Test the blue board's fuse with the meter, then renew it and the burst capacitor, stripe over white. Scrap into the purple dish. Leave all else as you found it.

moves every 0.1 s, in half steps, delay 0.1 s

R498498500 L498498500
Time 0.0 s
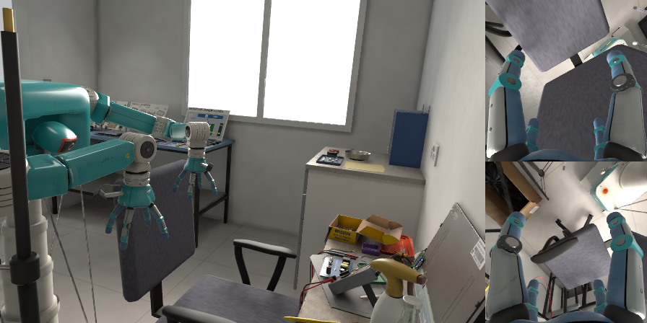C512 R440591459499600499513501599126t500427623i572500623m500572623r428500623e395546403 L464593558499600500487500401126t500573623i573500623m500427623r427500623e423546617

hold
L500496498500502498500
L504494497499508496500
R498496500 L509494494498512492500
L513494491498516490500
L514492489498522488500
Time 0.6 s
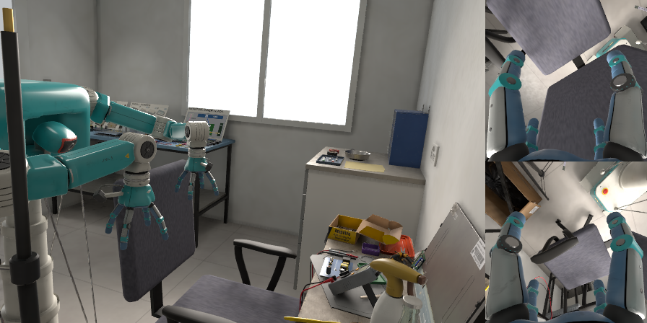C512 R440592459499600499513501599126t500427623i572500623m500572623r428500623e396546403 L466593557503600499481500402126t500573623i573500623m500427623r427500623e423546616

L518490486499526484500
L520488486498530482500
L523486483500536480500
L527484480502542477500
L528480476501546473500
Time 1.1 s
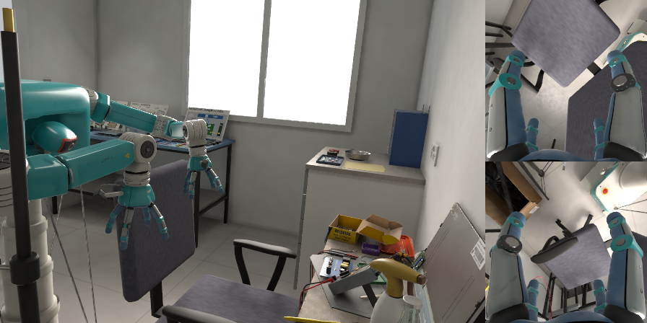C512 R440591459499600499513501599126t500427623i572500623m500572623r428500623e396546403 L472590553518598495453505412126t500573623i573500623m500427623r427500623e424544616

L530476474502550471500
L531472471506554468500e506482499
L532468467510556466500e506476501
L530464464513560461500e506482499
L527462460516564458500
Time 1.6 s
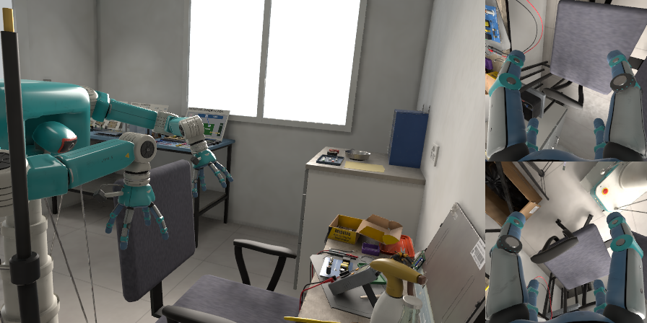C512 R440591459499600499513501599126t500427623i572500623m500572623r428500623e396546403 L482583545541590485421528446126t500573623i573500623m500427623r427500623e425540616

L524456459520568455500
L522450455521570451500
L517446452526570448500
L514440448529572441500
L509428443530574433500
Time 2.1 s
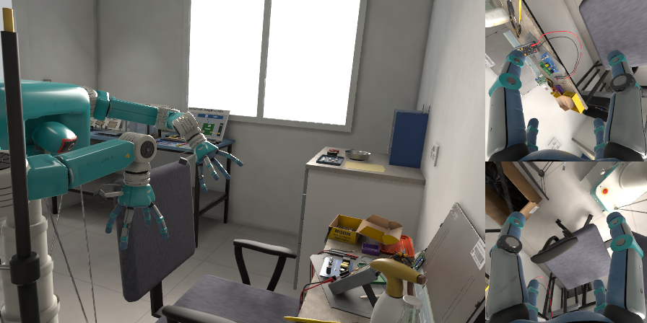C512 R440591459499600499513501599126t500427623i572500623m500572623r428500623e396546403 L489570531563570467428569510126t500573623i573500623m500427623r427500623e427535615

L503408440528576423500
L494390446519572419500
L484382458509564423500
L470382469501556431500e487462535
L453386477498554437500e485456536
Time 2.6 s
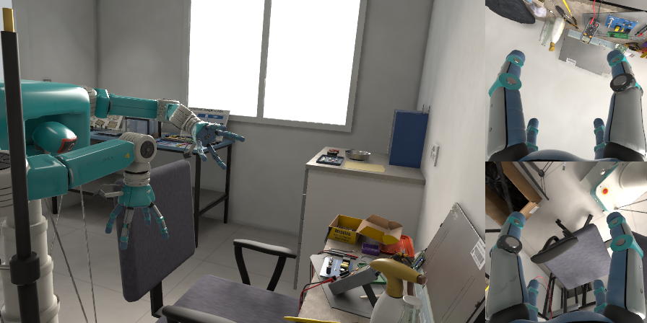C512 R440591459499600499513501599126t500427623i572500623m500572623r428500623e396546403 L488543517567530432510587548126t500573623i573500623m500427623r427500623e426527619

L438398484500556439500e484460532
L428412488503556440500e482464532
L425430490505554442500
L423450493510554445500e490468512
L424474497519554449500e493466505
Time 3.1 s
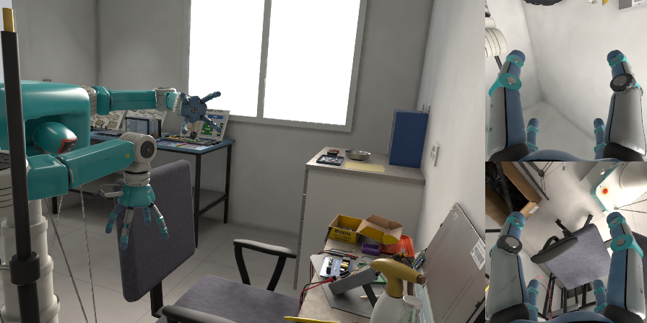C512 R440591459499600499513501599126t500427623i572500623m500572623r428500623e396546403 L470518512532502405575561527126t500573623i573500623m500427623r427500623e422516627

L431500501528552456500e496470501
L440520506535550460500e500468492
L449534510544548463500e505466483
L460544516551544468500e506470480
L474550525555536471500e509468474
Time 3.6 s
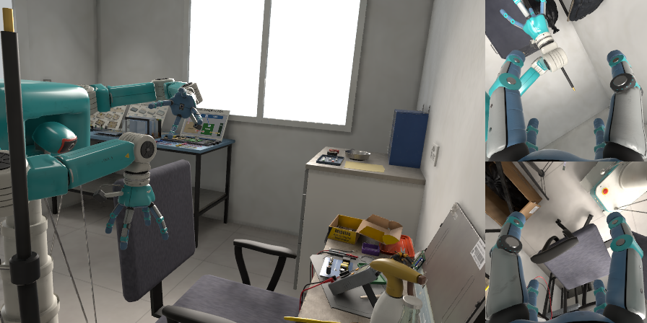C512 R440591459499600499513501599126t500427623i572500623m500572623r428500623e396546403 L453523513490529405597523497126t500573623i573500623m500427623r427500623e421507627

L490550534558530472500e507464472
L504546542560524476500e508464468
L516538550563516477500e506466468
L526528558560508476500e503466473
L533518563559504476500e503470473
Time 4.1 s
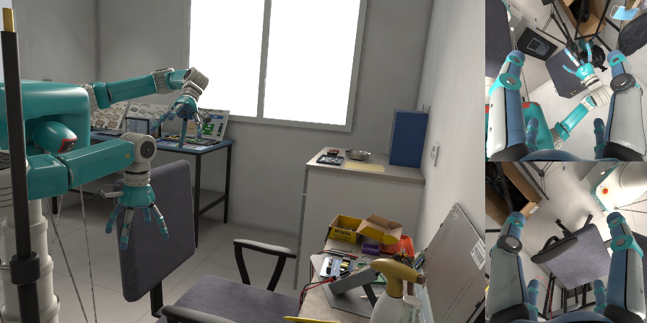C512 R440592459499600499513501599126t500427623i572500623m500572623r428500623e396546403 L453537525483578439598507482126t500573623i573500623m500427623r427500623e423498619

L537506564555498479500e501468473
L539496562551494480500e499472476
L536486560547492481500e500474478
L532480557543490481500e498476480
L528476551537488482500e498480482
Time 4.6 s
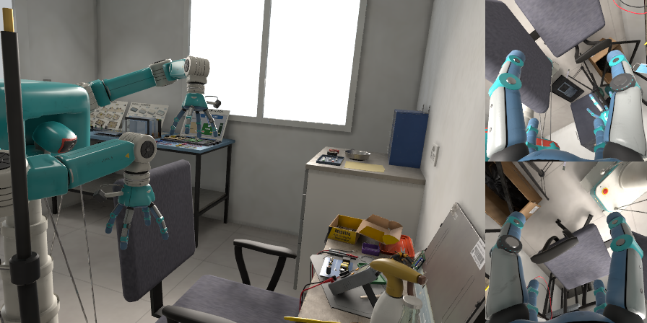C512 R440591459499600499513501599126t500427623i572500623m500572623r428500623e396546403 L464538544502599483599496486126t500573623i573500623m500427623r427500623e423490613

L525474544532488486500e499484484
L520474539528490486500e499484486
L514476532522492488500e498486488
L511480522517492491500e498490490
L507484515511494494500e500494492
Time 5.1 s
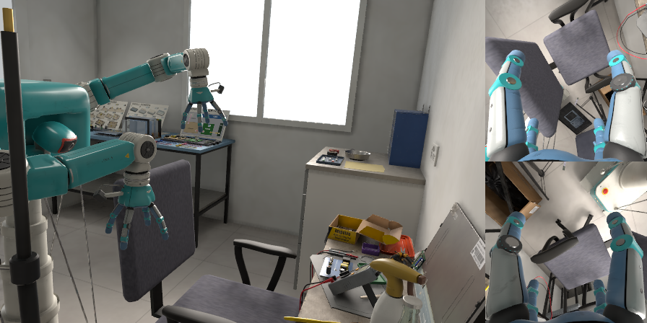C512 R440592459499600499513501599126t500427623i572500623m500572623r428500623e396546403 L471532556515598512599485494126t500573623i573500623m500427623r427500623e422485609

L502488510507496496500
L499494504
hold
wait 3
L496496501
L496494501
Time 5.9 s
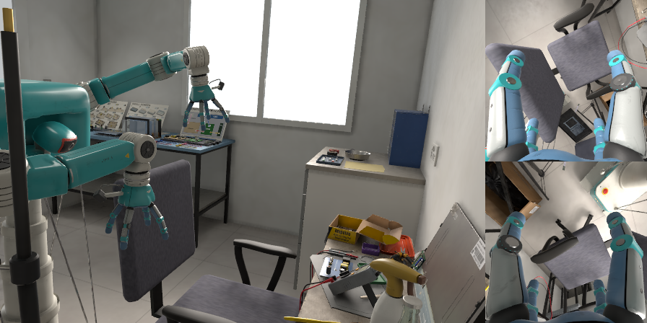C512 R440591459499600499513501599126t500427623i572500623m500572623r428500623e396546403 L472531557516597515599484495126t500573623i573500623m500427623r427500623e422484608

L496494501
hold
hold
R500456502502504500500t500503500i497500500m500497500r503500500 Lt500497500i497500500m500503500r503500500
R505414505506512499500t500512500i489500500m500489500r511500500e515444493 Lt500488500i488500500m500512500r512500500
R514404511514532497500i489500500m500489500r511500500e513440491 Lt500488500i488500500m500512500r512500500
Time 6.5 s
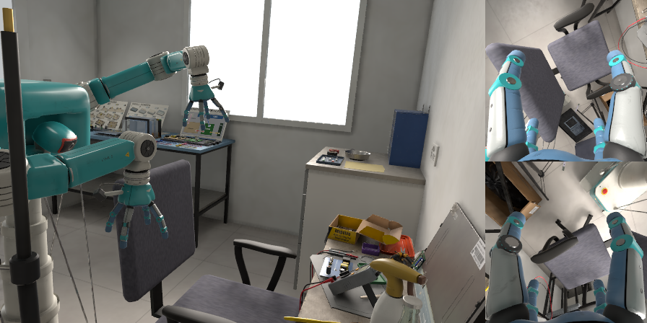C512 R440588459499600500514500599126t500428623i572500623m500572623r428500623e396545403 L472530557516597515599484495126t500572623i572500623m500428623r428500623e422484608

R521414514520554498500t500510499i490500499m500490499r510500499 Lt500490500i489500500m500511500r511500500
R528418517524562497500t500506499i490500499m500490499r510500499 Lt500494500i489500500m500511500r511500500
R528420517526564497500t500505500i489500500m500489500r511500500 Lt500495500i489500500m500511500r511500500
R526422519526564497500t500505500i488500500m500488500r512500500 Lt500495500i489500500m500511500r511500500
R526422519526562497500t500506500i488500500m500488500r512500500 Lt500494500i489500500m500511500r511500500
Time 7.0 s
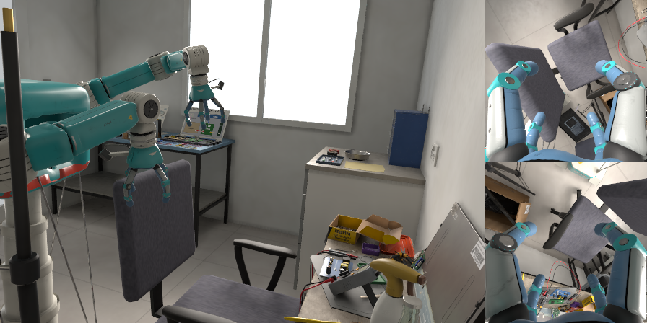C512 R447565463506598517557482580097t500444623i554500623m500554623r446500623e398534402 L472530557516597515599484495096t500556624i553500624m500447624r447500624e422484608

R528422519526562497500t500507500i488500500m500488500r512500500 Lt500493500i489500500m500511500r511500500
R528422519526564497500t500508500i488500500m500488500r512500500 Lt500492500i489500500m500511500r511500500
R526422519526564497500t500509500i488500500m500488500r512500500 Lt500491500i488500500m500512500r512500500
R525424522526564497500t500509500i488500500m500488500r512500500 Lt500491500i488500500m500512500r512500500
R527424521526562497500t500512500i488500500m500488500r512500500 Lt500489500i487500500m500513500r513500500
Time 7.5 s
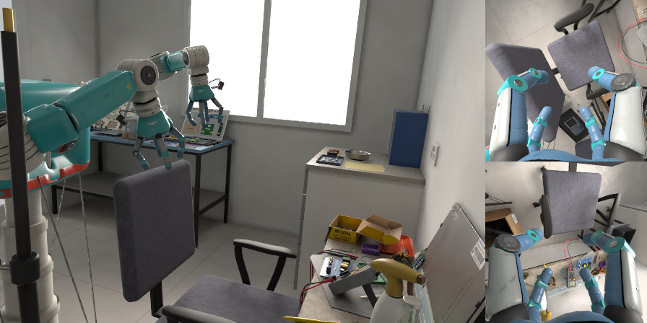C512 R455544469524592531590467528068t500455623i536500623m500536623r464500623e401528403 L472530557516597515599484495069t500545624i537500624m500463624r463500624e422484608

R524428520524558497500t500512500i488500500m500488500r512500500 Lt500488499i487500499m500513499r513500499
R514454511514536497500t500512500i488500500m500488500r512500500 Lt500487499i487500499m500513499r513500499
R503482504506514499500t500512500i489500500m500489500r511500500 Lt500487500i489500500m500511500r511500500
Rt500512500i494500500m500494500r506500500 Lt500488500i495500500m500505500r505500500
Rt500512500i495500500m500495500r505500500 Lt500488500i496500500m500504500r504500500
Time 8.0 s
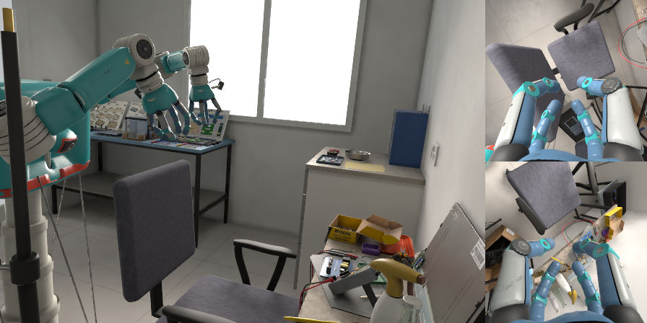C512 R461530473539586533592464484033t500473623i519500624m500519624r481500624e403523407 L471530557516597515599484495032t500527623i519500623m500481623r481500623e422484608

Rt500503499i492500497m500492497r508500497 Lt500496498i492500497m500508497r508500497
Rt500511494i479500489m500479489r521500489 Lt500489494i479500489m500521489r521500489
R496496501t500503499i496500498m500496498r504500498 Lt500498499i496500498m500504498r504500498
Rt500510496i490500494m500490494r510500494 Lt500491496i490500494m500510494r510500494
R496496501t500513493i483500488m500481487r517500488 Lt500486493i482500487m500519486r518500487
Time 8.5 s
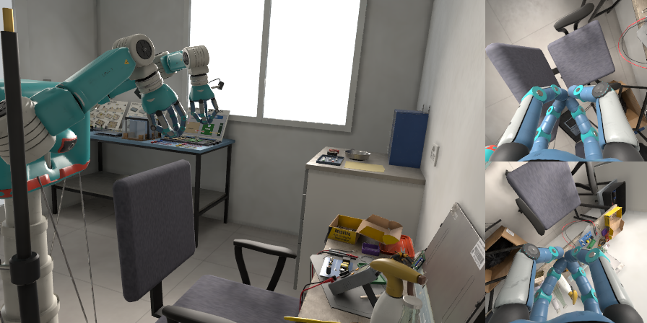C512 R461530473539586533592464484007t500487620i506500620m500508620r494500620e403523407 L471530557516597515599484495007t500512620i507500619m500492620r493500619e422484608

Rt500496502i505500502m500504502r495500502 Lt500503503i507500504m500493503r493500504
Rt500494504i509500504m500507503r491500504 Lt500506504i504500503m500498502r496500503
Rt500495504m500507503 Lt500505504i508500504m500493504r492500504
R498496500e494480489 Lm500496502
Re485452476
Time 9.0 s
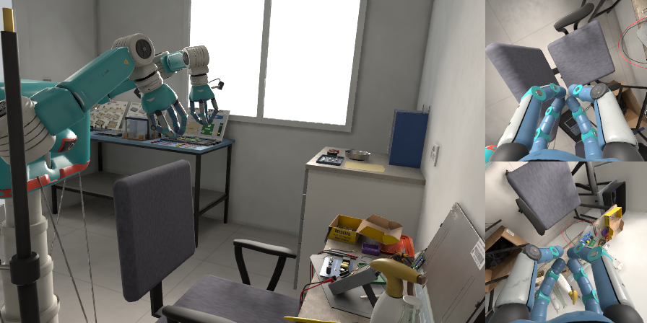C512 R460530473539586533592464484013t500486622i512500622m500512622r488500622e403523407 L471530557516597515599484495011t500514622i510500622m500489622r490500622e422484608

Ri501500501r499500501e481440477
Re480440480
R496496503500498498500e478434484 Li501500500r499500500
Re477440486
Re478438492
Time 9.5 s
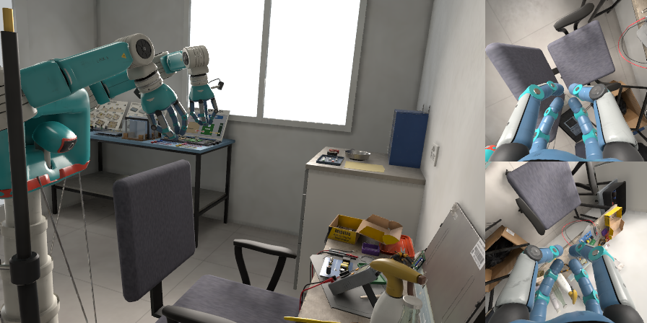C512 R460530473539586533592464484015t500485623i514500623m500514623r486500623e398508401 L471530557516597515599484495015t500514623i514500623m500486623r486500623e422484608

Re479440498
Re480442502
Re481444506
Re482444510
Re482446514
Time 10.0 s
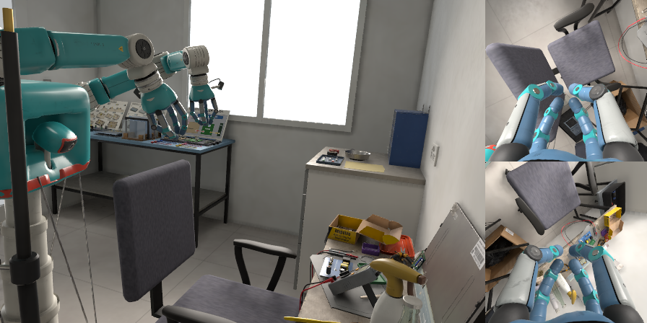C512 R460530473540586533592463485015t500485623i514500623m500514623r486500623e392491401 L472530557516597515599484495015t500514623i514500623m500486623r486500623e422484608

Re481446516
Re482448520
Re484450523
R498498502e485452525
Re485454529
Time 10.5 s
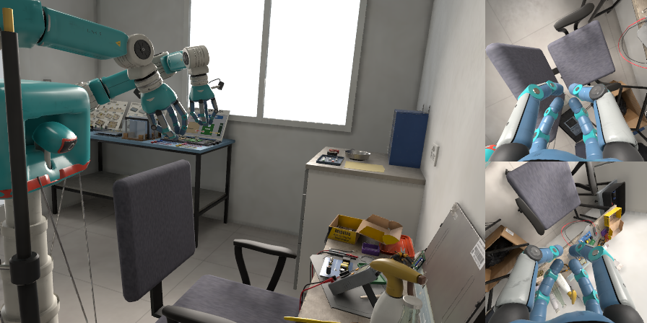C512 R460530473540586533592463485015t500485623i514500623m500514623r486500623e387477405 L471530557516597515599484495015t500514623i514500623m500486623r486500623e422484608

Re486456531
Re487464529
hold
hold
hold
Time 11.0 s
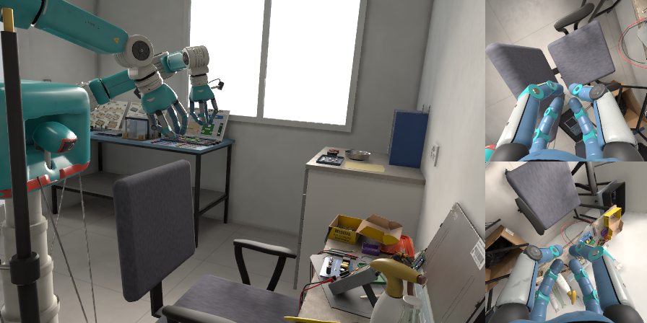C512 R460530473540586533592463484015t500485623i514500623m500514623r486500623e384467412 L471530557516597515599484495015t500514623i514500623m500486623r486500623e422484608

B498500501
B491500502
B482500505
B473500509
B464500512
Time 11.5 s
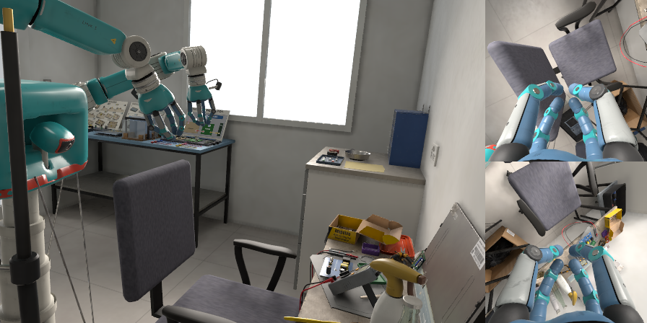C512 R457530474539586533592464485015t500485623i514500623m500514623r486500623e380467412 L468531558516598515599485495015t500514623i514500623m500486623r486500623e417484609

B456500515
B449500518
B443500520
B438500522
R496496501 L496496501 B434500524
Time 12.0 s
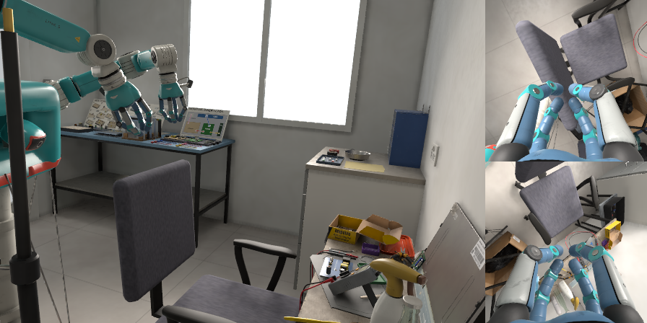C512 R433530481538586535592464489015t500485623i514500623m500514623r486500623e359467417 L440530566515597516599484500015t500514623i514500623m500486623r486500623e388484615

B432501526
L496498501 B432500529
B432500532
L498498502 B434500530
B439500532
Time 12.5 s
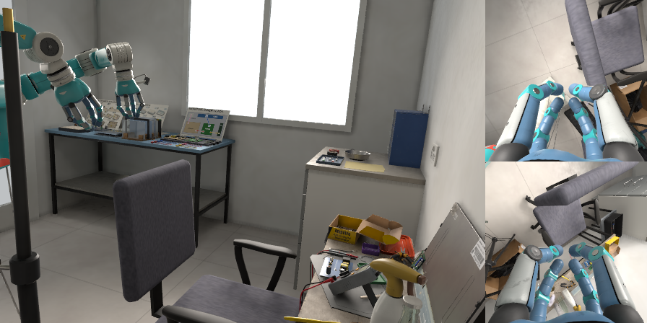C512 R399530490536586537593463494015t500485623i514500623m500514623r486500623e329467421 L401530575515597517599484505015t500514623i514500623m500486623r486500623e346484621

B443500532
B449500531
B456500531
B465500529
B473501527
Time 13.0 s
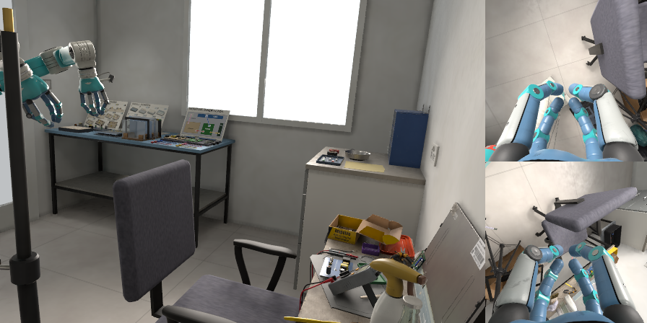C512 R368530497534586539593463499015t500485623i514500623m500514623r486500623e302467424 L366530582514597518598484511015t500514623i514500623m500486623r486500623e307484625

B483501524
B493501521
B501502516
R504500499 L506500499 B509502514
B517503516
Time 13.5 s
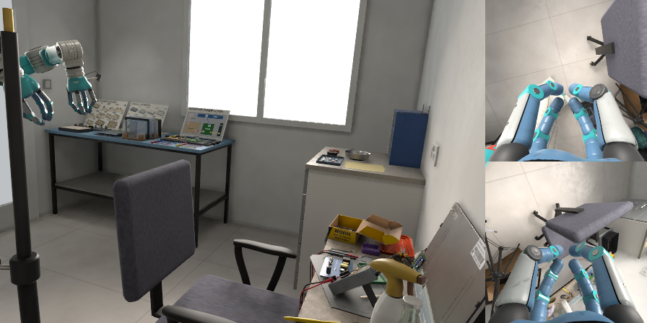C512 R364530502532586540593463504015t500485623i514500623m500514623r486500623e302467427 L357530587513597518597484516015t500514623i514500623m500486623r486500623e298484627

B524504515
B530504515
B537505516
B544505522
L500500502 B549506527
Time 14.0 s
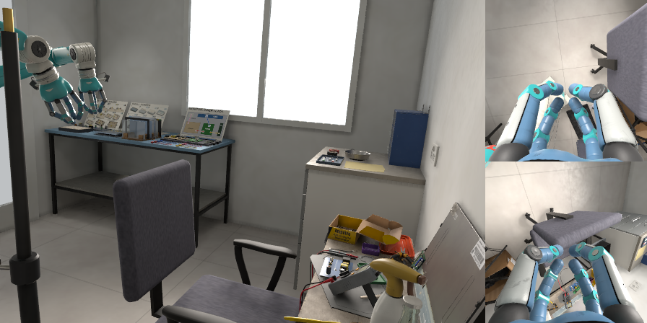C512 R379530520527586544592463516015t500485623i514500623m500514623r486500623e327467437 L362530603511597520595484528015t500514623i514500623m500486623r486500623e298484635

B554507532
R501498504 B559508536
R500498502 B564509539
L500498502 B567510543
B570511547
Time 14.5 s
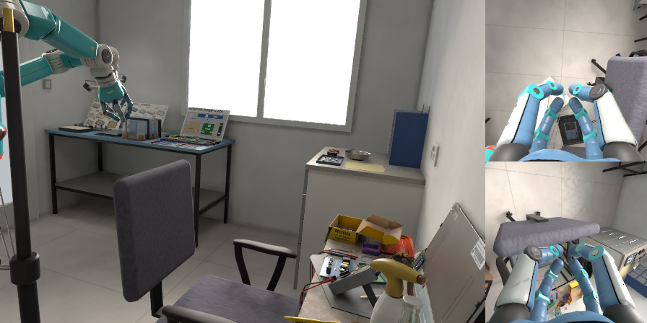C512 R406530553517586549587463533015t500485623i514500623m500514623r486500623e371467462 L372530631506597522587484546015t500514623i514500623m500486623r486500623e304484651

B572512548
B573514548
B573515549
B573516549
B573518548
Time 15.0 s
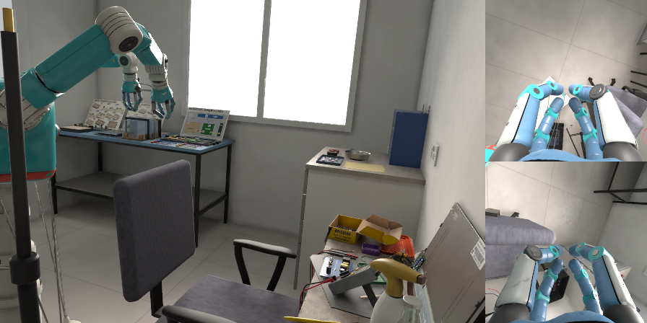C512 R431530604504586551575464555015t500485623i514500623m500514623r486500623e421467507 L378530671500597522572484567015t500514623i514500623m500486623r486500623e307484671

R498498502 B570519546
B568520544
B565522540
B561523536
B557524533
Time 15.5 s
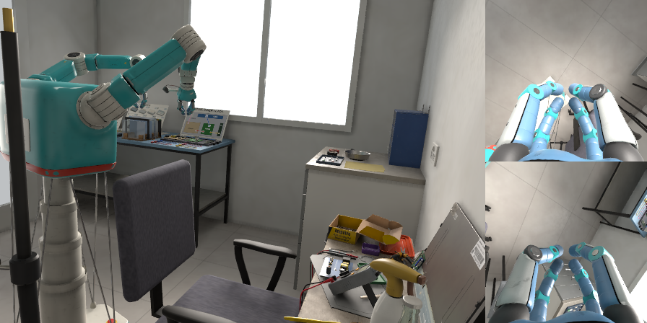C512 R442530659491586551559463572015t500485623i514500623m500514623r486500623e457467562 L374530709495597522553484583015t500514623i514500623m500486623r486500623e305484692

B552526529
B547527524
B540528518
R499496494 B534529512
B527530505
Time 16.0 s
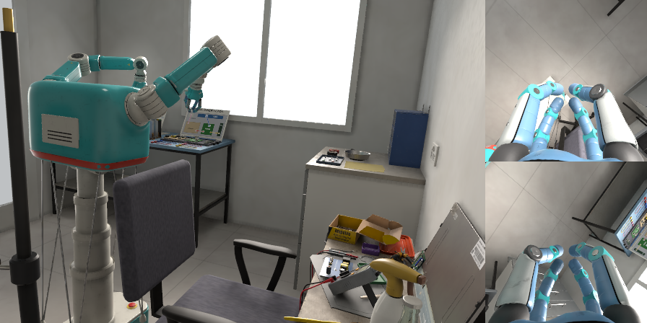C512 R442530700482586548544464582015t500485623i514500623m500514623r486500623e475467608 L366531737491598520536484592015t500514623i514500623m500486623r486500623e301484707

L499496496 B520531499
B513532493
B506533486
B502533479
B503533481
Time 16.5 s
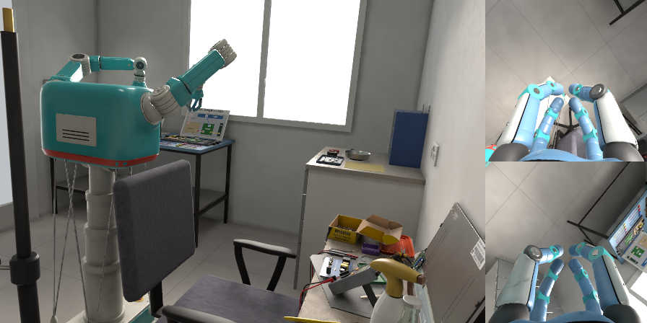C512 R441530715479586547539464585015t500485623i514500623m500514623r486500623e480467624 L363531748490598520531484594015t500514623i514500623m500486623r486500623e300484713

L500496498 B509532482
B517531472
R503500504 B524531459
B530529446
L503496495 B536527439
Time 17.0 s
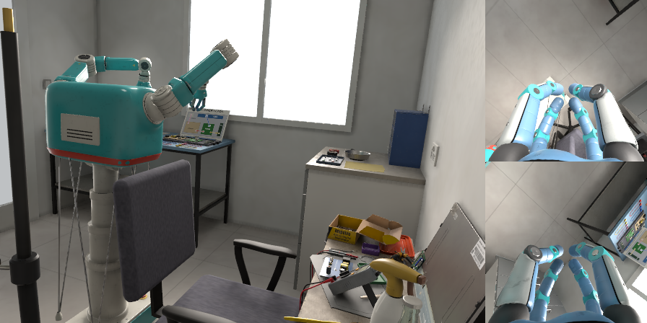C512 R446530720480586547541463584015t500485623i514500623m500514623r486500623e483467629 L368530755490597520533484593015t500514623i514500623m500486623r486500623e305484722

R500498498 L502496498500502500500 B542525435
R502500502 B547522428
L505500503 B552520423
B556516419
B560513417
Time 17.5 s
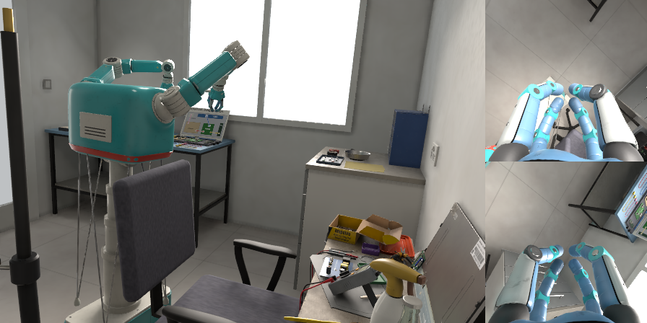C512 R471530728487586550553463577015t500485623i514500623m500514623r486500623e494467633 L400530774493597521547484587015t500514623i514500623m500486623r486500623e332484751

B563509415
B566506411
R502498498 B567502410
L502498498 B569498410
B571494416
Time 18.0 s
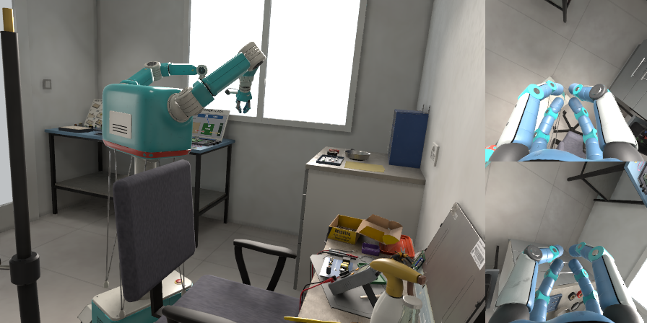C512 R510530734499586551569463563015t500485623i514500623m500514623r486500623e511467635 L451530795498598522565484574015t500514623i514500623m500486623r486500623e380484787

B572491424
B572488433
B571487446
B569485460
R498498500 B567484467
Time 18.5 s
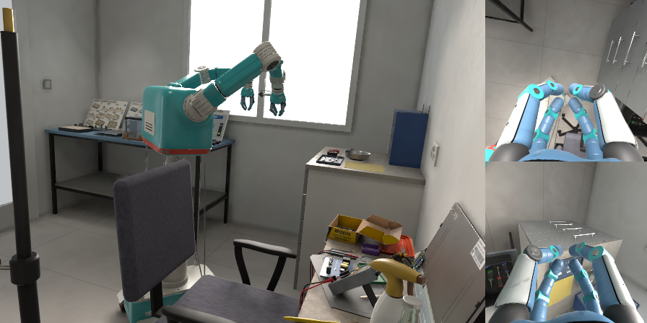C512 R556530721515586549585463538015t500485623i514500623m500514623r486500623e526467627 L519530797505597522585484550015t500514623i514500623m500486623r486500623e449484812

B564483468
L498496498 B561482471
B558481475
R500498500 B553481480
L496498501 B547480483
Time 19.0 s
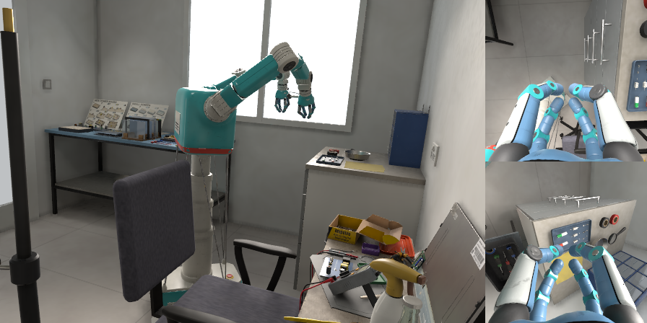C512 R591530709524586546591463521015t500485623i514500623m500514623r486500623e543467623 L570530791509597520593484532015t500514623i514500623m500486623r486500623e504484820

B541479488
R494494499 B535478494
B529477499
B522477504
B515476510
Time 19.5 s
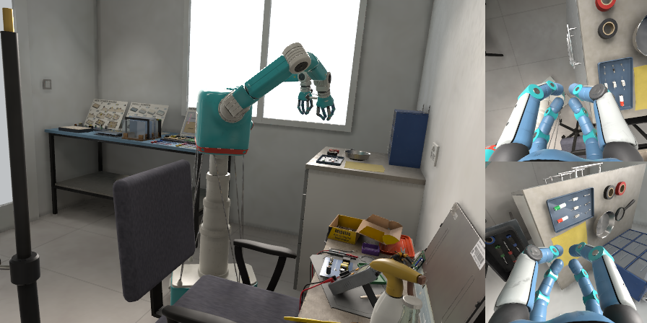C512 R612530699529586542593464509015t500485623i514500623m500514623r486500623e554467620 L600531783512598519597484520015t500514623i514500623m500486623r486500623e539484820

B507475516
L494494501500498500500 B502475519
B499476506
L498498498 B498476492
B499476480
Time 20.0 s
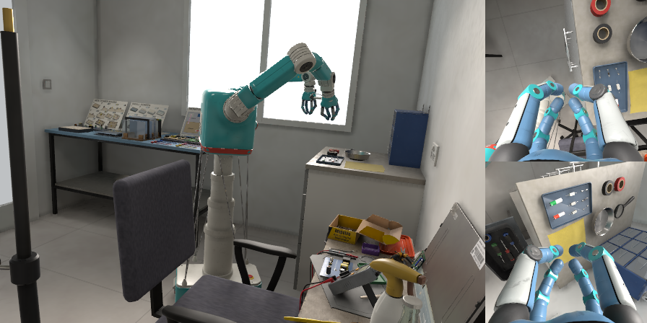C512 R616530701529586542593463510015t500485623i514500623m500514623r486500623e559467621 L604530785511598519596485522015t500514623i514500623m500486623r486500623e543484821

L499498496 B500476469
B500475467
R502500498 B500473464
B500472457
B501470453
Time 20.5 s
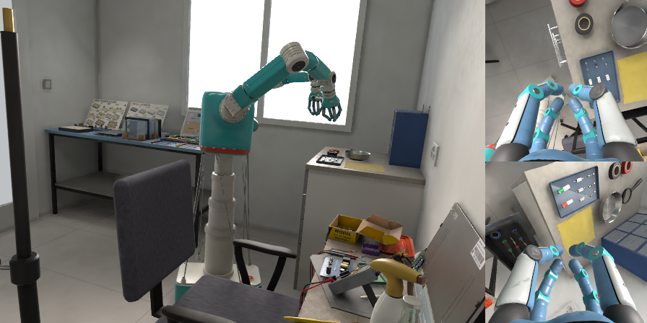C512 R615530686534586538593463498015t500485623i514500623m500514623r486500623e549467614 L614530771513598517598485510015t500514623i514500623m500486623r486500623e557484814

R498498498 L500498498 B501468450
B502466450
B502464450
B502461449
B502458447
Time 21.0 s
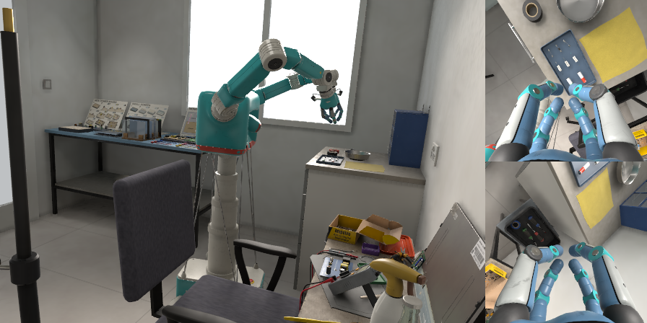C512 R608530656543586529590463475015t500485623i514500623m500514623r486500623e526467603 L628530739517598514598485485015t500514623i514500623m500486623r486500623e585484795

L500496498500502498500 B502456444
R500498498 L500498498 B502453442
L498498500500500500500 B502450441
B502447441
B503444440
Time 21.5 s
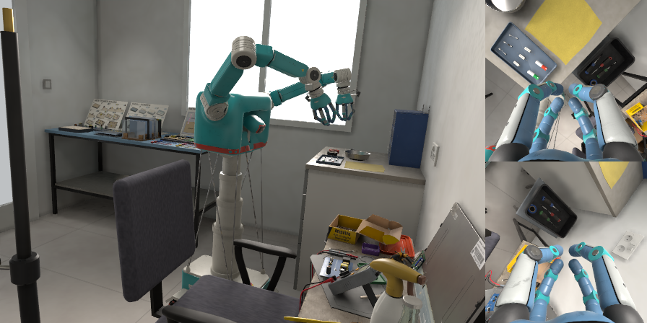C512 R592530625549586515579463450015t500485623i514500623m500514623r486500623e498467598 L635530698521597508589484457015t500514623i514500623m500486623r486500623e610484765

R498496500 L498496500 B506441441
B508438442
B510436442
B511434444
B512431447
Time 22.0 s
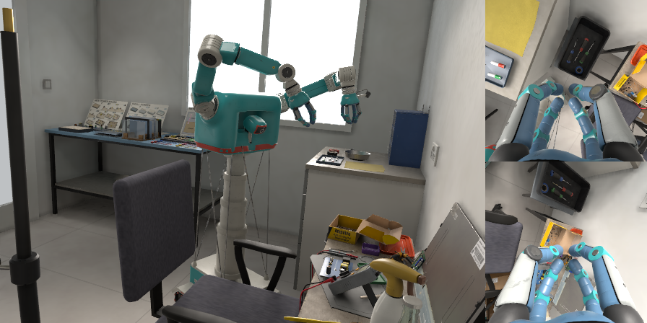C512 R566530600552586500560463429015t500485623i514500623m500514623r486500623e468467603 L629530657522597501572484432015t500514623i514500623m500486623r486500623e625484728

B512429451
B511427455
B510425461
B509423466
B508421471
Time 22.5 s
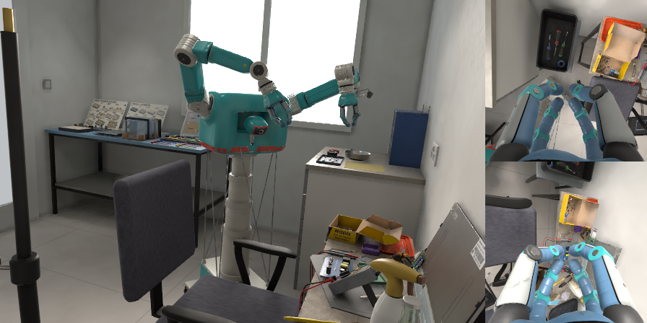C512 R539530582550586485538463415015t500485623i514500623m500514623r486500623e444467613 L615530619522597495550484415015t500514623i514500623m500486623r486500623e630484686

B508419477
B507417483
B505416490
B504415496
L499496506 B503413504
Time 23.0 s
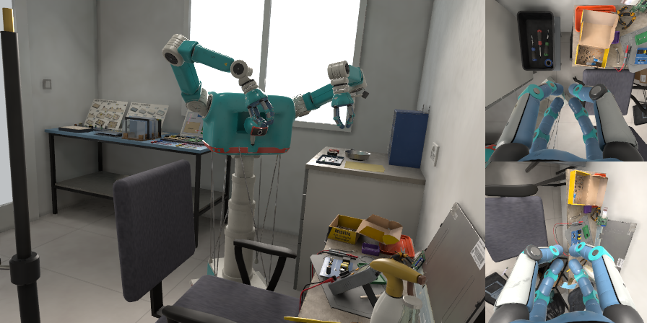C512 R524530575547586479526464410015t500485623i514500623m500514623r486500623e435467618 L604530601521597492538484409015t500514623i514500623m500486623r486500623e629484668

R501496504 B502412511
hold
hold
hold
hold
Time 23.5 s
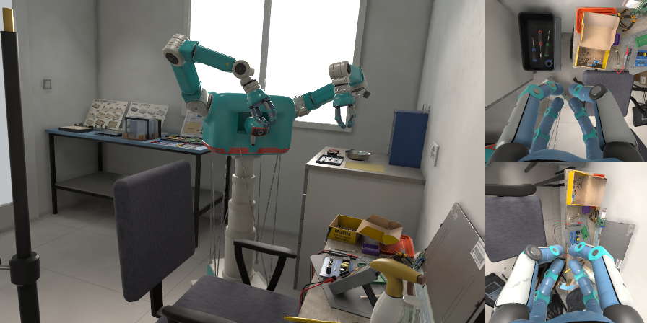C512 R529530574548586481529464412015t500485623i514500623m500514623r486500623e439467614 L609530604521597493542484410015t500514623i514500623m500486623r486500623e631484672

R492498500
R494498499
hold
R506498501
R505494507 L504496507
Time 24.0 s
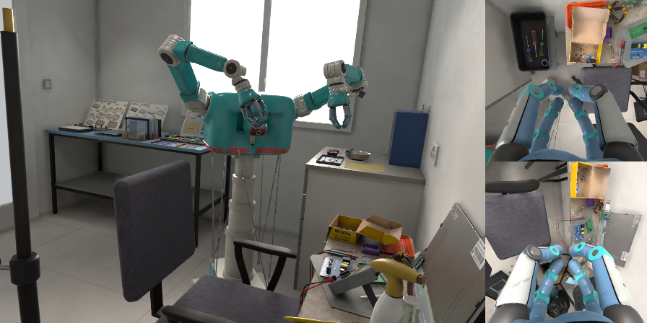C512 R519530572546586477522464410015t500485623i514500623m500514623r486500623e432467619 L601531596521597491534484407015t500514623i514500623m500486623r486500623e629484662

hold
R494498501 B502501493
R489510496e485530487 L493506493e499516494
R499526494e476564472 L500524492e500536490
R494532499500502500500e474582470 L498540492502500500500e502554487
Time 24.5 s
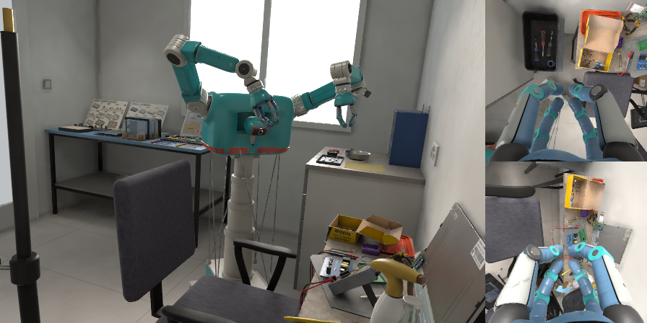C512 R529531574548586481530463412015t500485623i514500623m500514623r486500623e438470611 L608530604521597492542484411015t500514623i514500623m500486623r486500623e631485672

R491538506500502498500e480588471 L491536506e504556491
R501546506500498500500e490590469 L500546510e511560496
R510546500e497580474 L509548504500498500500e512554500
R506540497e498568482 L506542501e508548498
R500536502e497566484 L499534504e506548497
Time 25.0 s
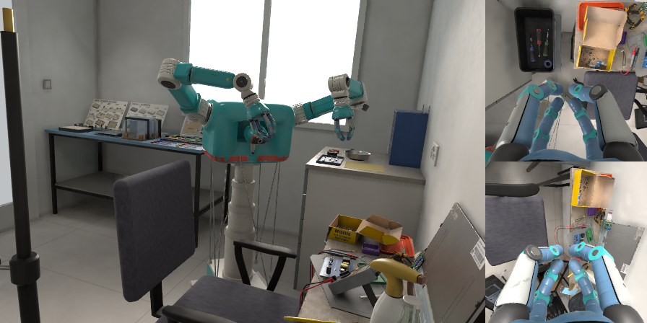C512 R528543574547586480529464411015t500485623i514500623m500514623r486500623e433493605 L608544602521597493540484410015t500514623i514500623m500486623r486500623e633500668

R499534504e495566487 L499534506e506548497
R500538502e495568485 L501538504e505550495
R500540500e495570485 L500538500e505550495
R498538502e497570484 L498536500e505550495
R499534504e497572484 L498534502e505550495
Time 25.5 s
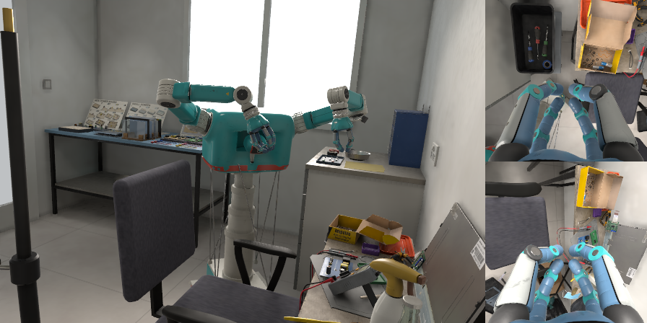C512 R528555573547586480529464411015t500485623i514500623m500514623r486500623e432511601 L608555603521597493541485410015t500514623i514500623m500486623r486500623e634514667

R500528502e499572484 L501530504e505548495
R500520502e501568485 L501520504e503542495
R498506502500500498500e502548487 Le501524496
Re501520494
L496496503
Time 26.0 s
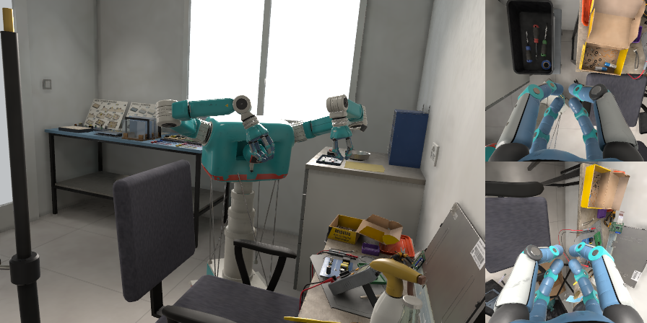C512 R528562573548586480529464411015t500485623i514500623m500514623r486500623e432529597 L608562603521597493541485410015t500514623i514500623m500486623r486500623e635525666

hold
hold
L500498500 B501499500
B509499492
B524499479
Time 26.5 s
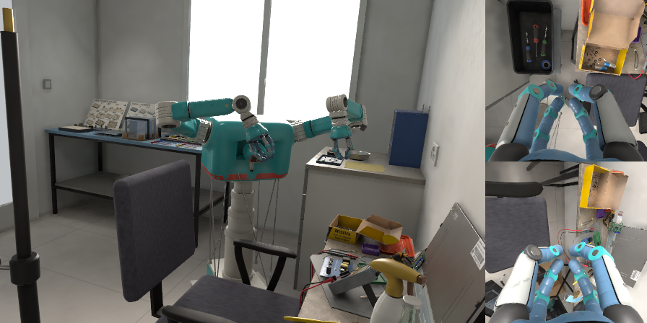C512 R528561574548586480529464411015t500485623i514500623m500514623r486500623e432529596 L608562603521597493541484410015t500514623i514500623m500486623r486500623e635525665

B536498474
B538499477
R501496504 L500498502 B529499485
R498492509 L498492509 B515497504
R500492510 B512497514
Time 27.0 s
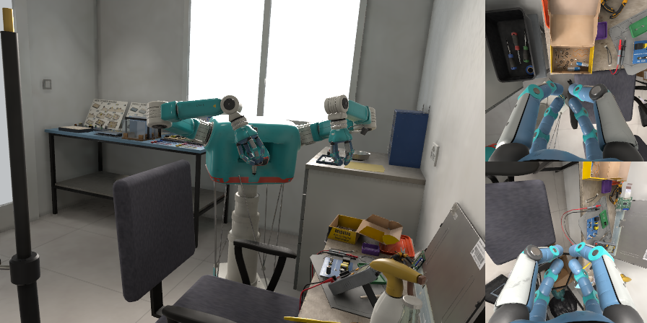C512 R516562556545586475517464408015t500485623i514500623m500514623r486500623e424529592 L599562575520597491529485405015t500514623i514500623m500486623r486500623e634525634

B523498510
B536498511
B543499516
B542500518
B534500519
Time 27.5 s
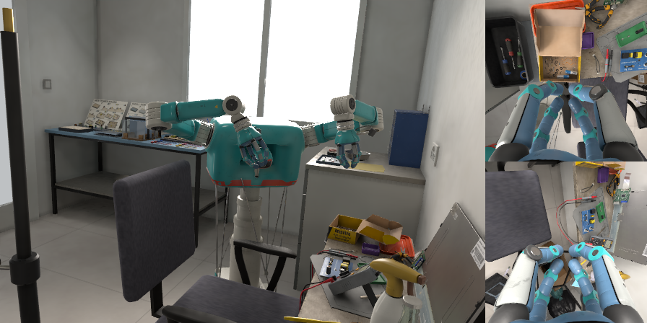C512 R520562541545586475517464408015t500485623i514500623m500514623r486500623e428529576 L603562560520597491529485406015t500514623i514500623m500486623r486500623e638525620

B521500518
hold
hold
hold
hold
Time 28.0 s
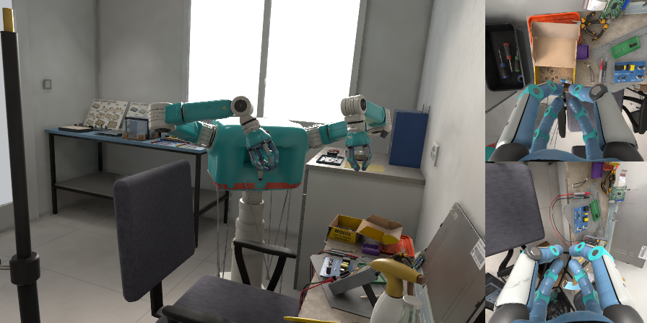C512 R526561533546586476521464409015t500485623i514500623m500514623r486500623e433529564 L609561555521597491533484407015t500514623i514500623m500486623r486500623e642524614

hold
hold
hold
hold
hold
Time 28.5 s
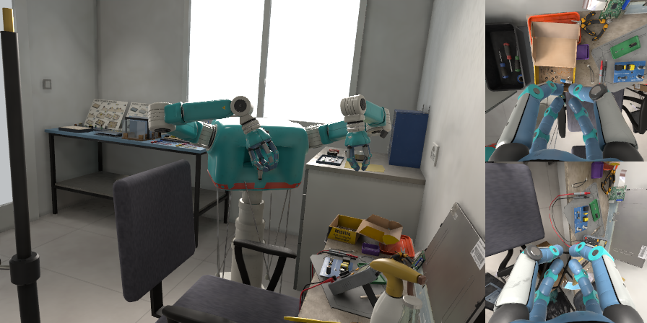C512 R526561533546586476521464409015t500485623i514500623m500514623r486500623e433529564 L608561555521597491533484407015t500514623i514500623m500486623r486500623e641525614

hold
R532528496 L505532475e493502493 B500500500
R565560489 L514570446e484516479
R580574484 L521584433e482538471
R578570485 L518584435
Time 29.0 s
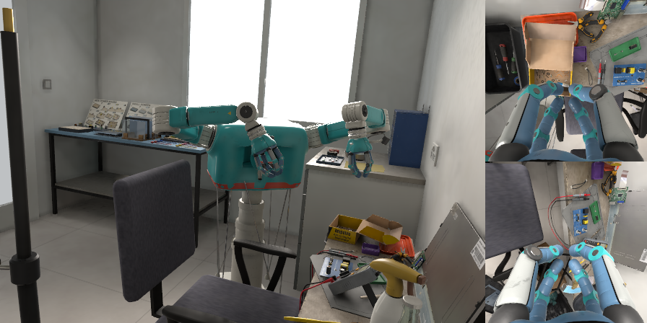C512 R533568531546586476521464409015t500485623i514500623m500514623r486500623e439532561 L610569549521597491533485407015t500514623i514500623m500486623r486500623e640526612

R575568489 L515580440
R575570489 L516580438
R577572487 L518582437498500500500
R577572487 L515576442
R577568487 L510544466
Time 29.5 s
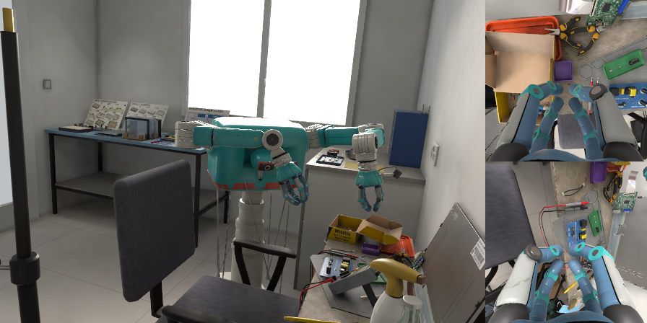C512 R555589527546586476521464409015t500485623i514500623m500514623r486500623e460543556 L615593531520598491533485407015t500514623i514500623m500486623r486500623e631540602

R575570487e584538510 L502512491
R575568489
R577568489
R575570485
R571566486500502500500
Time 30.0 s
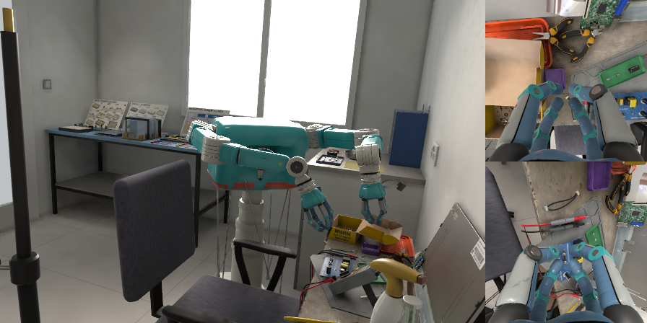C512 R576609523546586476521464409015t500485623i514500623m500514623r486500623e484555560 L616599526520597491533484407015t500514623i514500623m500486623r486500623e628544600

R544540493
hold
R500496498 L498496500
hold
hold
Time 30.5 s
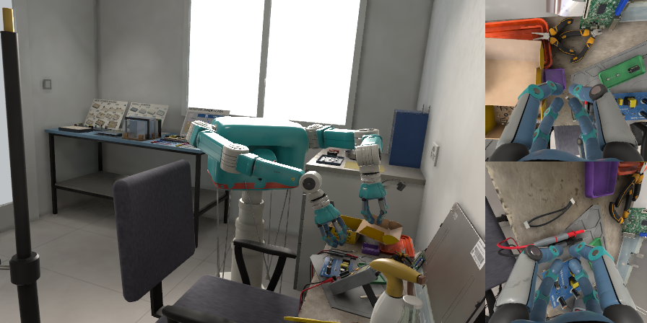C512 R586618521545586476520464409015t500485623i514500623m500514623r486500623e498562567 L616599526520597491533484407015t500514623i514500623m500486623r486500623e628543600

hold
hold
hold
R498494500 L498496500
hold
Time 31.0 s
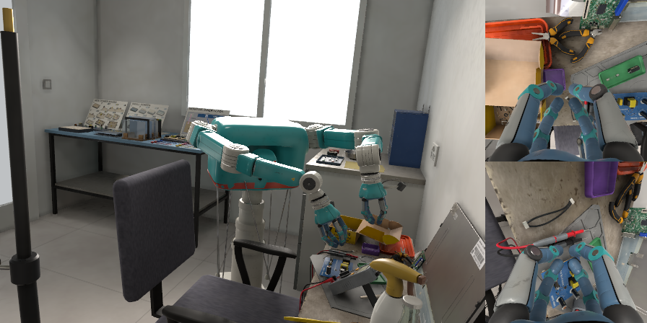C512 R586618521546586476520464409015t500485623i514500623m500514623r486500623e498562567 L616599526520597491533484407015t500514623i514500623m500486623r486500623e627544600

hold
L500496502
hold
R498504500
R493516495500498500500
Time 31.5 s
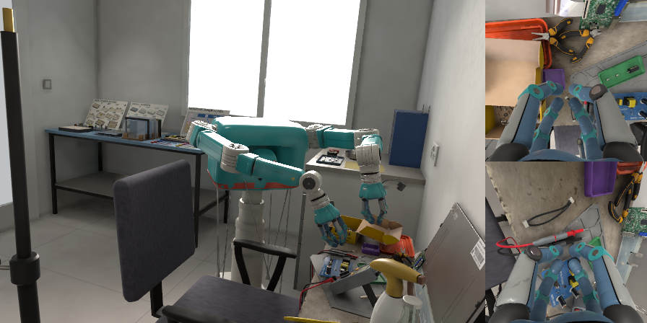C512 R586618521546586476520464409015t500485623i514500623m500514623r486500623e498562567 L616599526520597491533484407015t500514623i514500623m500486623r486500623e627543600

R492524491
R495520495
R498514500
R501510504
R501508506
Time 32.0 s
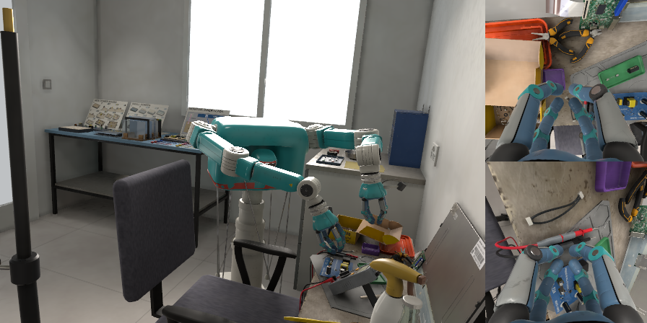C512 R585623519546586477521464409015t500485623i514500623m500514623r486500623e498565568 L616599526520597491533484407015t500514623i514500623m500486623r486500623e627543600

R501508506
R501506506
hold
hold
Rt500501501i496500500m500497500r504500500
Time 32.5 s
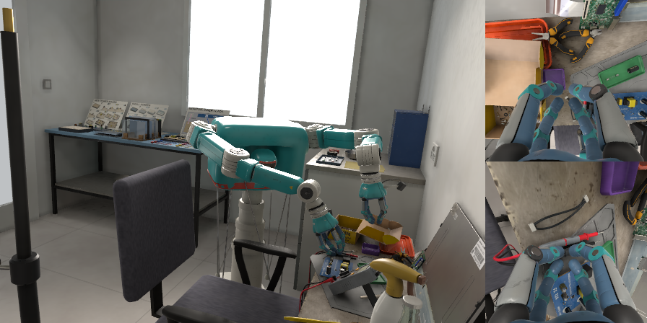C512 R585625520546586476521464409014t500487622i514500623m500514623r486500623e499566569 L616599526520597491533484407015t500514623i514500623m500486623r486500623e627543600

Rt500503501i495500500m500496500r505500500
R500500500t500503501i494500500m500495500r506500500
Rt500504500i494500499m500495500r501500499
Rt500505500i494500500m500495500
Rt500505500i494500500m500495500
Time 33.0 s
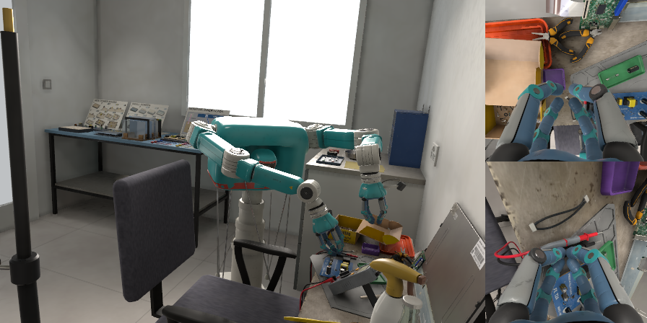C512 R585625520546586477521464409006t500490623i509500623m500510623r488500624e499566569 L616599526520597491533484407015t500514623i514500623m500486623r486500623e627543600

Rt500506499m500494499
Rt500504497i494500496m500495497r506500497
Rt500510494i485500491m500486492r516500493
Rt500515491i478500485m500480487r522500488
Rt500516491i477500485m500479486r523500487
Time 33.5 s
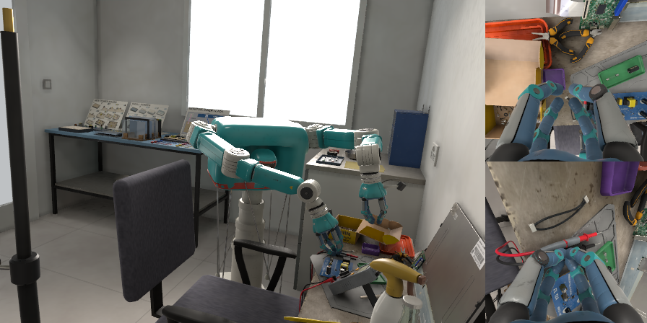C512 R585625520546586477521464409000t500492624i506500624m500506623r488500623e499566569 L616599526520597491533484407015t500514623i514500623m500486623r486500623e627543600

R500502500
Rm500481487
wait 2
R500480500
R498460500
R489452496500500502500t500514492i480500488m500484490r520500489
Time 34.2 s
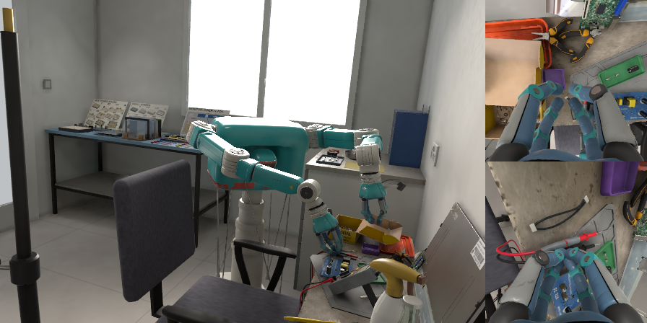C512 R585623520546586477521464409000t500493624i506500624m500504622r488500624e498564568 L616599526520597491533484407015t500514623i514500623m500486623r486500623e627544600

R474458491501500506500t500510495i486500492m500490494r514500493
R456472482504500509500t500508496i488500493m500492495r512500494
R440484475507500513500e468480484 L494502501
R431490473509500515500e470482483 L463522499
R431488471509498515500 L430546495
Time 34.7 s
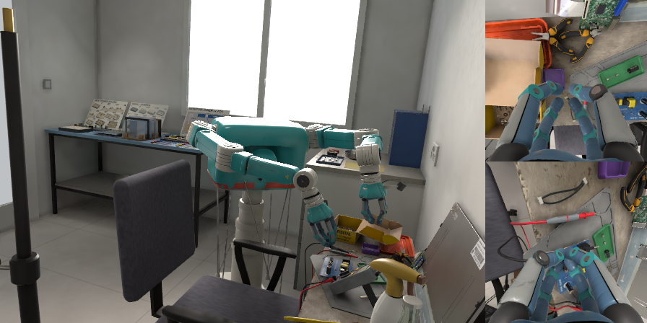C512 R576616516540589479523468408000t500493624i506500624m500505623r488500624e492560564 L616599526520597491533484407015t500514623i514500623m500486623r486500623e627544600

R431490471507498515500 L415556494
R436490474507500513500 L416556496
R460494485 L416556496
R485496497 L422552495
R498496500500500502500 L451530497
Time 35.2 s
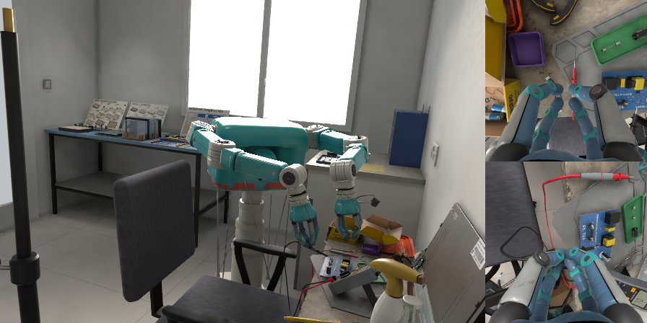C512 R559614509530594485527477407000t500493624i506500624m500506623r488500624e486557561 L595614524520597491533484407015t500514623i514500623m500486623r486500623e614552594

R500496502 L484508501
hold
hold
hold
hold
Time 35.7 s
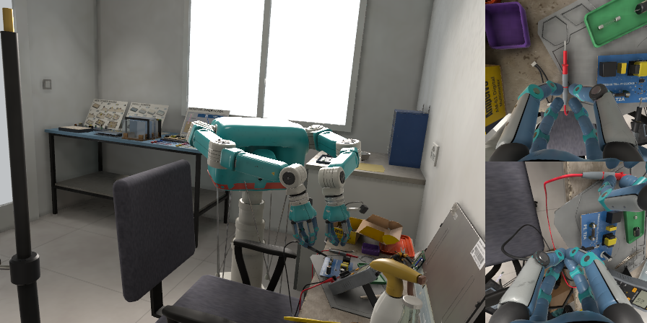C512 R559614509529595485527477406000t500493624i506500624m500506623r488500624e486557561 L588619524521597491533484407015t500514623i514500623m500486623r486500623e609555593

R500498502
L500496502
hold
hold
hold
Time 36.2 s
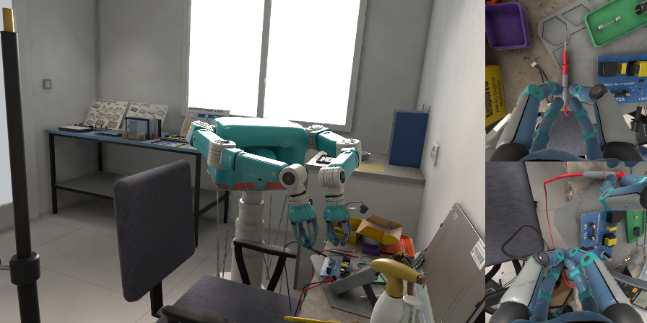C512 R559615509529595485527477406000t500493624i506500624m500506623r488500624e486557561 L588618524520597491533484407015t500514623i514500623m500486623r486500623e609555593

L501512504
L503524506
L501526506
L498518502
L498512502
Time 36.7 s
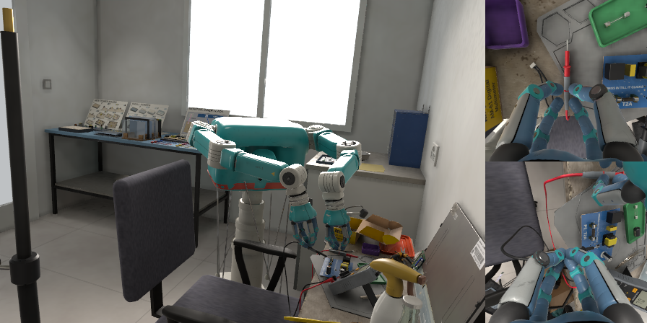C512 R559615509529595485527477406000t500493624i506500624m500506623r488500624e486557561 L589623524520597491533484407015t500514623i514500623m500486623r486500623e609557593

L500510502
L500510502
L500508502
hold
hold
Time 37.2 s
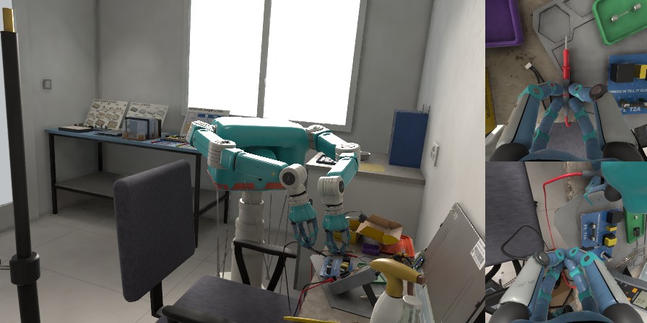C512 R559615509529595485527477406000t500493624i506500624m500506623r488500624e486557561 L589627524520597491533484407015t500514623i514500623m500486623r486500623e609559593

Lt500495500i496500500m500504500
Lt500494500m500505500
L498498502t500496500i495500500m500501500
Lt500500499i495500500m500500499
L500500502t500494497i495500498m500507497r504500498
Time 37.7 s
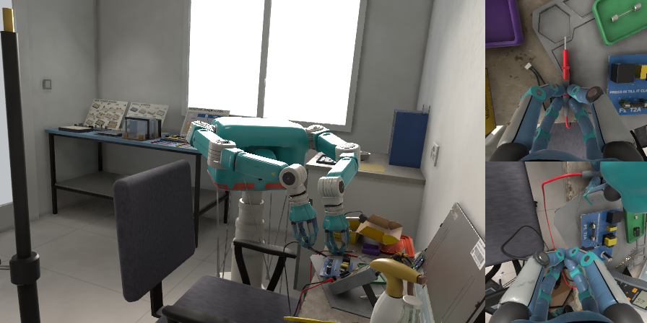C512 R559615509529595485527477406000t500493624i506500624m500506623r488500624e486557561 L589627524520597491533484407011t500511625i512500623m500487624r485500623e609559593

Lt500491496i492500495m500512495r508500496
Lm500510496r508500496
Li492500495r507500497
Li491500495
L498502500r505500498
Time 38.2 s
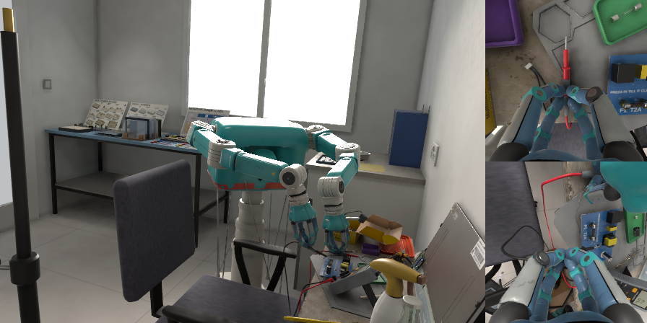C512 R559615509529595485527477406000t500493624i506500624m500506623r488500624e486557561 L589627524521597491533484407008t500510624i511500623m500489623r488500622e609559593

hold
hold
hold
L500480502
L500460502500504500500
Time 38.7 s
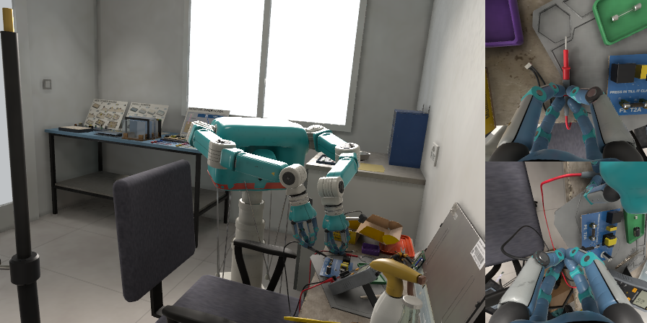C512 R559615510529595485527477406000t500493624i506500624m500506623r488500624e486557561 L589627524521597491533484407007t500510624i511500623m500489623r488500622e608559593

L500460500500512502500t500493496m500509495r507500497
L496474503502524502500t500492496i490500495m500510495r509500496
L496482503506538501500t500495497i492500496m500511494r510500495
L496484501509552502500t500494496i491500495m500511493r512500493
L494484501509558504500t500493496i490500494m500512493r513500493
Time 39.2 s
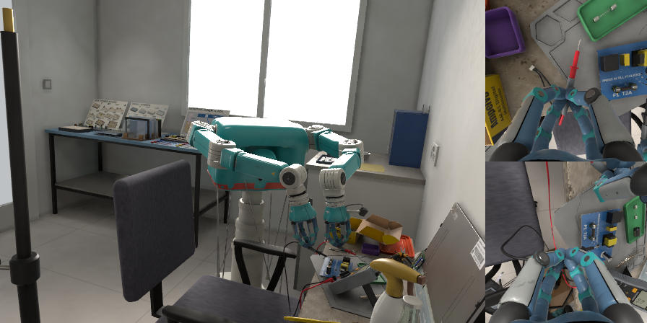C512 R559615509529595485527477406000t500493624i506500624m500506623r488500624e486557561 L588620524518598490516487402001t500506622i507500621m500492622r487500623e611555594

L494486503509558504500t500493495i489500493m500513492r515500492
L493490504507556505500t500492495i488500493m500514492r516500491
L490492502507556505500t500491495i487500492m500515491r517500490
L490492502509558502500t500491494i486500491m500516490r518500489
L492494502509558502500
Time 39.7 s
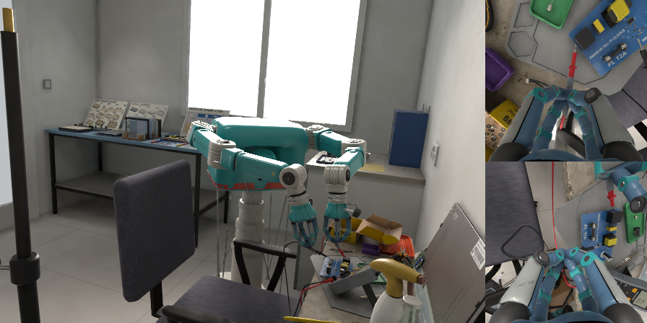C512 R559615509529595485527477406000t500493624i506500624m500506623r488500624e486557561 L586617525508599490463494407000t500505621i507500621m500493622r487500623e614554594

L492494502509558502500t500491494
L493494504509558504500
L492494502509558504500
L494496501509554502500t500496498i494500497m500506496r505500498
L496496501504534501500t500501500i501500500m500500499r498500501
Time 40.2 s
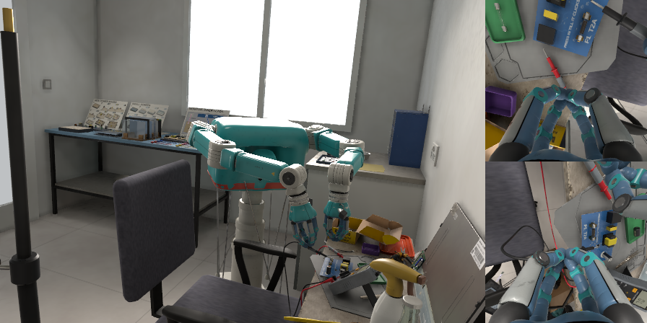C512 R559615509529595485527477406000t500493624i506500624m500506623r488500624e486557561 L584616525501600496420498440000t500505621i507500621m500494621r492500620e611555594

Lt500500502i500500502m500500502r499500503
L500496502i500500502r501500502
L500496502500500500500t500498501i498500501
Lt500497500i496500500m500504500r505500500
Li495500500m500505500r506500500
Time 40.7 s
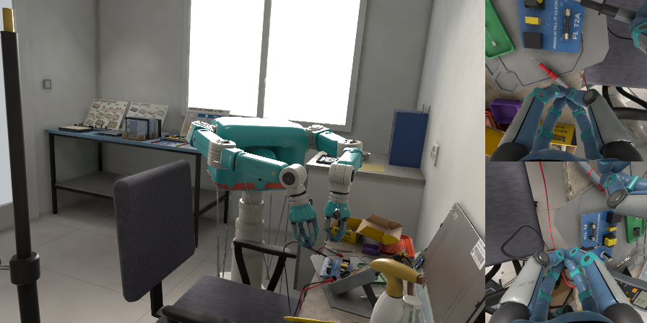C512 R559615509529595485527477406000t500493624i506500624m500506623r488500624e486557561 L584616525499600498412499453001t500507624i509500624m500492623r490500624e609555593

Lt500497499i494500499r507500499
Lt500495497i493500496m500507496r507500496
Lt500493496i492500495m500508495r509500495
Lm500508495
Lt500494497r508500496
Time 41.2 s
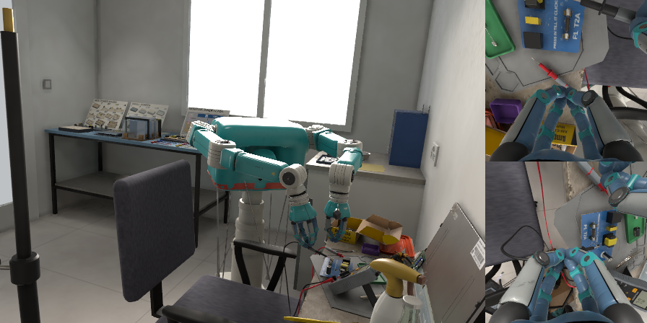C512 R559615509529595485527477406000t500493624i506500624m500506623r488500624e486557561 L584616525499600498412499453000t500506624i508500624m500494624r492500624e609555593

hold
hold
hold
hold
hold
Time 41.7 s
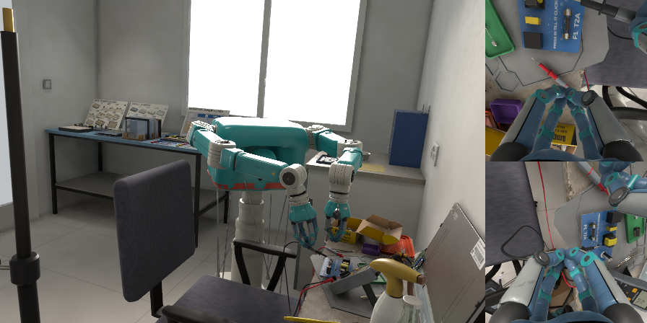C512 R559615509529595485527477406000t500493624i506500624m500506623r488500624e486557561 L584616525499600498412499453000t500506624i508500624m500494624r492500624e609555593

Lr507500496
Li493500496m500507496
Lt500495497
hold
hold
L501498504496486501500t500497497i495500497m500505497r505500497
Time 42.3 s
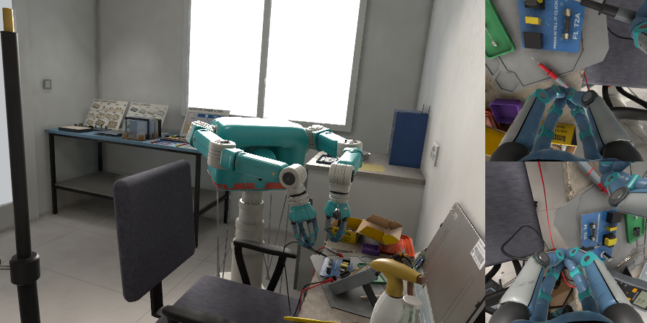C512 R559615509529595485527477406000t500493624i506500624m500506623r488500624e486557561 L584616525499600498412499453000t500506624i508500624m500494624r492500624e609555593

L501502506490466500500t500503498i501500498m500499498r500500498
L502504508487454498500t500508499i507500499m500493499r495500499
L502504508485450499500t500509500i508500500m500491500r493500500
L502506508485450499500i506500501
L502506510485450499500m500496501r497500501
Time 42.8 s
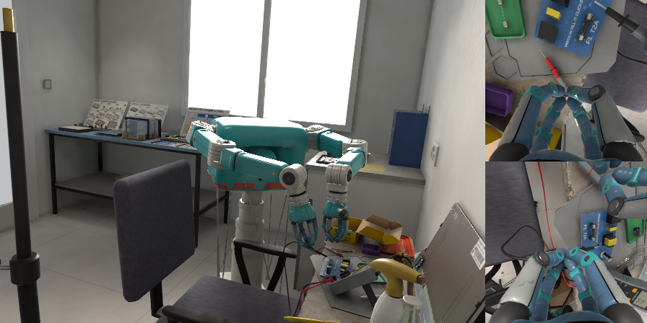C512 R559615509529595485527477406000t500493624i506500624m500506623r488500624e486557561 L584617526502599490430494428010t500513622i513500623m500489623r488500623e616554595

L502504510485448499500i501500500r499500500
L502504508485450499500
L501502506490462500500t500499500i499500500
hold
Lr501500500
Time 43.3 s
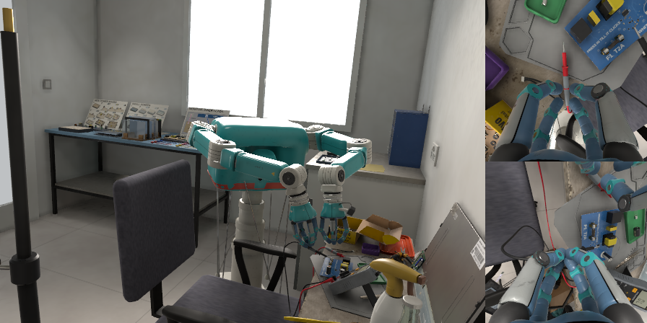C512 R559615509529595485527477406000t500493624i506500624m500506623r488500624e486557561 L585619527510598480468484407017t500515623i516500623m500485624r485500623e620554596

hold
hold
L498508502500498500500
L498524502500496500500
L498530500
L500522500498498500500
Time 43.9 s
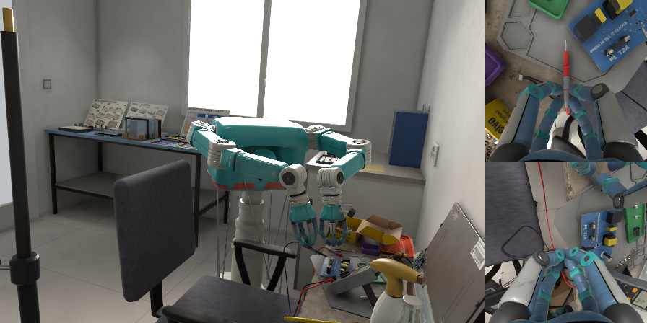C512 R559615509529595485527477406000t500493624i506500624m500506623r488500624e486557561 L585622528511598481470485406016t500515623i515500623m500485624r486500623e619556596

L500516502
L498512502i499500500m500502500r501500500
L498508500t500496501i495500500m500506500r505500500
Lr506500500
L500502502t500495500i499500500m500500499r500500499
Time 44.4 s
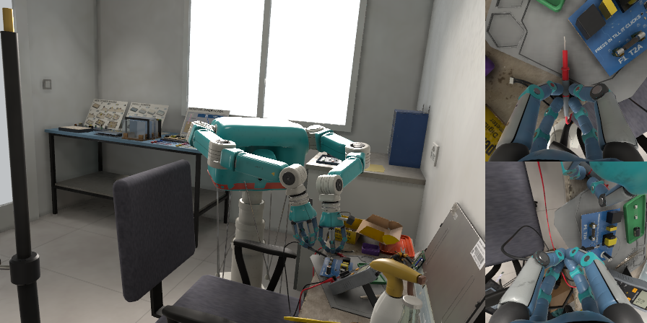C512 R559615509529595485527477406000t500493624i506500624m500506623r488500624e486557561 L585627527511597480471484406012t500513624i513500624m500487624r487500624e619558596

Lt500497498i494500497m500507497r507500497
Lt500492495i486500492m500515492r514500492
Lt500488492i480500488m500521488r521500488
L500502502t500487492i480500488m500521487r521500487
Lr521500487
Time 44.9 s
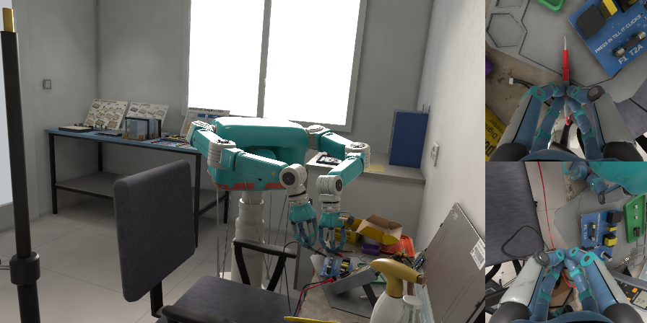C512 R559615509529595485527477406000t500493624i506500624m500506623r488500624e486557561 L585627527511597480471484406008t500510622i512500623m500489623r488500623e619558596

Lt500489494r520500488
hold
L500488502
L500468502
L500458500502504500500
L498466500504510499500
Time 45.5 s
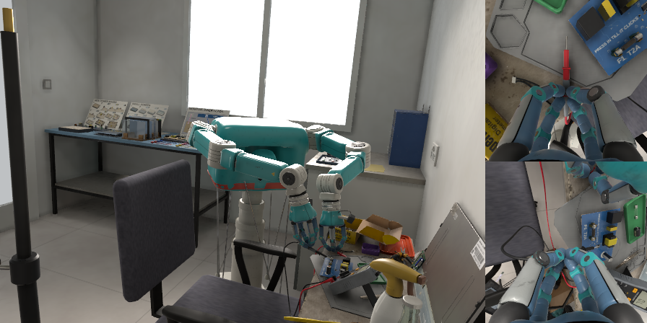C512 R559615509529595486527477406000t500493624i506500624m500506623r488500624e486557561 L585625527511597480471484406007t500510622i511500623m500489623r489500623e619557596

L498476498508522500500
L499478496515538501500
L497480496519548502500
L497484494519550502500t500489494i480499488r520499488
L497488494518548500500
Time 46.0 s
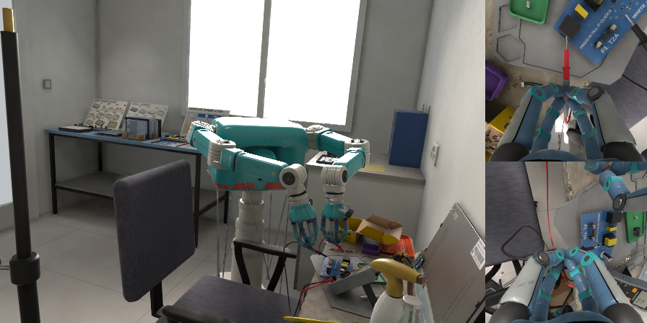C512 R559615509529595485527477406000t500493624i506500624m500506623r488500624e486557561 L584618526504599490443494418007t500510622i511500623m500489623r489500623e615554595

L497490494518550500500
L496490493518550500500
L496490493518550500500i480499487r520499488
L497492496515536501500
L498494500506516501500i480499487r520499488
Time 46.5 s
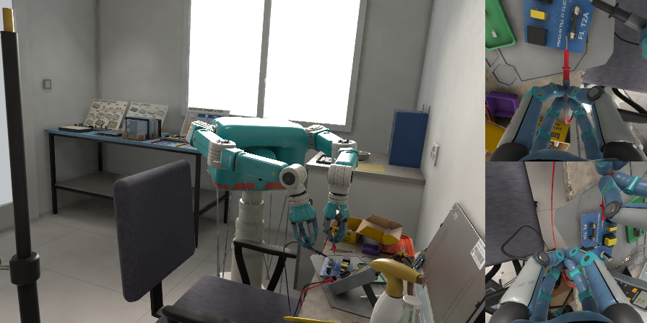C512 R559615509529595485527477406000t500493624i506500624m500506623r488500624e486557561 L583616524502600504415504448007t500510622i511500623m500489623r489500623e601555592

L500496502i480499487r520499488
Li480499487r520499488
Li480498487r520498488
Li480498487r520498488
Lt500490494i480498487r520498488
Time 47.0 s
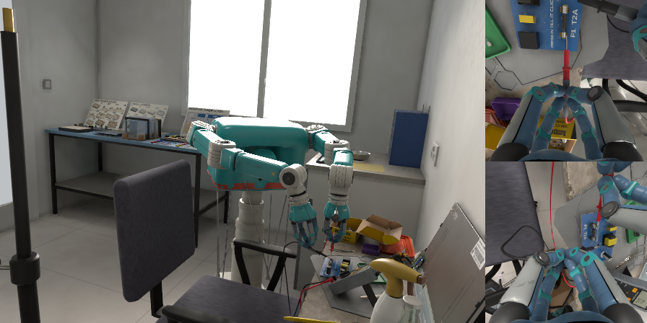C512 R559615509529595485527477406000t500493624i506500624m500506623r488500624e486557561 L583616524502600507411505455007t500510622i511500623m500489623r489500623e597556591

Li480498487r520498488
Li480498487r520498488
Li480498487r520498488
Li480498487r520498488
Li480498487r520498488
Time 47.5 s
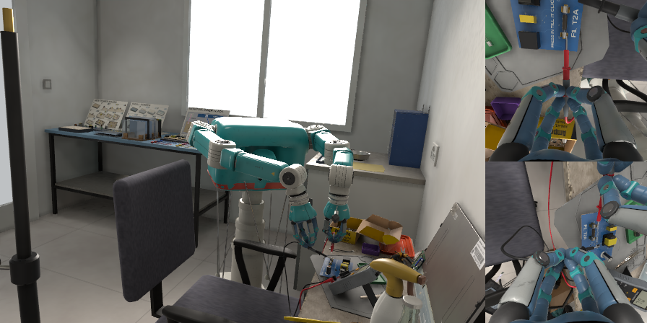C512 R559615509529595485527477406000t500493624i506500624m500505623r488500624e486557561 L583616524502600507411505454007t500510622i511500623m500489623r489500623e597556591

Li480498487r520498488
Li480498487r520498488
Li480498487r520498488
Li480498487r520498488
R501498506 L500500502i480498487r520498488
R504502511503500504500 L503506506496500501500i480498487r520498488
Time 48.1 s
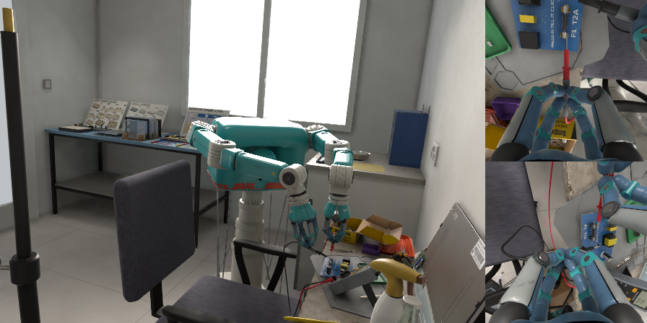C512 R559615509529595485527477406000t500493624i506500624m500505623r488500624e486557561 L583616524502600507411505454007t500510622i511500623m500489623r489500623e597556591

R505506515 L504510507494498501500i480498487r520498488
R507506513501500504500 L505508505i479498487r520497488
R501506506500500502500 L498506502i479497487r520497488
R500506502 L498506502i479497487r520497488
R500504502 Li480497487r520497488
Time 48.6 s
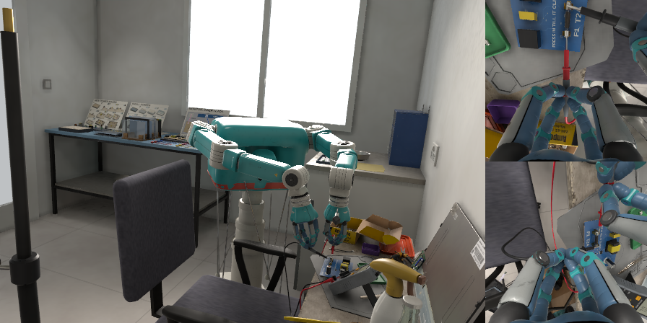C512 R560617512526596487528479406000t500493624i506500624m500505623r488500624e488558562 L584619525501600504412503453007t500510622i511500623m500489623r489500623e602557592

L500500502i479497486r520497487
Li480497486r520497487
Li480497486r520497487
Li480497487r520497488
Li480497487r520497488
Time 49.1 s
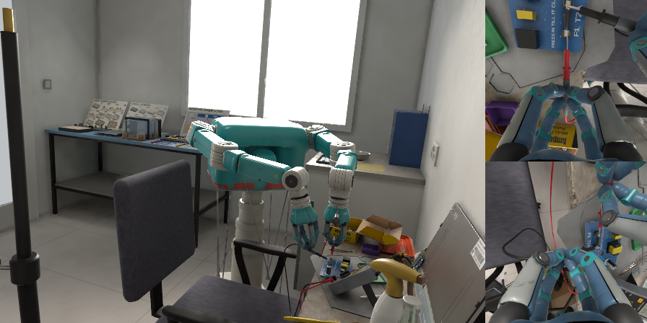C512 R560618512526596487528479406000t500493624i506500624m500505623r488500624e488559562 L584619525501600504412503453007t500510622i511500623m500489623r489500623e602557592

Li480497487r520497488
Li480497487r520497488
Li480497487r520497488
Lt500490495i480497487r520497488
Li480497487r520497488
Li480497487m500521487r520497488
Li480497486r520497487
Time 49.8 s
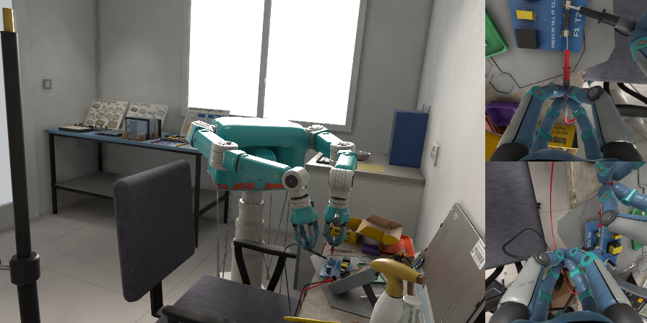C512 R560618512526596487528479406000t500493624i506500624m500505623r488500624e488559562 L584620525501600504412503453007t500510622i511500623m500489623r489500623e602557592

Li480497487m500520488r520497488
Li479497487r520497488
Li479497487r520497488
Li479497486m500520487r520497487
Li479497486m500521487r520497487
Li479497486r520497487
R498488502 L500490502i479497486m500520487r520497488
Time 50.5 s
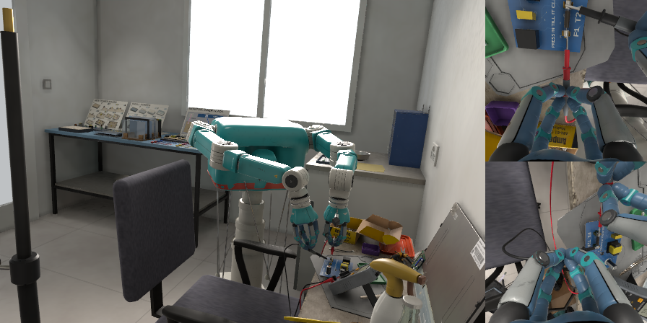C512 R560618512526596487528479406000t500493624i506500624m500505623r488500624e488559562 L584619525501600504412503453007t500510622i511500623m500489623r489500623e602557592

R498468502 L500476502i479497486r520497488
R500460500 L500468502500490500500i479497486r520497488
R500474502 L503476504498472498500i479497486r520497488
L504490501493456497500i479497486r520497488
L506496501493448497500i479497486r520496488
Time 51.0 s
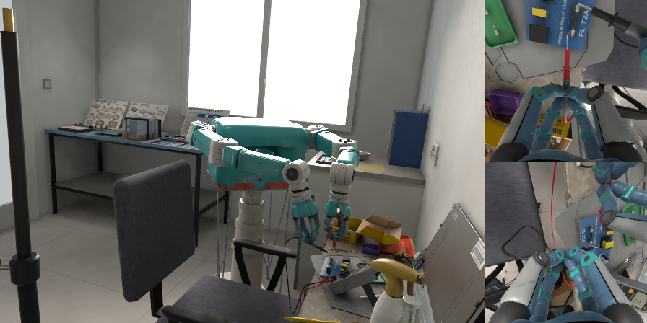C512 R560612512527596487528479406000t500493624i506500624m500505623r488500624e488556562 L584615525502600503419503441007t500510623i511500623m500489623r489500623e604554592

L509500502493446497500i479497486r520496488
L509502502491446498500i479497486r520496488
L509502502491446498500i479496486r520496488
L507502503494446499500i479496486r520496488
L507502503494446499500i479496486r520496488
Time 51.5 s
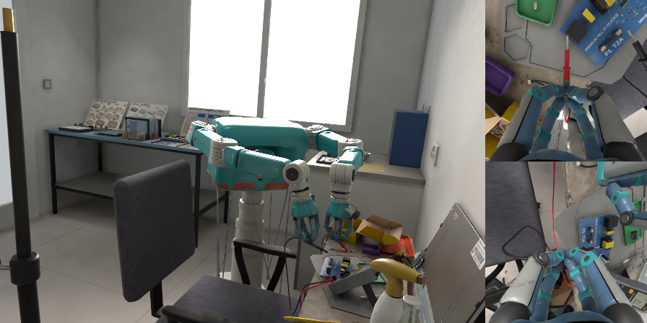C512 R560612512526596487528479406000t500493624i506500624m500505623r488500624e488556562 L587616525504600498458500409007t500510623i511500623m500489623r489500623e610554593

L509504502493446497500i479496486r520496488
L509506502493446497500t500491495i479496486r520496488
L508508500493444497500i479496486r520496488
L506508501493444497500i479496486r520496488
L502508502493446497500i479496486r520496488
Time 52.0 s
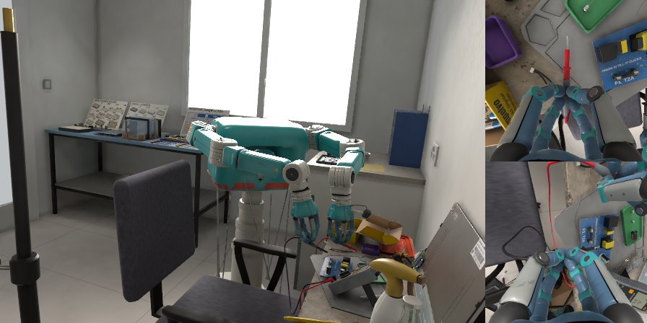C512 R560612512526596487528479406000t500493624i506500624m500505623r488500624e488556562 L589618525508600495509494401007t500510623i511500623m500489623r489500623e612554594

L502512502493458497500i479496486r520496488
L502520502498478498500i479496486r520496488
L500526502i479496486r520496488
L498524502i479496486r520496488
L498516502t500495497i488498493m500512494r511498494
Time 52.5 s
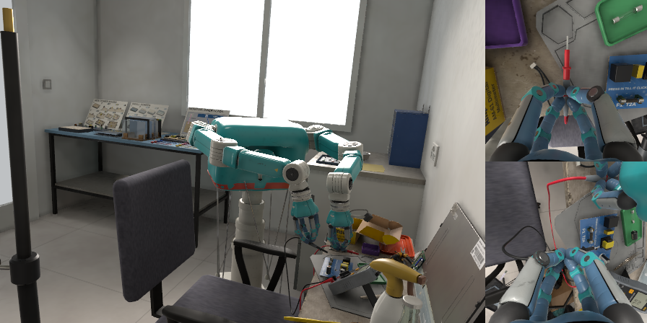C512 R560612512526596487528479406000t500493624i506500624m500505623r488500624e488556562 L590624525511599495534491406007t500510623i511500623m500489623r489500623e611557594

Lt500499500i499500500m500501500r501500500
Lt500501500i501500500m500499500r499500500
Lt500503500i503500500m500498499r498500499
Lt500503500i504500500m500498499r498500499
Li503500500
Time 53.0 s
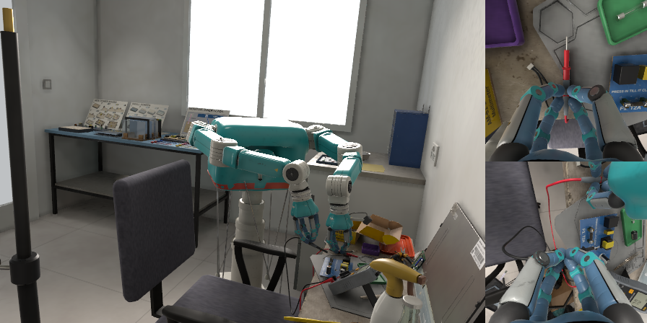C512 R560612512526596487528479406000t500493624i506500624m500505623r488500624e488556562 L590626525511599495533491406012t500512623i512500623m500486623r486500623e610558594

hold
Lt500501500
Lt500501500
Lt500501500
L500498502t500501500
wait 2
L500472502
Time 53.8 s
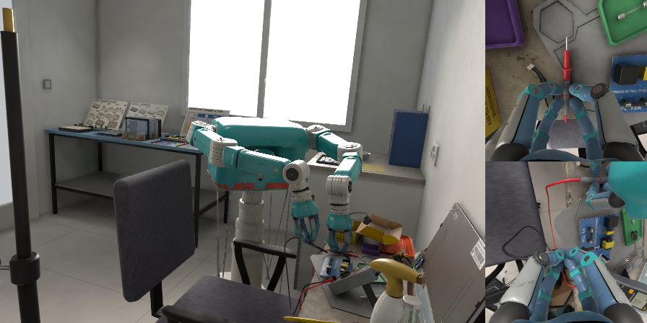C512 R560612512526596487528479406000t500493624i506500624m500505623r488500624e488556562 L590626525511599495533491406016t500515623i515500623m500485623r485500623e611558594

R505498503 L504448501
R529502513497500494500 L515444505498512498500
R557508521492498489500 L529454511497524496500
R570510525491498487500 L539458511495530497500
R570510525491500487500 L541460510497534496500
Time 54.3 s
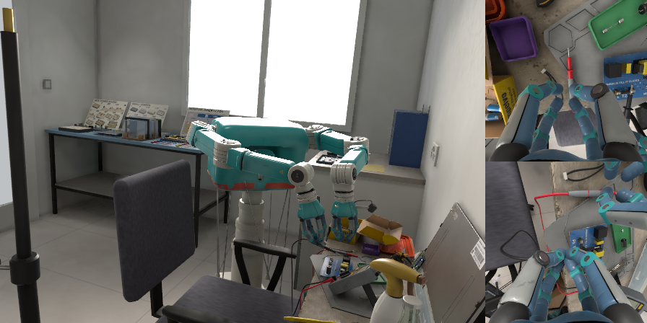C512 R569614515531594484528475407000t500493624i506500624m500505623r488500624e491557563 L594615526512599492522489403016t500515623i515500623m500485623r485500623e617552595

R566510526491500487500 L541460510497534494500
R560514523491500487500 L541460512497534494500
R540526515494500491500 L541460512497534496500
R520536508497500496500 L541462510495534497500
R505534503 L541462510495532497500
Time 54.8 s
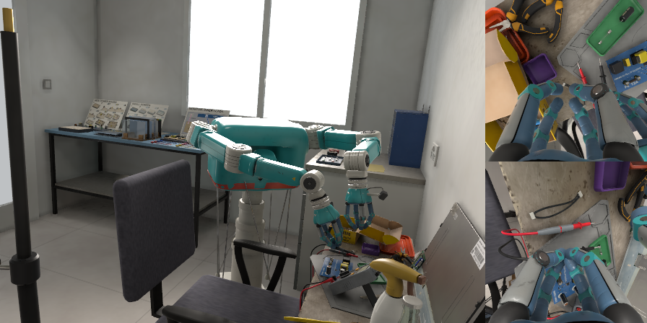C512 R584620520540589478525467409000t500493624i506500624m500505623r488500624e501562569 L606605529512598484489486402016t500515623i515500623m500485623r485500623e630546601

R500524502 L539464511497530496500
R498510500t500504497i493500495m500495497r509500495 L524476508499520496500
Rt500497498i502500497m500503499r502500497
Rt500493499i508500499m500509500r497500499
Rt500493499
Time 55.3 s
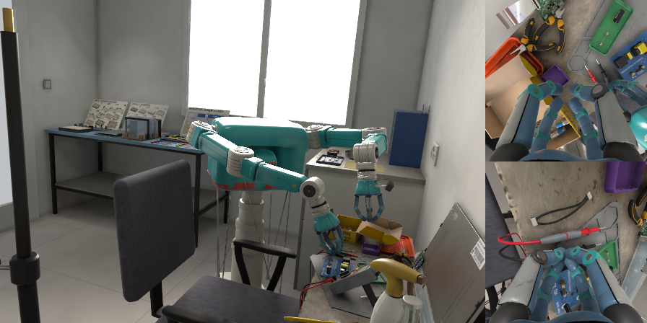C512 R584624520540589478525466409003t500491623i508500623m500507622r489500623e503565571 L612599530511597480471484406016t500515623i515500623m500485623r485500623e637542606

Rr496500501
Rt500498500i503500500
hold
Rm500501500
hold
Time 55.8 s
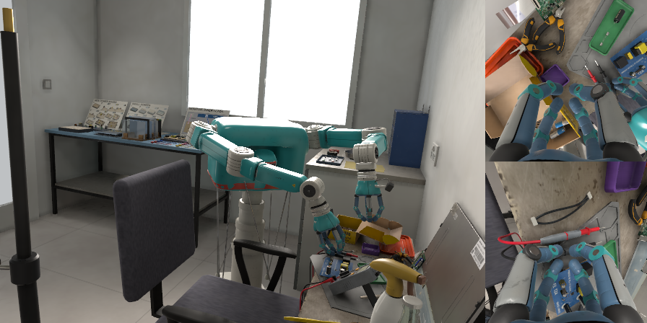C512 R584624520540589478525466409017t500485623i515500623m500514623r485500623e503565571 L612599530511597480471484406016t500515623i515500623m500485623r485500623e637542606

hold
Re504490499
hold
R500496502e506482499
Re506480501
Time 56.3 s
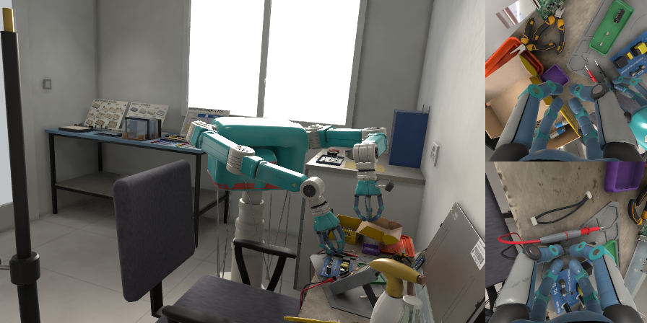C512 R584625520540589478525467409017t500485623i515500623m500515623r485500623e503564571 L612599530511597480471484406016t500515623i515500623m500485623r485500623e637542606

Re506480501
hold
Re507486503
hold
hold
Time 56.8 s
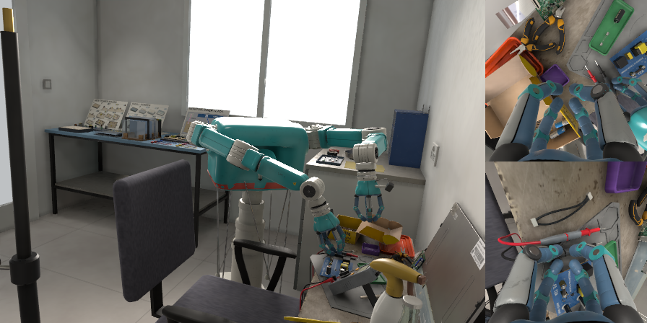C512 R584624519540589478525466409017t500485623i515500623m500515623r485500623e505559571 L612599530511597480471484406016t500515623i515500623m500485623r485500623e637542606

hold
hold
R496470501e492474491
R487450498502502500500e480452483
R462464491507520496500
R436494486517536495500
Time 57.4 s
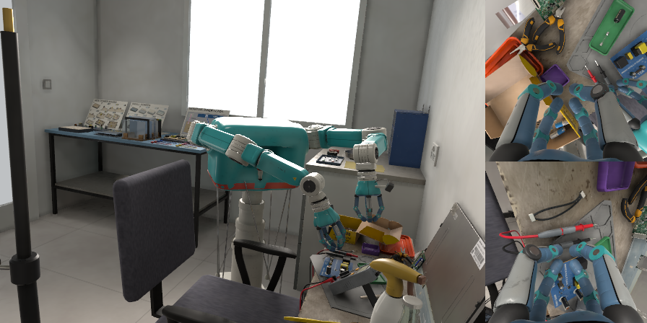C512 R583619519540589478524467409017t500485623i515500623m500515623r485500623e503553570 L612599530511597480471484406016t500515623i515500623m500485623r485500623e637542606

R418508479523544493500
R414512478523546491500 L494500499498504500500m500501500
R412514479523548491500 L469514486490524500500t500496498i494500497m500506497r506500497
R412514477523548491500e439482479 L441530471484546499500t500498500i498500500m500502500r502500500
R412516477523546493500 L427538461481556498500t500496498i494500497m500506497r506500497
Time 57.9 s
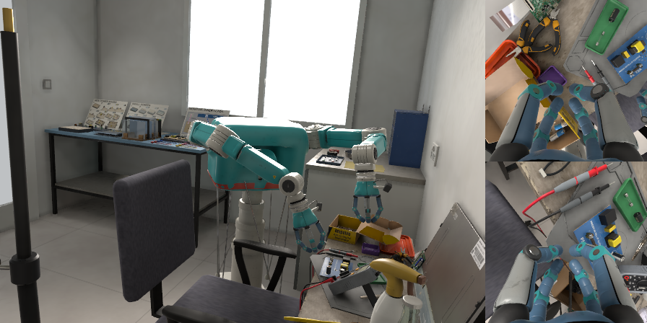C512 R562621514538590479483485403017t500485623i515500623m500515623r485500623e485546561 L610601528509597476464481409014t500514622i514500622m500487623r486500622e637543605

R418512479521544494500 L425538462480558500500t500493496i488500494m500512494r511500494
R449506490513528495500 L427536461480558500500t500499500i499500500m500502500r501500500
R483500497 L429536461479558498500t500498499i496500498m500505497r504500498
L427538461480558500500t500502501i501500501m500499500r499500501
L432536464480554500500t500503502i505500503m500495502r495500503
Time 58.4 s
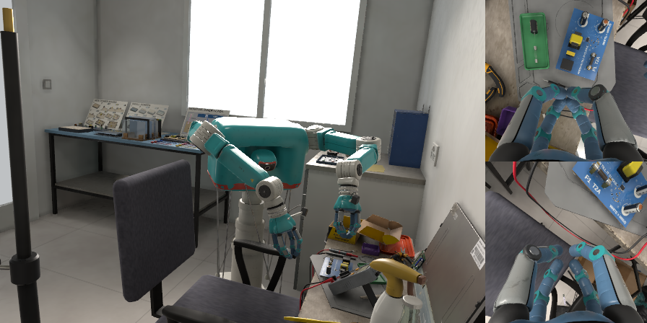C512 R546625509536591481454500411017t500485623i515500623m500515623r485500623e474544558 L589612517492591459423468445005t500510621i508500621m500492621r492500620e630553601

L459520479487534498500
L487504494i504500502
hold
hold
Ri501500501r499500500
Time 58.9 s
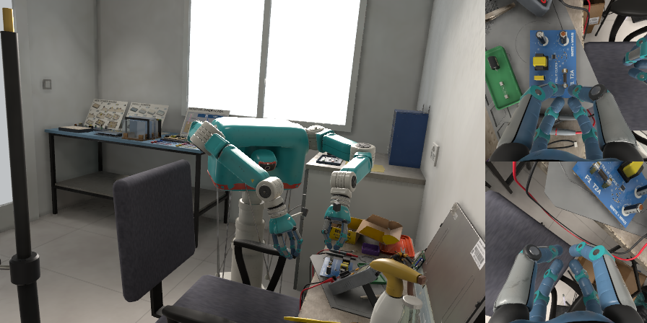C512 R546625509536591481454500411017t500485623i515500623m500515623r485500623e474544558 L580617511481587454411465470012t500513623i513500623m500487623r487500623e624559598

Rt500492503i512500504m500508503r488500504
Rt500473506i538500505m500527506r462500505
Rt500457503i565500494m500545503r435500494
Rt500457498i564500484m500548497r436500484
Rt500469494i541500484m500534494r458500484
Ri519500489r481500489
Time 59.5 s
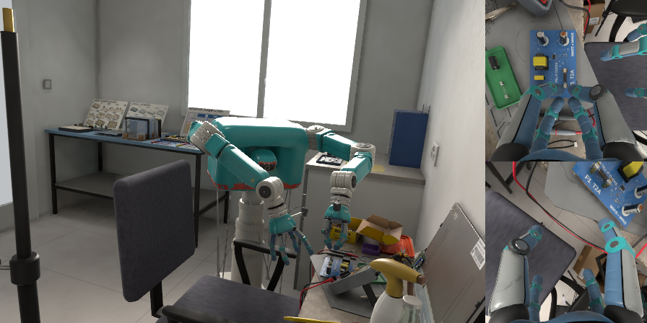C512 R546625509536591481455500411098t500444628i573500623m500555628r427500623e474544558 L580617511481587454411465470012t500513623i513500623m500487623r487500623e624559598

Rt500493498i511500492r490500493
Ri507500494r493500494
hold
R502500502t500505500m500496500 L500498500
R514518497t500512500m500488500 L495506487
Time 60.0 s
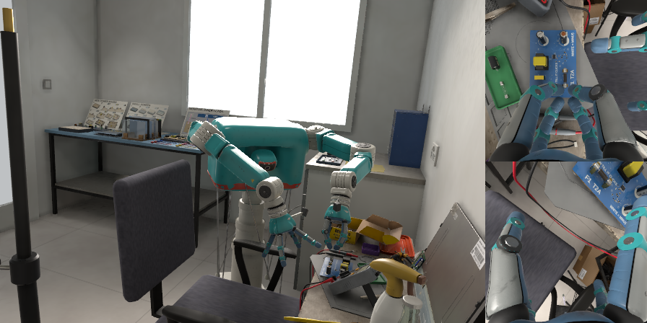C512 R546625509536591481455500411126t500427623i594500610m500572623r406500610e474544558 L580617511481587454412465470012t500513623i513500623m500487623r487500623e624559598

R525536491t500512500m500488500 L489514476
R524540489t500510499m500489499 L489516474
R519534492t500507500m500489500 L491514477498500500500
R512526498t500505500m500488500 L494516489
R506522499t500505500m500488500 L497518496
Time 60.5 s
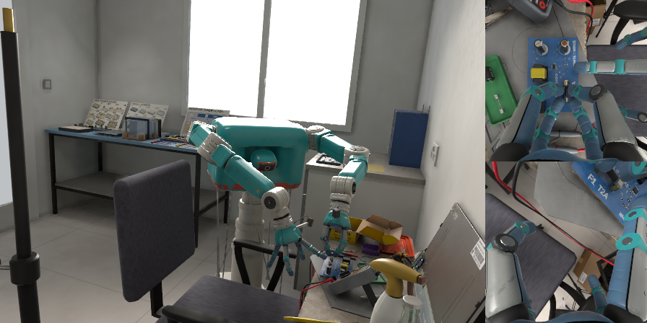C512 R551633507536591482455500411100t500443623i593500611m500556623r406500610e481554559 L578621506481587454412465470012t500513623i513500623m500487623r487500623e617562596

R500520500t500506500m500488500 L500516500
R500518502t500507500m500488500 L498512502t500496500i495500500m500503500r504500500
R500516502t500508500m500488500 Lt500495500m500504500r505500500
R500516502t500508500m500493500 L500502502t500495500i494500499m500499500r501500500
R498520502t500508500m500495500 Lt500495500i499500499m500499500r499500499
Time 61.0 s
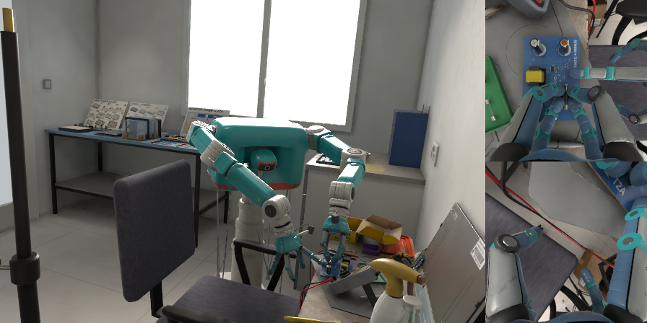C512 R552639507536591481455500411072t500453623i595500609m500538623r406500610e483560560 L577625505481586453412464470009t500510623i512500624m500488623r489500624e615564595

R498522502t500511500m500496500 Lt500495500
R498516502t500503500m500498500 L500504502t500495497i488500494m500510496r511500495
Rt500505499i495500505m500490498r499500499 Lm500511495
Rt500511497i492500508m500482494r501500501 Lt500496496
Rt500518495m500475490r504500503
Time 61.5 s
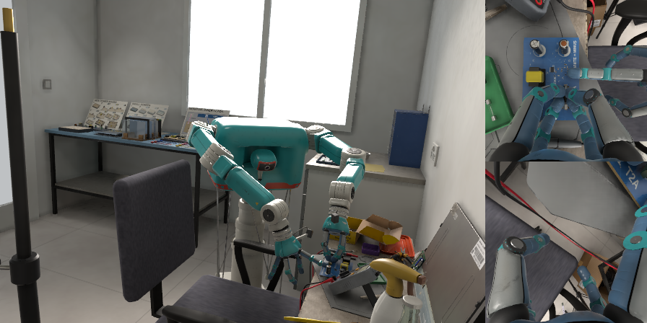C512 R552642507538590480455499411055t500463623i602500603m500531623r406500610e482562560 L577624505481586453412464470005t500506623i510500623m500488623r490500623e615564596

Rt500502501i494500506m500507502r497500497
Rr496500497 L500502502
Ri493500507 L500498502
Ri492500508 L500494502
Rt500499500i491500508 L500490502t500496498i489500494m500511495r511500495
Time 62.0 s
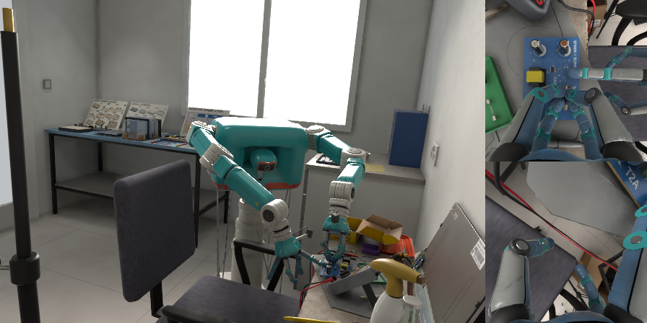C512 R552642507539590480455500411046t500470623i602500603m500529623r404500609e482562560 L577624505481586453412464470004t500506621i509500623m500488623r490500623e615564595

Ri490500509 L500484502t500495498i489500494m500512494r512500494
Ri490500509r498500498 L500478502t500494497i488500493m500513493r513500493
Ri489500509 L500474502t500493496i487500492m500513492r513500492
Ri489500509 L500472500t500493495i486500491r514500491
Ri489500509 L500480500t500492495i485500491m500515491r516500491
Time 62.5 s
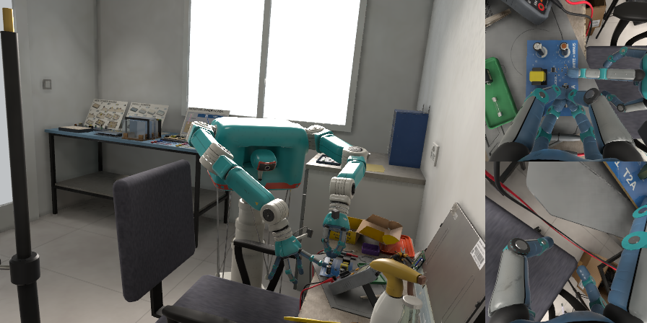C512 R552642507539590480455499411049t500469623i600500604m500531623r405500610e482562560 L577621505481586453412464470001t500505622i507500622m500491622r492500623e616562596

Ri489500509 Lt500491495i484500490m500516490r517500490
Ri488500509 Lt500491494i483500489m500517489r518500489
Ri488500509 Lt500496498i491500495m500509495r510500495
Ri488500509 Lt500501500i497500499m500503498r503500498
R497510505i487500509 Li498500499
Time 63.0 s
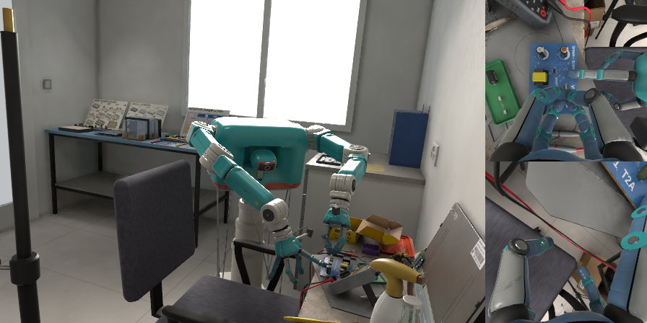C512 R552641507539590480455499411049t500469623i599500605m500531623r405500610e482562560 L577618505481586453412464470001t500505621i507500622m500491622r492500623e616561595

L500500498
Ri487500509 Lr504500498
Ri489500507
Ri489500507
Ri488500508
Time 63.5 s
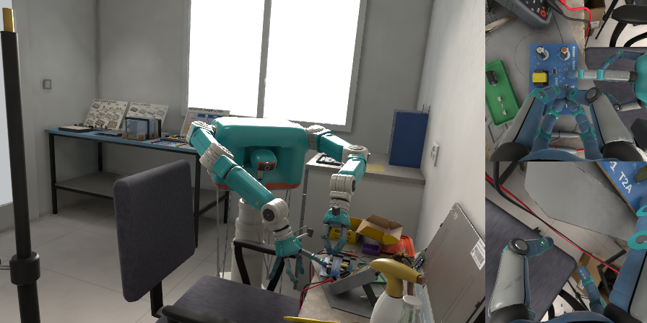C512 R553641506539590479455499411049t500469623i598500607m500531623r405500610e482562560 L577618505481586453412464470003t500507622i508500623m500490622r491500623e616561595

Ri488500508
hold
hold
Ri488500509
Ri487500509
hold
Ri487500510
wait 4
Ri485500512
hold
hold
Ri483500514
hold
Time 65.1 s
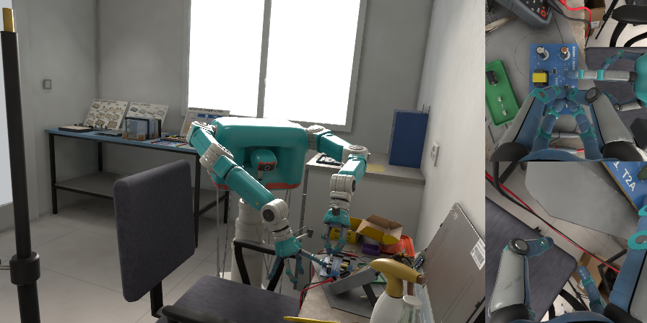C512 R552642507539590480455499411049t500469623i601500604m500531623r405500609e482562560 L577618505481586453412464470003t500507622i508500623m500490622r491500623e616561595

Ri481500515
Ri479500516
Ri478500517
Ri477500517
Ri477500517
Ri476500517
hold
Ri476500517
Ri475500517
Ri474500517
Ri474500518 L502496500
Ri473500517 L511478506504500497500
Ri473500517 L527454513511500494500i496500498
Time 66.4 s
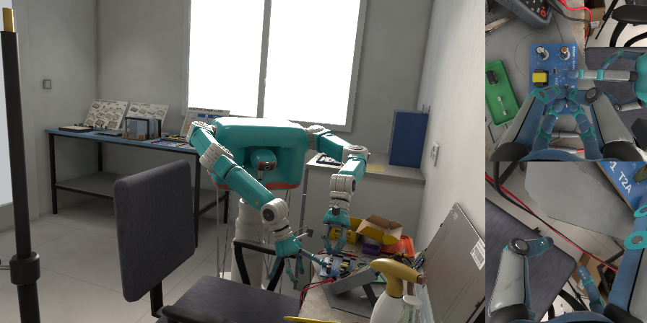C512 R553641506540589479455499411049t500469623i598500607m500531623r405500609e482562560 L577618505481586453412464470003t500507622i508500623m500490622r491500623e616561595

L549456523518500490500
Ri473500517 L572476533526498485500
Ri473500517 L583490539531498482500
L583490541533498481500
L581490541531498482500
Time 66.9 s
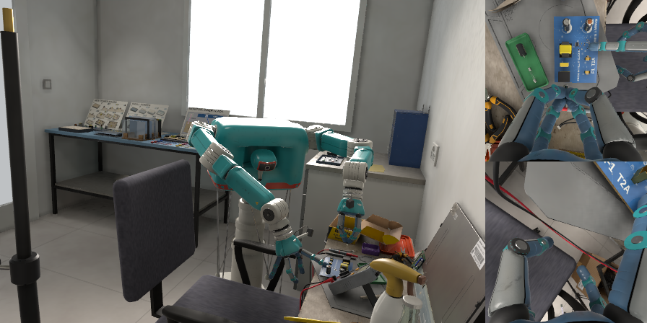C512 R553641506540589479455499411049t500469623i597500607m500531623r405500609e482562560 L593611513492595470409481464003t500507622i508500623m500490622r491500623e621553596

Ri472500517 L583492541531498482500
Ri472500518 L577498538529500482500
L562506535527500482500
Ri471500518 L542524528523500483500
L521540522515500485500
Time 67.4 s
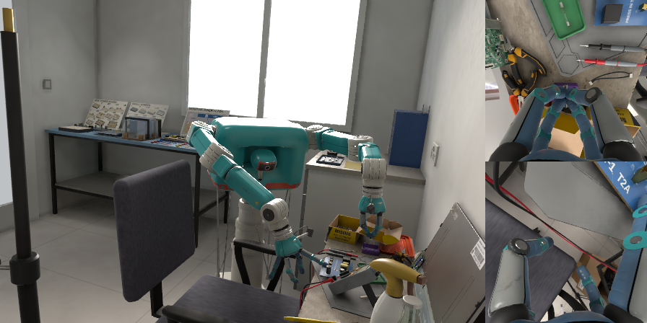C512 R553641506540589479455499411049t500469623i597500607m500531623r405500609e482562560 L614610524508600498408507461003t500507622i508500623m500490622r491500623e621551596

Ri472500518 L507532515508500490500
L503512506
hold
Ri473500517
hold
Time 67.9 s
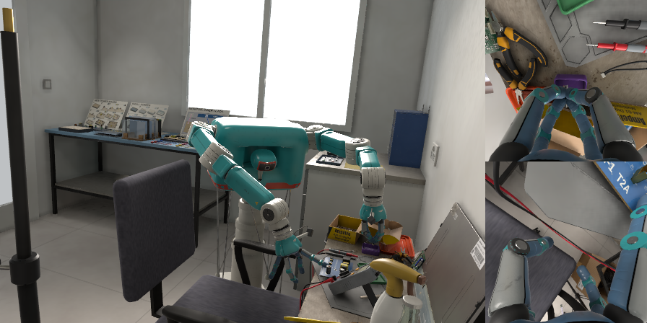C512 R553641506540589479455499411049t500469623i597500608m500531623r405500609e482562560 L617617528515599505409516462003t500507622i508500623m500490622r491500623e619554596

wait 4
Ri473500516
hold
Ri472500516
hold
Ri471500517
hold
hold
Ri470500517
hold
hold
L500498500
Ri470500518
hold
hold
Ri471500518
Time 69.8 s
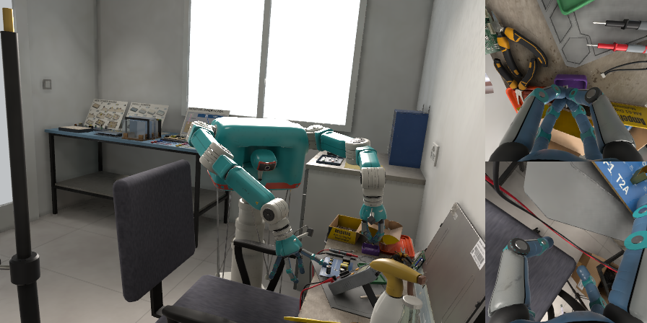C512 R553641506540589479455499411049t500469623i597500608m500531623r405500609e482562560 L617617528515599505409516462003t500507622i508500623m500490622r491500623e619554596

hold
Ri470500518
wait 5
L500500500502500500500
L501510504503500495500
L502520510505500493500
L502524510505500493500
L502522508504500491500
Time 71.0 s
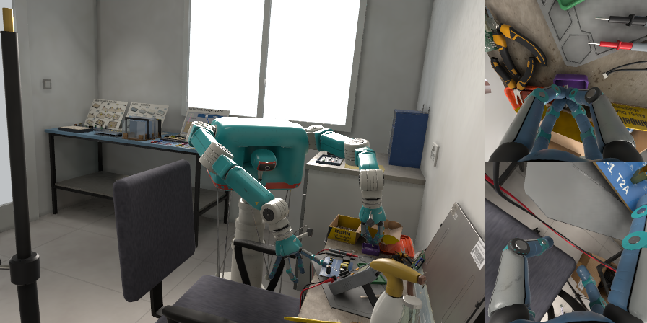C512 R553641506540589479455499411049t500469623i597500608m500531623r405500609e482562560 L617619529518598507409520463003t500507622i508500623m500490622r491500623e618555595

L502520508504502491500
L504518507503502493500
L501510504501500496500t500502500i499500499m500501499r502500499
Ri470500517 Lt500506501i504500500m500498500r497500500
L500498500t500508501i508500501m500495501r494500501
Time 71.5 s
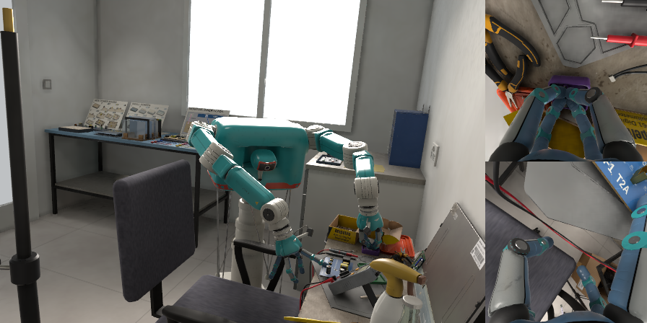C512 R553641506540589479455499411049t500469623i597500608m500531623r405500609e482562560 L618624531525596510411527464004t500507622i508500623m500490622r491500623e617558595

Ri469500517
hold
Li502500500r498500500
Ri469500517 Li500500499
hold
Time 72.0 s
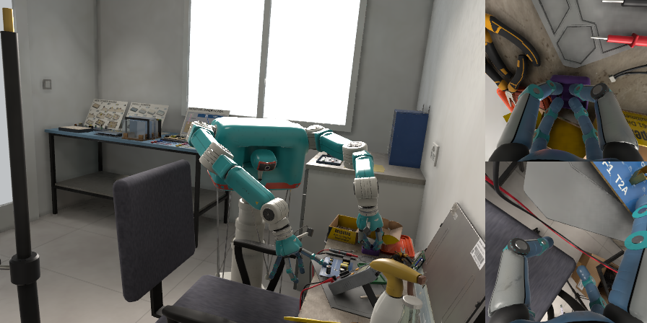C512 R553641506540589479455499411049t500469623i596500608m500531623r405500609e482562560 L618624531525596510411527464016t500515623i515500624m500486623r485500624e617558595

hold
Ri468500518
hold
hold
L496476491495500507500
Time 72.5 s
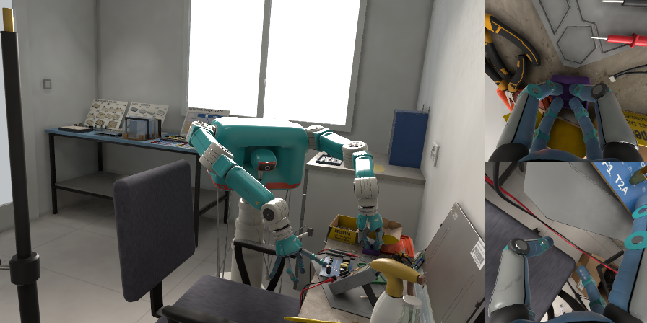C512 R553641506540589479455499411049t500469623i596500608m500531623r405500609e482562560 L618624531525596510411527464016t500515623i515500623m500485623r485500623e617558595

Ri469500518 L494454481491500514500
L491448475487498519500
L486458472485496517500t500498500i498500500m500502500r502500500
L480480461473486518500t500496498i495500498m500507497r507500497
L474500450459476518500t500498500i498500500m500502500r502500500
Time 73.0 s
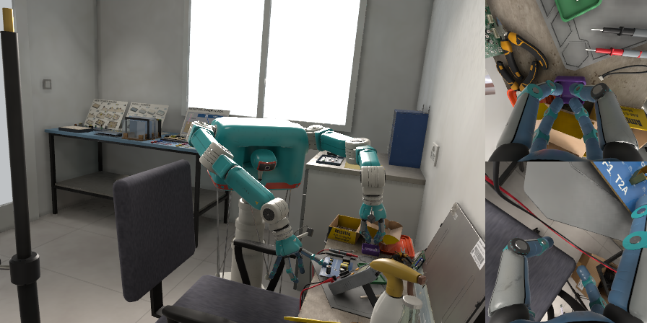C512 R553641506540589479455499411049t500469623i596500608m500531623r405500609e482562560 L616615526513599502409513461016t500515623i515500623m500486623r485500623e619553596

L471512447453470519500t500496498i494500497m500507496r507500496
L466516443451470520500t500500501i501500501m500498501r499500501
L464518442451472520500t500497499i495500498m500505498r506500498
L467518445454474517500t500493496i489500494m500511494r511500494
L481510467471482510500t500502501i502500502m500497502r497500502
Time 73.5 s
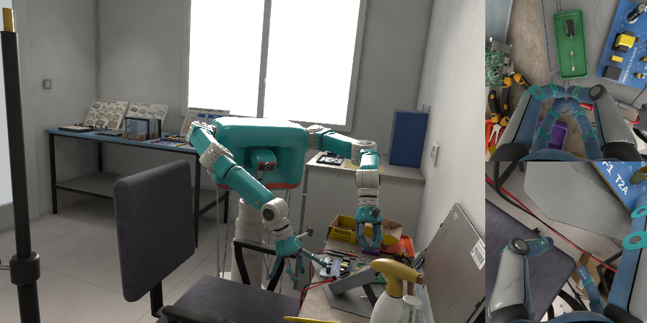C512 R553641506540589479455499411049t500469623i596500608m500531623r405500609e482562560 L607618510501592461423476441007t500511622i510500621m500490621r490500622e626556599

L492502489i505500503
Ri469500518 Lr495500502
hold
L502500498
L500508482
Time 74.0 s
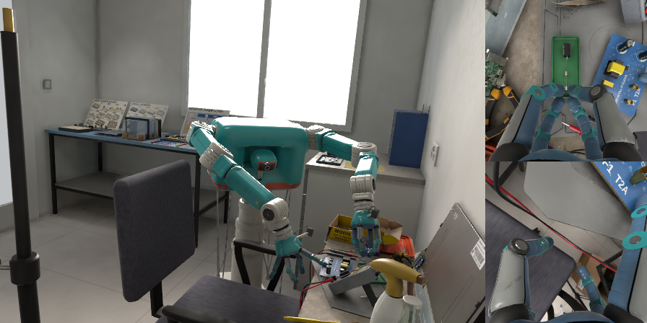C512 R553641506540589479455499411049t500469623i596500609m500531623r405500609e482562560 L605619505500587450429465439011t500513623i512500623m500488623r488500623e626558599

L498518468500500502500
L498522470
L500522482
L500520492
L499516496
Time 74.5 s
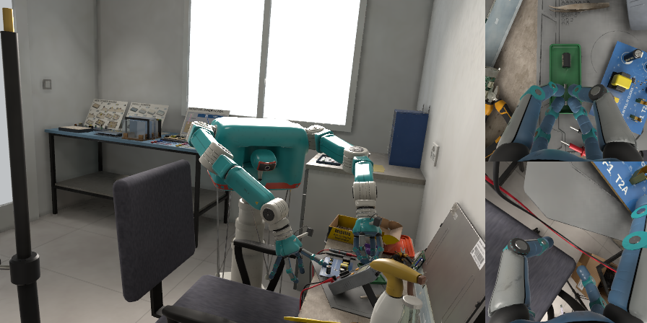C512 R553641506540589479455499411049t500469623i596500608m500531623r405500609e482562560 L604623499500587450430465439012t500513623i512500623m500488623r488500623e617563596

L500508498
hold
Ri470500517 Lm500499500
Lt500495500i495500500m500505500r504500500
hold
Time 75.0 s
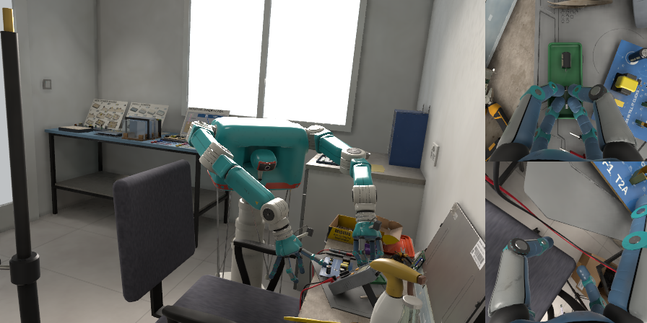C512 R553641506540589479455499411049t500469623i596500608m500531623r405500609e482562560 L604625499500587450430464439011t500513623i512500623m500488623r488500623e615564595

L502500500t500495500i495500500r504500500
Lt500495500i495500500m500506500r505500500
L500502500t500495500i494500500m500506500r506500500
L500502500t500495499m500506499r507500499
Lt500495497i493500496m500508496r507500496
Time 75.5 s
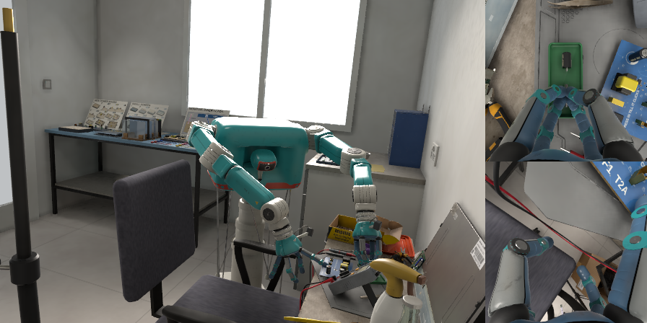C512 R553641506540589479455499411049t500469623i596500609m500531623r405500609e482562560 L604625499500587450430464439002t500507624i508500625m500492625r491500625e615564596

Lt500493497i490500495m500510495r509500495
L500506500m500510495r509500495
Lr509500496
Ri471500517 L500504500t500494497
hold
Li491500495
L500494500t500495496i492500495
L500474500
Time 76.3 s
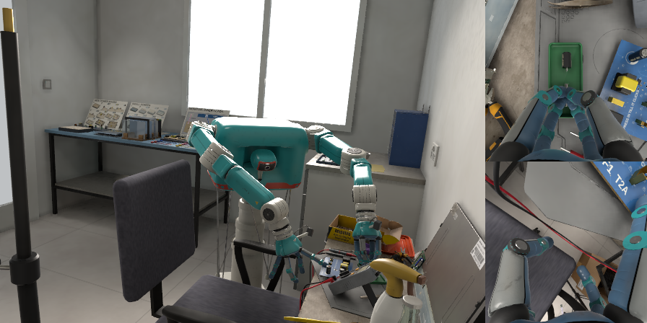C512 R553641506540589479455499411049t500469623i596500609m500531623r405500609e482562560 L604625499500587450430464439000t500506624i507500625m500493625r492500625e615564596

L498456500t500495497
L492452502i492500496
L476464505500508500500
L453480511498522500500t500495497
L438492516498530500500i493500496
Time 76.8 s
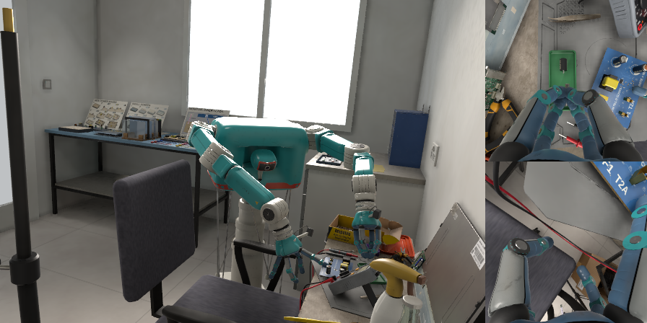C512 R553641506540589479455499411049t500469623i596500608m500531623r405500609e482562560 L600616500497587450427464442000t500506624i507500624m500493625r491500625e619558596

L431496520498532500500
L427498521500532500500
L426500519500532500500t500496497
L438506514500526500500
L463516509500514500500
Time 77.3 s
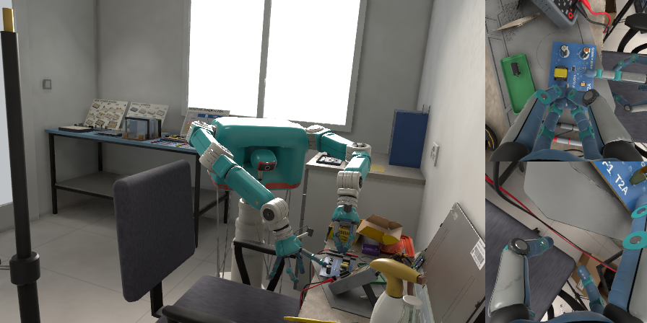C512 R553641506540589479455499411049t500469623i596500608m500531623r405500609e482562560 L583615505484586451414464464000t500506623i507500624m500493625r491500625e619559596

Ri471500517 L485516505500506502500
L496508501
hold
hold
Li494500496
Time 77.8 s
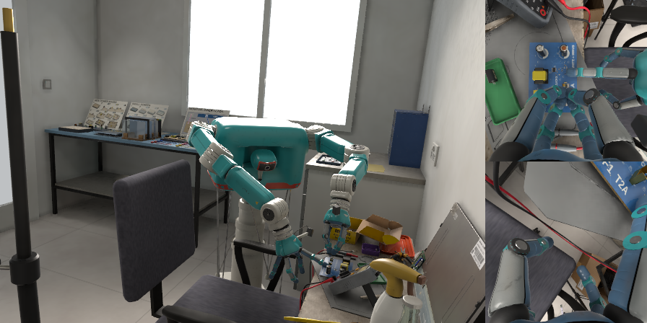C512 R553641506540589479455499411049t500469623i596500608m500531623r405500609e482562560 L578618506480586453412463470000t500506623i507500624m500493625r491500625e618561596

L502504500496496501500
L502510498491490504500t500496498i494500497
L502514498489488504500
L502514500491490504500
L500512500494494503500
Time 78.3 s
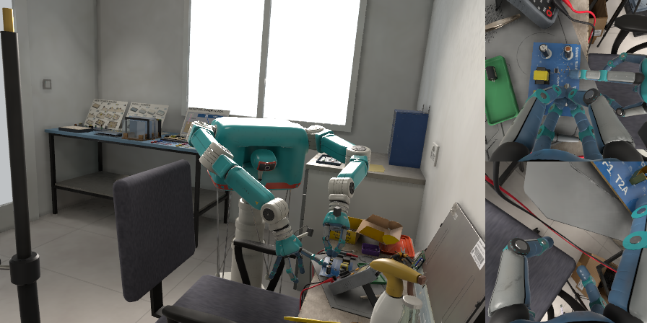C512 R553641506540589479455499411049t500469623i596500608m500531623r405500609e482562560 L578621506482582446415459467000t500507623i508500624m500493625r491500625e620562597

L500510500i494500497
hold
hold
Ri472500517 L500502500500500500500t500497497
L500502502
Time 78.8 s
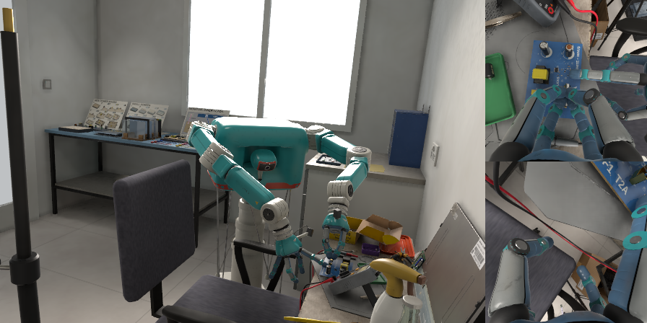C512 R553641506540589479455499411049t500469623i596500608m500531623r405500609e482562560 L578622506482581444416458466000t500507623i508500624m500493625r491500625e621563597

L503502504
hold
Ri471500518
hold
Li495500497
L500504500506500497500
Ri472500517 L500508498513500493500
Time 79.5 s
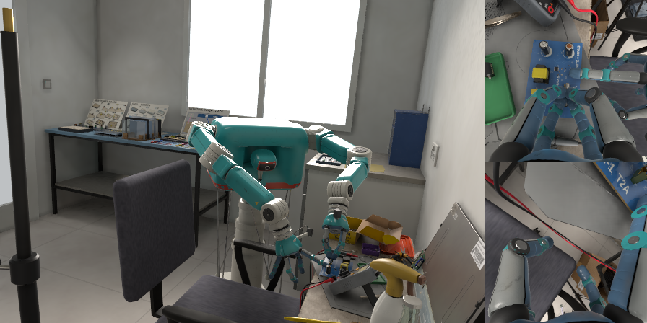C512 R553641506540589479455499411049t500469623i597500608m500531623r405500609e482562560 L578622506482581444416458467001t500507622i507500624m500493625r491500625e621563598

L500510498515500495500
L500512500
Ri472500517 L500516500
Ri471500517 L500520500
R495508505 L500522502
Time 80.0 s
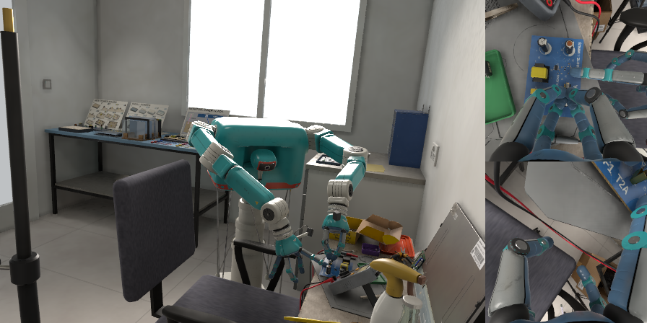C512 R553641506540589479455499411049t500469623i596500608m500531623r405500609e482562560 L578623506484585450415462464000t500507622i508500623m500493625r492500625e617563596

R496492503
R496480503e508480500 L500516502
R491472504e500466498 L500506500
R481468508i482500509 L500500500
R468464514i489500505 L500496500
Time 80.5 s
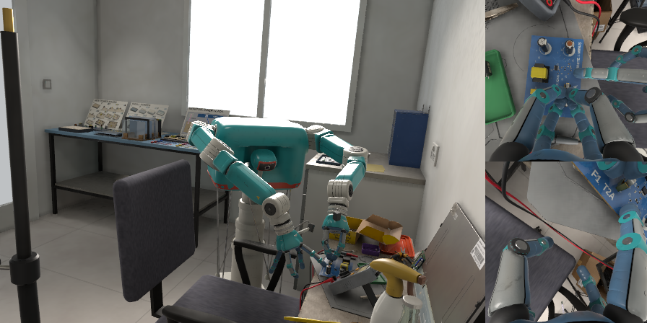C512 R552636507538590480455499411049t500469623i582500619m500531623r405500609e482557560 L578623506484585450415463463000t500507622i508500623m500493625r492500625e617562596

R470468514i508500496 L500494500
R483482509i521500488
R497494505i522500486
hold
Ri507500494
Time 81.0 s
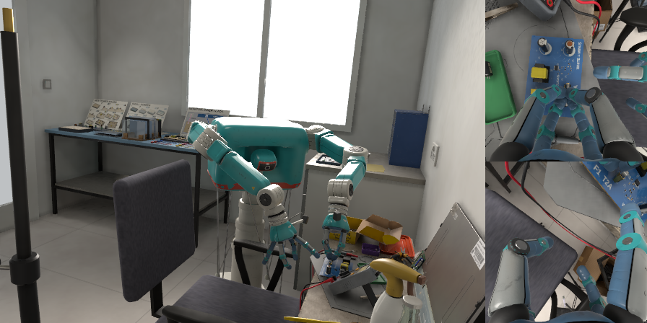C512 R547631509536591481455500411049t500469623i589500614m500531623r404500609e476549558 L578623505484586451415463463000t500507622i508500623m500493625r491500625e617562596

Lm500509495
hold
L499494504
hold
hold
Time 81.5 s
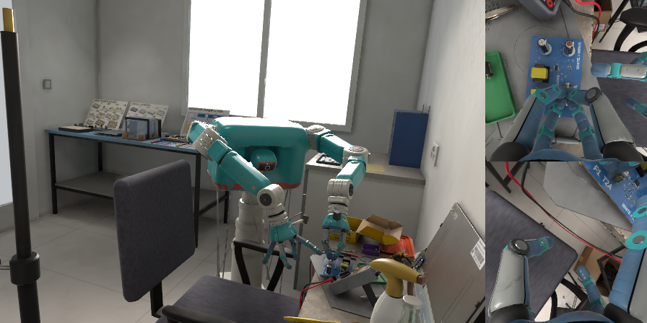C512 R547631509536591481455500411049t500469623i596500609m500531623r404500609e476549558 L578622505484586451415463463000t500507622i508500623m500493625r491500625e617562596

hold
L500500502
L500502502t500497498i496500497m500508495
Lt500500499i499500498m500505496r506500496
Lt500506500i506500500m500498498r500500498
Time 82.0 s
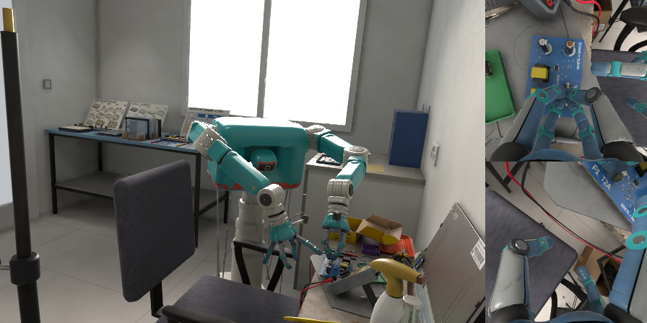C512 R547631509536591481455500411049t500469623i596500608m500531623r404500609e476549558 L578623506484586451415463463001t500507622i508500623m500493625r491500625e617562596

Lt500509501i510500501m500494499r496500499
Lm500494499r496500499
Li505500501r496500500
L498496502t500501500i501500500m500496500r498500500
L498484502t500499500i499500500
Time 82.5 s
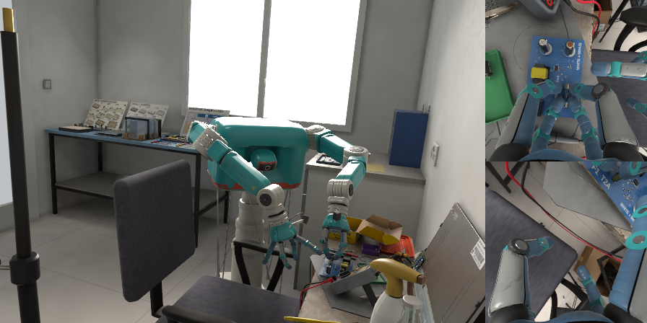C512 R547631509536591481455500411049t500469623i596500608m500531623r404500609e476549558 L578623506484586451415463463015t500516623i517500624m500487623r487500623e617562596

L501472504i498500500m500498501
L505468513m500500501
L509470523t500499500m500501500
L512472530
L513476534i499500500
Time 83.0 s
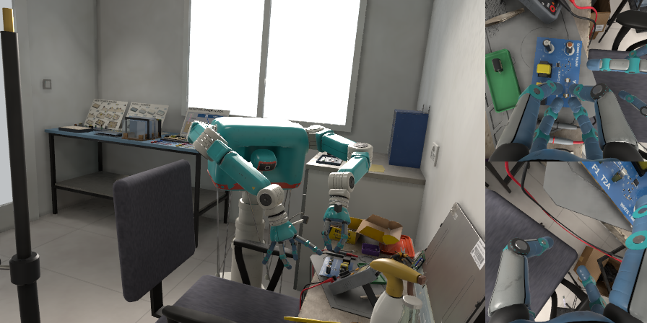C512 R547631509536591481455500411049t500469623i596500608m500531623r404500609e476549558 L579616509484585451415463463015t500514623i515500624m500486623r487500623e621558597

L509484523
Lt500499500i499500499
L498498502i499500499
hold
L500498500t500497500i496500500m500504500r505500500
L495506487502504498500t500496500i496500500m500505500
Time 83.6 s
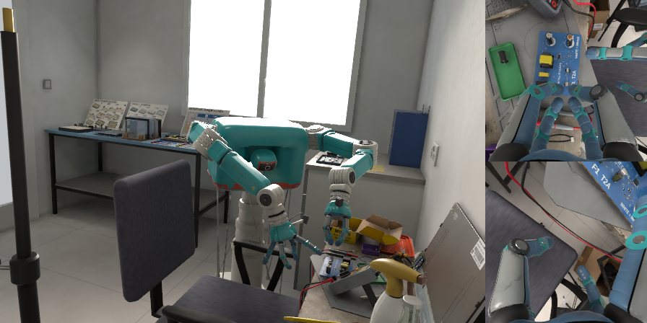C512 R547631509536591481455500411049t500469623i596500608m500531623r404500609e476549558 L581614513484586451415463463013t500513623i513500623m500486623r487500623e627556599

L489516476502510498500t500496500i495500500m500505500r506500499
L484520471502512498500t500496501i495500500m500505500r506500500
L486518470502512500500t500496501i495500500m500505500r505500500
L490518480500508500500t500495500i494500500m500506500r505500500
L494520491500504500500t500497498i496500498m500504498r505500497
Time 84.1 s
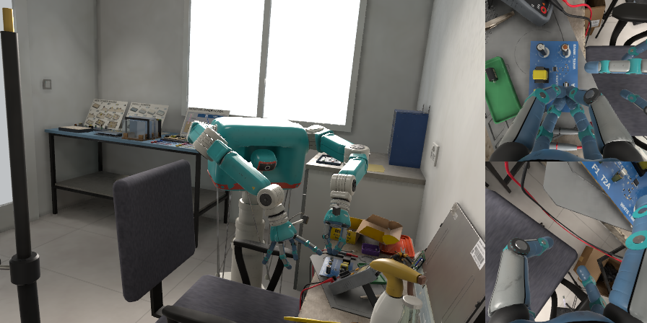C512 R547631509536591481455500411049t500469623i596500608m500531623r404500609e476549558 L578619506481587454411465470003t500508624i508500624m500492624r493500625e618560596

L497516496t500494497i492500496m500509496r510500495
L498512498t500493496i492500495m500509495
L498512502t500494497i492500496
L498518502
L498520502
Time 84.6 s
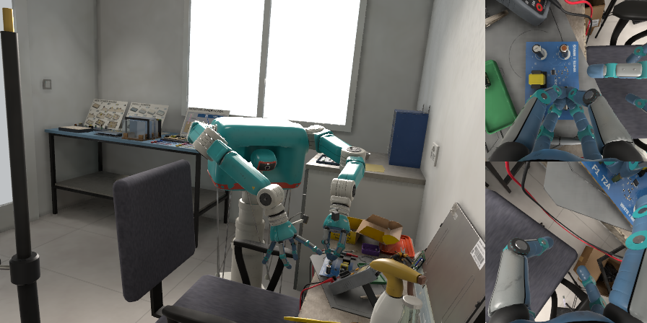C512 R547631509536591481455500411049t500469623i596500608m500531623r404500609e476549558 L577622504480586454411464472001t500507624i507500624m500493624r493500625e614563595

L498524502
R500500498
L500522502m500508496
L500506502
L502488508
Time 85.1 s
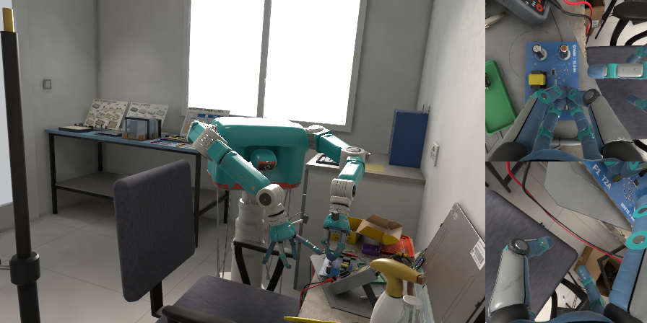C512 R547631509536591481455500411049t500469623i596500608m500531623r404500609e476549558 L577622504480586453411464472001t500507624i507500624m500493624r493500625e614563595

L512468528i493500496
L519456547t500495497
L516468538r508500495
L505488515i493500497r508500496
hold
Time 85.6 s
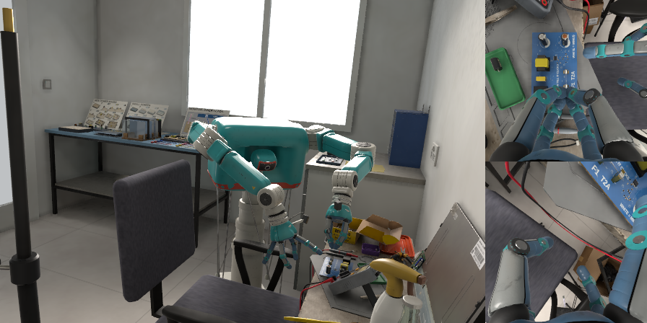C512 R547631509536591481455500411049t500469623i596500608m500531623r404500609e476549558 L580616512480587454411464471001t500507624i507500624m500493624r494500624e625558599

Lm500507496
L500498500i494500496
L497502494t500498498i497500497m500504497r504500497
L493506487t500504499i503500499m500498499r497500499
L491508483t500507499i507500500m500494499r492500499
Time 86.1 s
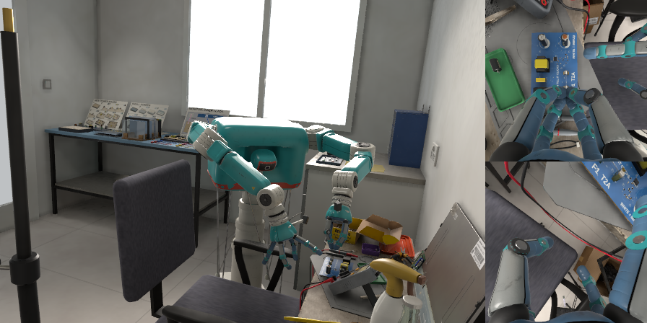C512 R547631509536591481455500411049t500469623i596500608m500531623r404500609e476549558 L580617510480587454411465471002t500508623i507500623m500492624r493500624e624558598

L491508483m500494500
L491508483
L493508483
L494512489r499500500
L495516495t500499501m500501500
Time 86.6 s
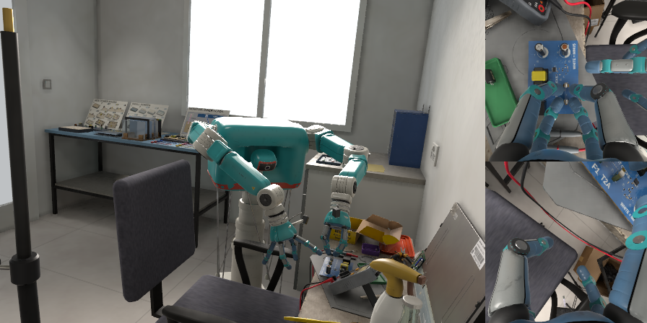C512 R547631509536591481455500411049t500469623i596500608m500531623r404500609e476549558 L578620505480587454411465471015t500514622i514500623m500486623r486500623e617561596

L500516500m500501500
L498514502i499500500r501500500
L500508502
hold
hold
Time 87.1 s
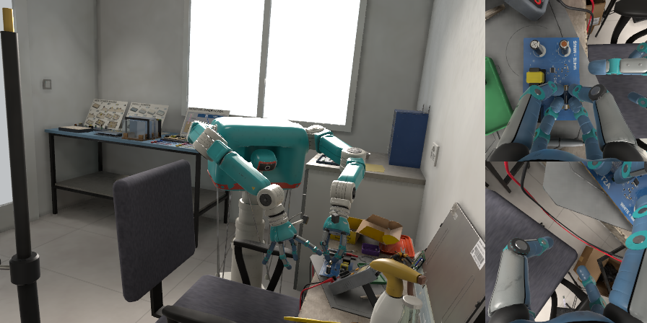C512 R547631509536591481455500411049t500469623i596500608m500531623r404500609e476549558 L578624505480587454411465471013t500513623i513500624m500487623r486500623e615564595

Lt500495500i495500500m500505500r504500500
Lt500494500i494500500m500506500r505500500
Lt500494500i494500500m500501500r506500500
Lt500494499i497500499r501500499
Lt500498499i496500498m500505498r504500498
Lt500496497i490500495m500512495r510500495
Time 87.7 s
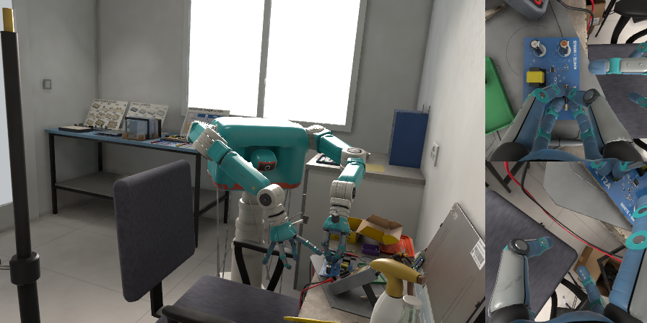C512 R547631509536591481455500411049t500469623i596500608m500531623r404500609e476549558 L578624505480587454411465471005t500506624i510500624m500488624r488500624e615564595

Lt500492494i485500491m500517491r516500491
L498496502t500490493i481500488m500519488r520500488
L498494500m500519489r519500489
L500492500m500517490
Li484500490
L500494502
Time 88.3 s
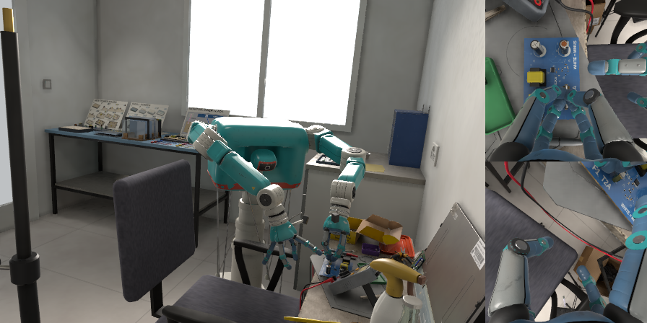C512 R547631509536591481455500411049t500469623i596500608m500531623r404500609e476549558 L577624505480587454411465471000t500504621i507500623m500492623r492500623e615563595

hold
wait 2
L498498502
L498502502t500495498i488500493m500512493r512500493
Lt500499499i493500495m500508495r508500495
Lt500505501i501500499m500501499r501500499
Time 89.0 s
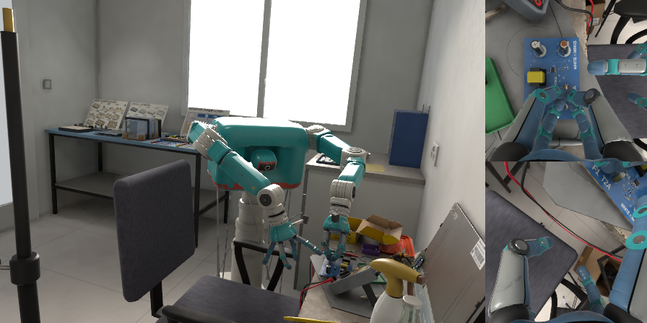C512 R547631509536591481455500411049t500469623i596500608m500531623r404500609e476549558 L577624505480587454411464471000t500504621i507500623m500492623r491500623e615563595

Lt500509501i506500500m500496500r496500500
Li506500501m500495501r496500501
Lm500495500r496500500
L500498502t500502501r496500501
L500486502i501500500m500496500
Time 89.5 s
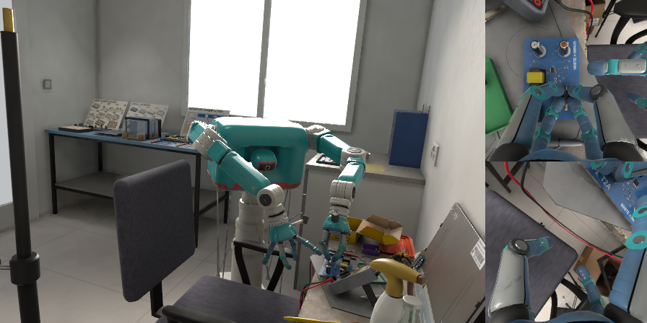C512 R547631509536591481455500411049t500469623i596500608m500531623r404500609e476549558 L577624505480587454411464471011t500513622i513500623m500488623r488500623e615563595

L501470504m500498501
L505464513i499500500r500500499
L509470523t500499500m500501500r501500500
L514472530m500502500
L515474534r501500500
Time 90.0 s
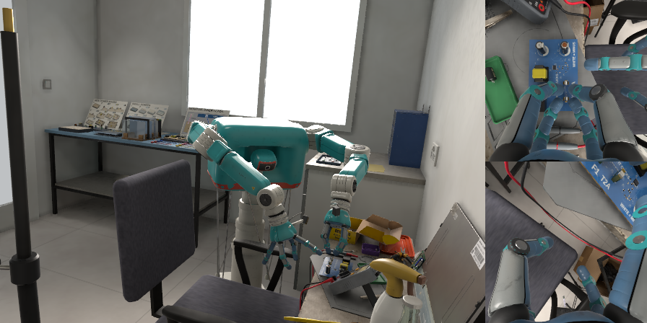C512 R547631509536591481455500411049t500469623i596500608m500531623r404500609e476549558 L578618507480587454411465471015t500514623i513500623m500485623r486500623e619560596

L509484523
L502494510
hold
hold
R489458506 L502460502
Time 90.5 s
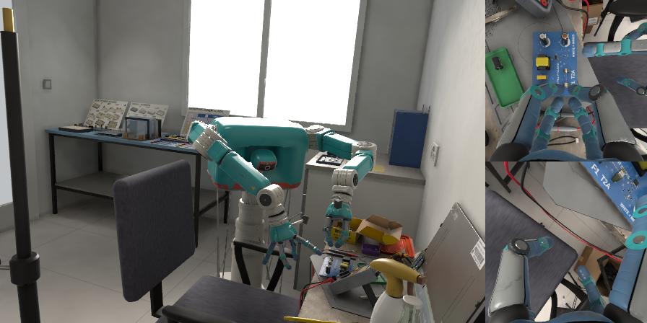C512 R547631509536591481455500411049t500469623i596500608m500531623r404500609e476549558 L580615512480587454411465471013t500513623i513500623m500487623r487500623e626557599

R478420512500498500500 L505426505500496500500t500504500i504500500m500496500r496500500
R478406521492486500500 L518424519505474505500t500506500i506500500m500494500r494500500
R487418529484470501500e458434506 L532448530510450510500
R498426533476454501500e463440509 L544466536513438512500t500503500
R503432536469444500500e463450509 L549478541513434514500
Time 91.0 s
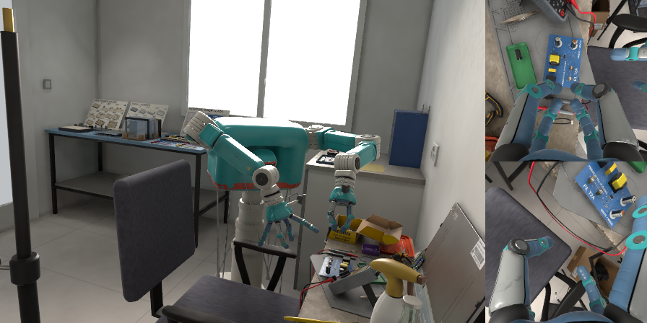C512 R543614513538590480465494407049t500469623i596500608m500531623r404500609e467534558 L585602515486588454420463453022t500518623i517500623m500482623r482500623e630549601

R503434538467442500500 L549480541513432514500
R505436538467442500500 L549482541515432513500
R505436538467440500500 L551482541515432513500
R505436538467440500500 L551480541513432516500
R505436538467440500500 L549480541513432516500
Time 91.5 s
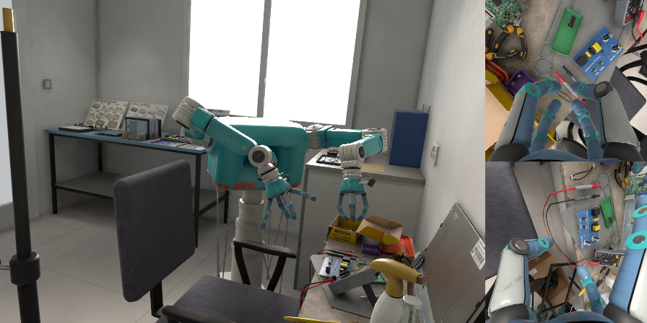C512 R545596522550584478518465408049t500469623i596500608m500531623r404500609e456524561 L599597526502593463469465412025t500519623i519500623m500481623r481500623e638542606

R505436538467442500500e469488508 L549482541515432513500e518480517
R505438538467442500500e471490508 L549482539515432513500e518480519
R507436537467440500500e473498505 L551482541515432513500
R507436537468440502500e476504503 L551480541513432514500
R505436536468440502500e480504502 L550482539513434514500
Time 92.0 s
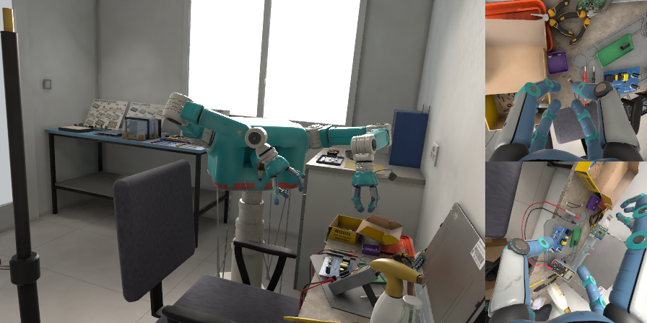C512 R547579532561578484561442446049t500469623i596500608m500531623r404500609e447521563 L613593538508597479534477409025t500519623i519500623m500481623r481500623e644538612

R505436536467440500500e484504501 L550480539515434513500
R505438538467440500500e488506500 L551482541515432513500
R507438537467440500500e498502500 L551482541513432514500
R507436537467440500500e504500499 L549484539513438514500
R507436537467440500500e508494500 L531488524508462509500
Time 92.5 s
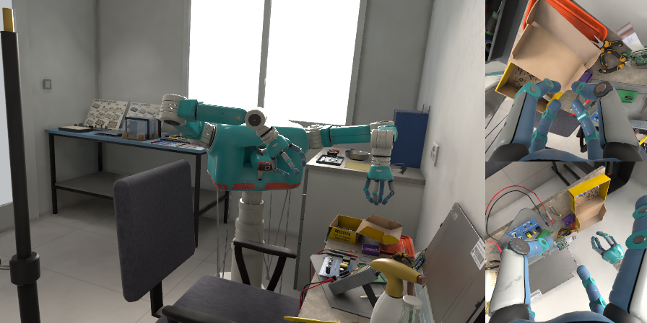C512 R549563542565576497576435506049t500469623i596500608m500531623r404500609e444522563 L627589549503600496584495446025t500519623i519500623m500481623r481500623e650536619

R507436537467440500500
R507436537467440498500 L498498502502498500500
R507436537467440498500
R507436537467442500500
R507440535469446500500
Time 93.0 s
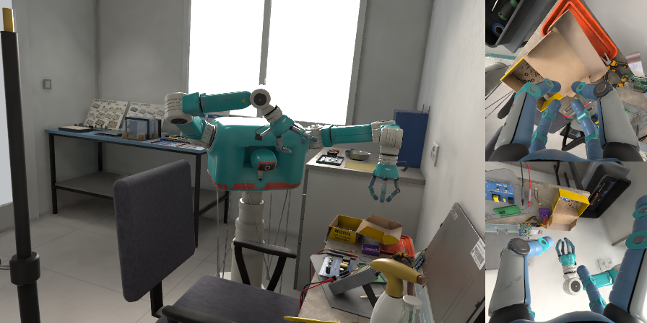C512 R551546552563577511555445563049t500469623i596500608m500531623r404500609e448520563 L630588552500600501592500462025t500519623i519500623m500481623r481500623e652535621

R505462524480466500500
hold
hold
R500498500500500500500
hold
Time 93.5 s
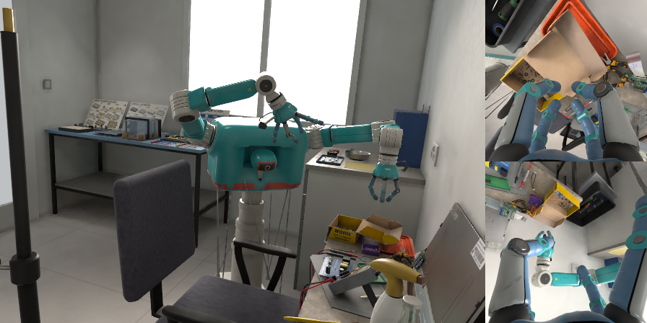C512 R552538557560579516536457583049t500469623i596500608m500531623r404500609e453518563 L630588552500600501592500462025t500519623i519500623m500481623r481500623e652535621

hold
Rt500499500r499500499
Rt500494502i497500503m500506502r502500502
Rt500483503i490500508m500519503r509500507
Rt500470502i482500512m500532501r517500511
Rt500469499i480500512m500533498r519500511
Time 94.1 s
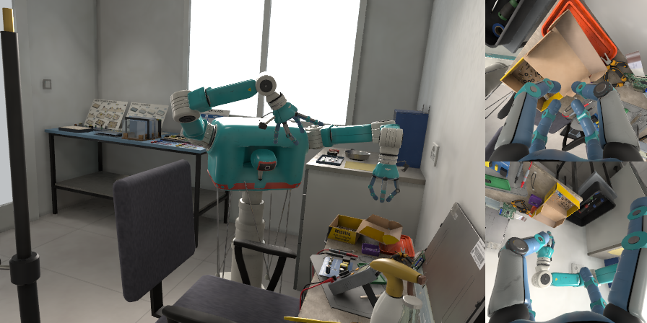C512 R552538557560579516536457583073t500457626i590500613m500543626r410500614e453518563 L630588552500600501592500462025t500519623i519500623m500481623r481500623e652535621

Rt500477497m500524497r514500508
Rr508500503
Rt500494498
hold
Rt500499499
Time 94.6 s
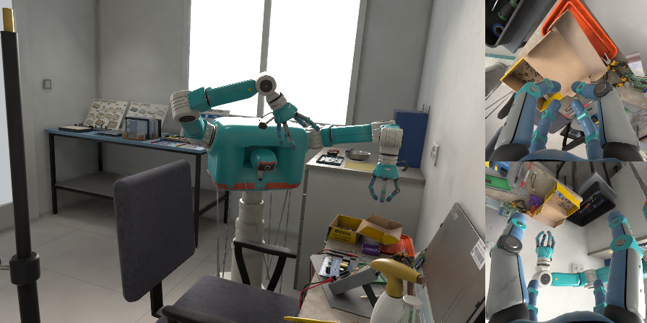C512 R552538557560579516536457583126t500427623i573500623m500573624r428500623e453518563 L630588552500600501592500462025t500519623i519500623m500481623r481500623e652535621

B494500498
B484500493
B473500488
B462500483
B453500478
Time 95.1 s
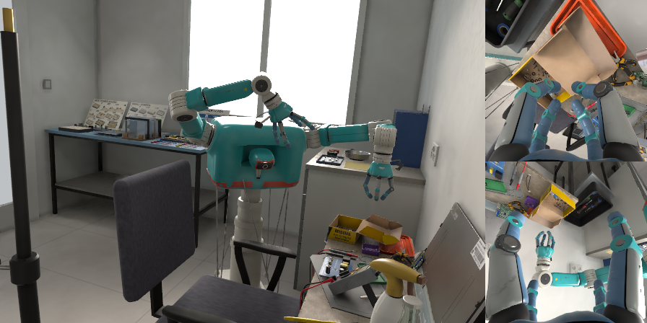C512 R548538565560579515537456582126t500427623i573500623m500573623r428500623e450518571 L626588559500600501592500460025t500519623i519500623m500481623r481500623e650535626

L498496502 B446500474
B440500470
R497496505 L498496502 B436500467
B434499465
B435499463
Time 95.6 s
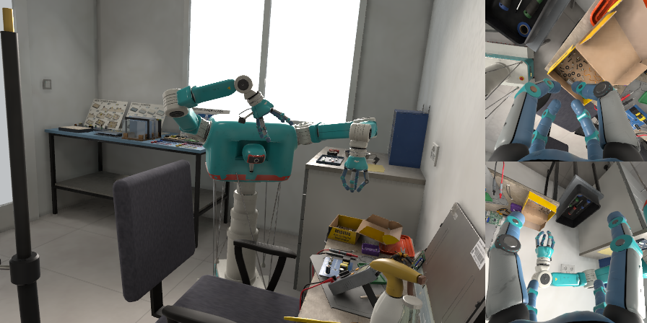C512 R534538595561579510543457579126t500427623i573500623m500573623r428500623e437518606 L612588582500600501588500453025t500519623i519500623m500481623r481500623e641535646

B439499460
B444499460
B451499461
B459498463
B469498467
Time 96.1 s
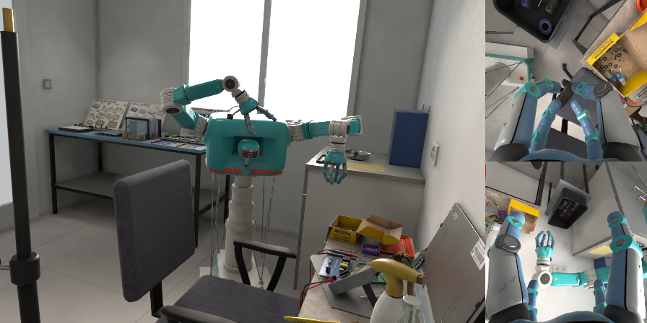C512 R523537624561579506549457576126t500427623i573500623m500573623r428500623e427518643 L600588606500600500585500447025t500519623i519500623m500481623r481500623e633535668

B480497469
B492497475
B503496477
R501500496 B514495475
B524494472
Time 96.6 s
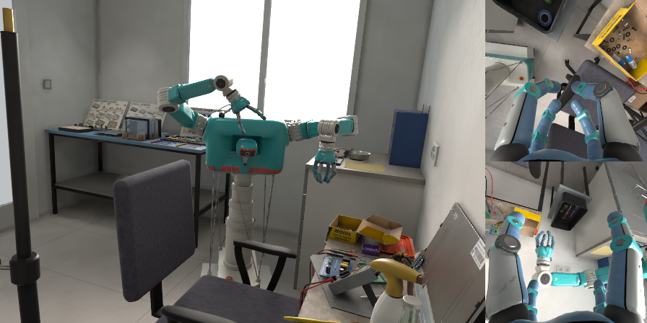C512 R513537628561579500556457571126t500427623i573500623m500573623r428500623e420518658 L588588603500600500580500439025t500519623i519500623m500481623r481500623e627535667

B533493472
B540492466
B545491458
Re499494504 B549489453
B552487449
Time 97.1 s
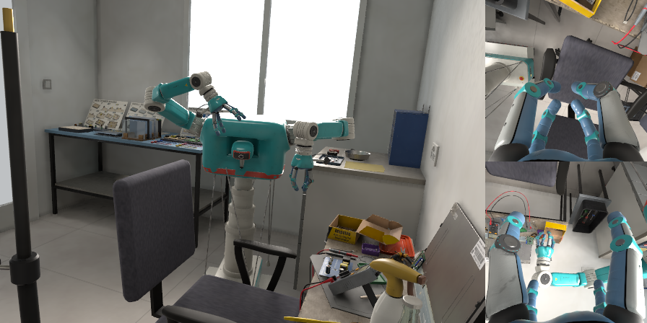C512 R489538608560579487569457558126t500427623i573500623m500573623r428500623e405518658 L557588568500600500565500424025t500519623i519500623m500481623r481500623e610535624

L498498500 B552485449
R498498502 B551483452
B547482458
B542480466
B535478475
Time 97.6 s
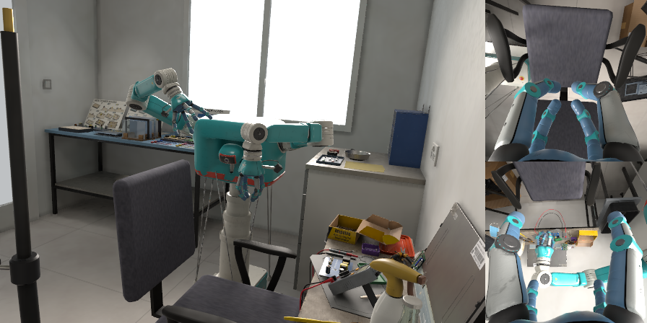C512 R454538588555579472582456537126t500427623i573500623m500573623r428500623e386518660 L509588532501600501543500410025t500519623i519500623m500481623r481500623e574536573

B527477486
L505494505 B519475499
B509474512
hold
R511496504 L511494502
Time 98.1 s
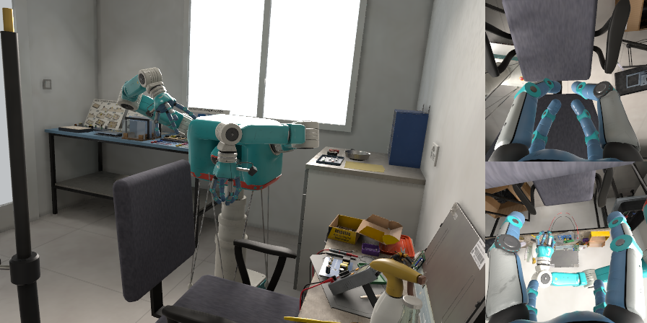C512 R444538582553579469584456533126t500427623i573500623m500573623r428500623e379518659 L497588522501600501538500408025t500519623i519500623m500481623r481500623e558536555

hold
L494500501
hold
hold
hold
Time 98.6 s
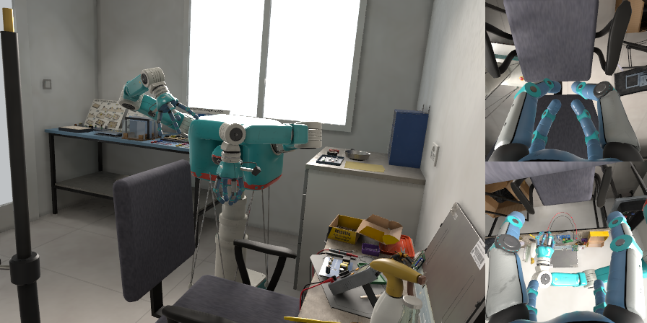C512 R444538583553579468584457532126t500427623i573500623m500573623r428500623e379518658 L496588523500600500537500407025t500519623i519500623m500481623r481500623e560536556

hold
R500498500
Rt500503501i497500500m500497500r504500501 L504498501 B500500500
Rt500512501i489500500m500489500r512500501 L530504488
Rt500513500i489500499m500489499r513500500 L564510475
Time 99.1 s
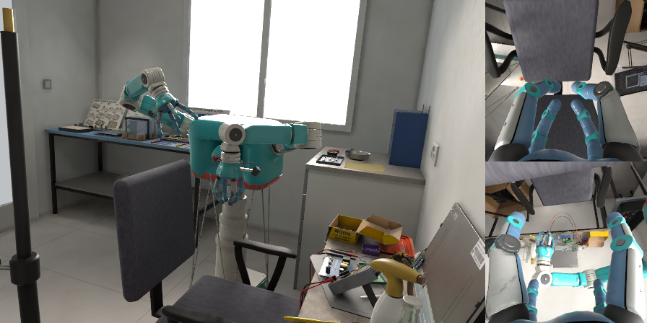C512 R443538584553579468584456531126t500429623i571500624m500570624r430500623e380518659 L495588523500600501536500407025t500519623i519500623m500481623r481500623e560536556

R506498499t500510499i489500499m500490499r511500499 L593518457500498500500
R507500496500498500500t500506499i489500499m500490499r510500499 L598522458
Rt500505500i488500500m500489500r512500500 L595516465
R501494504t500505500i487500500m500488500r513500500 L589516464
R496496501500502500500t500506500i487500500m500488500r513500500 L584518459
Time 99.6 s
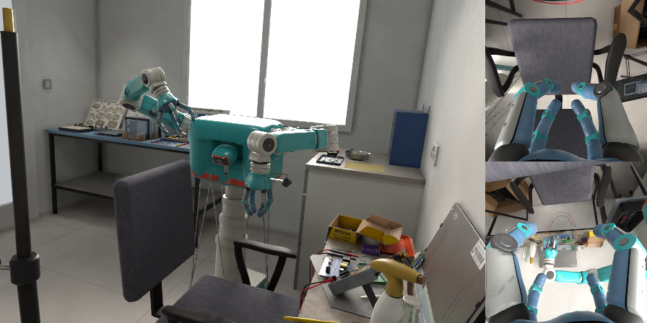C512 R445538583553579469584457533095t500444623i551500623m500552623r450500623e380518658 L521593513500600500537500407025t500519623i519500623m500481623r481500623e575538558

Rt500507500i487500500m500488500r512500500 L586520459
Rt500508500i488500500m500488500r512500500 L586518461
R501496504t500509500i488500500m500488500r512500500 L586516461
Rt500509500i488500500m500488500r512500500 L586518461
Rt500512500i488500500m500488500r512500500 L586520463
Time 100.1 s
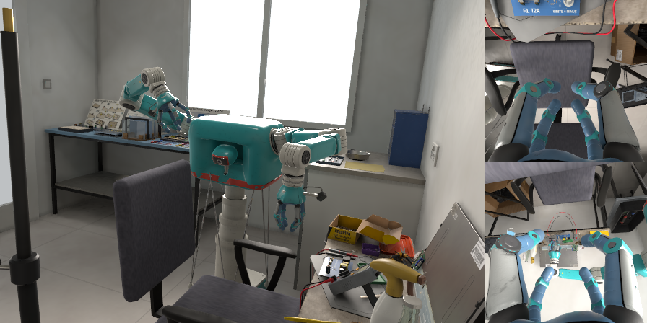C512 R444537583553579468584457532065t500456623i533500623m500535623r468500623e379518658 L544599501500600500538500407025t500519623i519500623m500481623r481500623e583541561

R500498502t500512500i489500500m500488500r507500500 L581520466
Rt500512500i495500500m500495500r505500500 L573524469
Rt500512500i496500500m500495500r504500500 L562532474
Rt500503500i497500499m500497499r503500499 L553538477
Rt500505498i489500496m500488496r511500496 L545540481
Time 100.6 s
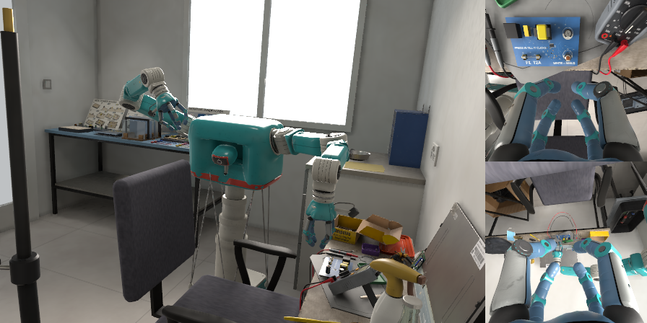C512 R444538583553579468584457532035t500474623i522500623m500523623r478500623e379518658 L564607492500600500538500407025t500519623i519500623m500481623r481500623e585546561

Rt500505500i499500500m500498500r501500500 L540540484
Rt500507498i494500498m500493498r507500498 L525528491
Rt500499501i504500502m500504502r496500502
Rt500500501
L500496502
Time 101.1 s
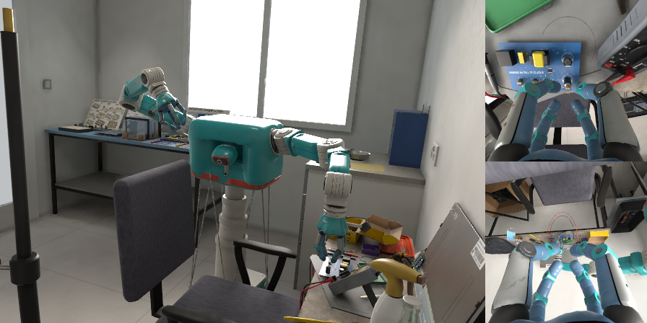C512 R444538583553579468584457532026t500478622i517500622m500518622r483500622e379518658 L571615489500600500538500407025t500519623i519500623m500481623r481500623e583551560

hold
Rm500501500 L500512500
L500532500500502502500
L500536500
L502528500
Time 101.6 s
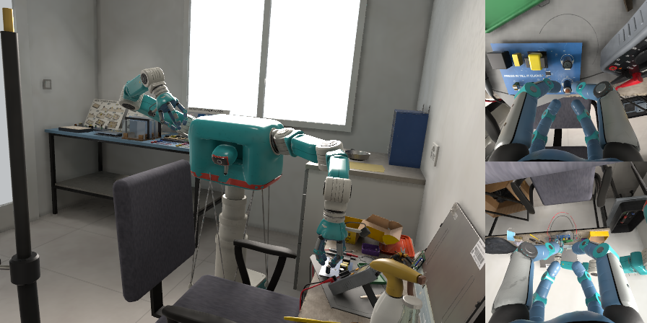C512 R444538583553579468584457532028t500479623i520500623m500521623r479500623e379518658 L571620489500600500537501407025t500519623i519500623m500481623r481500623e582553560

L500522502
L500516502t500497500i497500500m500503500r503500500
L500510500t500495500i494500500m500506500r505500500
L500506500t500495500r505500500
L500502502t500495500i494500500m500506500r505500500
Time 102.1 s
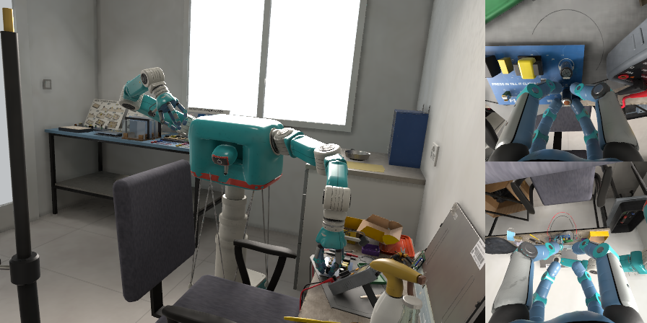C512 R444538583553579468584457532028t500479623i520500623m500521623r479500623e379518658 L571625489500600500537500407018t500516623i515500624m500484624r483500623e581557559

L502504502t500495500i494500500m500506500r505500500
Lt500498500i494500500m500506500r505500500
Lt500501500i499500500m500506500r506500500
Lt500492496i489500494m500511494r511500494
Lt500482489i477500484m500522484r522500484
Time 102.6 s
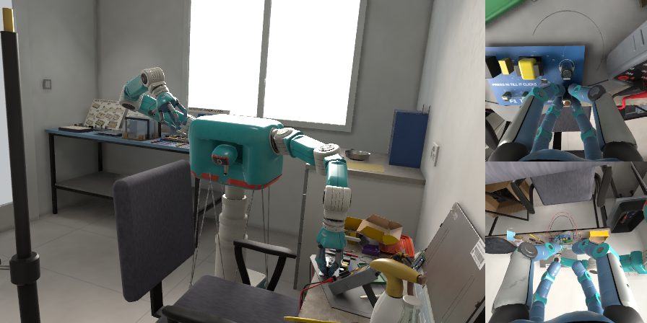C512 R444538583553579468584457532028t500479623i520500623m500521623r479500623e379518658 L571625489500600500537500407010t500513624i511500624m500490624r488500624e581557559

Lt500475483i467500473m500531473r531500474
Li468500473m500531474r531500474
Li468500474r530500476
L500502502495500505500
L501500504490500510500
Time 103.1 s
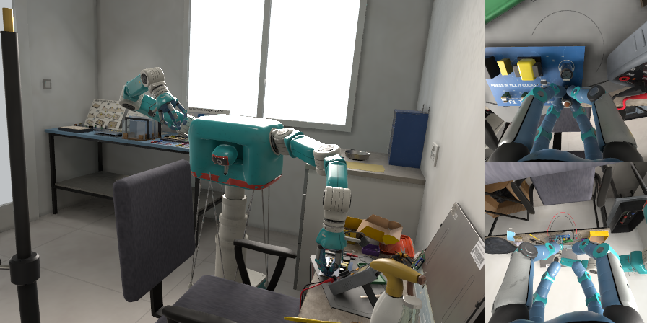C512 R444538583553579468584457532028t500479623i520500623m500521623r479500623e379518658 L571625489499600500537500407006t500511623i509500623m500491623r490500622e581557559

L503500504488500513500
L503500504490500512500
L500498502500500500500
L498494498513500485500
L496488499515500485500
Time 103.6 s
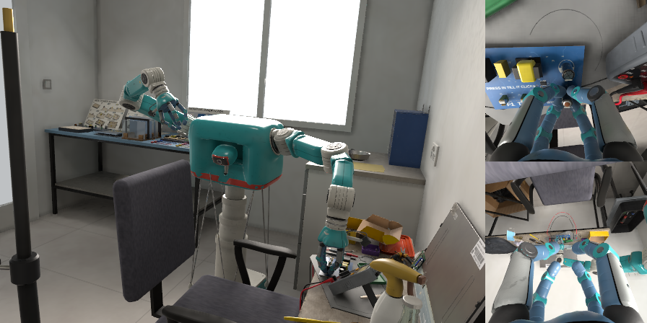C512 R444538583553579468584457532028t500479623i520500623m500521623r479500623e379518658 L571625489495600495537497407006t500511623i509500623m500491623r490500622e588555562

R500498502 L498482500
hold
L503492504
hold
hold
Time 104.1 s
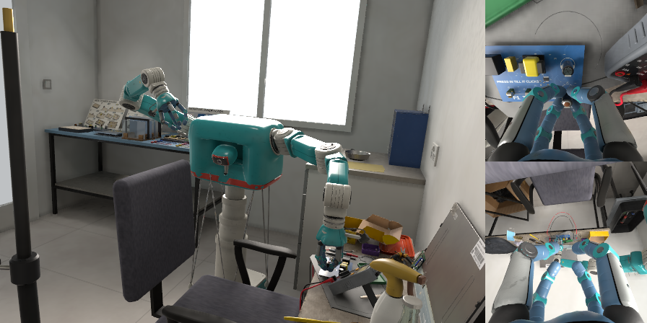C512 R444538583553579468584457532028t500479623i520500623m500521623r479500623e379518658 L571623489500600500537500407006t500511623i509500623m500491623r490500622e582556559

L505456503
L514420511502500498500
L537432533509500496500
L562468555519500492500
Re500500500 L578488564523500491500e546476526
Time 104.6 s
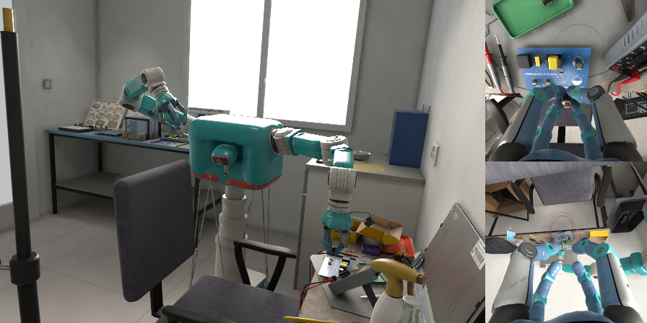C512 R444538583553579468584456532028t500479623i520500623m500521623r479500623e379518658 L577611494502600505537504407006t500511623i509500623m500491623r490500622e587549561

L581492568523500491500
L581490570522500489500
L581494572522500489500i468501474m501530475r530501475
L581494570523500491500i468501474m501530475r530501475
L581494570523500491500i468501474m501530475r530501476
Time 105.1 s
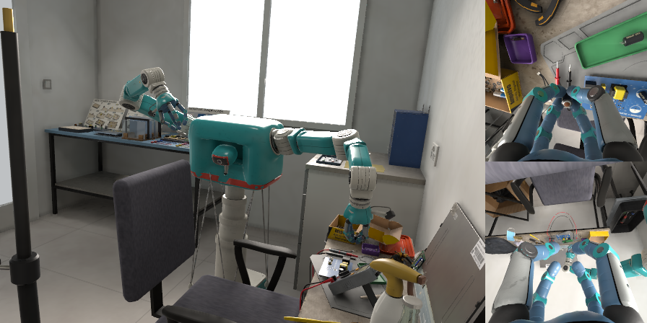C512 R444538583553579468584457532028t500479623i520500623m500521623r479500623e379518658 L599609513511596526538520410006t500511623i509500623m500491623r490500622e599544569

L576498567522500489500i468501474m501530475r530501476
L567506560518500490500i468501474m501530475r530501476
L546526548511500496500i468501474m501530475r530501476
L527540535i468501474m501530475r530501476
L512528518i468501474m501530475r530501476
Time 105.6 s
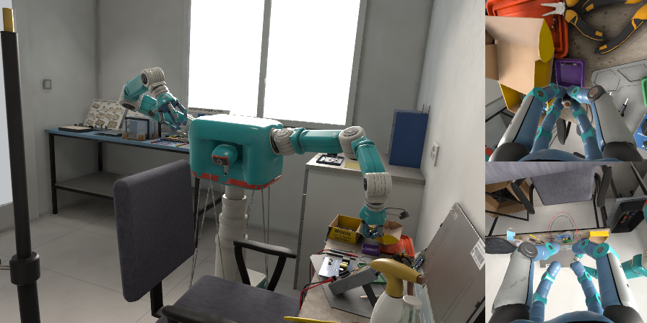C512 R444538583553579468584457532028t500479623i520500623m500521623r479500623e379518658 L616613529517590540540531414006t500511623i509500623m500491623r490500622e607542576

L503508506i468501474m501530475r530501476
Li468501474m501530475r530502476
Li468502474m501530475r530502476
Li468502474m501530475r530502476
Li468502474m501530475r530502476
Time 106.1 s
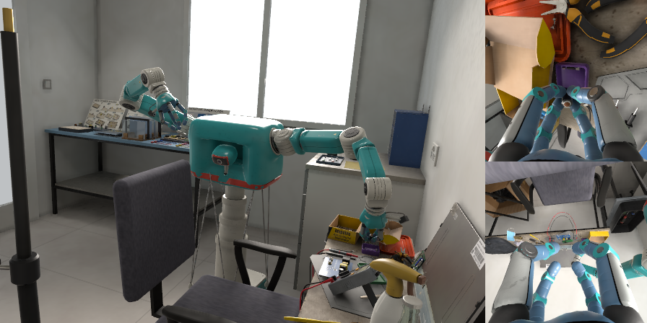C512 R444538583553579468584457532028t500479623i520500623m500521623r479500623e379518658 L617616530517590540540531414006t500511623i509500623m500491623r490500622e608543577

L500498500i468502474m501530475r530502476
Li468502474m501530475r530502476
L500498500i468502474m501530475r530502476
Li468502474m501530475r530502476
Li468502474m501530475r530502476
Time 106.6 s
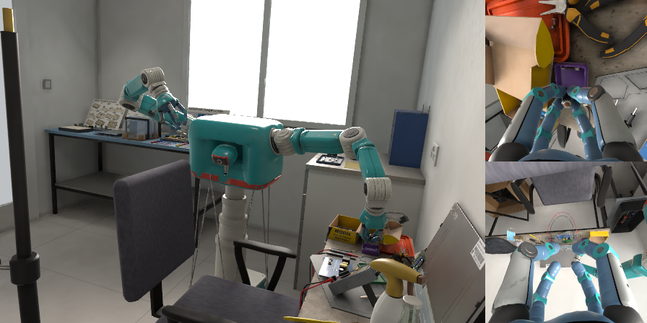C512 R444538583553579468584457532028t500479623i520500623m500521623r479500623e379518658 L616616530517590540540531414006t500511623i509500623m500491623r490500622e608543577

Li468502474m501530475r530502476
L501504504i468502474m501530475r530502476
L502514508i468502474m501530475r530502476
L502520512i468502474m501530475r530502476
L504520511i468502474m501530475r530502476
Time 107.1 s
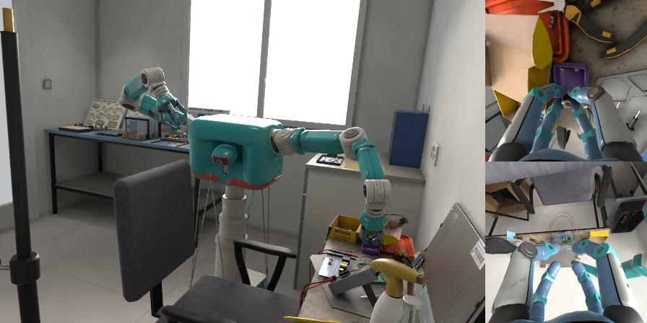C512 R444538583553579468584457532028t500479623i520500623m500521623r479500623e379518658 L616618531517590540540531414006t500511623i509500623m500491623r490500622e608543577

L504520511i468502474m501530475r530502476
L504518511i468502474m501530475r530502476
L504514507t500488493i482501489m501517489r517501490
Lt500501500i499500500m500501500r501500500
Lt500501500i501500500m500499500r499500500
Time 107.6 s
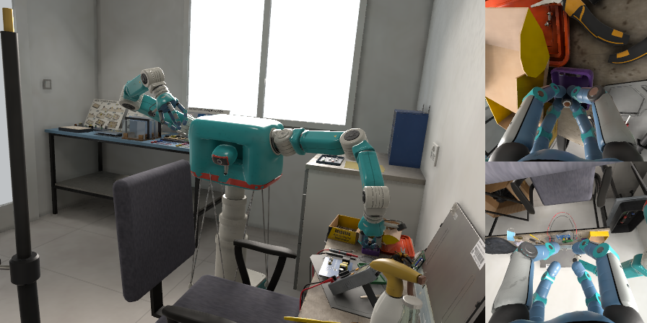C512 R444538583553579468584457532028t500479623i520500623m500521623r479500623e379518658 L617623533517590540540531414007t500511623i510500623m500491623r489500623e609544578

Lt500502500i502500500m500498500r498500500
Lt500503499i503500499m500497499r497500499
Lt500505499i506500499m500493499r495500499
Lt500504500i506500500r495500500
Lm500495501
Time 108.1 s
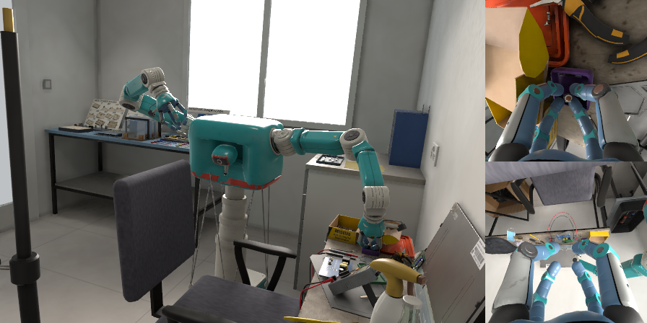C512 R444538583553579468584457532028t500479623i520500623m500521623r479500623e379518658 L617623533517590540540531414018t500517622i515500623m500485622r485500622e609544577

Lr496500501
L500498502
Lr496500501
hold
Lr497500502
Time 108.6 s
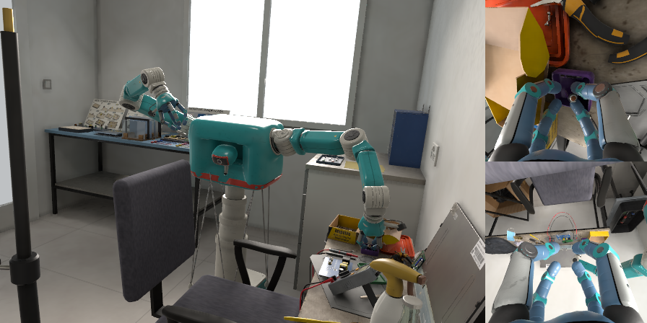C512 R444538583553579468584457532028t500479623i520500623m500521623r479500623e379518658 L617623533517590540540531414023t500518623i518500623m500482623r483500622e609544578

L499484496r497500502
L495460485
L491446475498496498500r499500500
L490450471496488499500r501500499
L490462467490476500500r502500499
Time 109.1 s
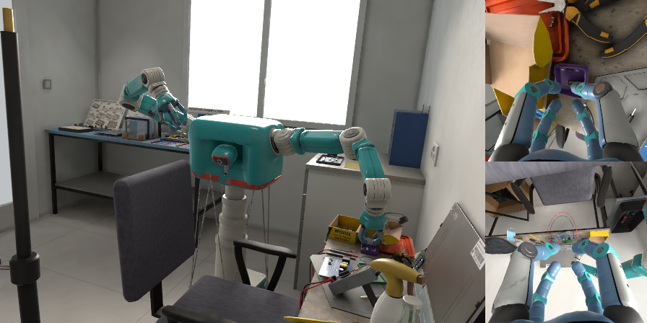C512 R444538583553579468584457532028t500479623i520500623m500521623r479500623e379518658 L616615529517590539542530414023t500518623i518500623m500482623r480500624e608543577

L490478459482464500500
L489486455478456500500
L489490453476452501500
L489492453475450499500
L489492455475450499500
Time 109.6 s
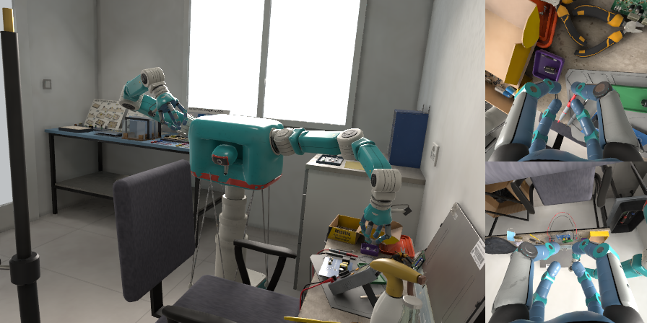C512 R444538583553579468584457532028t500479623i520500623m500521623r479500623e379518658 L612611517504597526572515432023t500518623i518500623m500482623r482500623e605544574

L491492455474452501500
L491492455474452501500
L489492455475452499500
L489490455475452499500
L489492455476452501500
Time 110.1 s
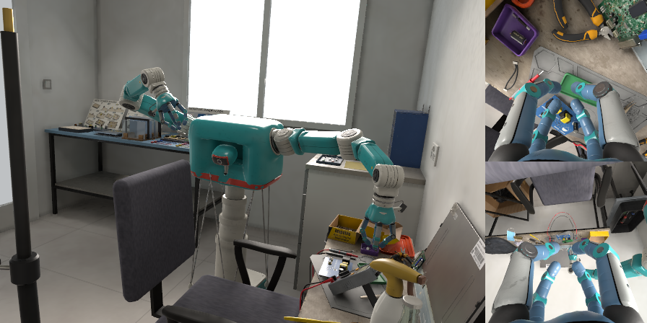C512 R444538583553579468584457532028t500479623i520500623m500521623r479500623e379518658 L609609503498600503595503470023t500518623i518500623m500482623r482500623e604544573

L489492455476452501500e496492499
L489492465480464500500
L495494485490482500500
hold
L502498502
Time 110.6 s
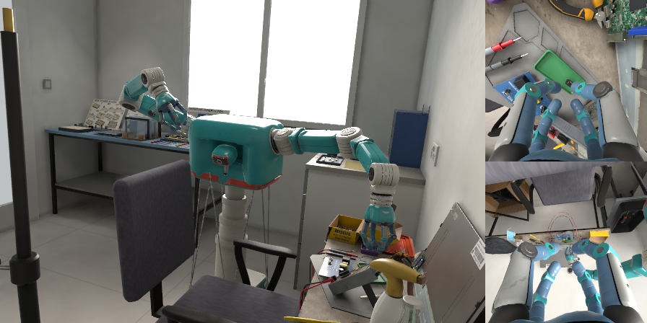C512 R444538583553579468584457532028t500479623i520500623m500521623r479500623e379518658 L607608495500599486600500500023t500518623i518500623m500482623r482500623e604543573

hold
Lt500503501i504500502m500497501r496500501
Lt500516505i517500504m500484504r480500505
Lt500533505i551500500m500465504r448500500
Lt500543500i568500487m500454499r433500487
Lt500538496i557500482m500461496r445500482
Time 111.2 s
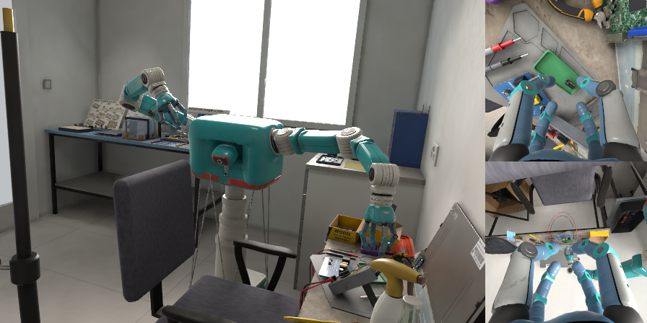C512 R444538583553579468584457532028t500479623i520500623m500521623r479500623e379518658 L607608495500599486600500500055t500535628i538500628m500466628r461500628e604543573

Lt500523495m500476495
Li514500490r486500490
Li506500495
hold
L500502500t500492500m500508500
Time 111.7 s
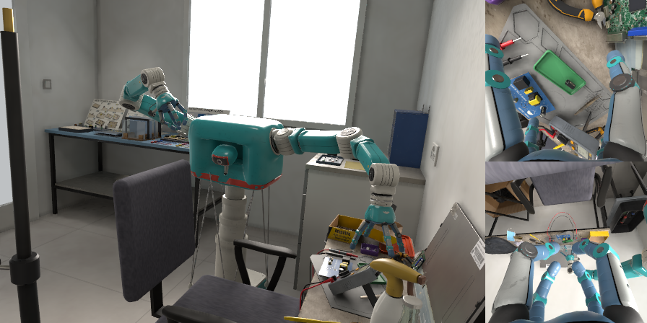C512 R444538583553579468584457532028t500479623i520500623m500521623r479500623e379518658 L607608495500599486600500500126t500573623i595500610m500428624r405500610e604543573

L499508496t500488500m500512500
L499514494t500489499m500511499
L497514494t500491499m500510499
L497514496t500494500m500511500
L499514496t500495500m500512500
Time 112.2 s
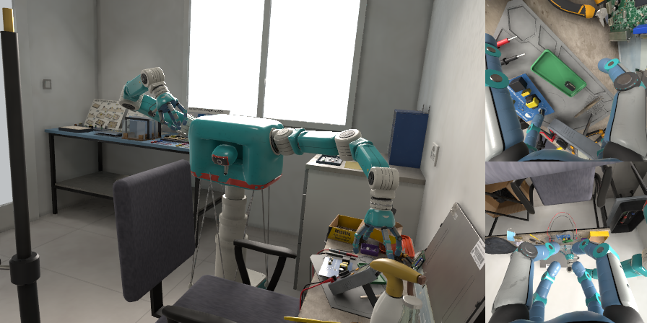C512 R444538583553579468584457532028t500479623i520500623m500521623r479500623e379518658 L607611493500599487600500500104t500559623i596500609m500442623r405500610e602545572

L497514494t500495500m500512500
L497512494t500494500m500511500
L499508494t500492500m500512500
L497508494t500492500m500512500
L496510493t500492500m500512500
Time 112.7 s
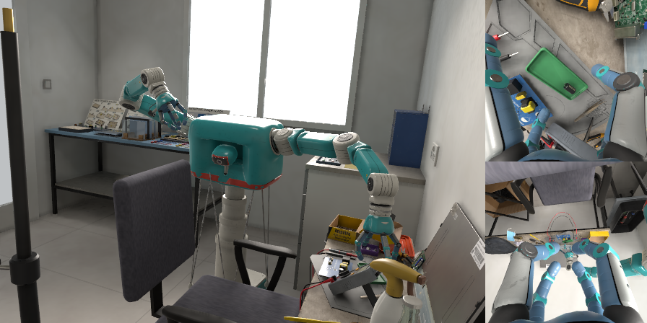C512 R444538583553579468584457532028t500479623i520500623m500521623r479500623e379518658 L606616491500599486600500500074t500548623i596500609m500461623r405500610e599548569

L496508493t500492500m500512500
L496506493t500489500m500513500
L496506493t500488500m500512500
L496506491t500488500m500506500
L496506491t500488500m500505500
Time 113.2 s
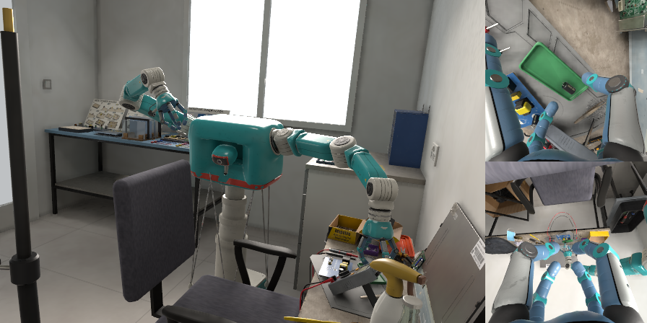C512 R444538583553579468584457532028t500479623i520500623m500521623r479500623e379518658 L605618489500599486600500500044t500534623i596500609m500477624r405500610e597551567

L497502494t500490500m500502499
Lt500494498i499500501m500511496r499500499
Lt500497500i501500500m500501500
L500498500t500495498i499500501m500507497
Lt500488495i497500503m500514492r501500501
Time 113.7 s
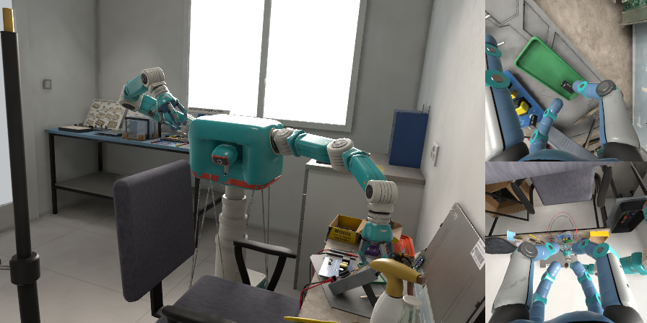C512 R444538583553579468584457532028t500479623i520500623m500521623r479500623e379518658 L604620488500599486600500500022t500521622i596500609m500485622r405500610e594552565

Lt500499500i500500499m500499500r498500498
L500504502i502500498m500492504
L500516502t500505503m500489505
L500524502r497500497
L500522502
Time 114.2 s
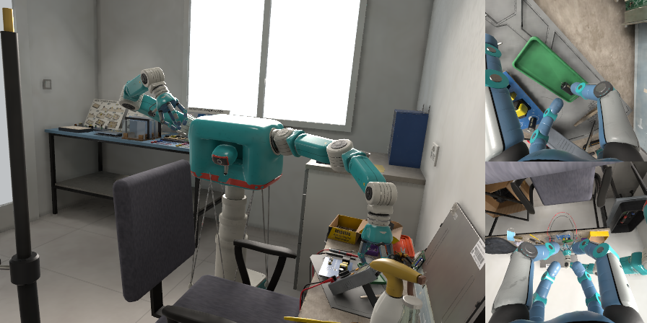C512 R444538583553579468584457532028t500479623i520500623m500521623r479500623e379518658 L604621488500599486600500500021t500518622i596500609m500484622r406500610e594554565

L502514502t500496500m500504500r498500498
L502506500
L500504500t500496500
Lt500496500m500504500
Lt500496501m500503501
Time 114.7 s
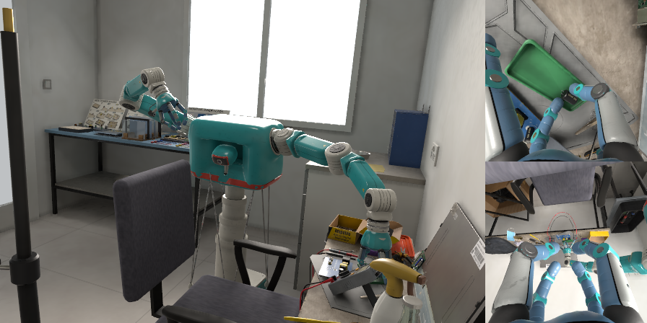C512 R444538583553579468584457532028t500479623i520500623m500521623r479500623e379518658 L604626488500599486600500500015t500515623i596500608m500486622r406500611e593556565

Lt500496500m500504500
Lt500497500m500501500
Lt500497498i499500501m500506497r498500498
Lt500493496i495500504m500511494r501500500
Lt500490494m500515491r503500503
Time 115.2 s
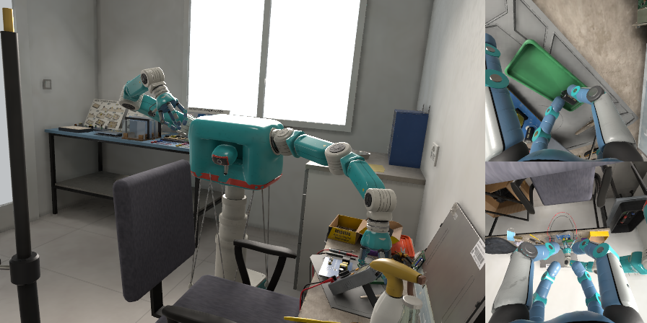C512 R444538583553579468584457532028t500479623i520500623m500521623r479500623e379518658 L604626488500599486600500500010t500511623i596500608m500488623r406500611e593556565

Li495500504r505500504
Li495500504r504500503
Li495500504r504500503
R502498500 L500486502i494500504r503500502
R506498499 L500464502i494500504r503500502
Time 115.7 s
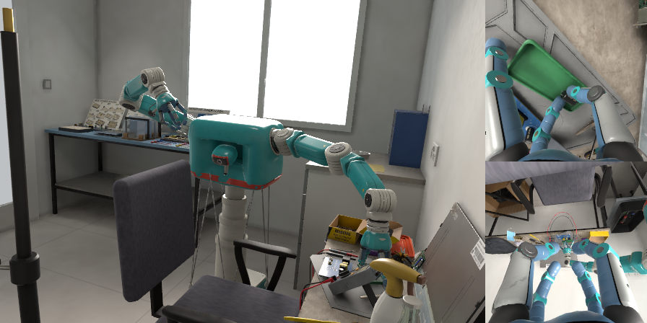C512 R444538583553579468584457532028t500479623i520500623m500521623r479500623e379518658 L604626488500599486600500500007t500510623i589500614m500490622r412500616e593556565

R508500498 L498446502i494500504
R507500496 L493438505i494500503r502500501
R507500496 L480430510i494500503r502500501
R507500496 L465420517r502500501
R507500496 L452418524i495500502r503500502
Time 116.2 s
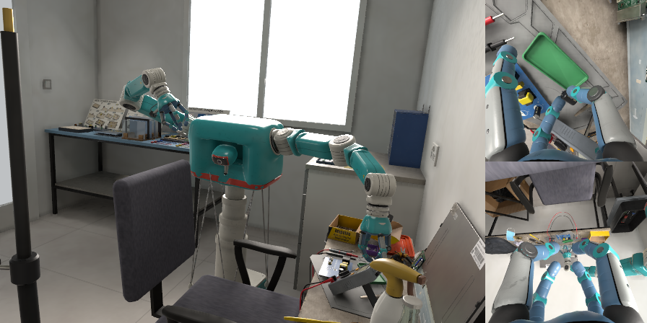C512 R446538582553579468584457532028t500479623i520500623m500521623r479500623e380518657 L602612489500599486600500500007t500510623i580500620m500490622r416500618e597548567

R507502496 L445420529
R507502496 L439428532497508505500
R507500496 L434440539492520512500
R508500498 L430454546490530520500r499500499
R508500498 L424464550487536525500
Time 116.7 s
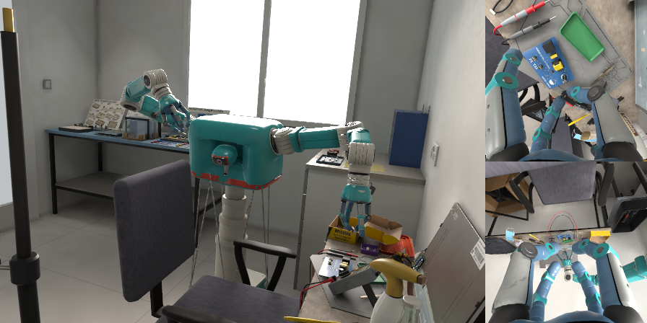C512 R447539580553579468584456532028t500479623i520500623m500521623r479500623e382518655 L586593497495599484600504493007t500510623i575500622m500490622r419500620e605536576

R507500496 L421470552487538525500r500500499
R507500495 L417470553487538525500r502500501
R507500496 L419472553487538525500r504500502
R507500496 L419472553487538525500
R507500496 L419472553487538527500
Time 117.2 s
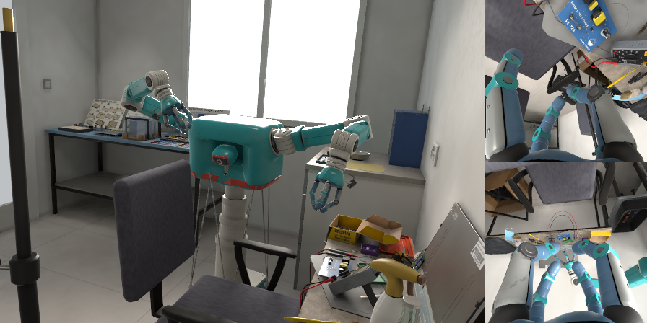C512 R449540579553579468584457532028t500479623i520500623m500521623r479500623e383518654 L563585510466592478588522458007t500510623i575500622m500490622r421500620e613530587

R507502496 L419472553487536527500
R507502496 L421472552487536525500r502500501
R507500496 L419472553487538525500
R507500496 L418470551487538525500
R507500496 L418472551487538525500
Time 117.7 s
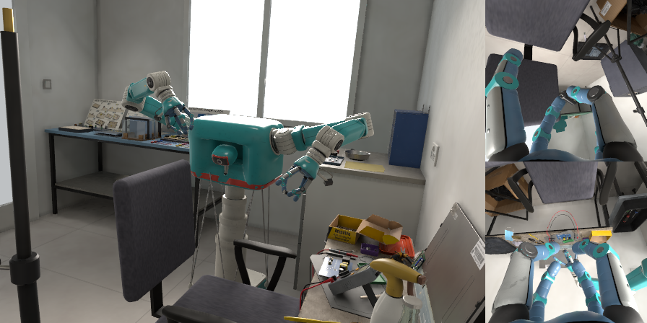C512 R451541577553579468584457532028t500479623i520500623m500521623r479500623e384519652 L537577526437576485557533425007t500510623i575500622m500490622r424500622e615529591

R507500496 L419472553487538525500
R507500496 L417472553487538525500
R507500496 L417472553487538525500
R507500495 L418472551487536525500e478506470
R507502495 L418472551487536525500
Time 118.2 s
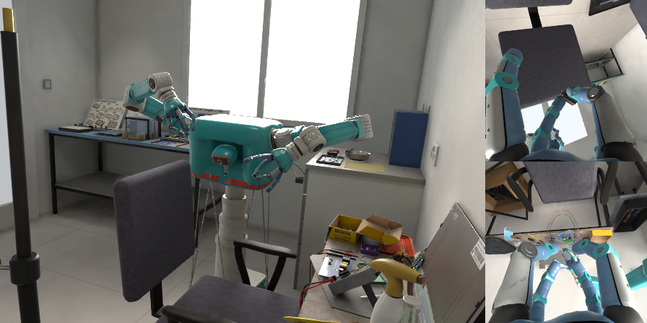C512 R453542576553579468584457532028t500479623i520500623m500521623r479500623e386519651 L516570539420560500523531408007t500510623i575500622m500490622r424500622e613530586

R507502496 L416472551487538525500
R509502496 L418474551487538525500
R511502494 L418472551487538525500
R513502493e511494494 L416472551487538525500
R513502493 L416472551485536525500
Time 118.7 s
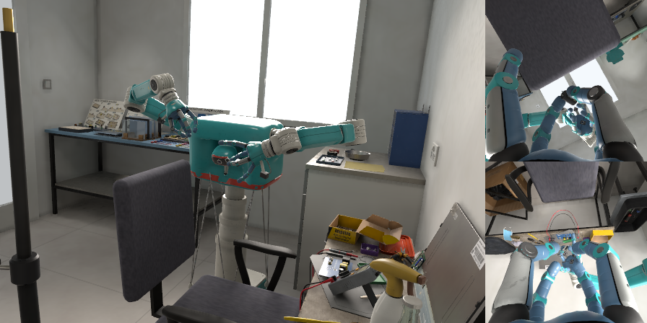C512 R455543574553579468584457532028t500479623i520500623m500521623r479500623e387520649 L493562553412541524483520404007t500510623i575500622m500490622r424500622e603534575

R513502493 L416472551485536525500
R515504493 L416472551487536525500
R520508490 L436478539489528518500e436520464
R530512486 L471488520496514509500
R528508488500500500500
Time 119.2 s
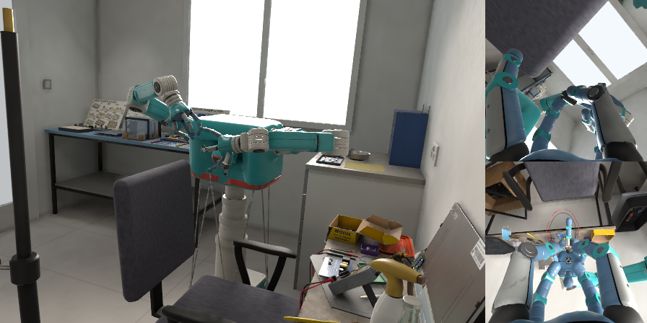C512 R459545571553579468584457532028t500479623i520500623m500521623r479500623e391519646 L471556566417527548450501413007t500510623i575500622m500490622r424500622e585542561

R515504495
hold
hold
hold
hold
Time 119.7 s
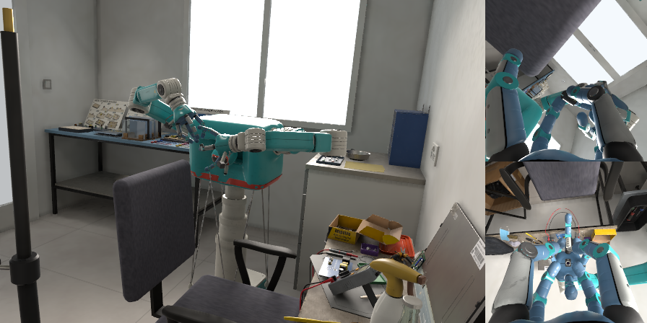C512 R462547570553579469584456532028t500479623i520500623m500521623r479500623e393520644 L470555567417526550449500414007t500510623i575500622m500490622r424500622e584542561

R509506502 L500496502
R516514501
R518518498
R514514497
R512512498
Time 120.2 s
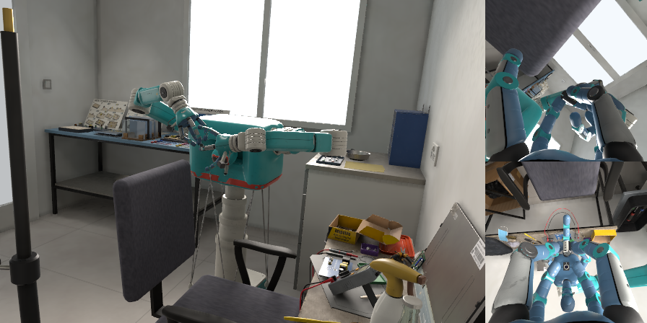C512 R465550569553579469584457532028t500479623i520500623m500521623r479500623e394521643 L470555567417526549449500414007t500510623i575500622m500490622r424500622e584542561

R512512498
hold
R502500500
Rt500505500i496500500m500496500r504500500
Ri495500500m500495500r505500500
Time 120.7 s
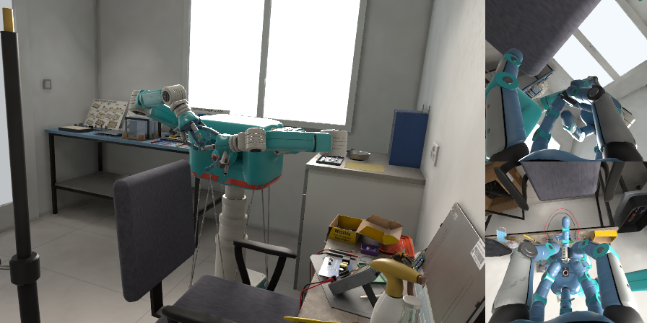C512 R467553568553579469584457532028t500479623i520500623m500521623r479500623e395522641 L470555567417526549449500414007t500510623i575500622m500490622r424500622e584542561

Rt500506500i495500500m500495500r505500500
Rt500506500i495500500m500494500r505500500 L500498502
Rt500506500i495500500m500494500r506500500
Rt500507500i494500500m500494500r506500500 Lt500492496m500512494
Rt500507499i494500500m500494500r506500500 Lt500493496m500510495
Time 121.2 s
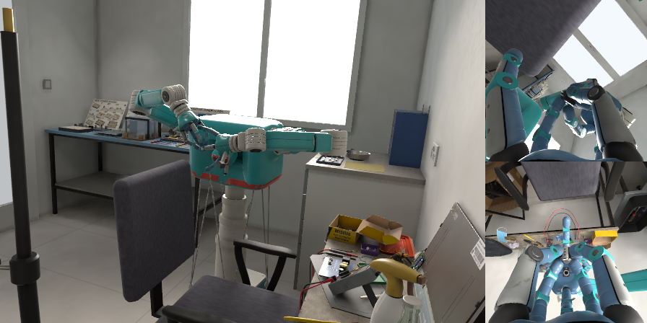C512 R467553568553579469584457532014t500486624i514500624m500514624r486500624e395522642 L470555567417526549449500414007t500510622i575500622m500490622r424500622e584542561

Rt500508498i493500499m500499499r507500499 Lt500492496m500512494
Rt500503499i492500499r502500499 Lt500491495m500513493
Rt500508495i489500494m500489494r510500494 Lm500514493
Rt500516490i478500485m500476486r521500486
Rt500523484i468500475m500468477r531500477
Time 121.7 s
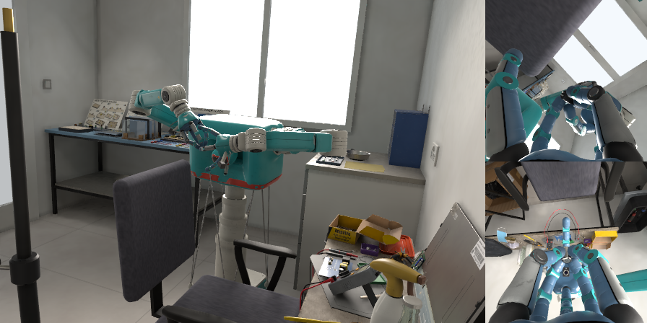C512 R467552568553579469584457532010t500489625i512500625m500512624r489500624e395522642 L471555566417526549449500414007t500510622i575500622m500490622r424500622e584542561

Rt500525483i467500473m500468476r531500476
Rt500524483i467500474r530500477
Rm500469477
hold
hold
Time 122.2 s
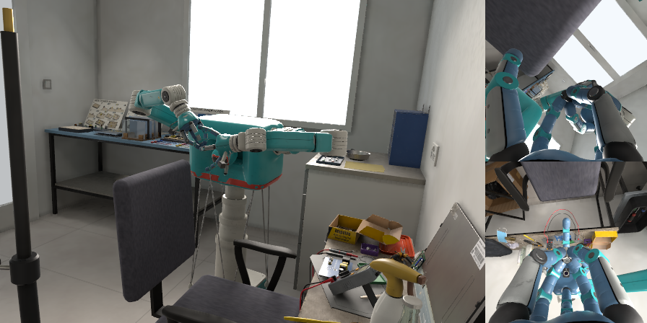C512 R467553568553579469584457532007t500490624i511500624m500510623r491500623e395522642 L471555566417526549449500414006t500510622i575500622m500490622r424500622e584542561

Lt500495498m500506497
Lt500501500m500501500
Lt500502500m500499500
Lt500503500m500497500
Lt500503499m500495500
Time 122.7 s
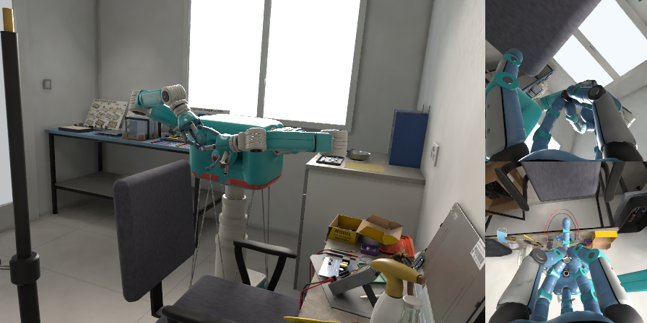C512 R467553568553579469584457532006t500490624i511500624m500510623r491500623e395522642 L471555566417526549449500414008t500512623i575500622m500490622r424500622e584542561

Lt500508500i506500497m500490501r494500497
Lt500516501i513500493m500478502r488500493
R502496502 Lt500522501m500466501r486500491
Lt500520500i513500491m500474500r487500491
Lt500513500i510500493m500487500r491500493
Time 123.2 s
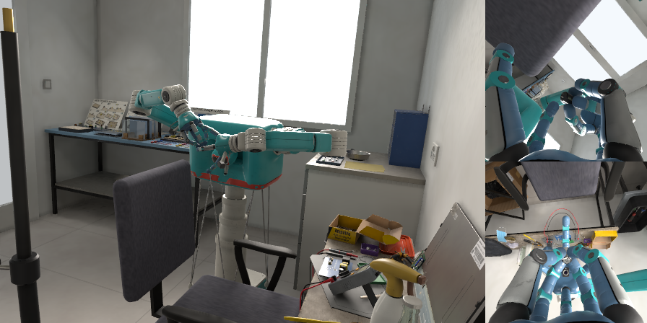C512 R467553568553579469584457532006t500491624i511500624m500510623r491500623e395522641 L470555567417526549449500414044t500529623i585500616m500471623r414500616e584542561

Lr494500495
Li504500497
Lr498500498
Li501500499
hold
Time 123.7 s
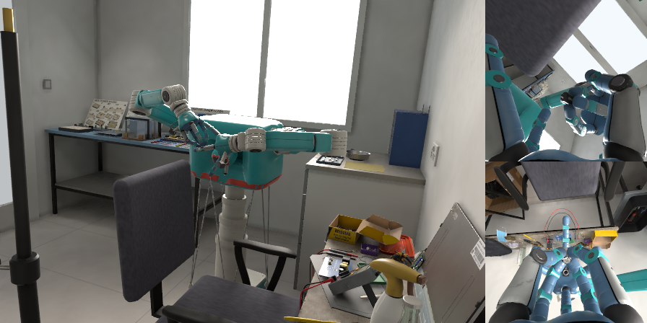C512 R467552568553579469584457532006t500491624i511500624m500510623r491500623e395522642 L470555567417526549449500414070t500541623i596500609m500458623r404500609e584542561

hold
L511496496
L528494486
L539490478
L542486477
L541478480
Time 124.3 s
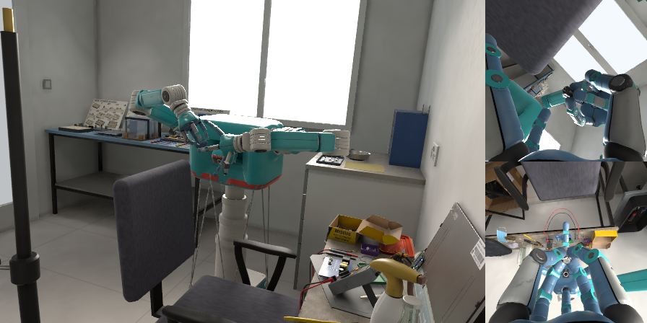C512 R467552568553579469584457532006t500491624i511500624m500510623r491500623e395522642 L475555564417526549449500414070t500541623i596500608m500458623r404500608e587542563

L537466481
L535458481
L535454481
L528462486
hold
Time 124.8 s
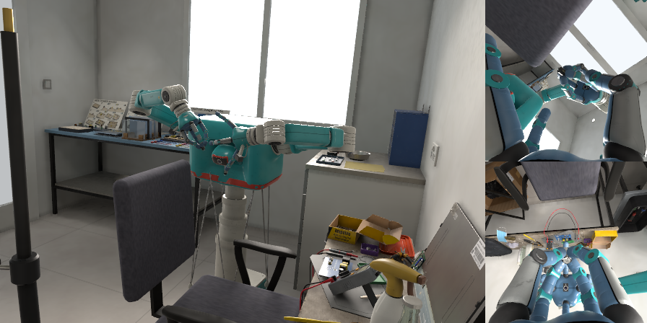C512 R467552568553579469584457532006t500491624i511500624m500510623r491500623e395522642 L485546558417526549449500414070t500541623i596500608m500458623r404500608e593538566

Ri467500473m501469478r529500478 L502494500
hold
L500498502
hold
hold
L501498504
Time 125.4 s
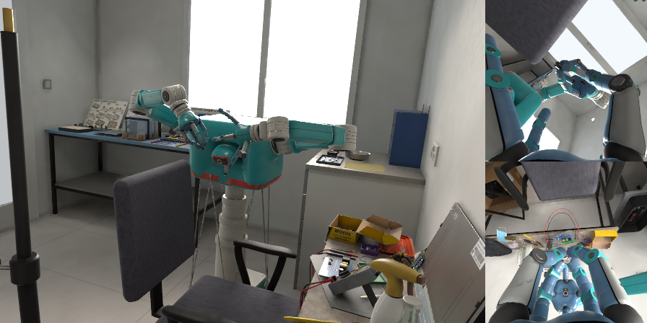C512 R467552568553579469584457532006t500491624i510500624m500510623r491500623e395522642 L487544557417526550449500414070t500541623i596500608m500458623r404500608e593538567

hold
hold
hold
B496500505
B484500517
B471499531
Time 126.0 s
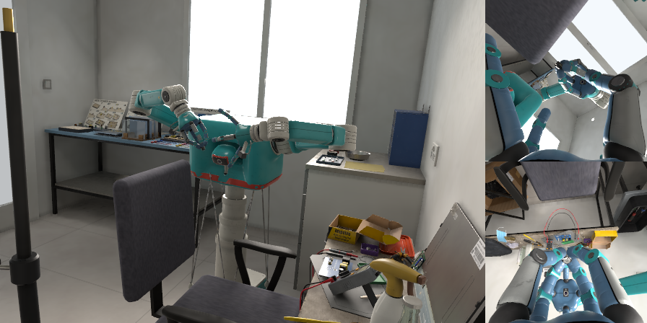C512 R467553568553579469584456533006t500491624i510500624m500510623r491500623e395522642 L487544557417526549449500414070t500541623i596500608m500458623r404500608e594538568

R508492511 L510492510 B467500537
B473502532
B486503524
B496502518
B499502517
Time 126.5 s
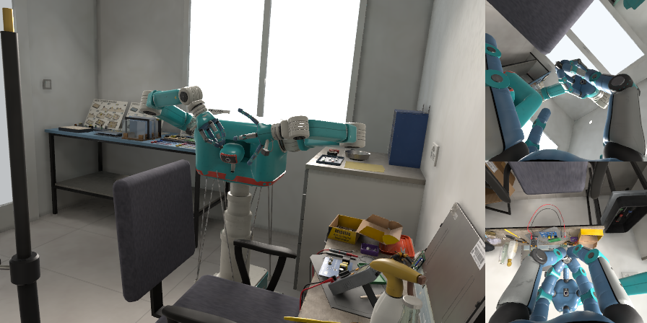C512 R484552579555579473581457540006t500491624i510500624m500510623r491500623e405522645 L505544569413526542457500410070t500541623i596500608m500458623r404500608e609538588

B498503521
B497504529
R502496502 B497505539
R502498500 B497506546
B496507553
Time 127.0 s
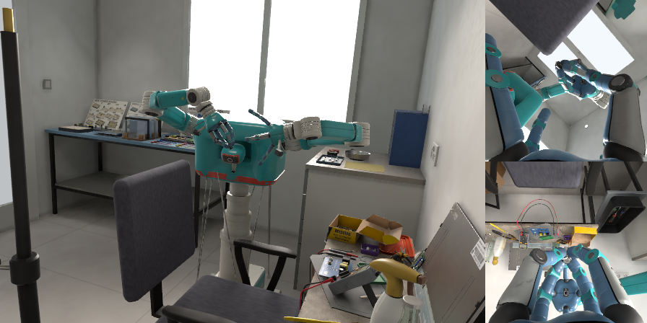C512 R495552578558579480576457548006t500491624i510500624m500510623r491500623e411522634 L517544571409526532467500406070t500541623i596500608m500458623r404500608e621538604

L500498502 B495509560
R502498502 B495511567
L502498502 B495513574
B495515579
R500496502 B495517583
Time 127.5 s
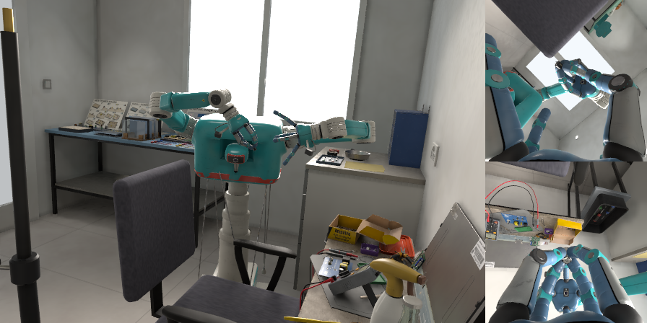C512 R517553581561579491565457562006t500491624i510500624m500510623r491500623e422522620 L539544578404526514486500401070t500541623i596500608m500458623r404500608e634538628

L500496502500498500500 B495520587
B495522591
R502498502 B497524595
L502498500 B498527596
B499530588
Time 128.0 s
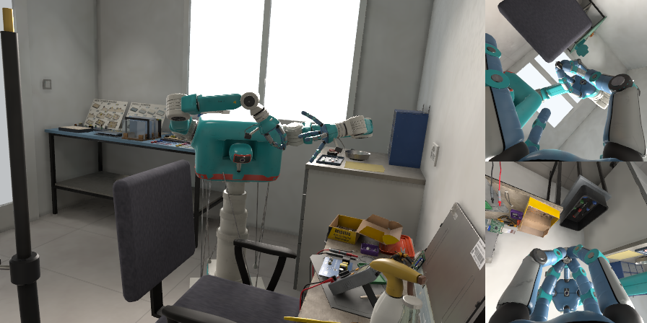C512 R546552592561579509544457578006t500491624i510500624m500510623r491500623e444522602 L568544596405526485516500401070t500541623i596500608m500458623r404500608e645537671

B499533579
B498536572
B498538566
B498540567
R500498502i467500472m501469477r529500479 B498543560
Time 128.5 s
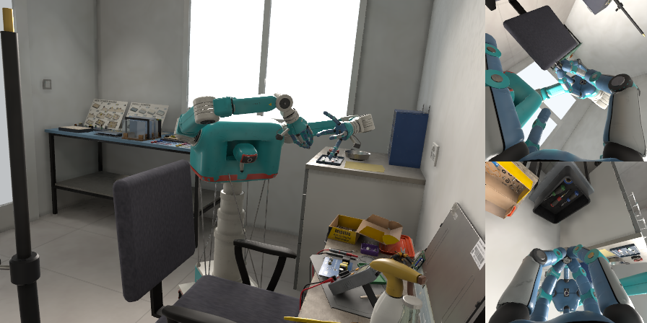C512 R573552609556579527519457588006t500491624i510500624m500510623r491500623e472522589 L593544620413526458544500410070t500541623i596500608m500458623r404500608e643538714

B498545548
B498547541
L500498498 B498549533
B498551527
L498498500500502498500 B498552522
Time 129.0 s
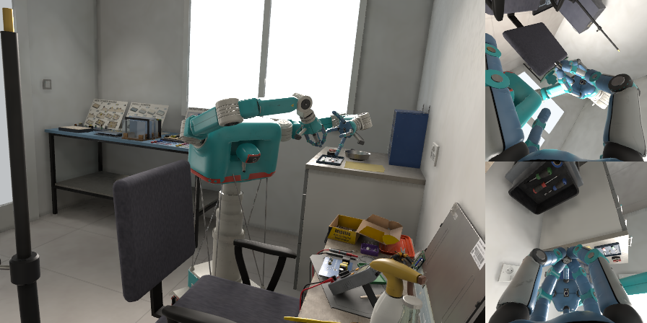C512 R587553623549579537502457590006t500491624i510500624m500510623r491500623e492522584 L605544637423526441561500420070t500541623i596500608m500458623r404500608e636537740

B498553514
R498496500 L498496500500500500500
hold
hold
R498498502
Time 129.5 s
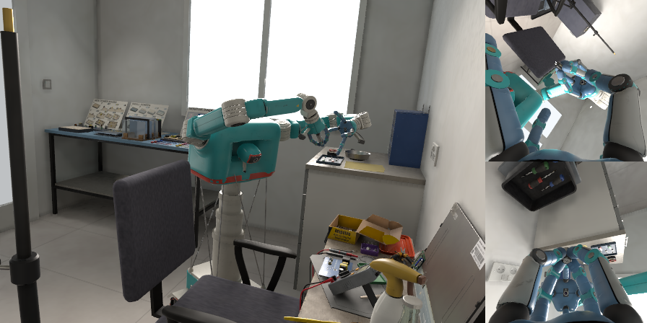C512 R590552626548579539498457590006t500491624i510500624m500510623r491500623e496522583 L607544641425526439564500423070t500541623i596500608m500458623r404500608e634538744

hold
hold
hold
B500500501
B501500507
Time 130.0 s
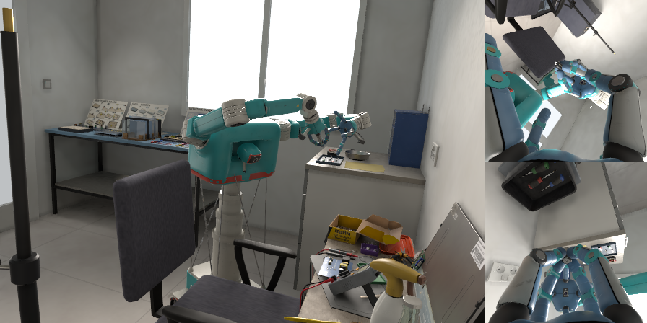C512 R590553626548579539498457590006t500491624i510500624m500510623r491500623e496522583 L607544641425526439564500423070t500541623i596500608m500458623r404500608e634538744

B501500523
B501500536
R497494507 L497496507 B502502542
B503504550
R502500502 B504505559
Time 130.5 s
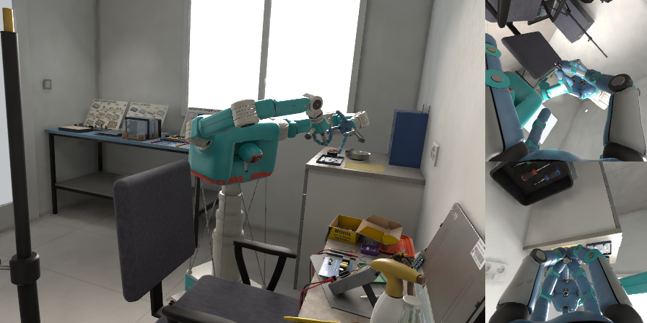C512 R596552634544579543489457589006t500491624i510500624m500510623r491500623e507522582 L612544650432526432571500429070t500541623i596500608m500458623r404500608e629538755

L503498504 B505507564
B505510564
B505513562
B505516559
B504519552
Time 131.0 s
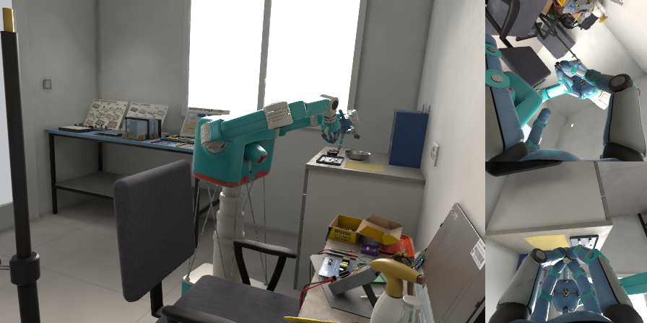C512 R610552658530579554466457583006t500491624i510500624m500510623r491500623e539522584 L621544678453526416587500451070t500541623i596500608m500458623r404500608e609538784

B503522540
R500496498 B501524532
B500526525
B499527520
B499528511
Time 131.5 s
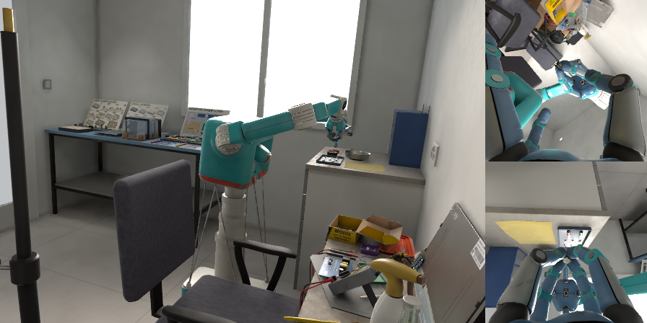C512 R617553675520579558451456576006t500491624i510500624m500510623r491500623e560522589 L624544697469526409595500468070t500541623i596500608m500458623r404500608e592538799

L496496499
R500498498
hold
hold
hold
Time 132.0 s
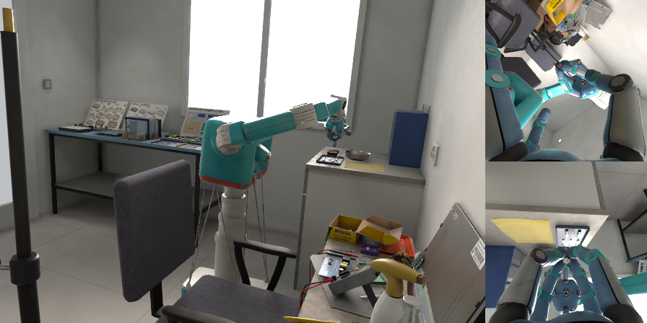C512 R617552676519579558450457575006t500491624i510500624m500510623r491500623e561522590 L623544698470526408595500469070t500541623i596500608m500458623r404500608e590538800

hold
hold
hold
R488508460499514504500 B500500500
R474518418500528510500
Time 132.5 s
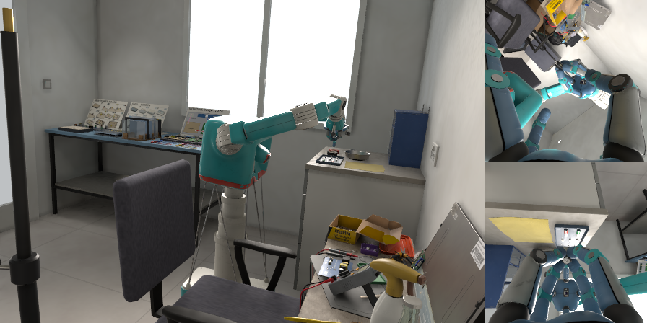C512 R616552677519579559450457575006t500491624i510500624m500510623r491500623e561522590 L623544699471526408595500469070t500541623i596500608m500458623r404500608e589537800

R465520403500534510500e452492414
R472520400498536511500e446486421 L497496496
R472522401498534513500e443488428
R470520402498534513500
R469520402498534513500
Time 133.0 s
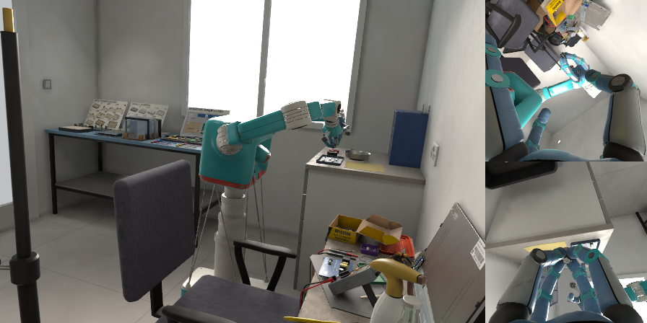C512 R609559649529582550482453587006t500491624i510500624m500510623r491500623e545520566 L623544699471526408595500470070t500541623i596500608m500458623r404500608e589537800

R471520404498534513500 L498498500
R471522406498532513500e437496451
R471522406498532513500 L498498500
R471520406498534511500 L496496503
R473520405496534511500
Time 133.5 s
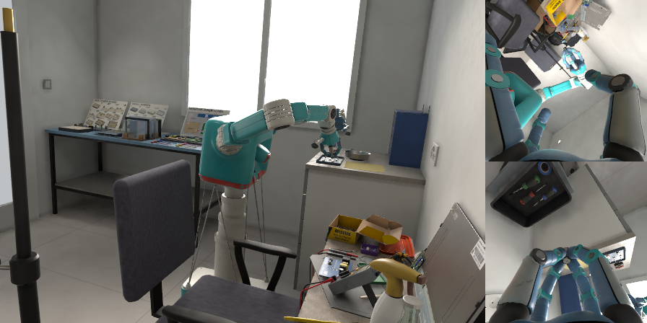C512 R602565625533585540512454588006t500491624i510500624m500510623r491500623e531520554 L623544699471526408595500469070t500541623i596500608m500458623r404500608e590538800

R473520405498532513500 L498498502
R473520403498532513500
R471522404498534513500e440504477
R471522406498534511500e443504481 L498496500
R473520405498534511500e448506484
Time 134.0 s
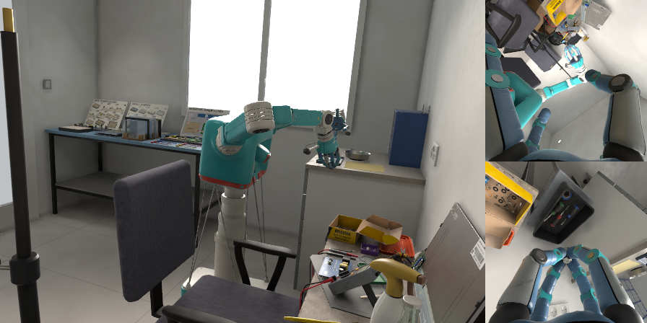C512 R594572598534590528545458579006t500491624i510500624m500510623r491500623e514522545 L623544699471526408595500469070t500541623i596500608m500458623r404500608e589538800

R473520403498534513500
R473520403498534511500
R471522404498534511500
R473520403498534513500
R473520403498534513500
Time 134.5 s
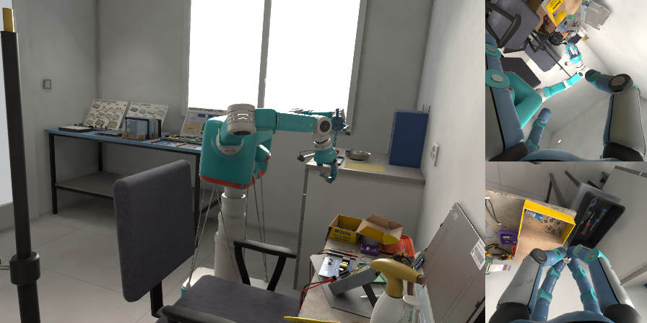C512 R587578571532593516572465561006t500491624i510500624m500510623r491500623e501525541 L623544699471526408595500469070t500541623i596500608m500458623r404500608e589538800

R473520403498534511500
R473520403498534511500
R473520405498534513500e485502499
R473522405498534513500e492500500
R473520405498534511500
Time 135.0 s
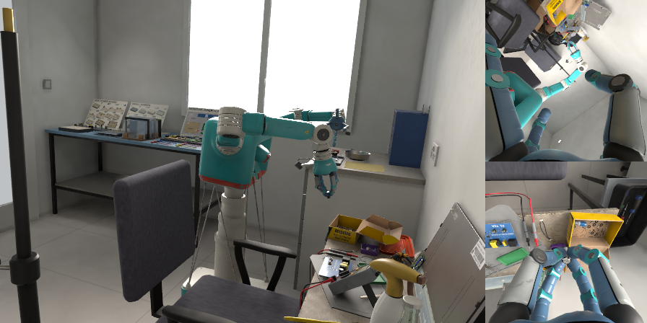C512 R579585544524597506591475534006t500491624i510500624m500510623r491500623e494527540 L623544699471526408595500469070t500541623i596500608m500458623r404500608e589538800

R473522403498534511500
R473522405498534511500
R476522409498532511500
R479528412498530511500
R482536418498526509500
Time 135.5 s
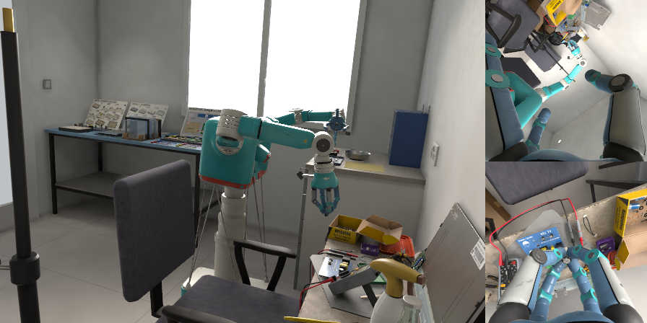C512 R572592518515599498599485504006t500491624i510500624m500510623r491500623e495530539 L623544699471526408595500470070t500541623i596500608m500458623r404500608e589537800

R487544423497516507500
R492548428498506502500e536524499
R495554434e543526500
R498556439e541540500
R498554449e537546501
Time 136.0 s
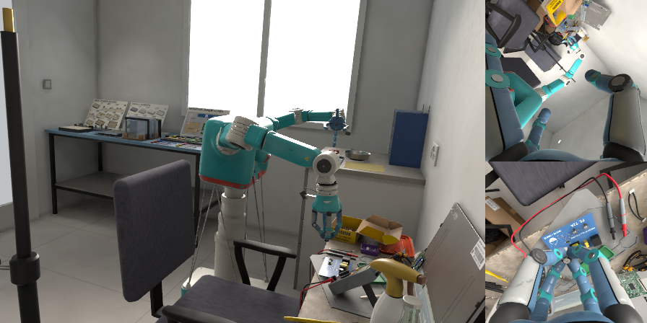C512 R569605497509599496599490491006t500491624i510500624m500510623r491500623e505536539 L623544699471526408595500470070t500541623i596500608m500458623r404500608e589537800

R499550462e537540503
R500542478e525532503
R498534492
R498520498
hold
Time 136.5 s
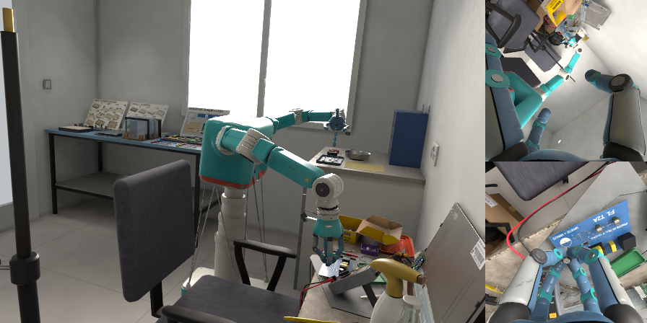C512 R569618488509599496599490491006t500491624i510500624m500510623r491500623e513546539 L623544699471526408595500470070t500541623i596500608m500458623r404500608e589538800

hold
hold
R498500500498500498500
R500506500493500497500
R500508500493498495500
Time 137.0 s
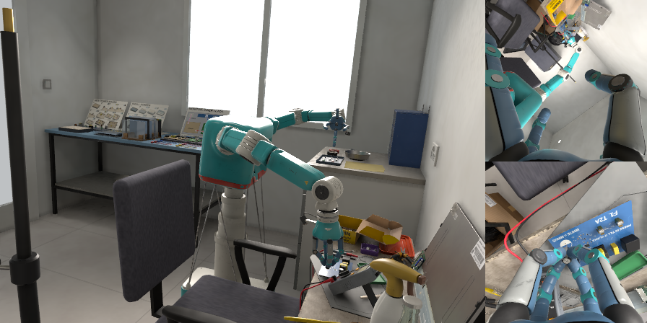C512 R569619488510599495599490491006t500491624i510500624m500510623r491500623e513547539 L623544699471526408595500469070t500541623i596500608m500458623r404500608e589538800

R500506502493498495500
R498502502
hold
hold
hold
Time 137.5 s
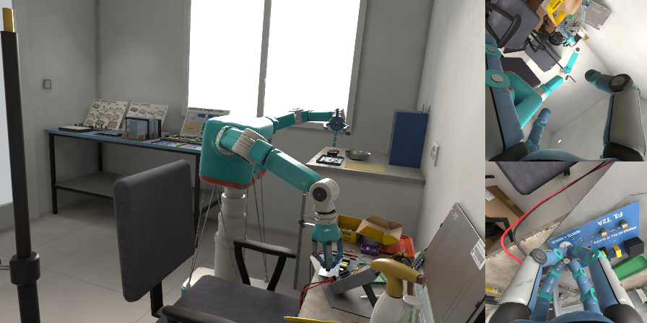C512 R569621488513599490599487493006t500491624i510500624m500510623r491500623e510546538 L623544699471526408595500469070t500541623i596500608m500458623r404500608e589538800

R498498500
R498500500500500502500
R500500500498500502500
R498500500
R498500500
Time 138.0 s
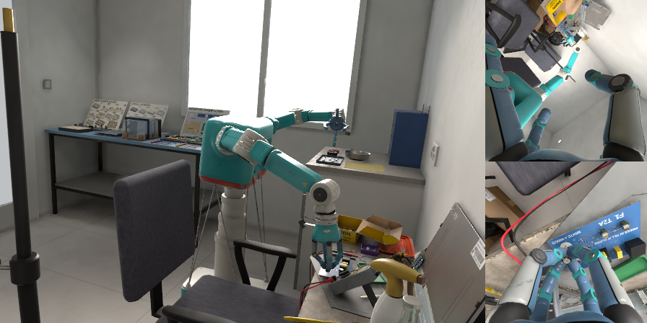C512 R569622488511599490599488493006t500491624i510500624m500510623r491500623e511546538 L623544699471526408595500469070t500541623i596500608m500458623r404500608e590538800

R498502498t500523484i467499471m499469477r529499479
R500504500
R498506500
hold
hold
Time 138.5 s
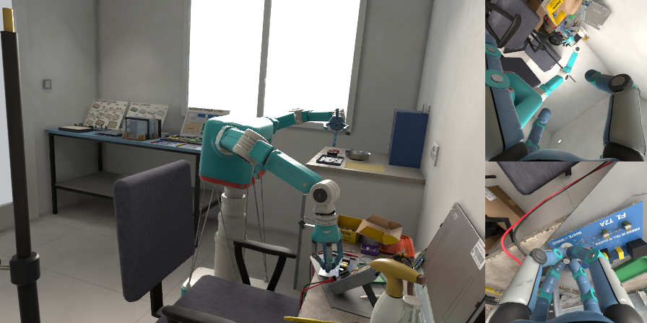C512 R569622488512599489599488493006t500491623i510500623m500510623r490500623e511546538 L623544699471526408595500469070t500541623i596500608m500458623r404500608e589538800

R498500500i467499472m499469477r529499479
R498496502
R500496502
Rt500521486i470499476m499472480r526499482
Rt500517490i474499482m499477486r521499487
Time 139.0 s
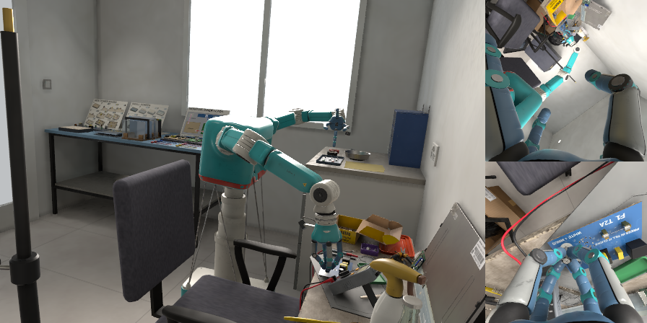C512 R569622488511599490599488493006t500491624i510500623m500510623r490500623e511546538 L623544699471526408595500469070t500541623i596500608m500458623r404500608e590538800

Ri474499482m499477486r521499487
Ri474499481m499477485r521499486
Ri474499481m499477485r521499486
Ri474499481m499477485r521499487
Ri474499481m499477485r521499487
Ri474499481m499477485r521499487
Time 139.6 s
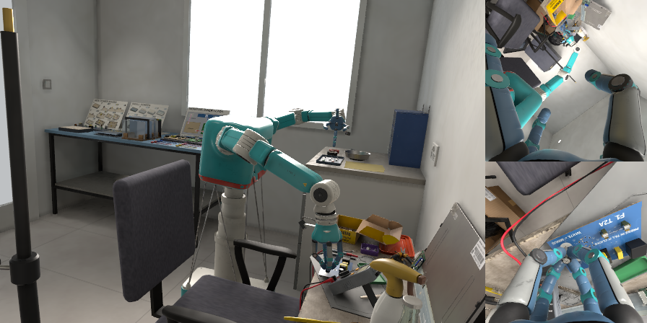C512 R569622488511599490599488493007t500490624i510500624m500510624r490500623e511546538 L623544699471526408595500469070t500541623i596500608m500458623r404500608e589538800

Ri474499481m499477485r521499486
R498496502i474499481m499477485r522499486
Ri474499481m499477485r522499486
Ri474499481m499477485r521499486
R498498500i474499481m499477485r521499486
R498500500i474499481m499477485r522499486
R498504500i474499481m498477485r521499486
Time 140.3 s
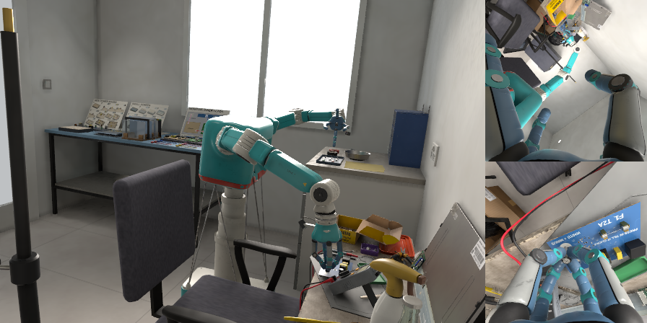C512 R569622488511599490599488493007t500490624i510500624m500510624r490500623e510546538 L623544699471526408595500469070t500541623i596500608m500458623r404500608e589538800

R500504500i474499481m498477485r521499486
Ri474499481m498477485r522499486
Rt499519488i473499479m498475484r523499485
Rt499518489i474499481m498477485r521499486
Ri474499481m498477485r521499486
R498500500i474499481m498477485r522498486
R498504500i474499481m498477485r522498486
R498510500t499519488i473499480m498475484r523499485
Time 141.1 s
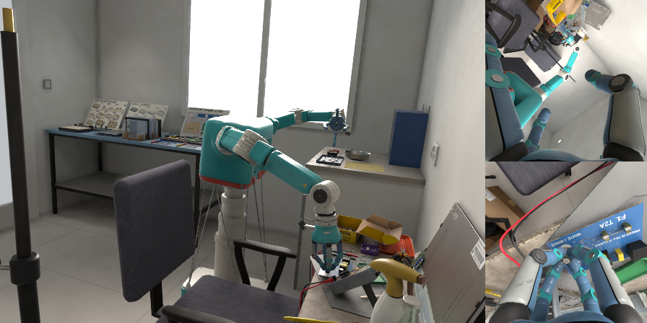C512 R569623488512599490599488493007t500490624i510500624m500510624r490500623e511546538 L623544699471526408595500469070t500541623i596500608m500458623r404500608e589538800

R498516500t499521486i470499477m498473481r526499482
R498520500t499523485i468499474m498470479r528499480
Rt499523484i467499473m498469477r529499478
Ri469500476m500468476r531500476
R498506500
R498496500
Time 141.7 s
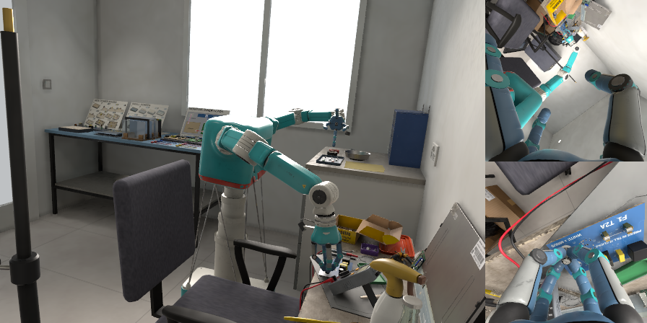C512 R569623488512599489599487493006t500491623i510500623m500510623r491500623e511547538 L623544699471526408595500469070t500541623i596500608m500458623r404500608e589538800

R498494500
R498494500
R498492500
R500492500
hold
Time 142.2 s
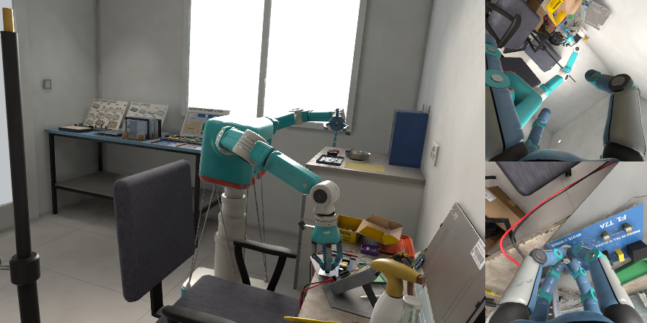C512 R569623488511599490599488493006t500491623i510500623m500510623r491500623e511547538 L623544699471526408595500469070t500541623i596500608m500458623r404500608e590538800

hold
hold
R498500500
R498502500
hold
Rt500518489i475500483m500475483r524500484
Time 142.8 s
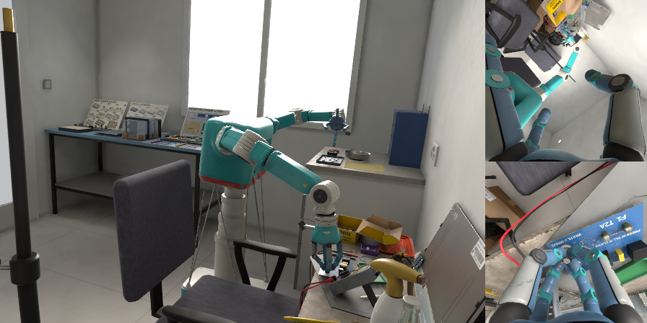C512 R569623488511599490599488493006t500491623i510500623m500510623r491500623e511547538 L623544699471526408595500469070t500541623i596500608m500458623r404500608e589538800

Rt500506497i491500496m500490496r509500496
Rt500499500i501500500m500501500r499500500
Rt500498500i502500500m500502500r498500500
Rt500497499i503500499m500503499r497500499
Rt500497499i503500499m500503499r497500499
Rt500492499i508500499m500508499r492500499
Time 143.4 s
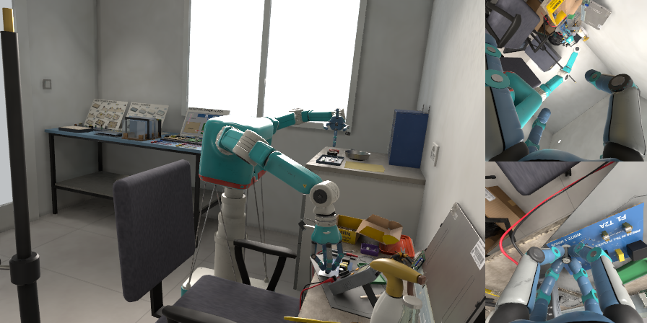C512 R569623488511599490599488493013t500487624i513500624m500513624r487500623e511547538 L623544699471526408595500469070t500541623i596500608m500458623r404500608e589538800

Ri506500500m500506500r493500500
Rt500496500
hold
R498494500
R498476500
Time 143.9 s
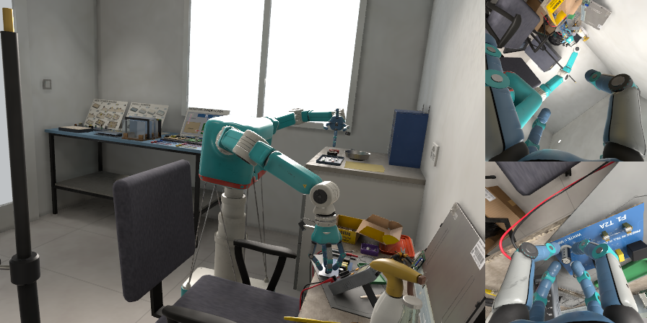C512 R569623488511599490599488493026t500480623i519500623m500519623r480500623e511547538 L623544699471526408595500469070t500541623i596500608m500458623r404500608e589538800

R498458502
R496450511
R492450522e473464499
R481452540e459454498
R475458558
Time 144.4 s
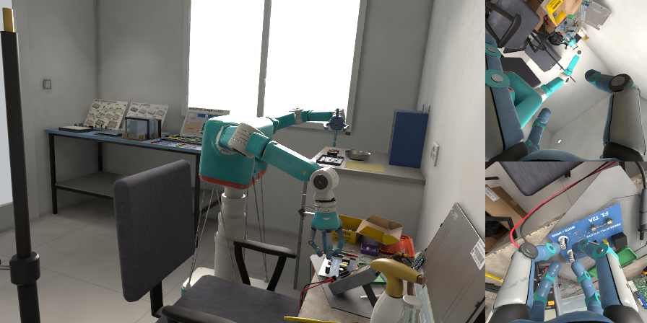C512 R568612492511599489599488493026t500480623i520500623m500519623r480500623e506541538 L623544699471526408595500469070t500541623i596500608m500458623r404500608e589537800

R469460571
R466460578
R467458582
R467458582
R467458580
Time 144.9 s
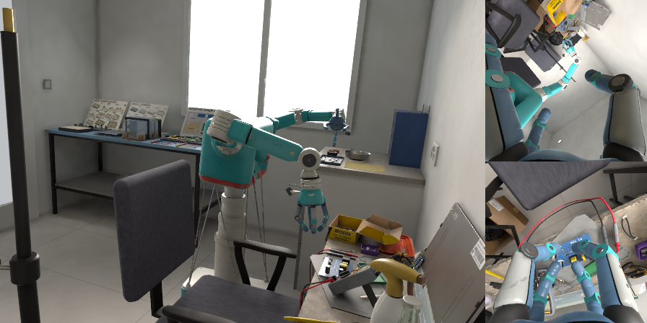C512 R560601512512599489599487493026t500480623i520500623m500519623r480500623e488531539 L623544699470526408595500469070t500541623i596500608m500458623r404500608e590537800

R468462576
R481476547
R493490516
hold
hold
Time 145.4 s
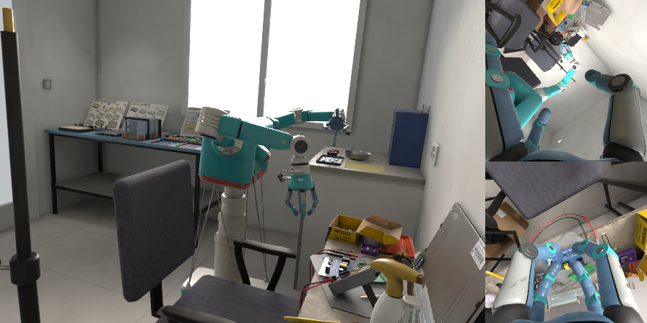C512 R555595525512599489599488493026t500480623i520500623m500519623r480500623e478529541 L623544699471526408595500469070t500541623i596500608m500458623r404500608e590537800

hold
hold
hold
hold
hold
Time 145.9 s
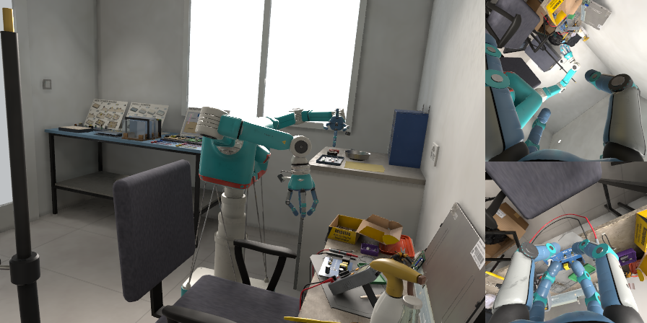C512 R555595524511599490599488493026t500480623i520500623m500519623r480500623e478529541 L623544699471526408595500469070t500541623i596500608m500458623r404500608e589537800

hold
hold
hold
hold
hold
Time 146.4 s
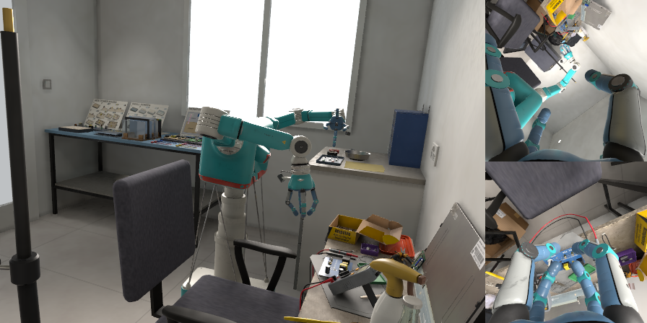C512 R555595524511599490599488493026t500480623i520500623m500519623r480500623e478529541 L623544699471526408595500469070t500541623i596500608m500458623r404500608e589537800

hold
hold
hold
hold
hold
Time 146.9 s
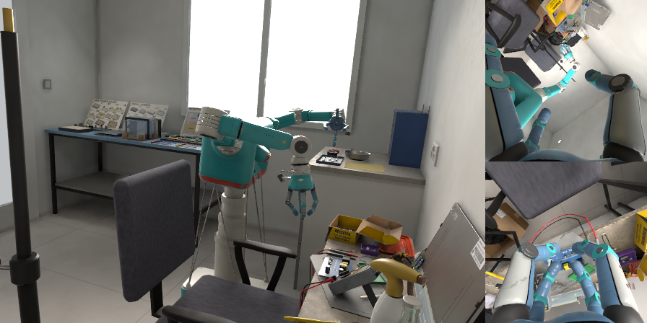C512 R555595524511599490599488493026t500480623i520500623m500519623r480500623e478529541 L623544699471526408595500469070t500541623i596500608m500458623r404500608e589537800

done
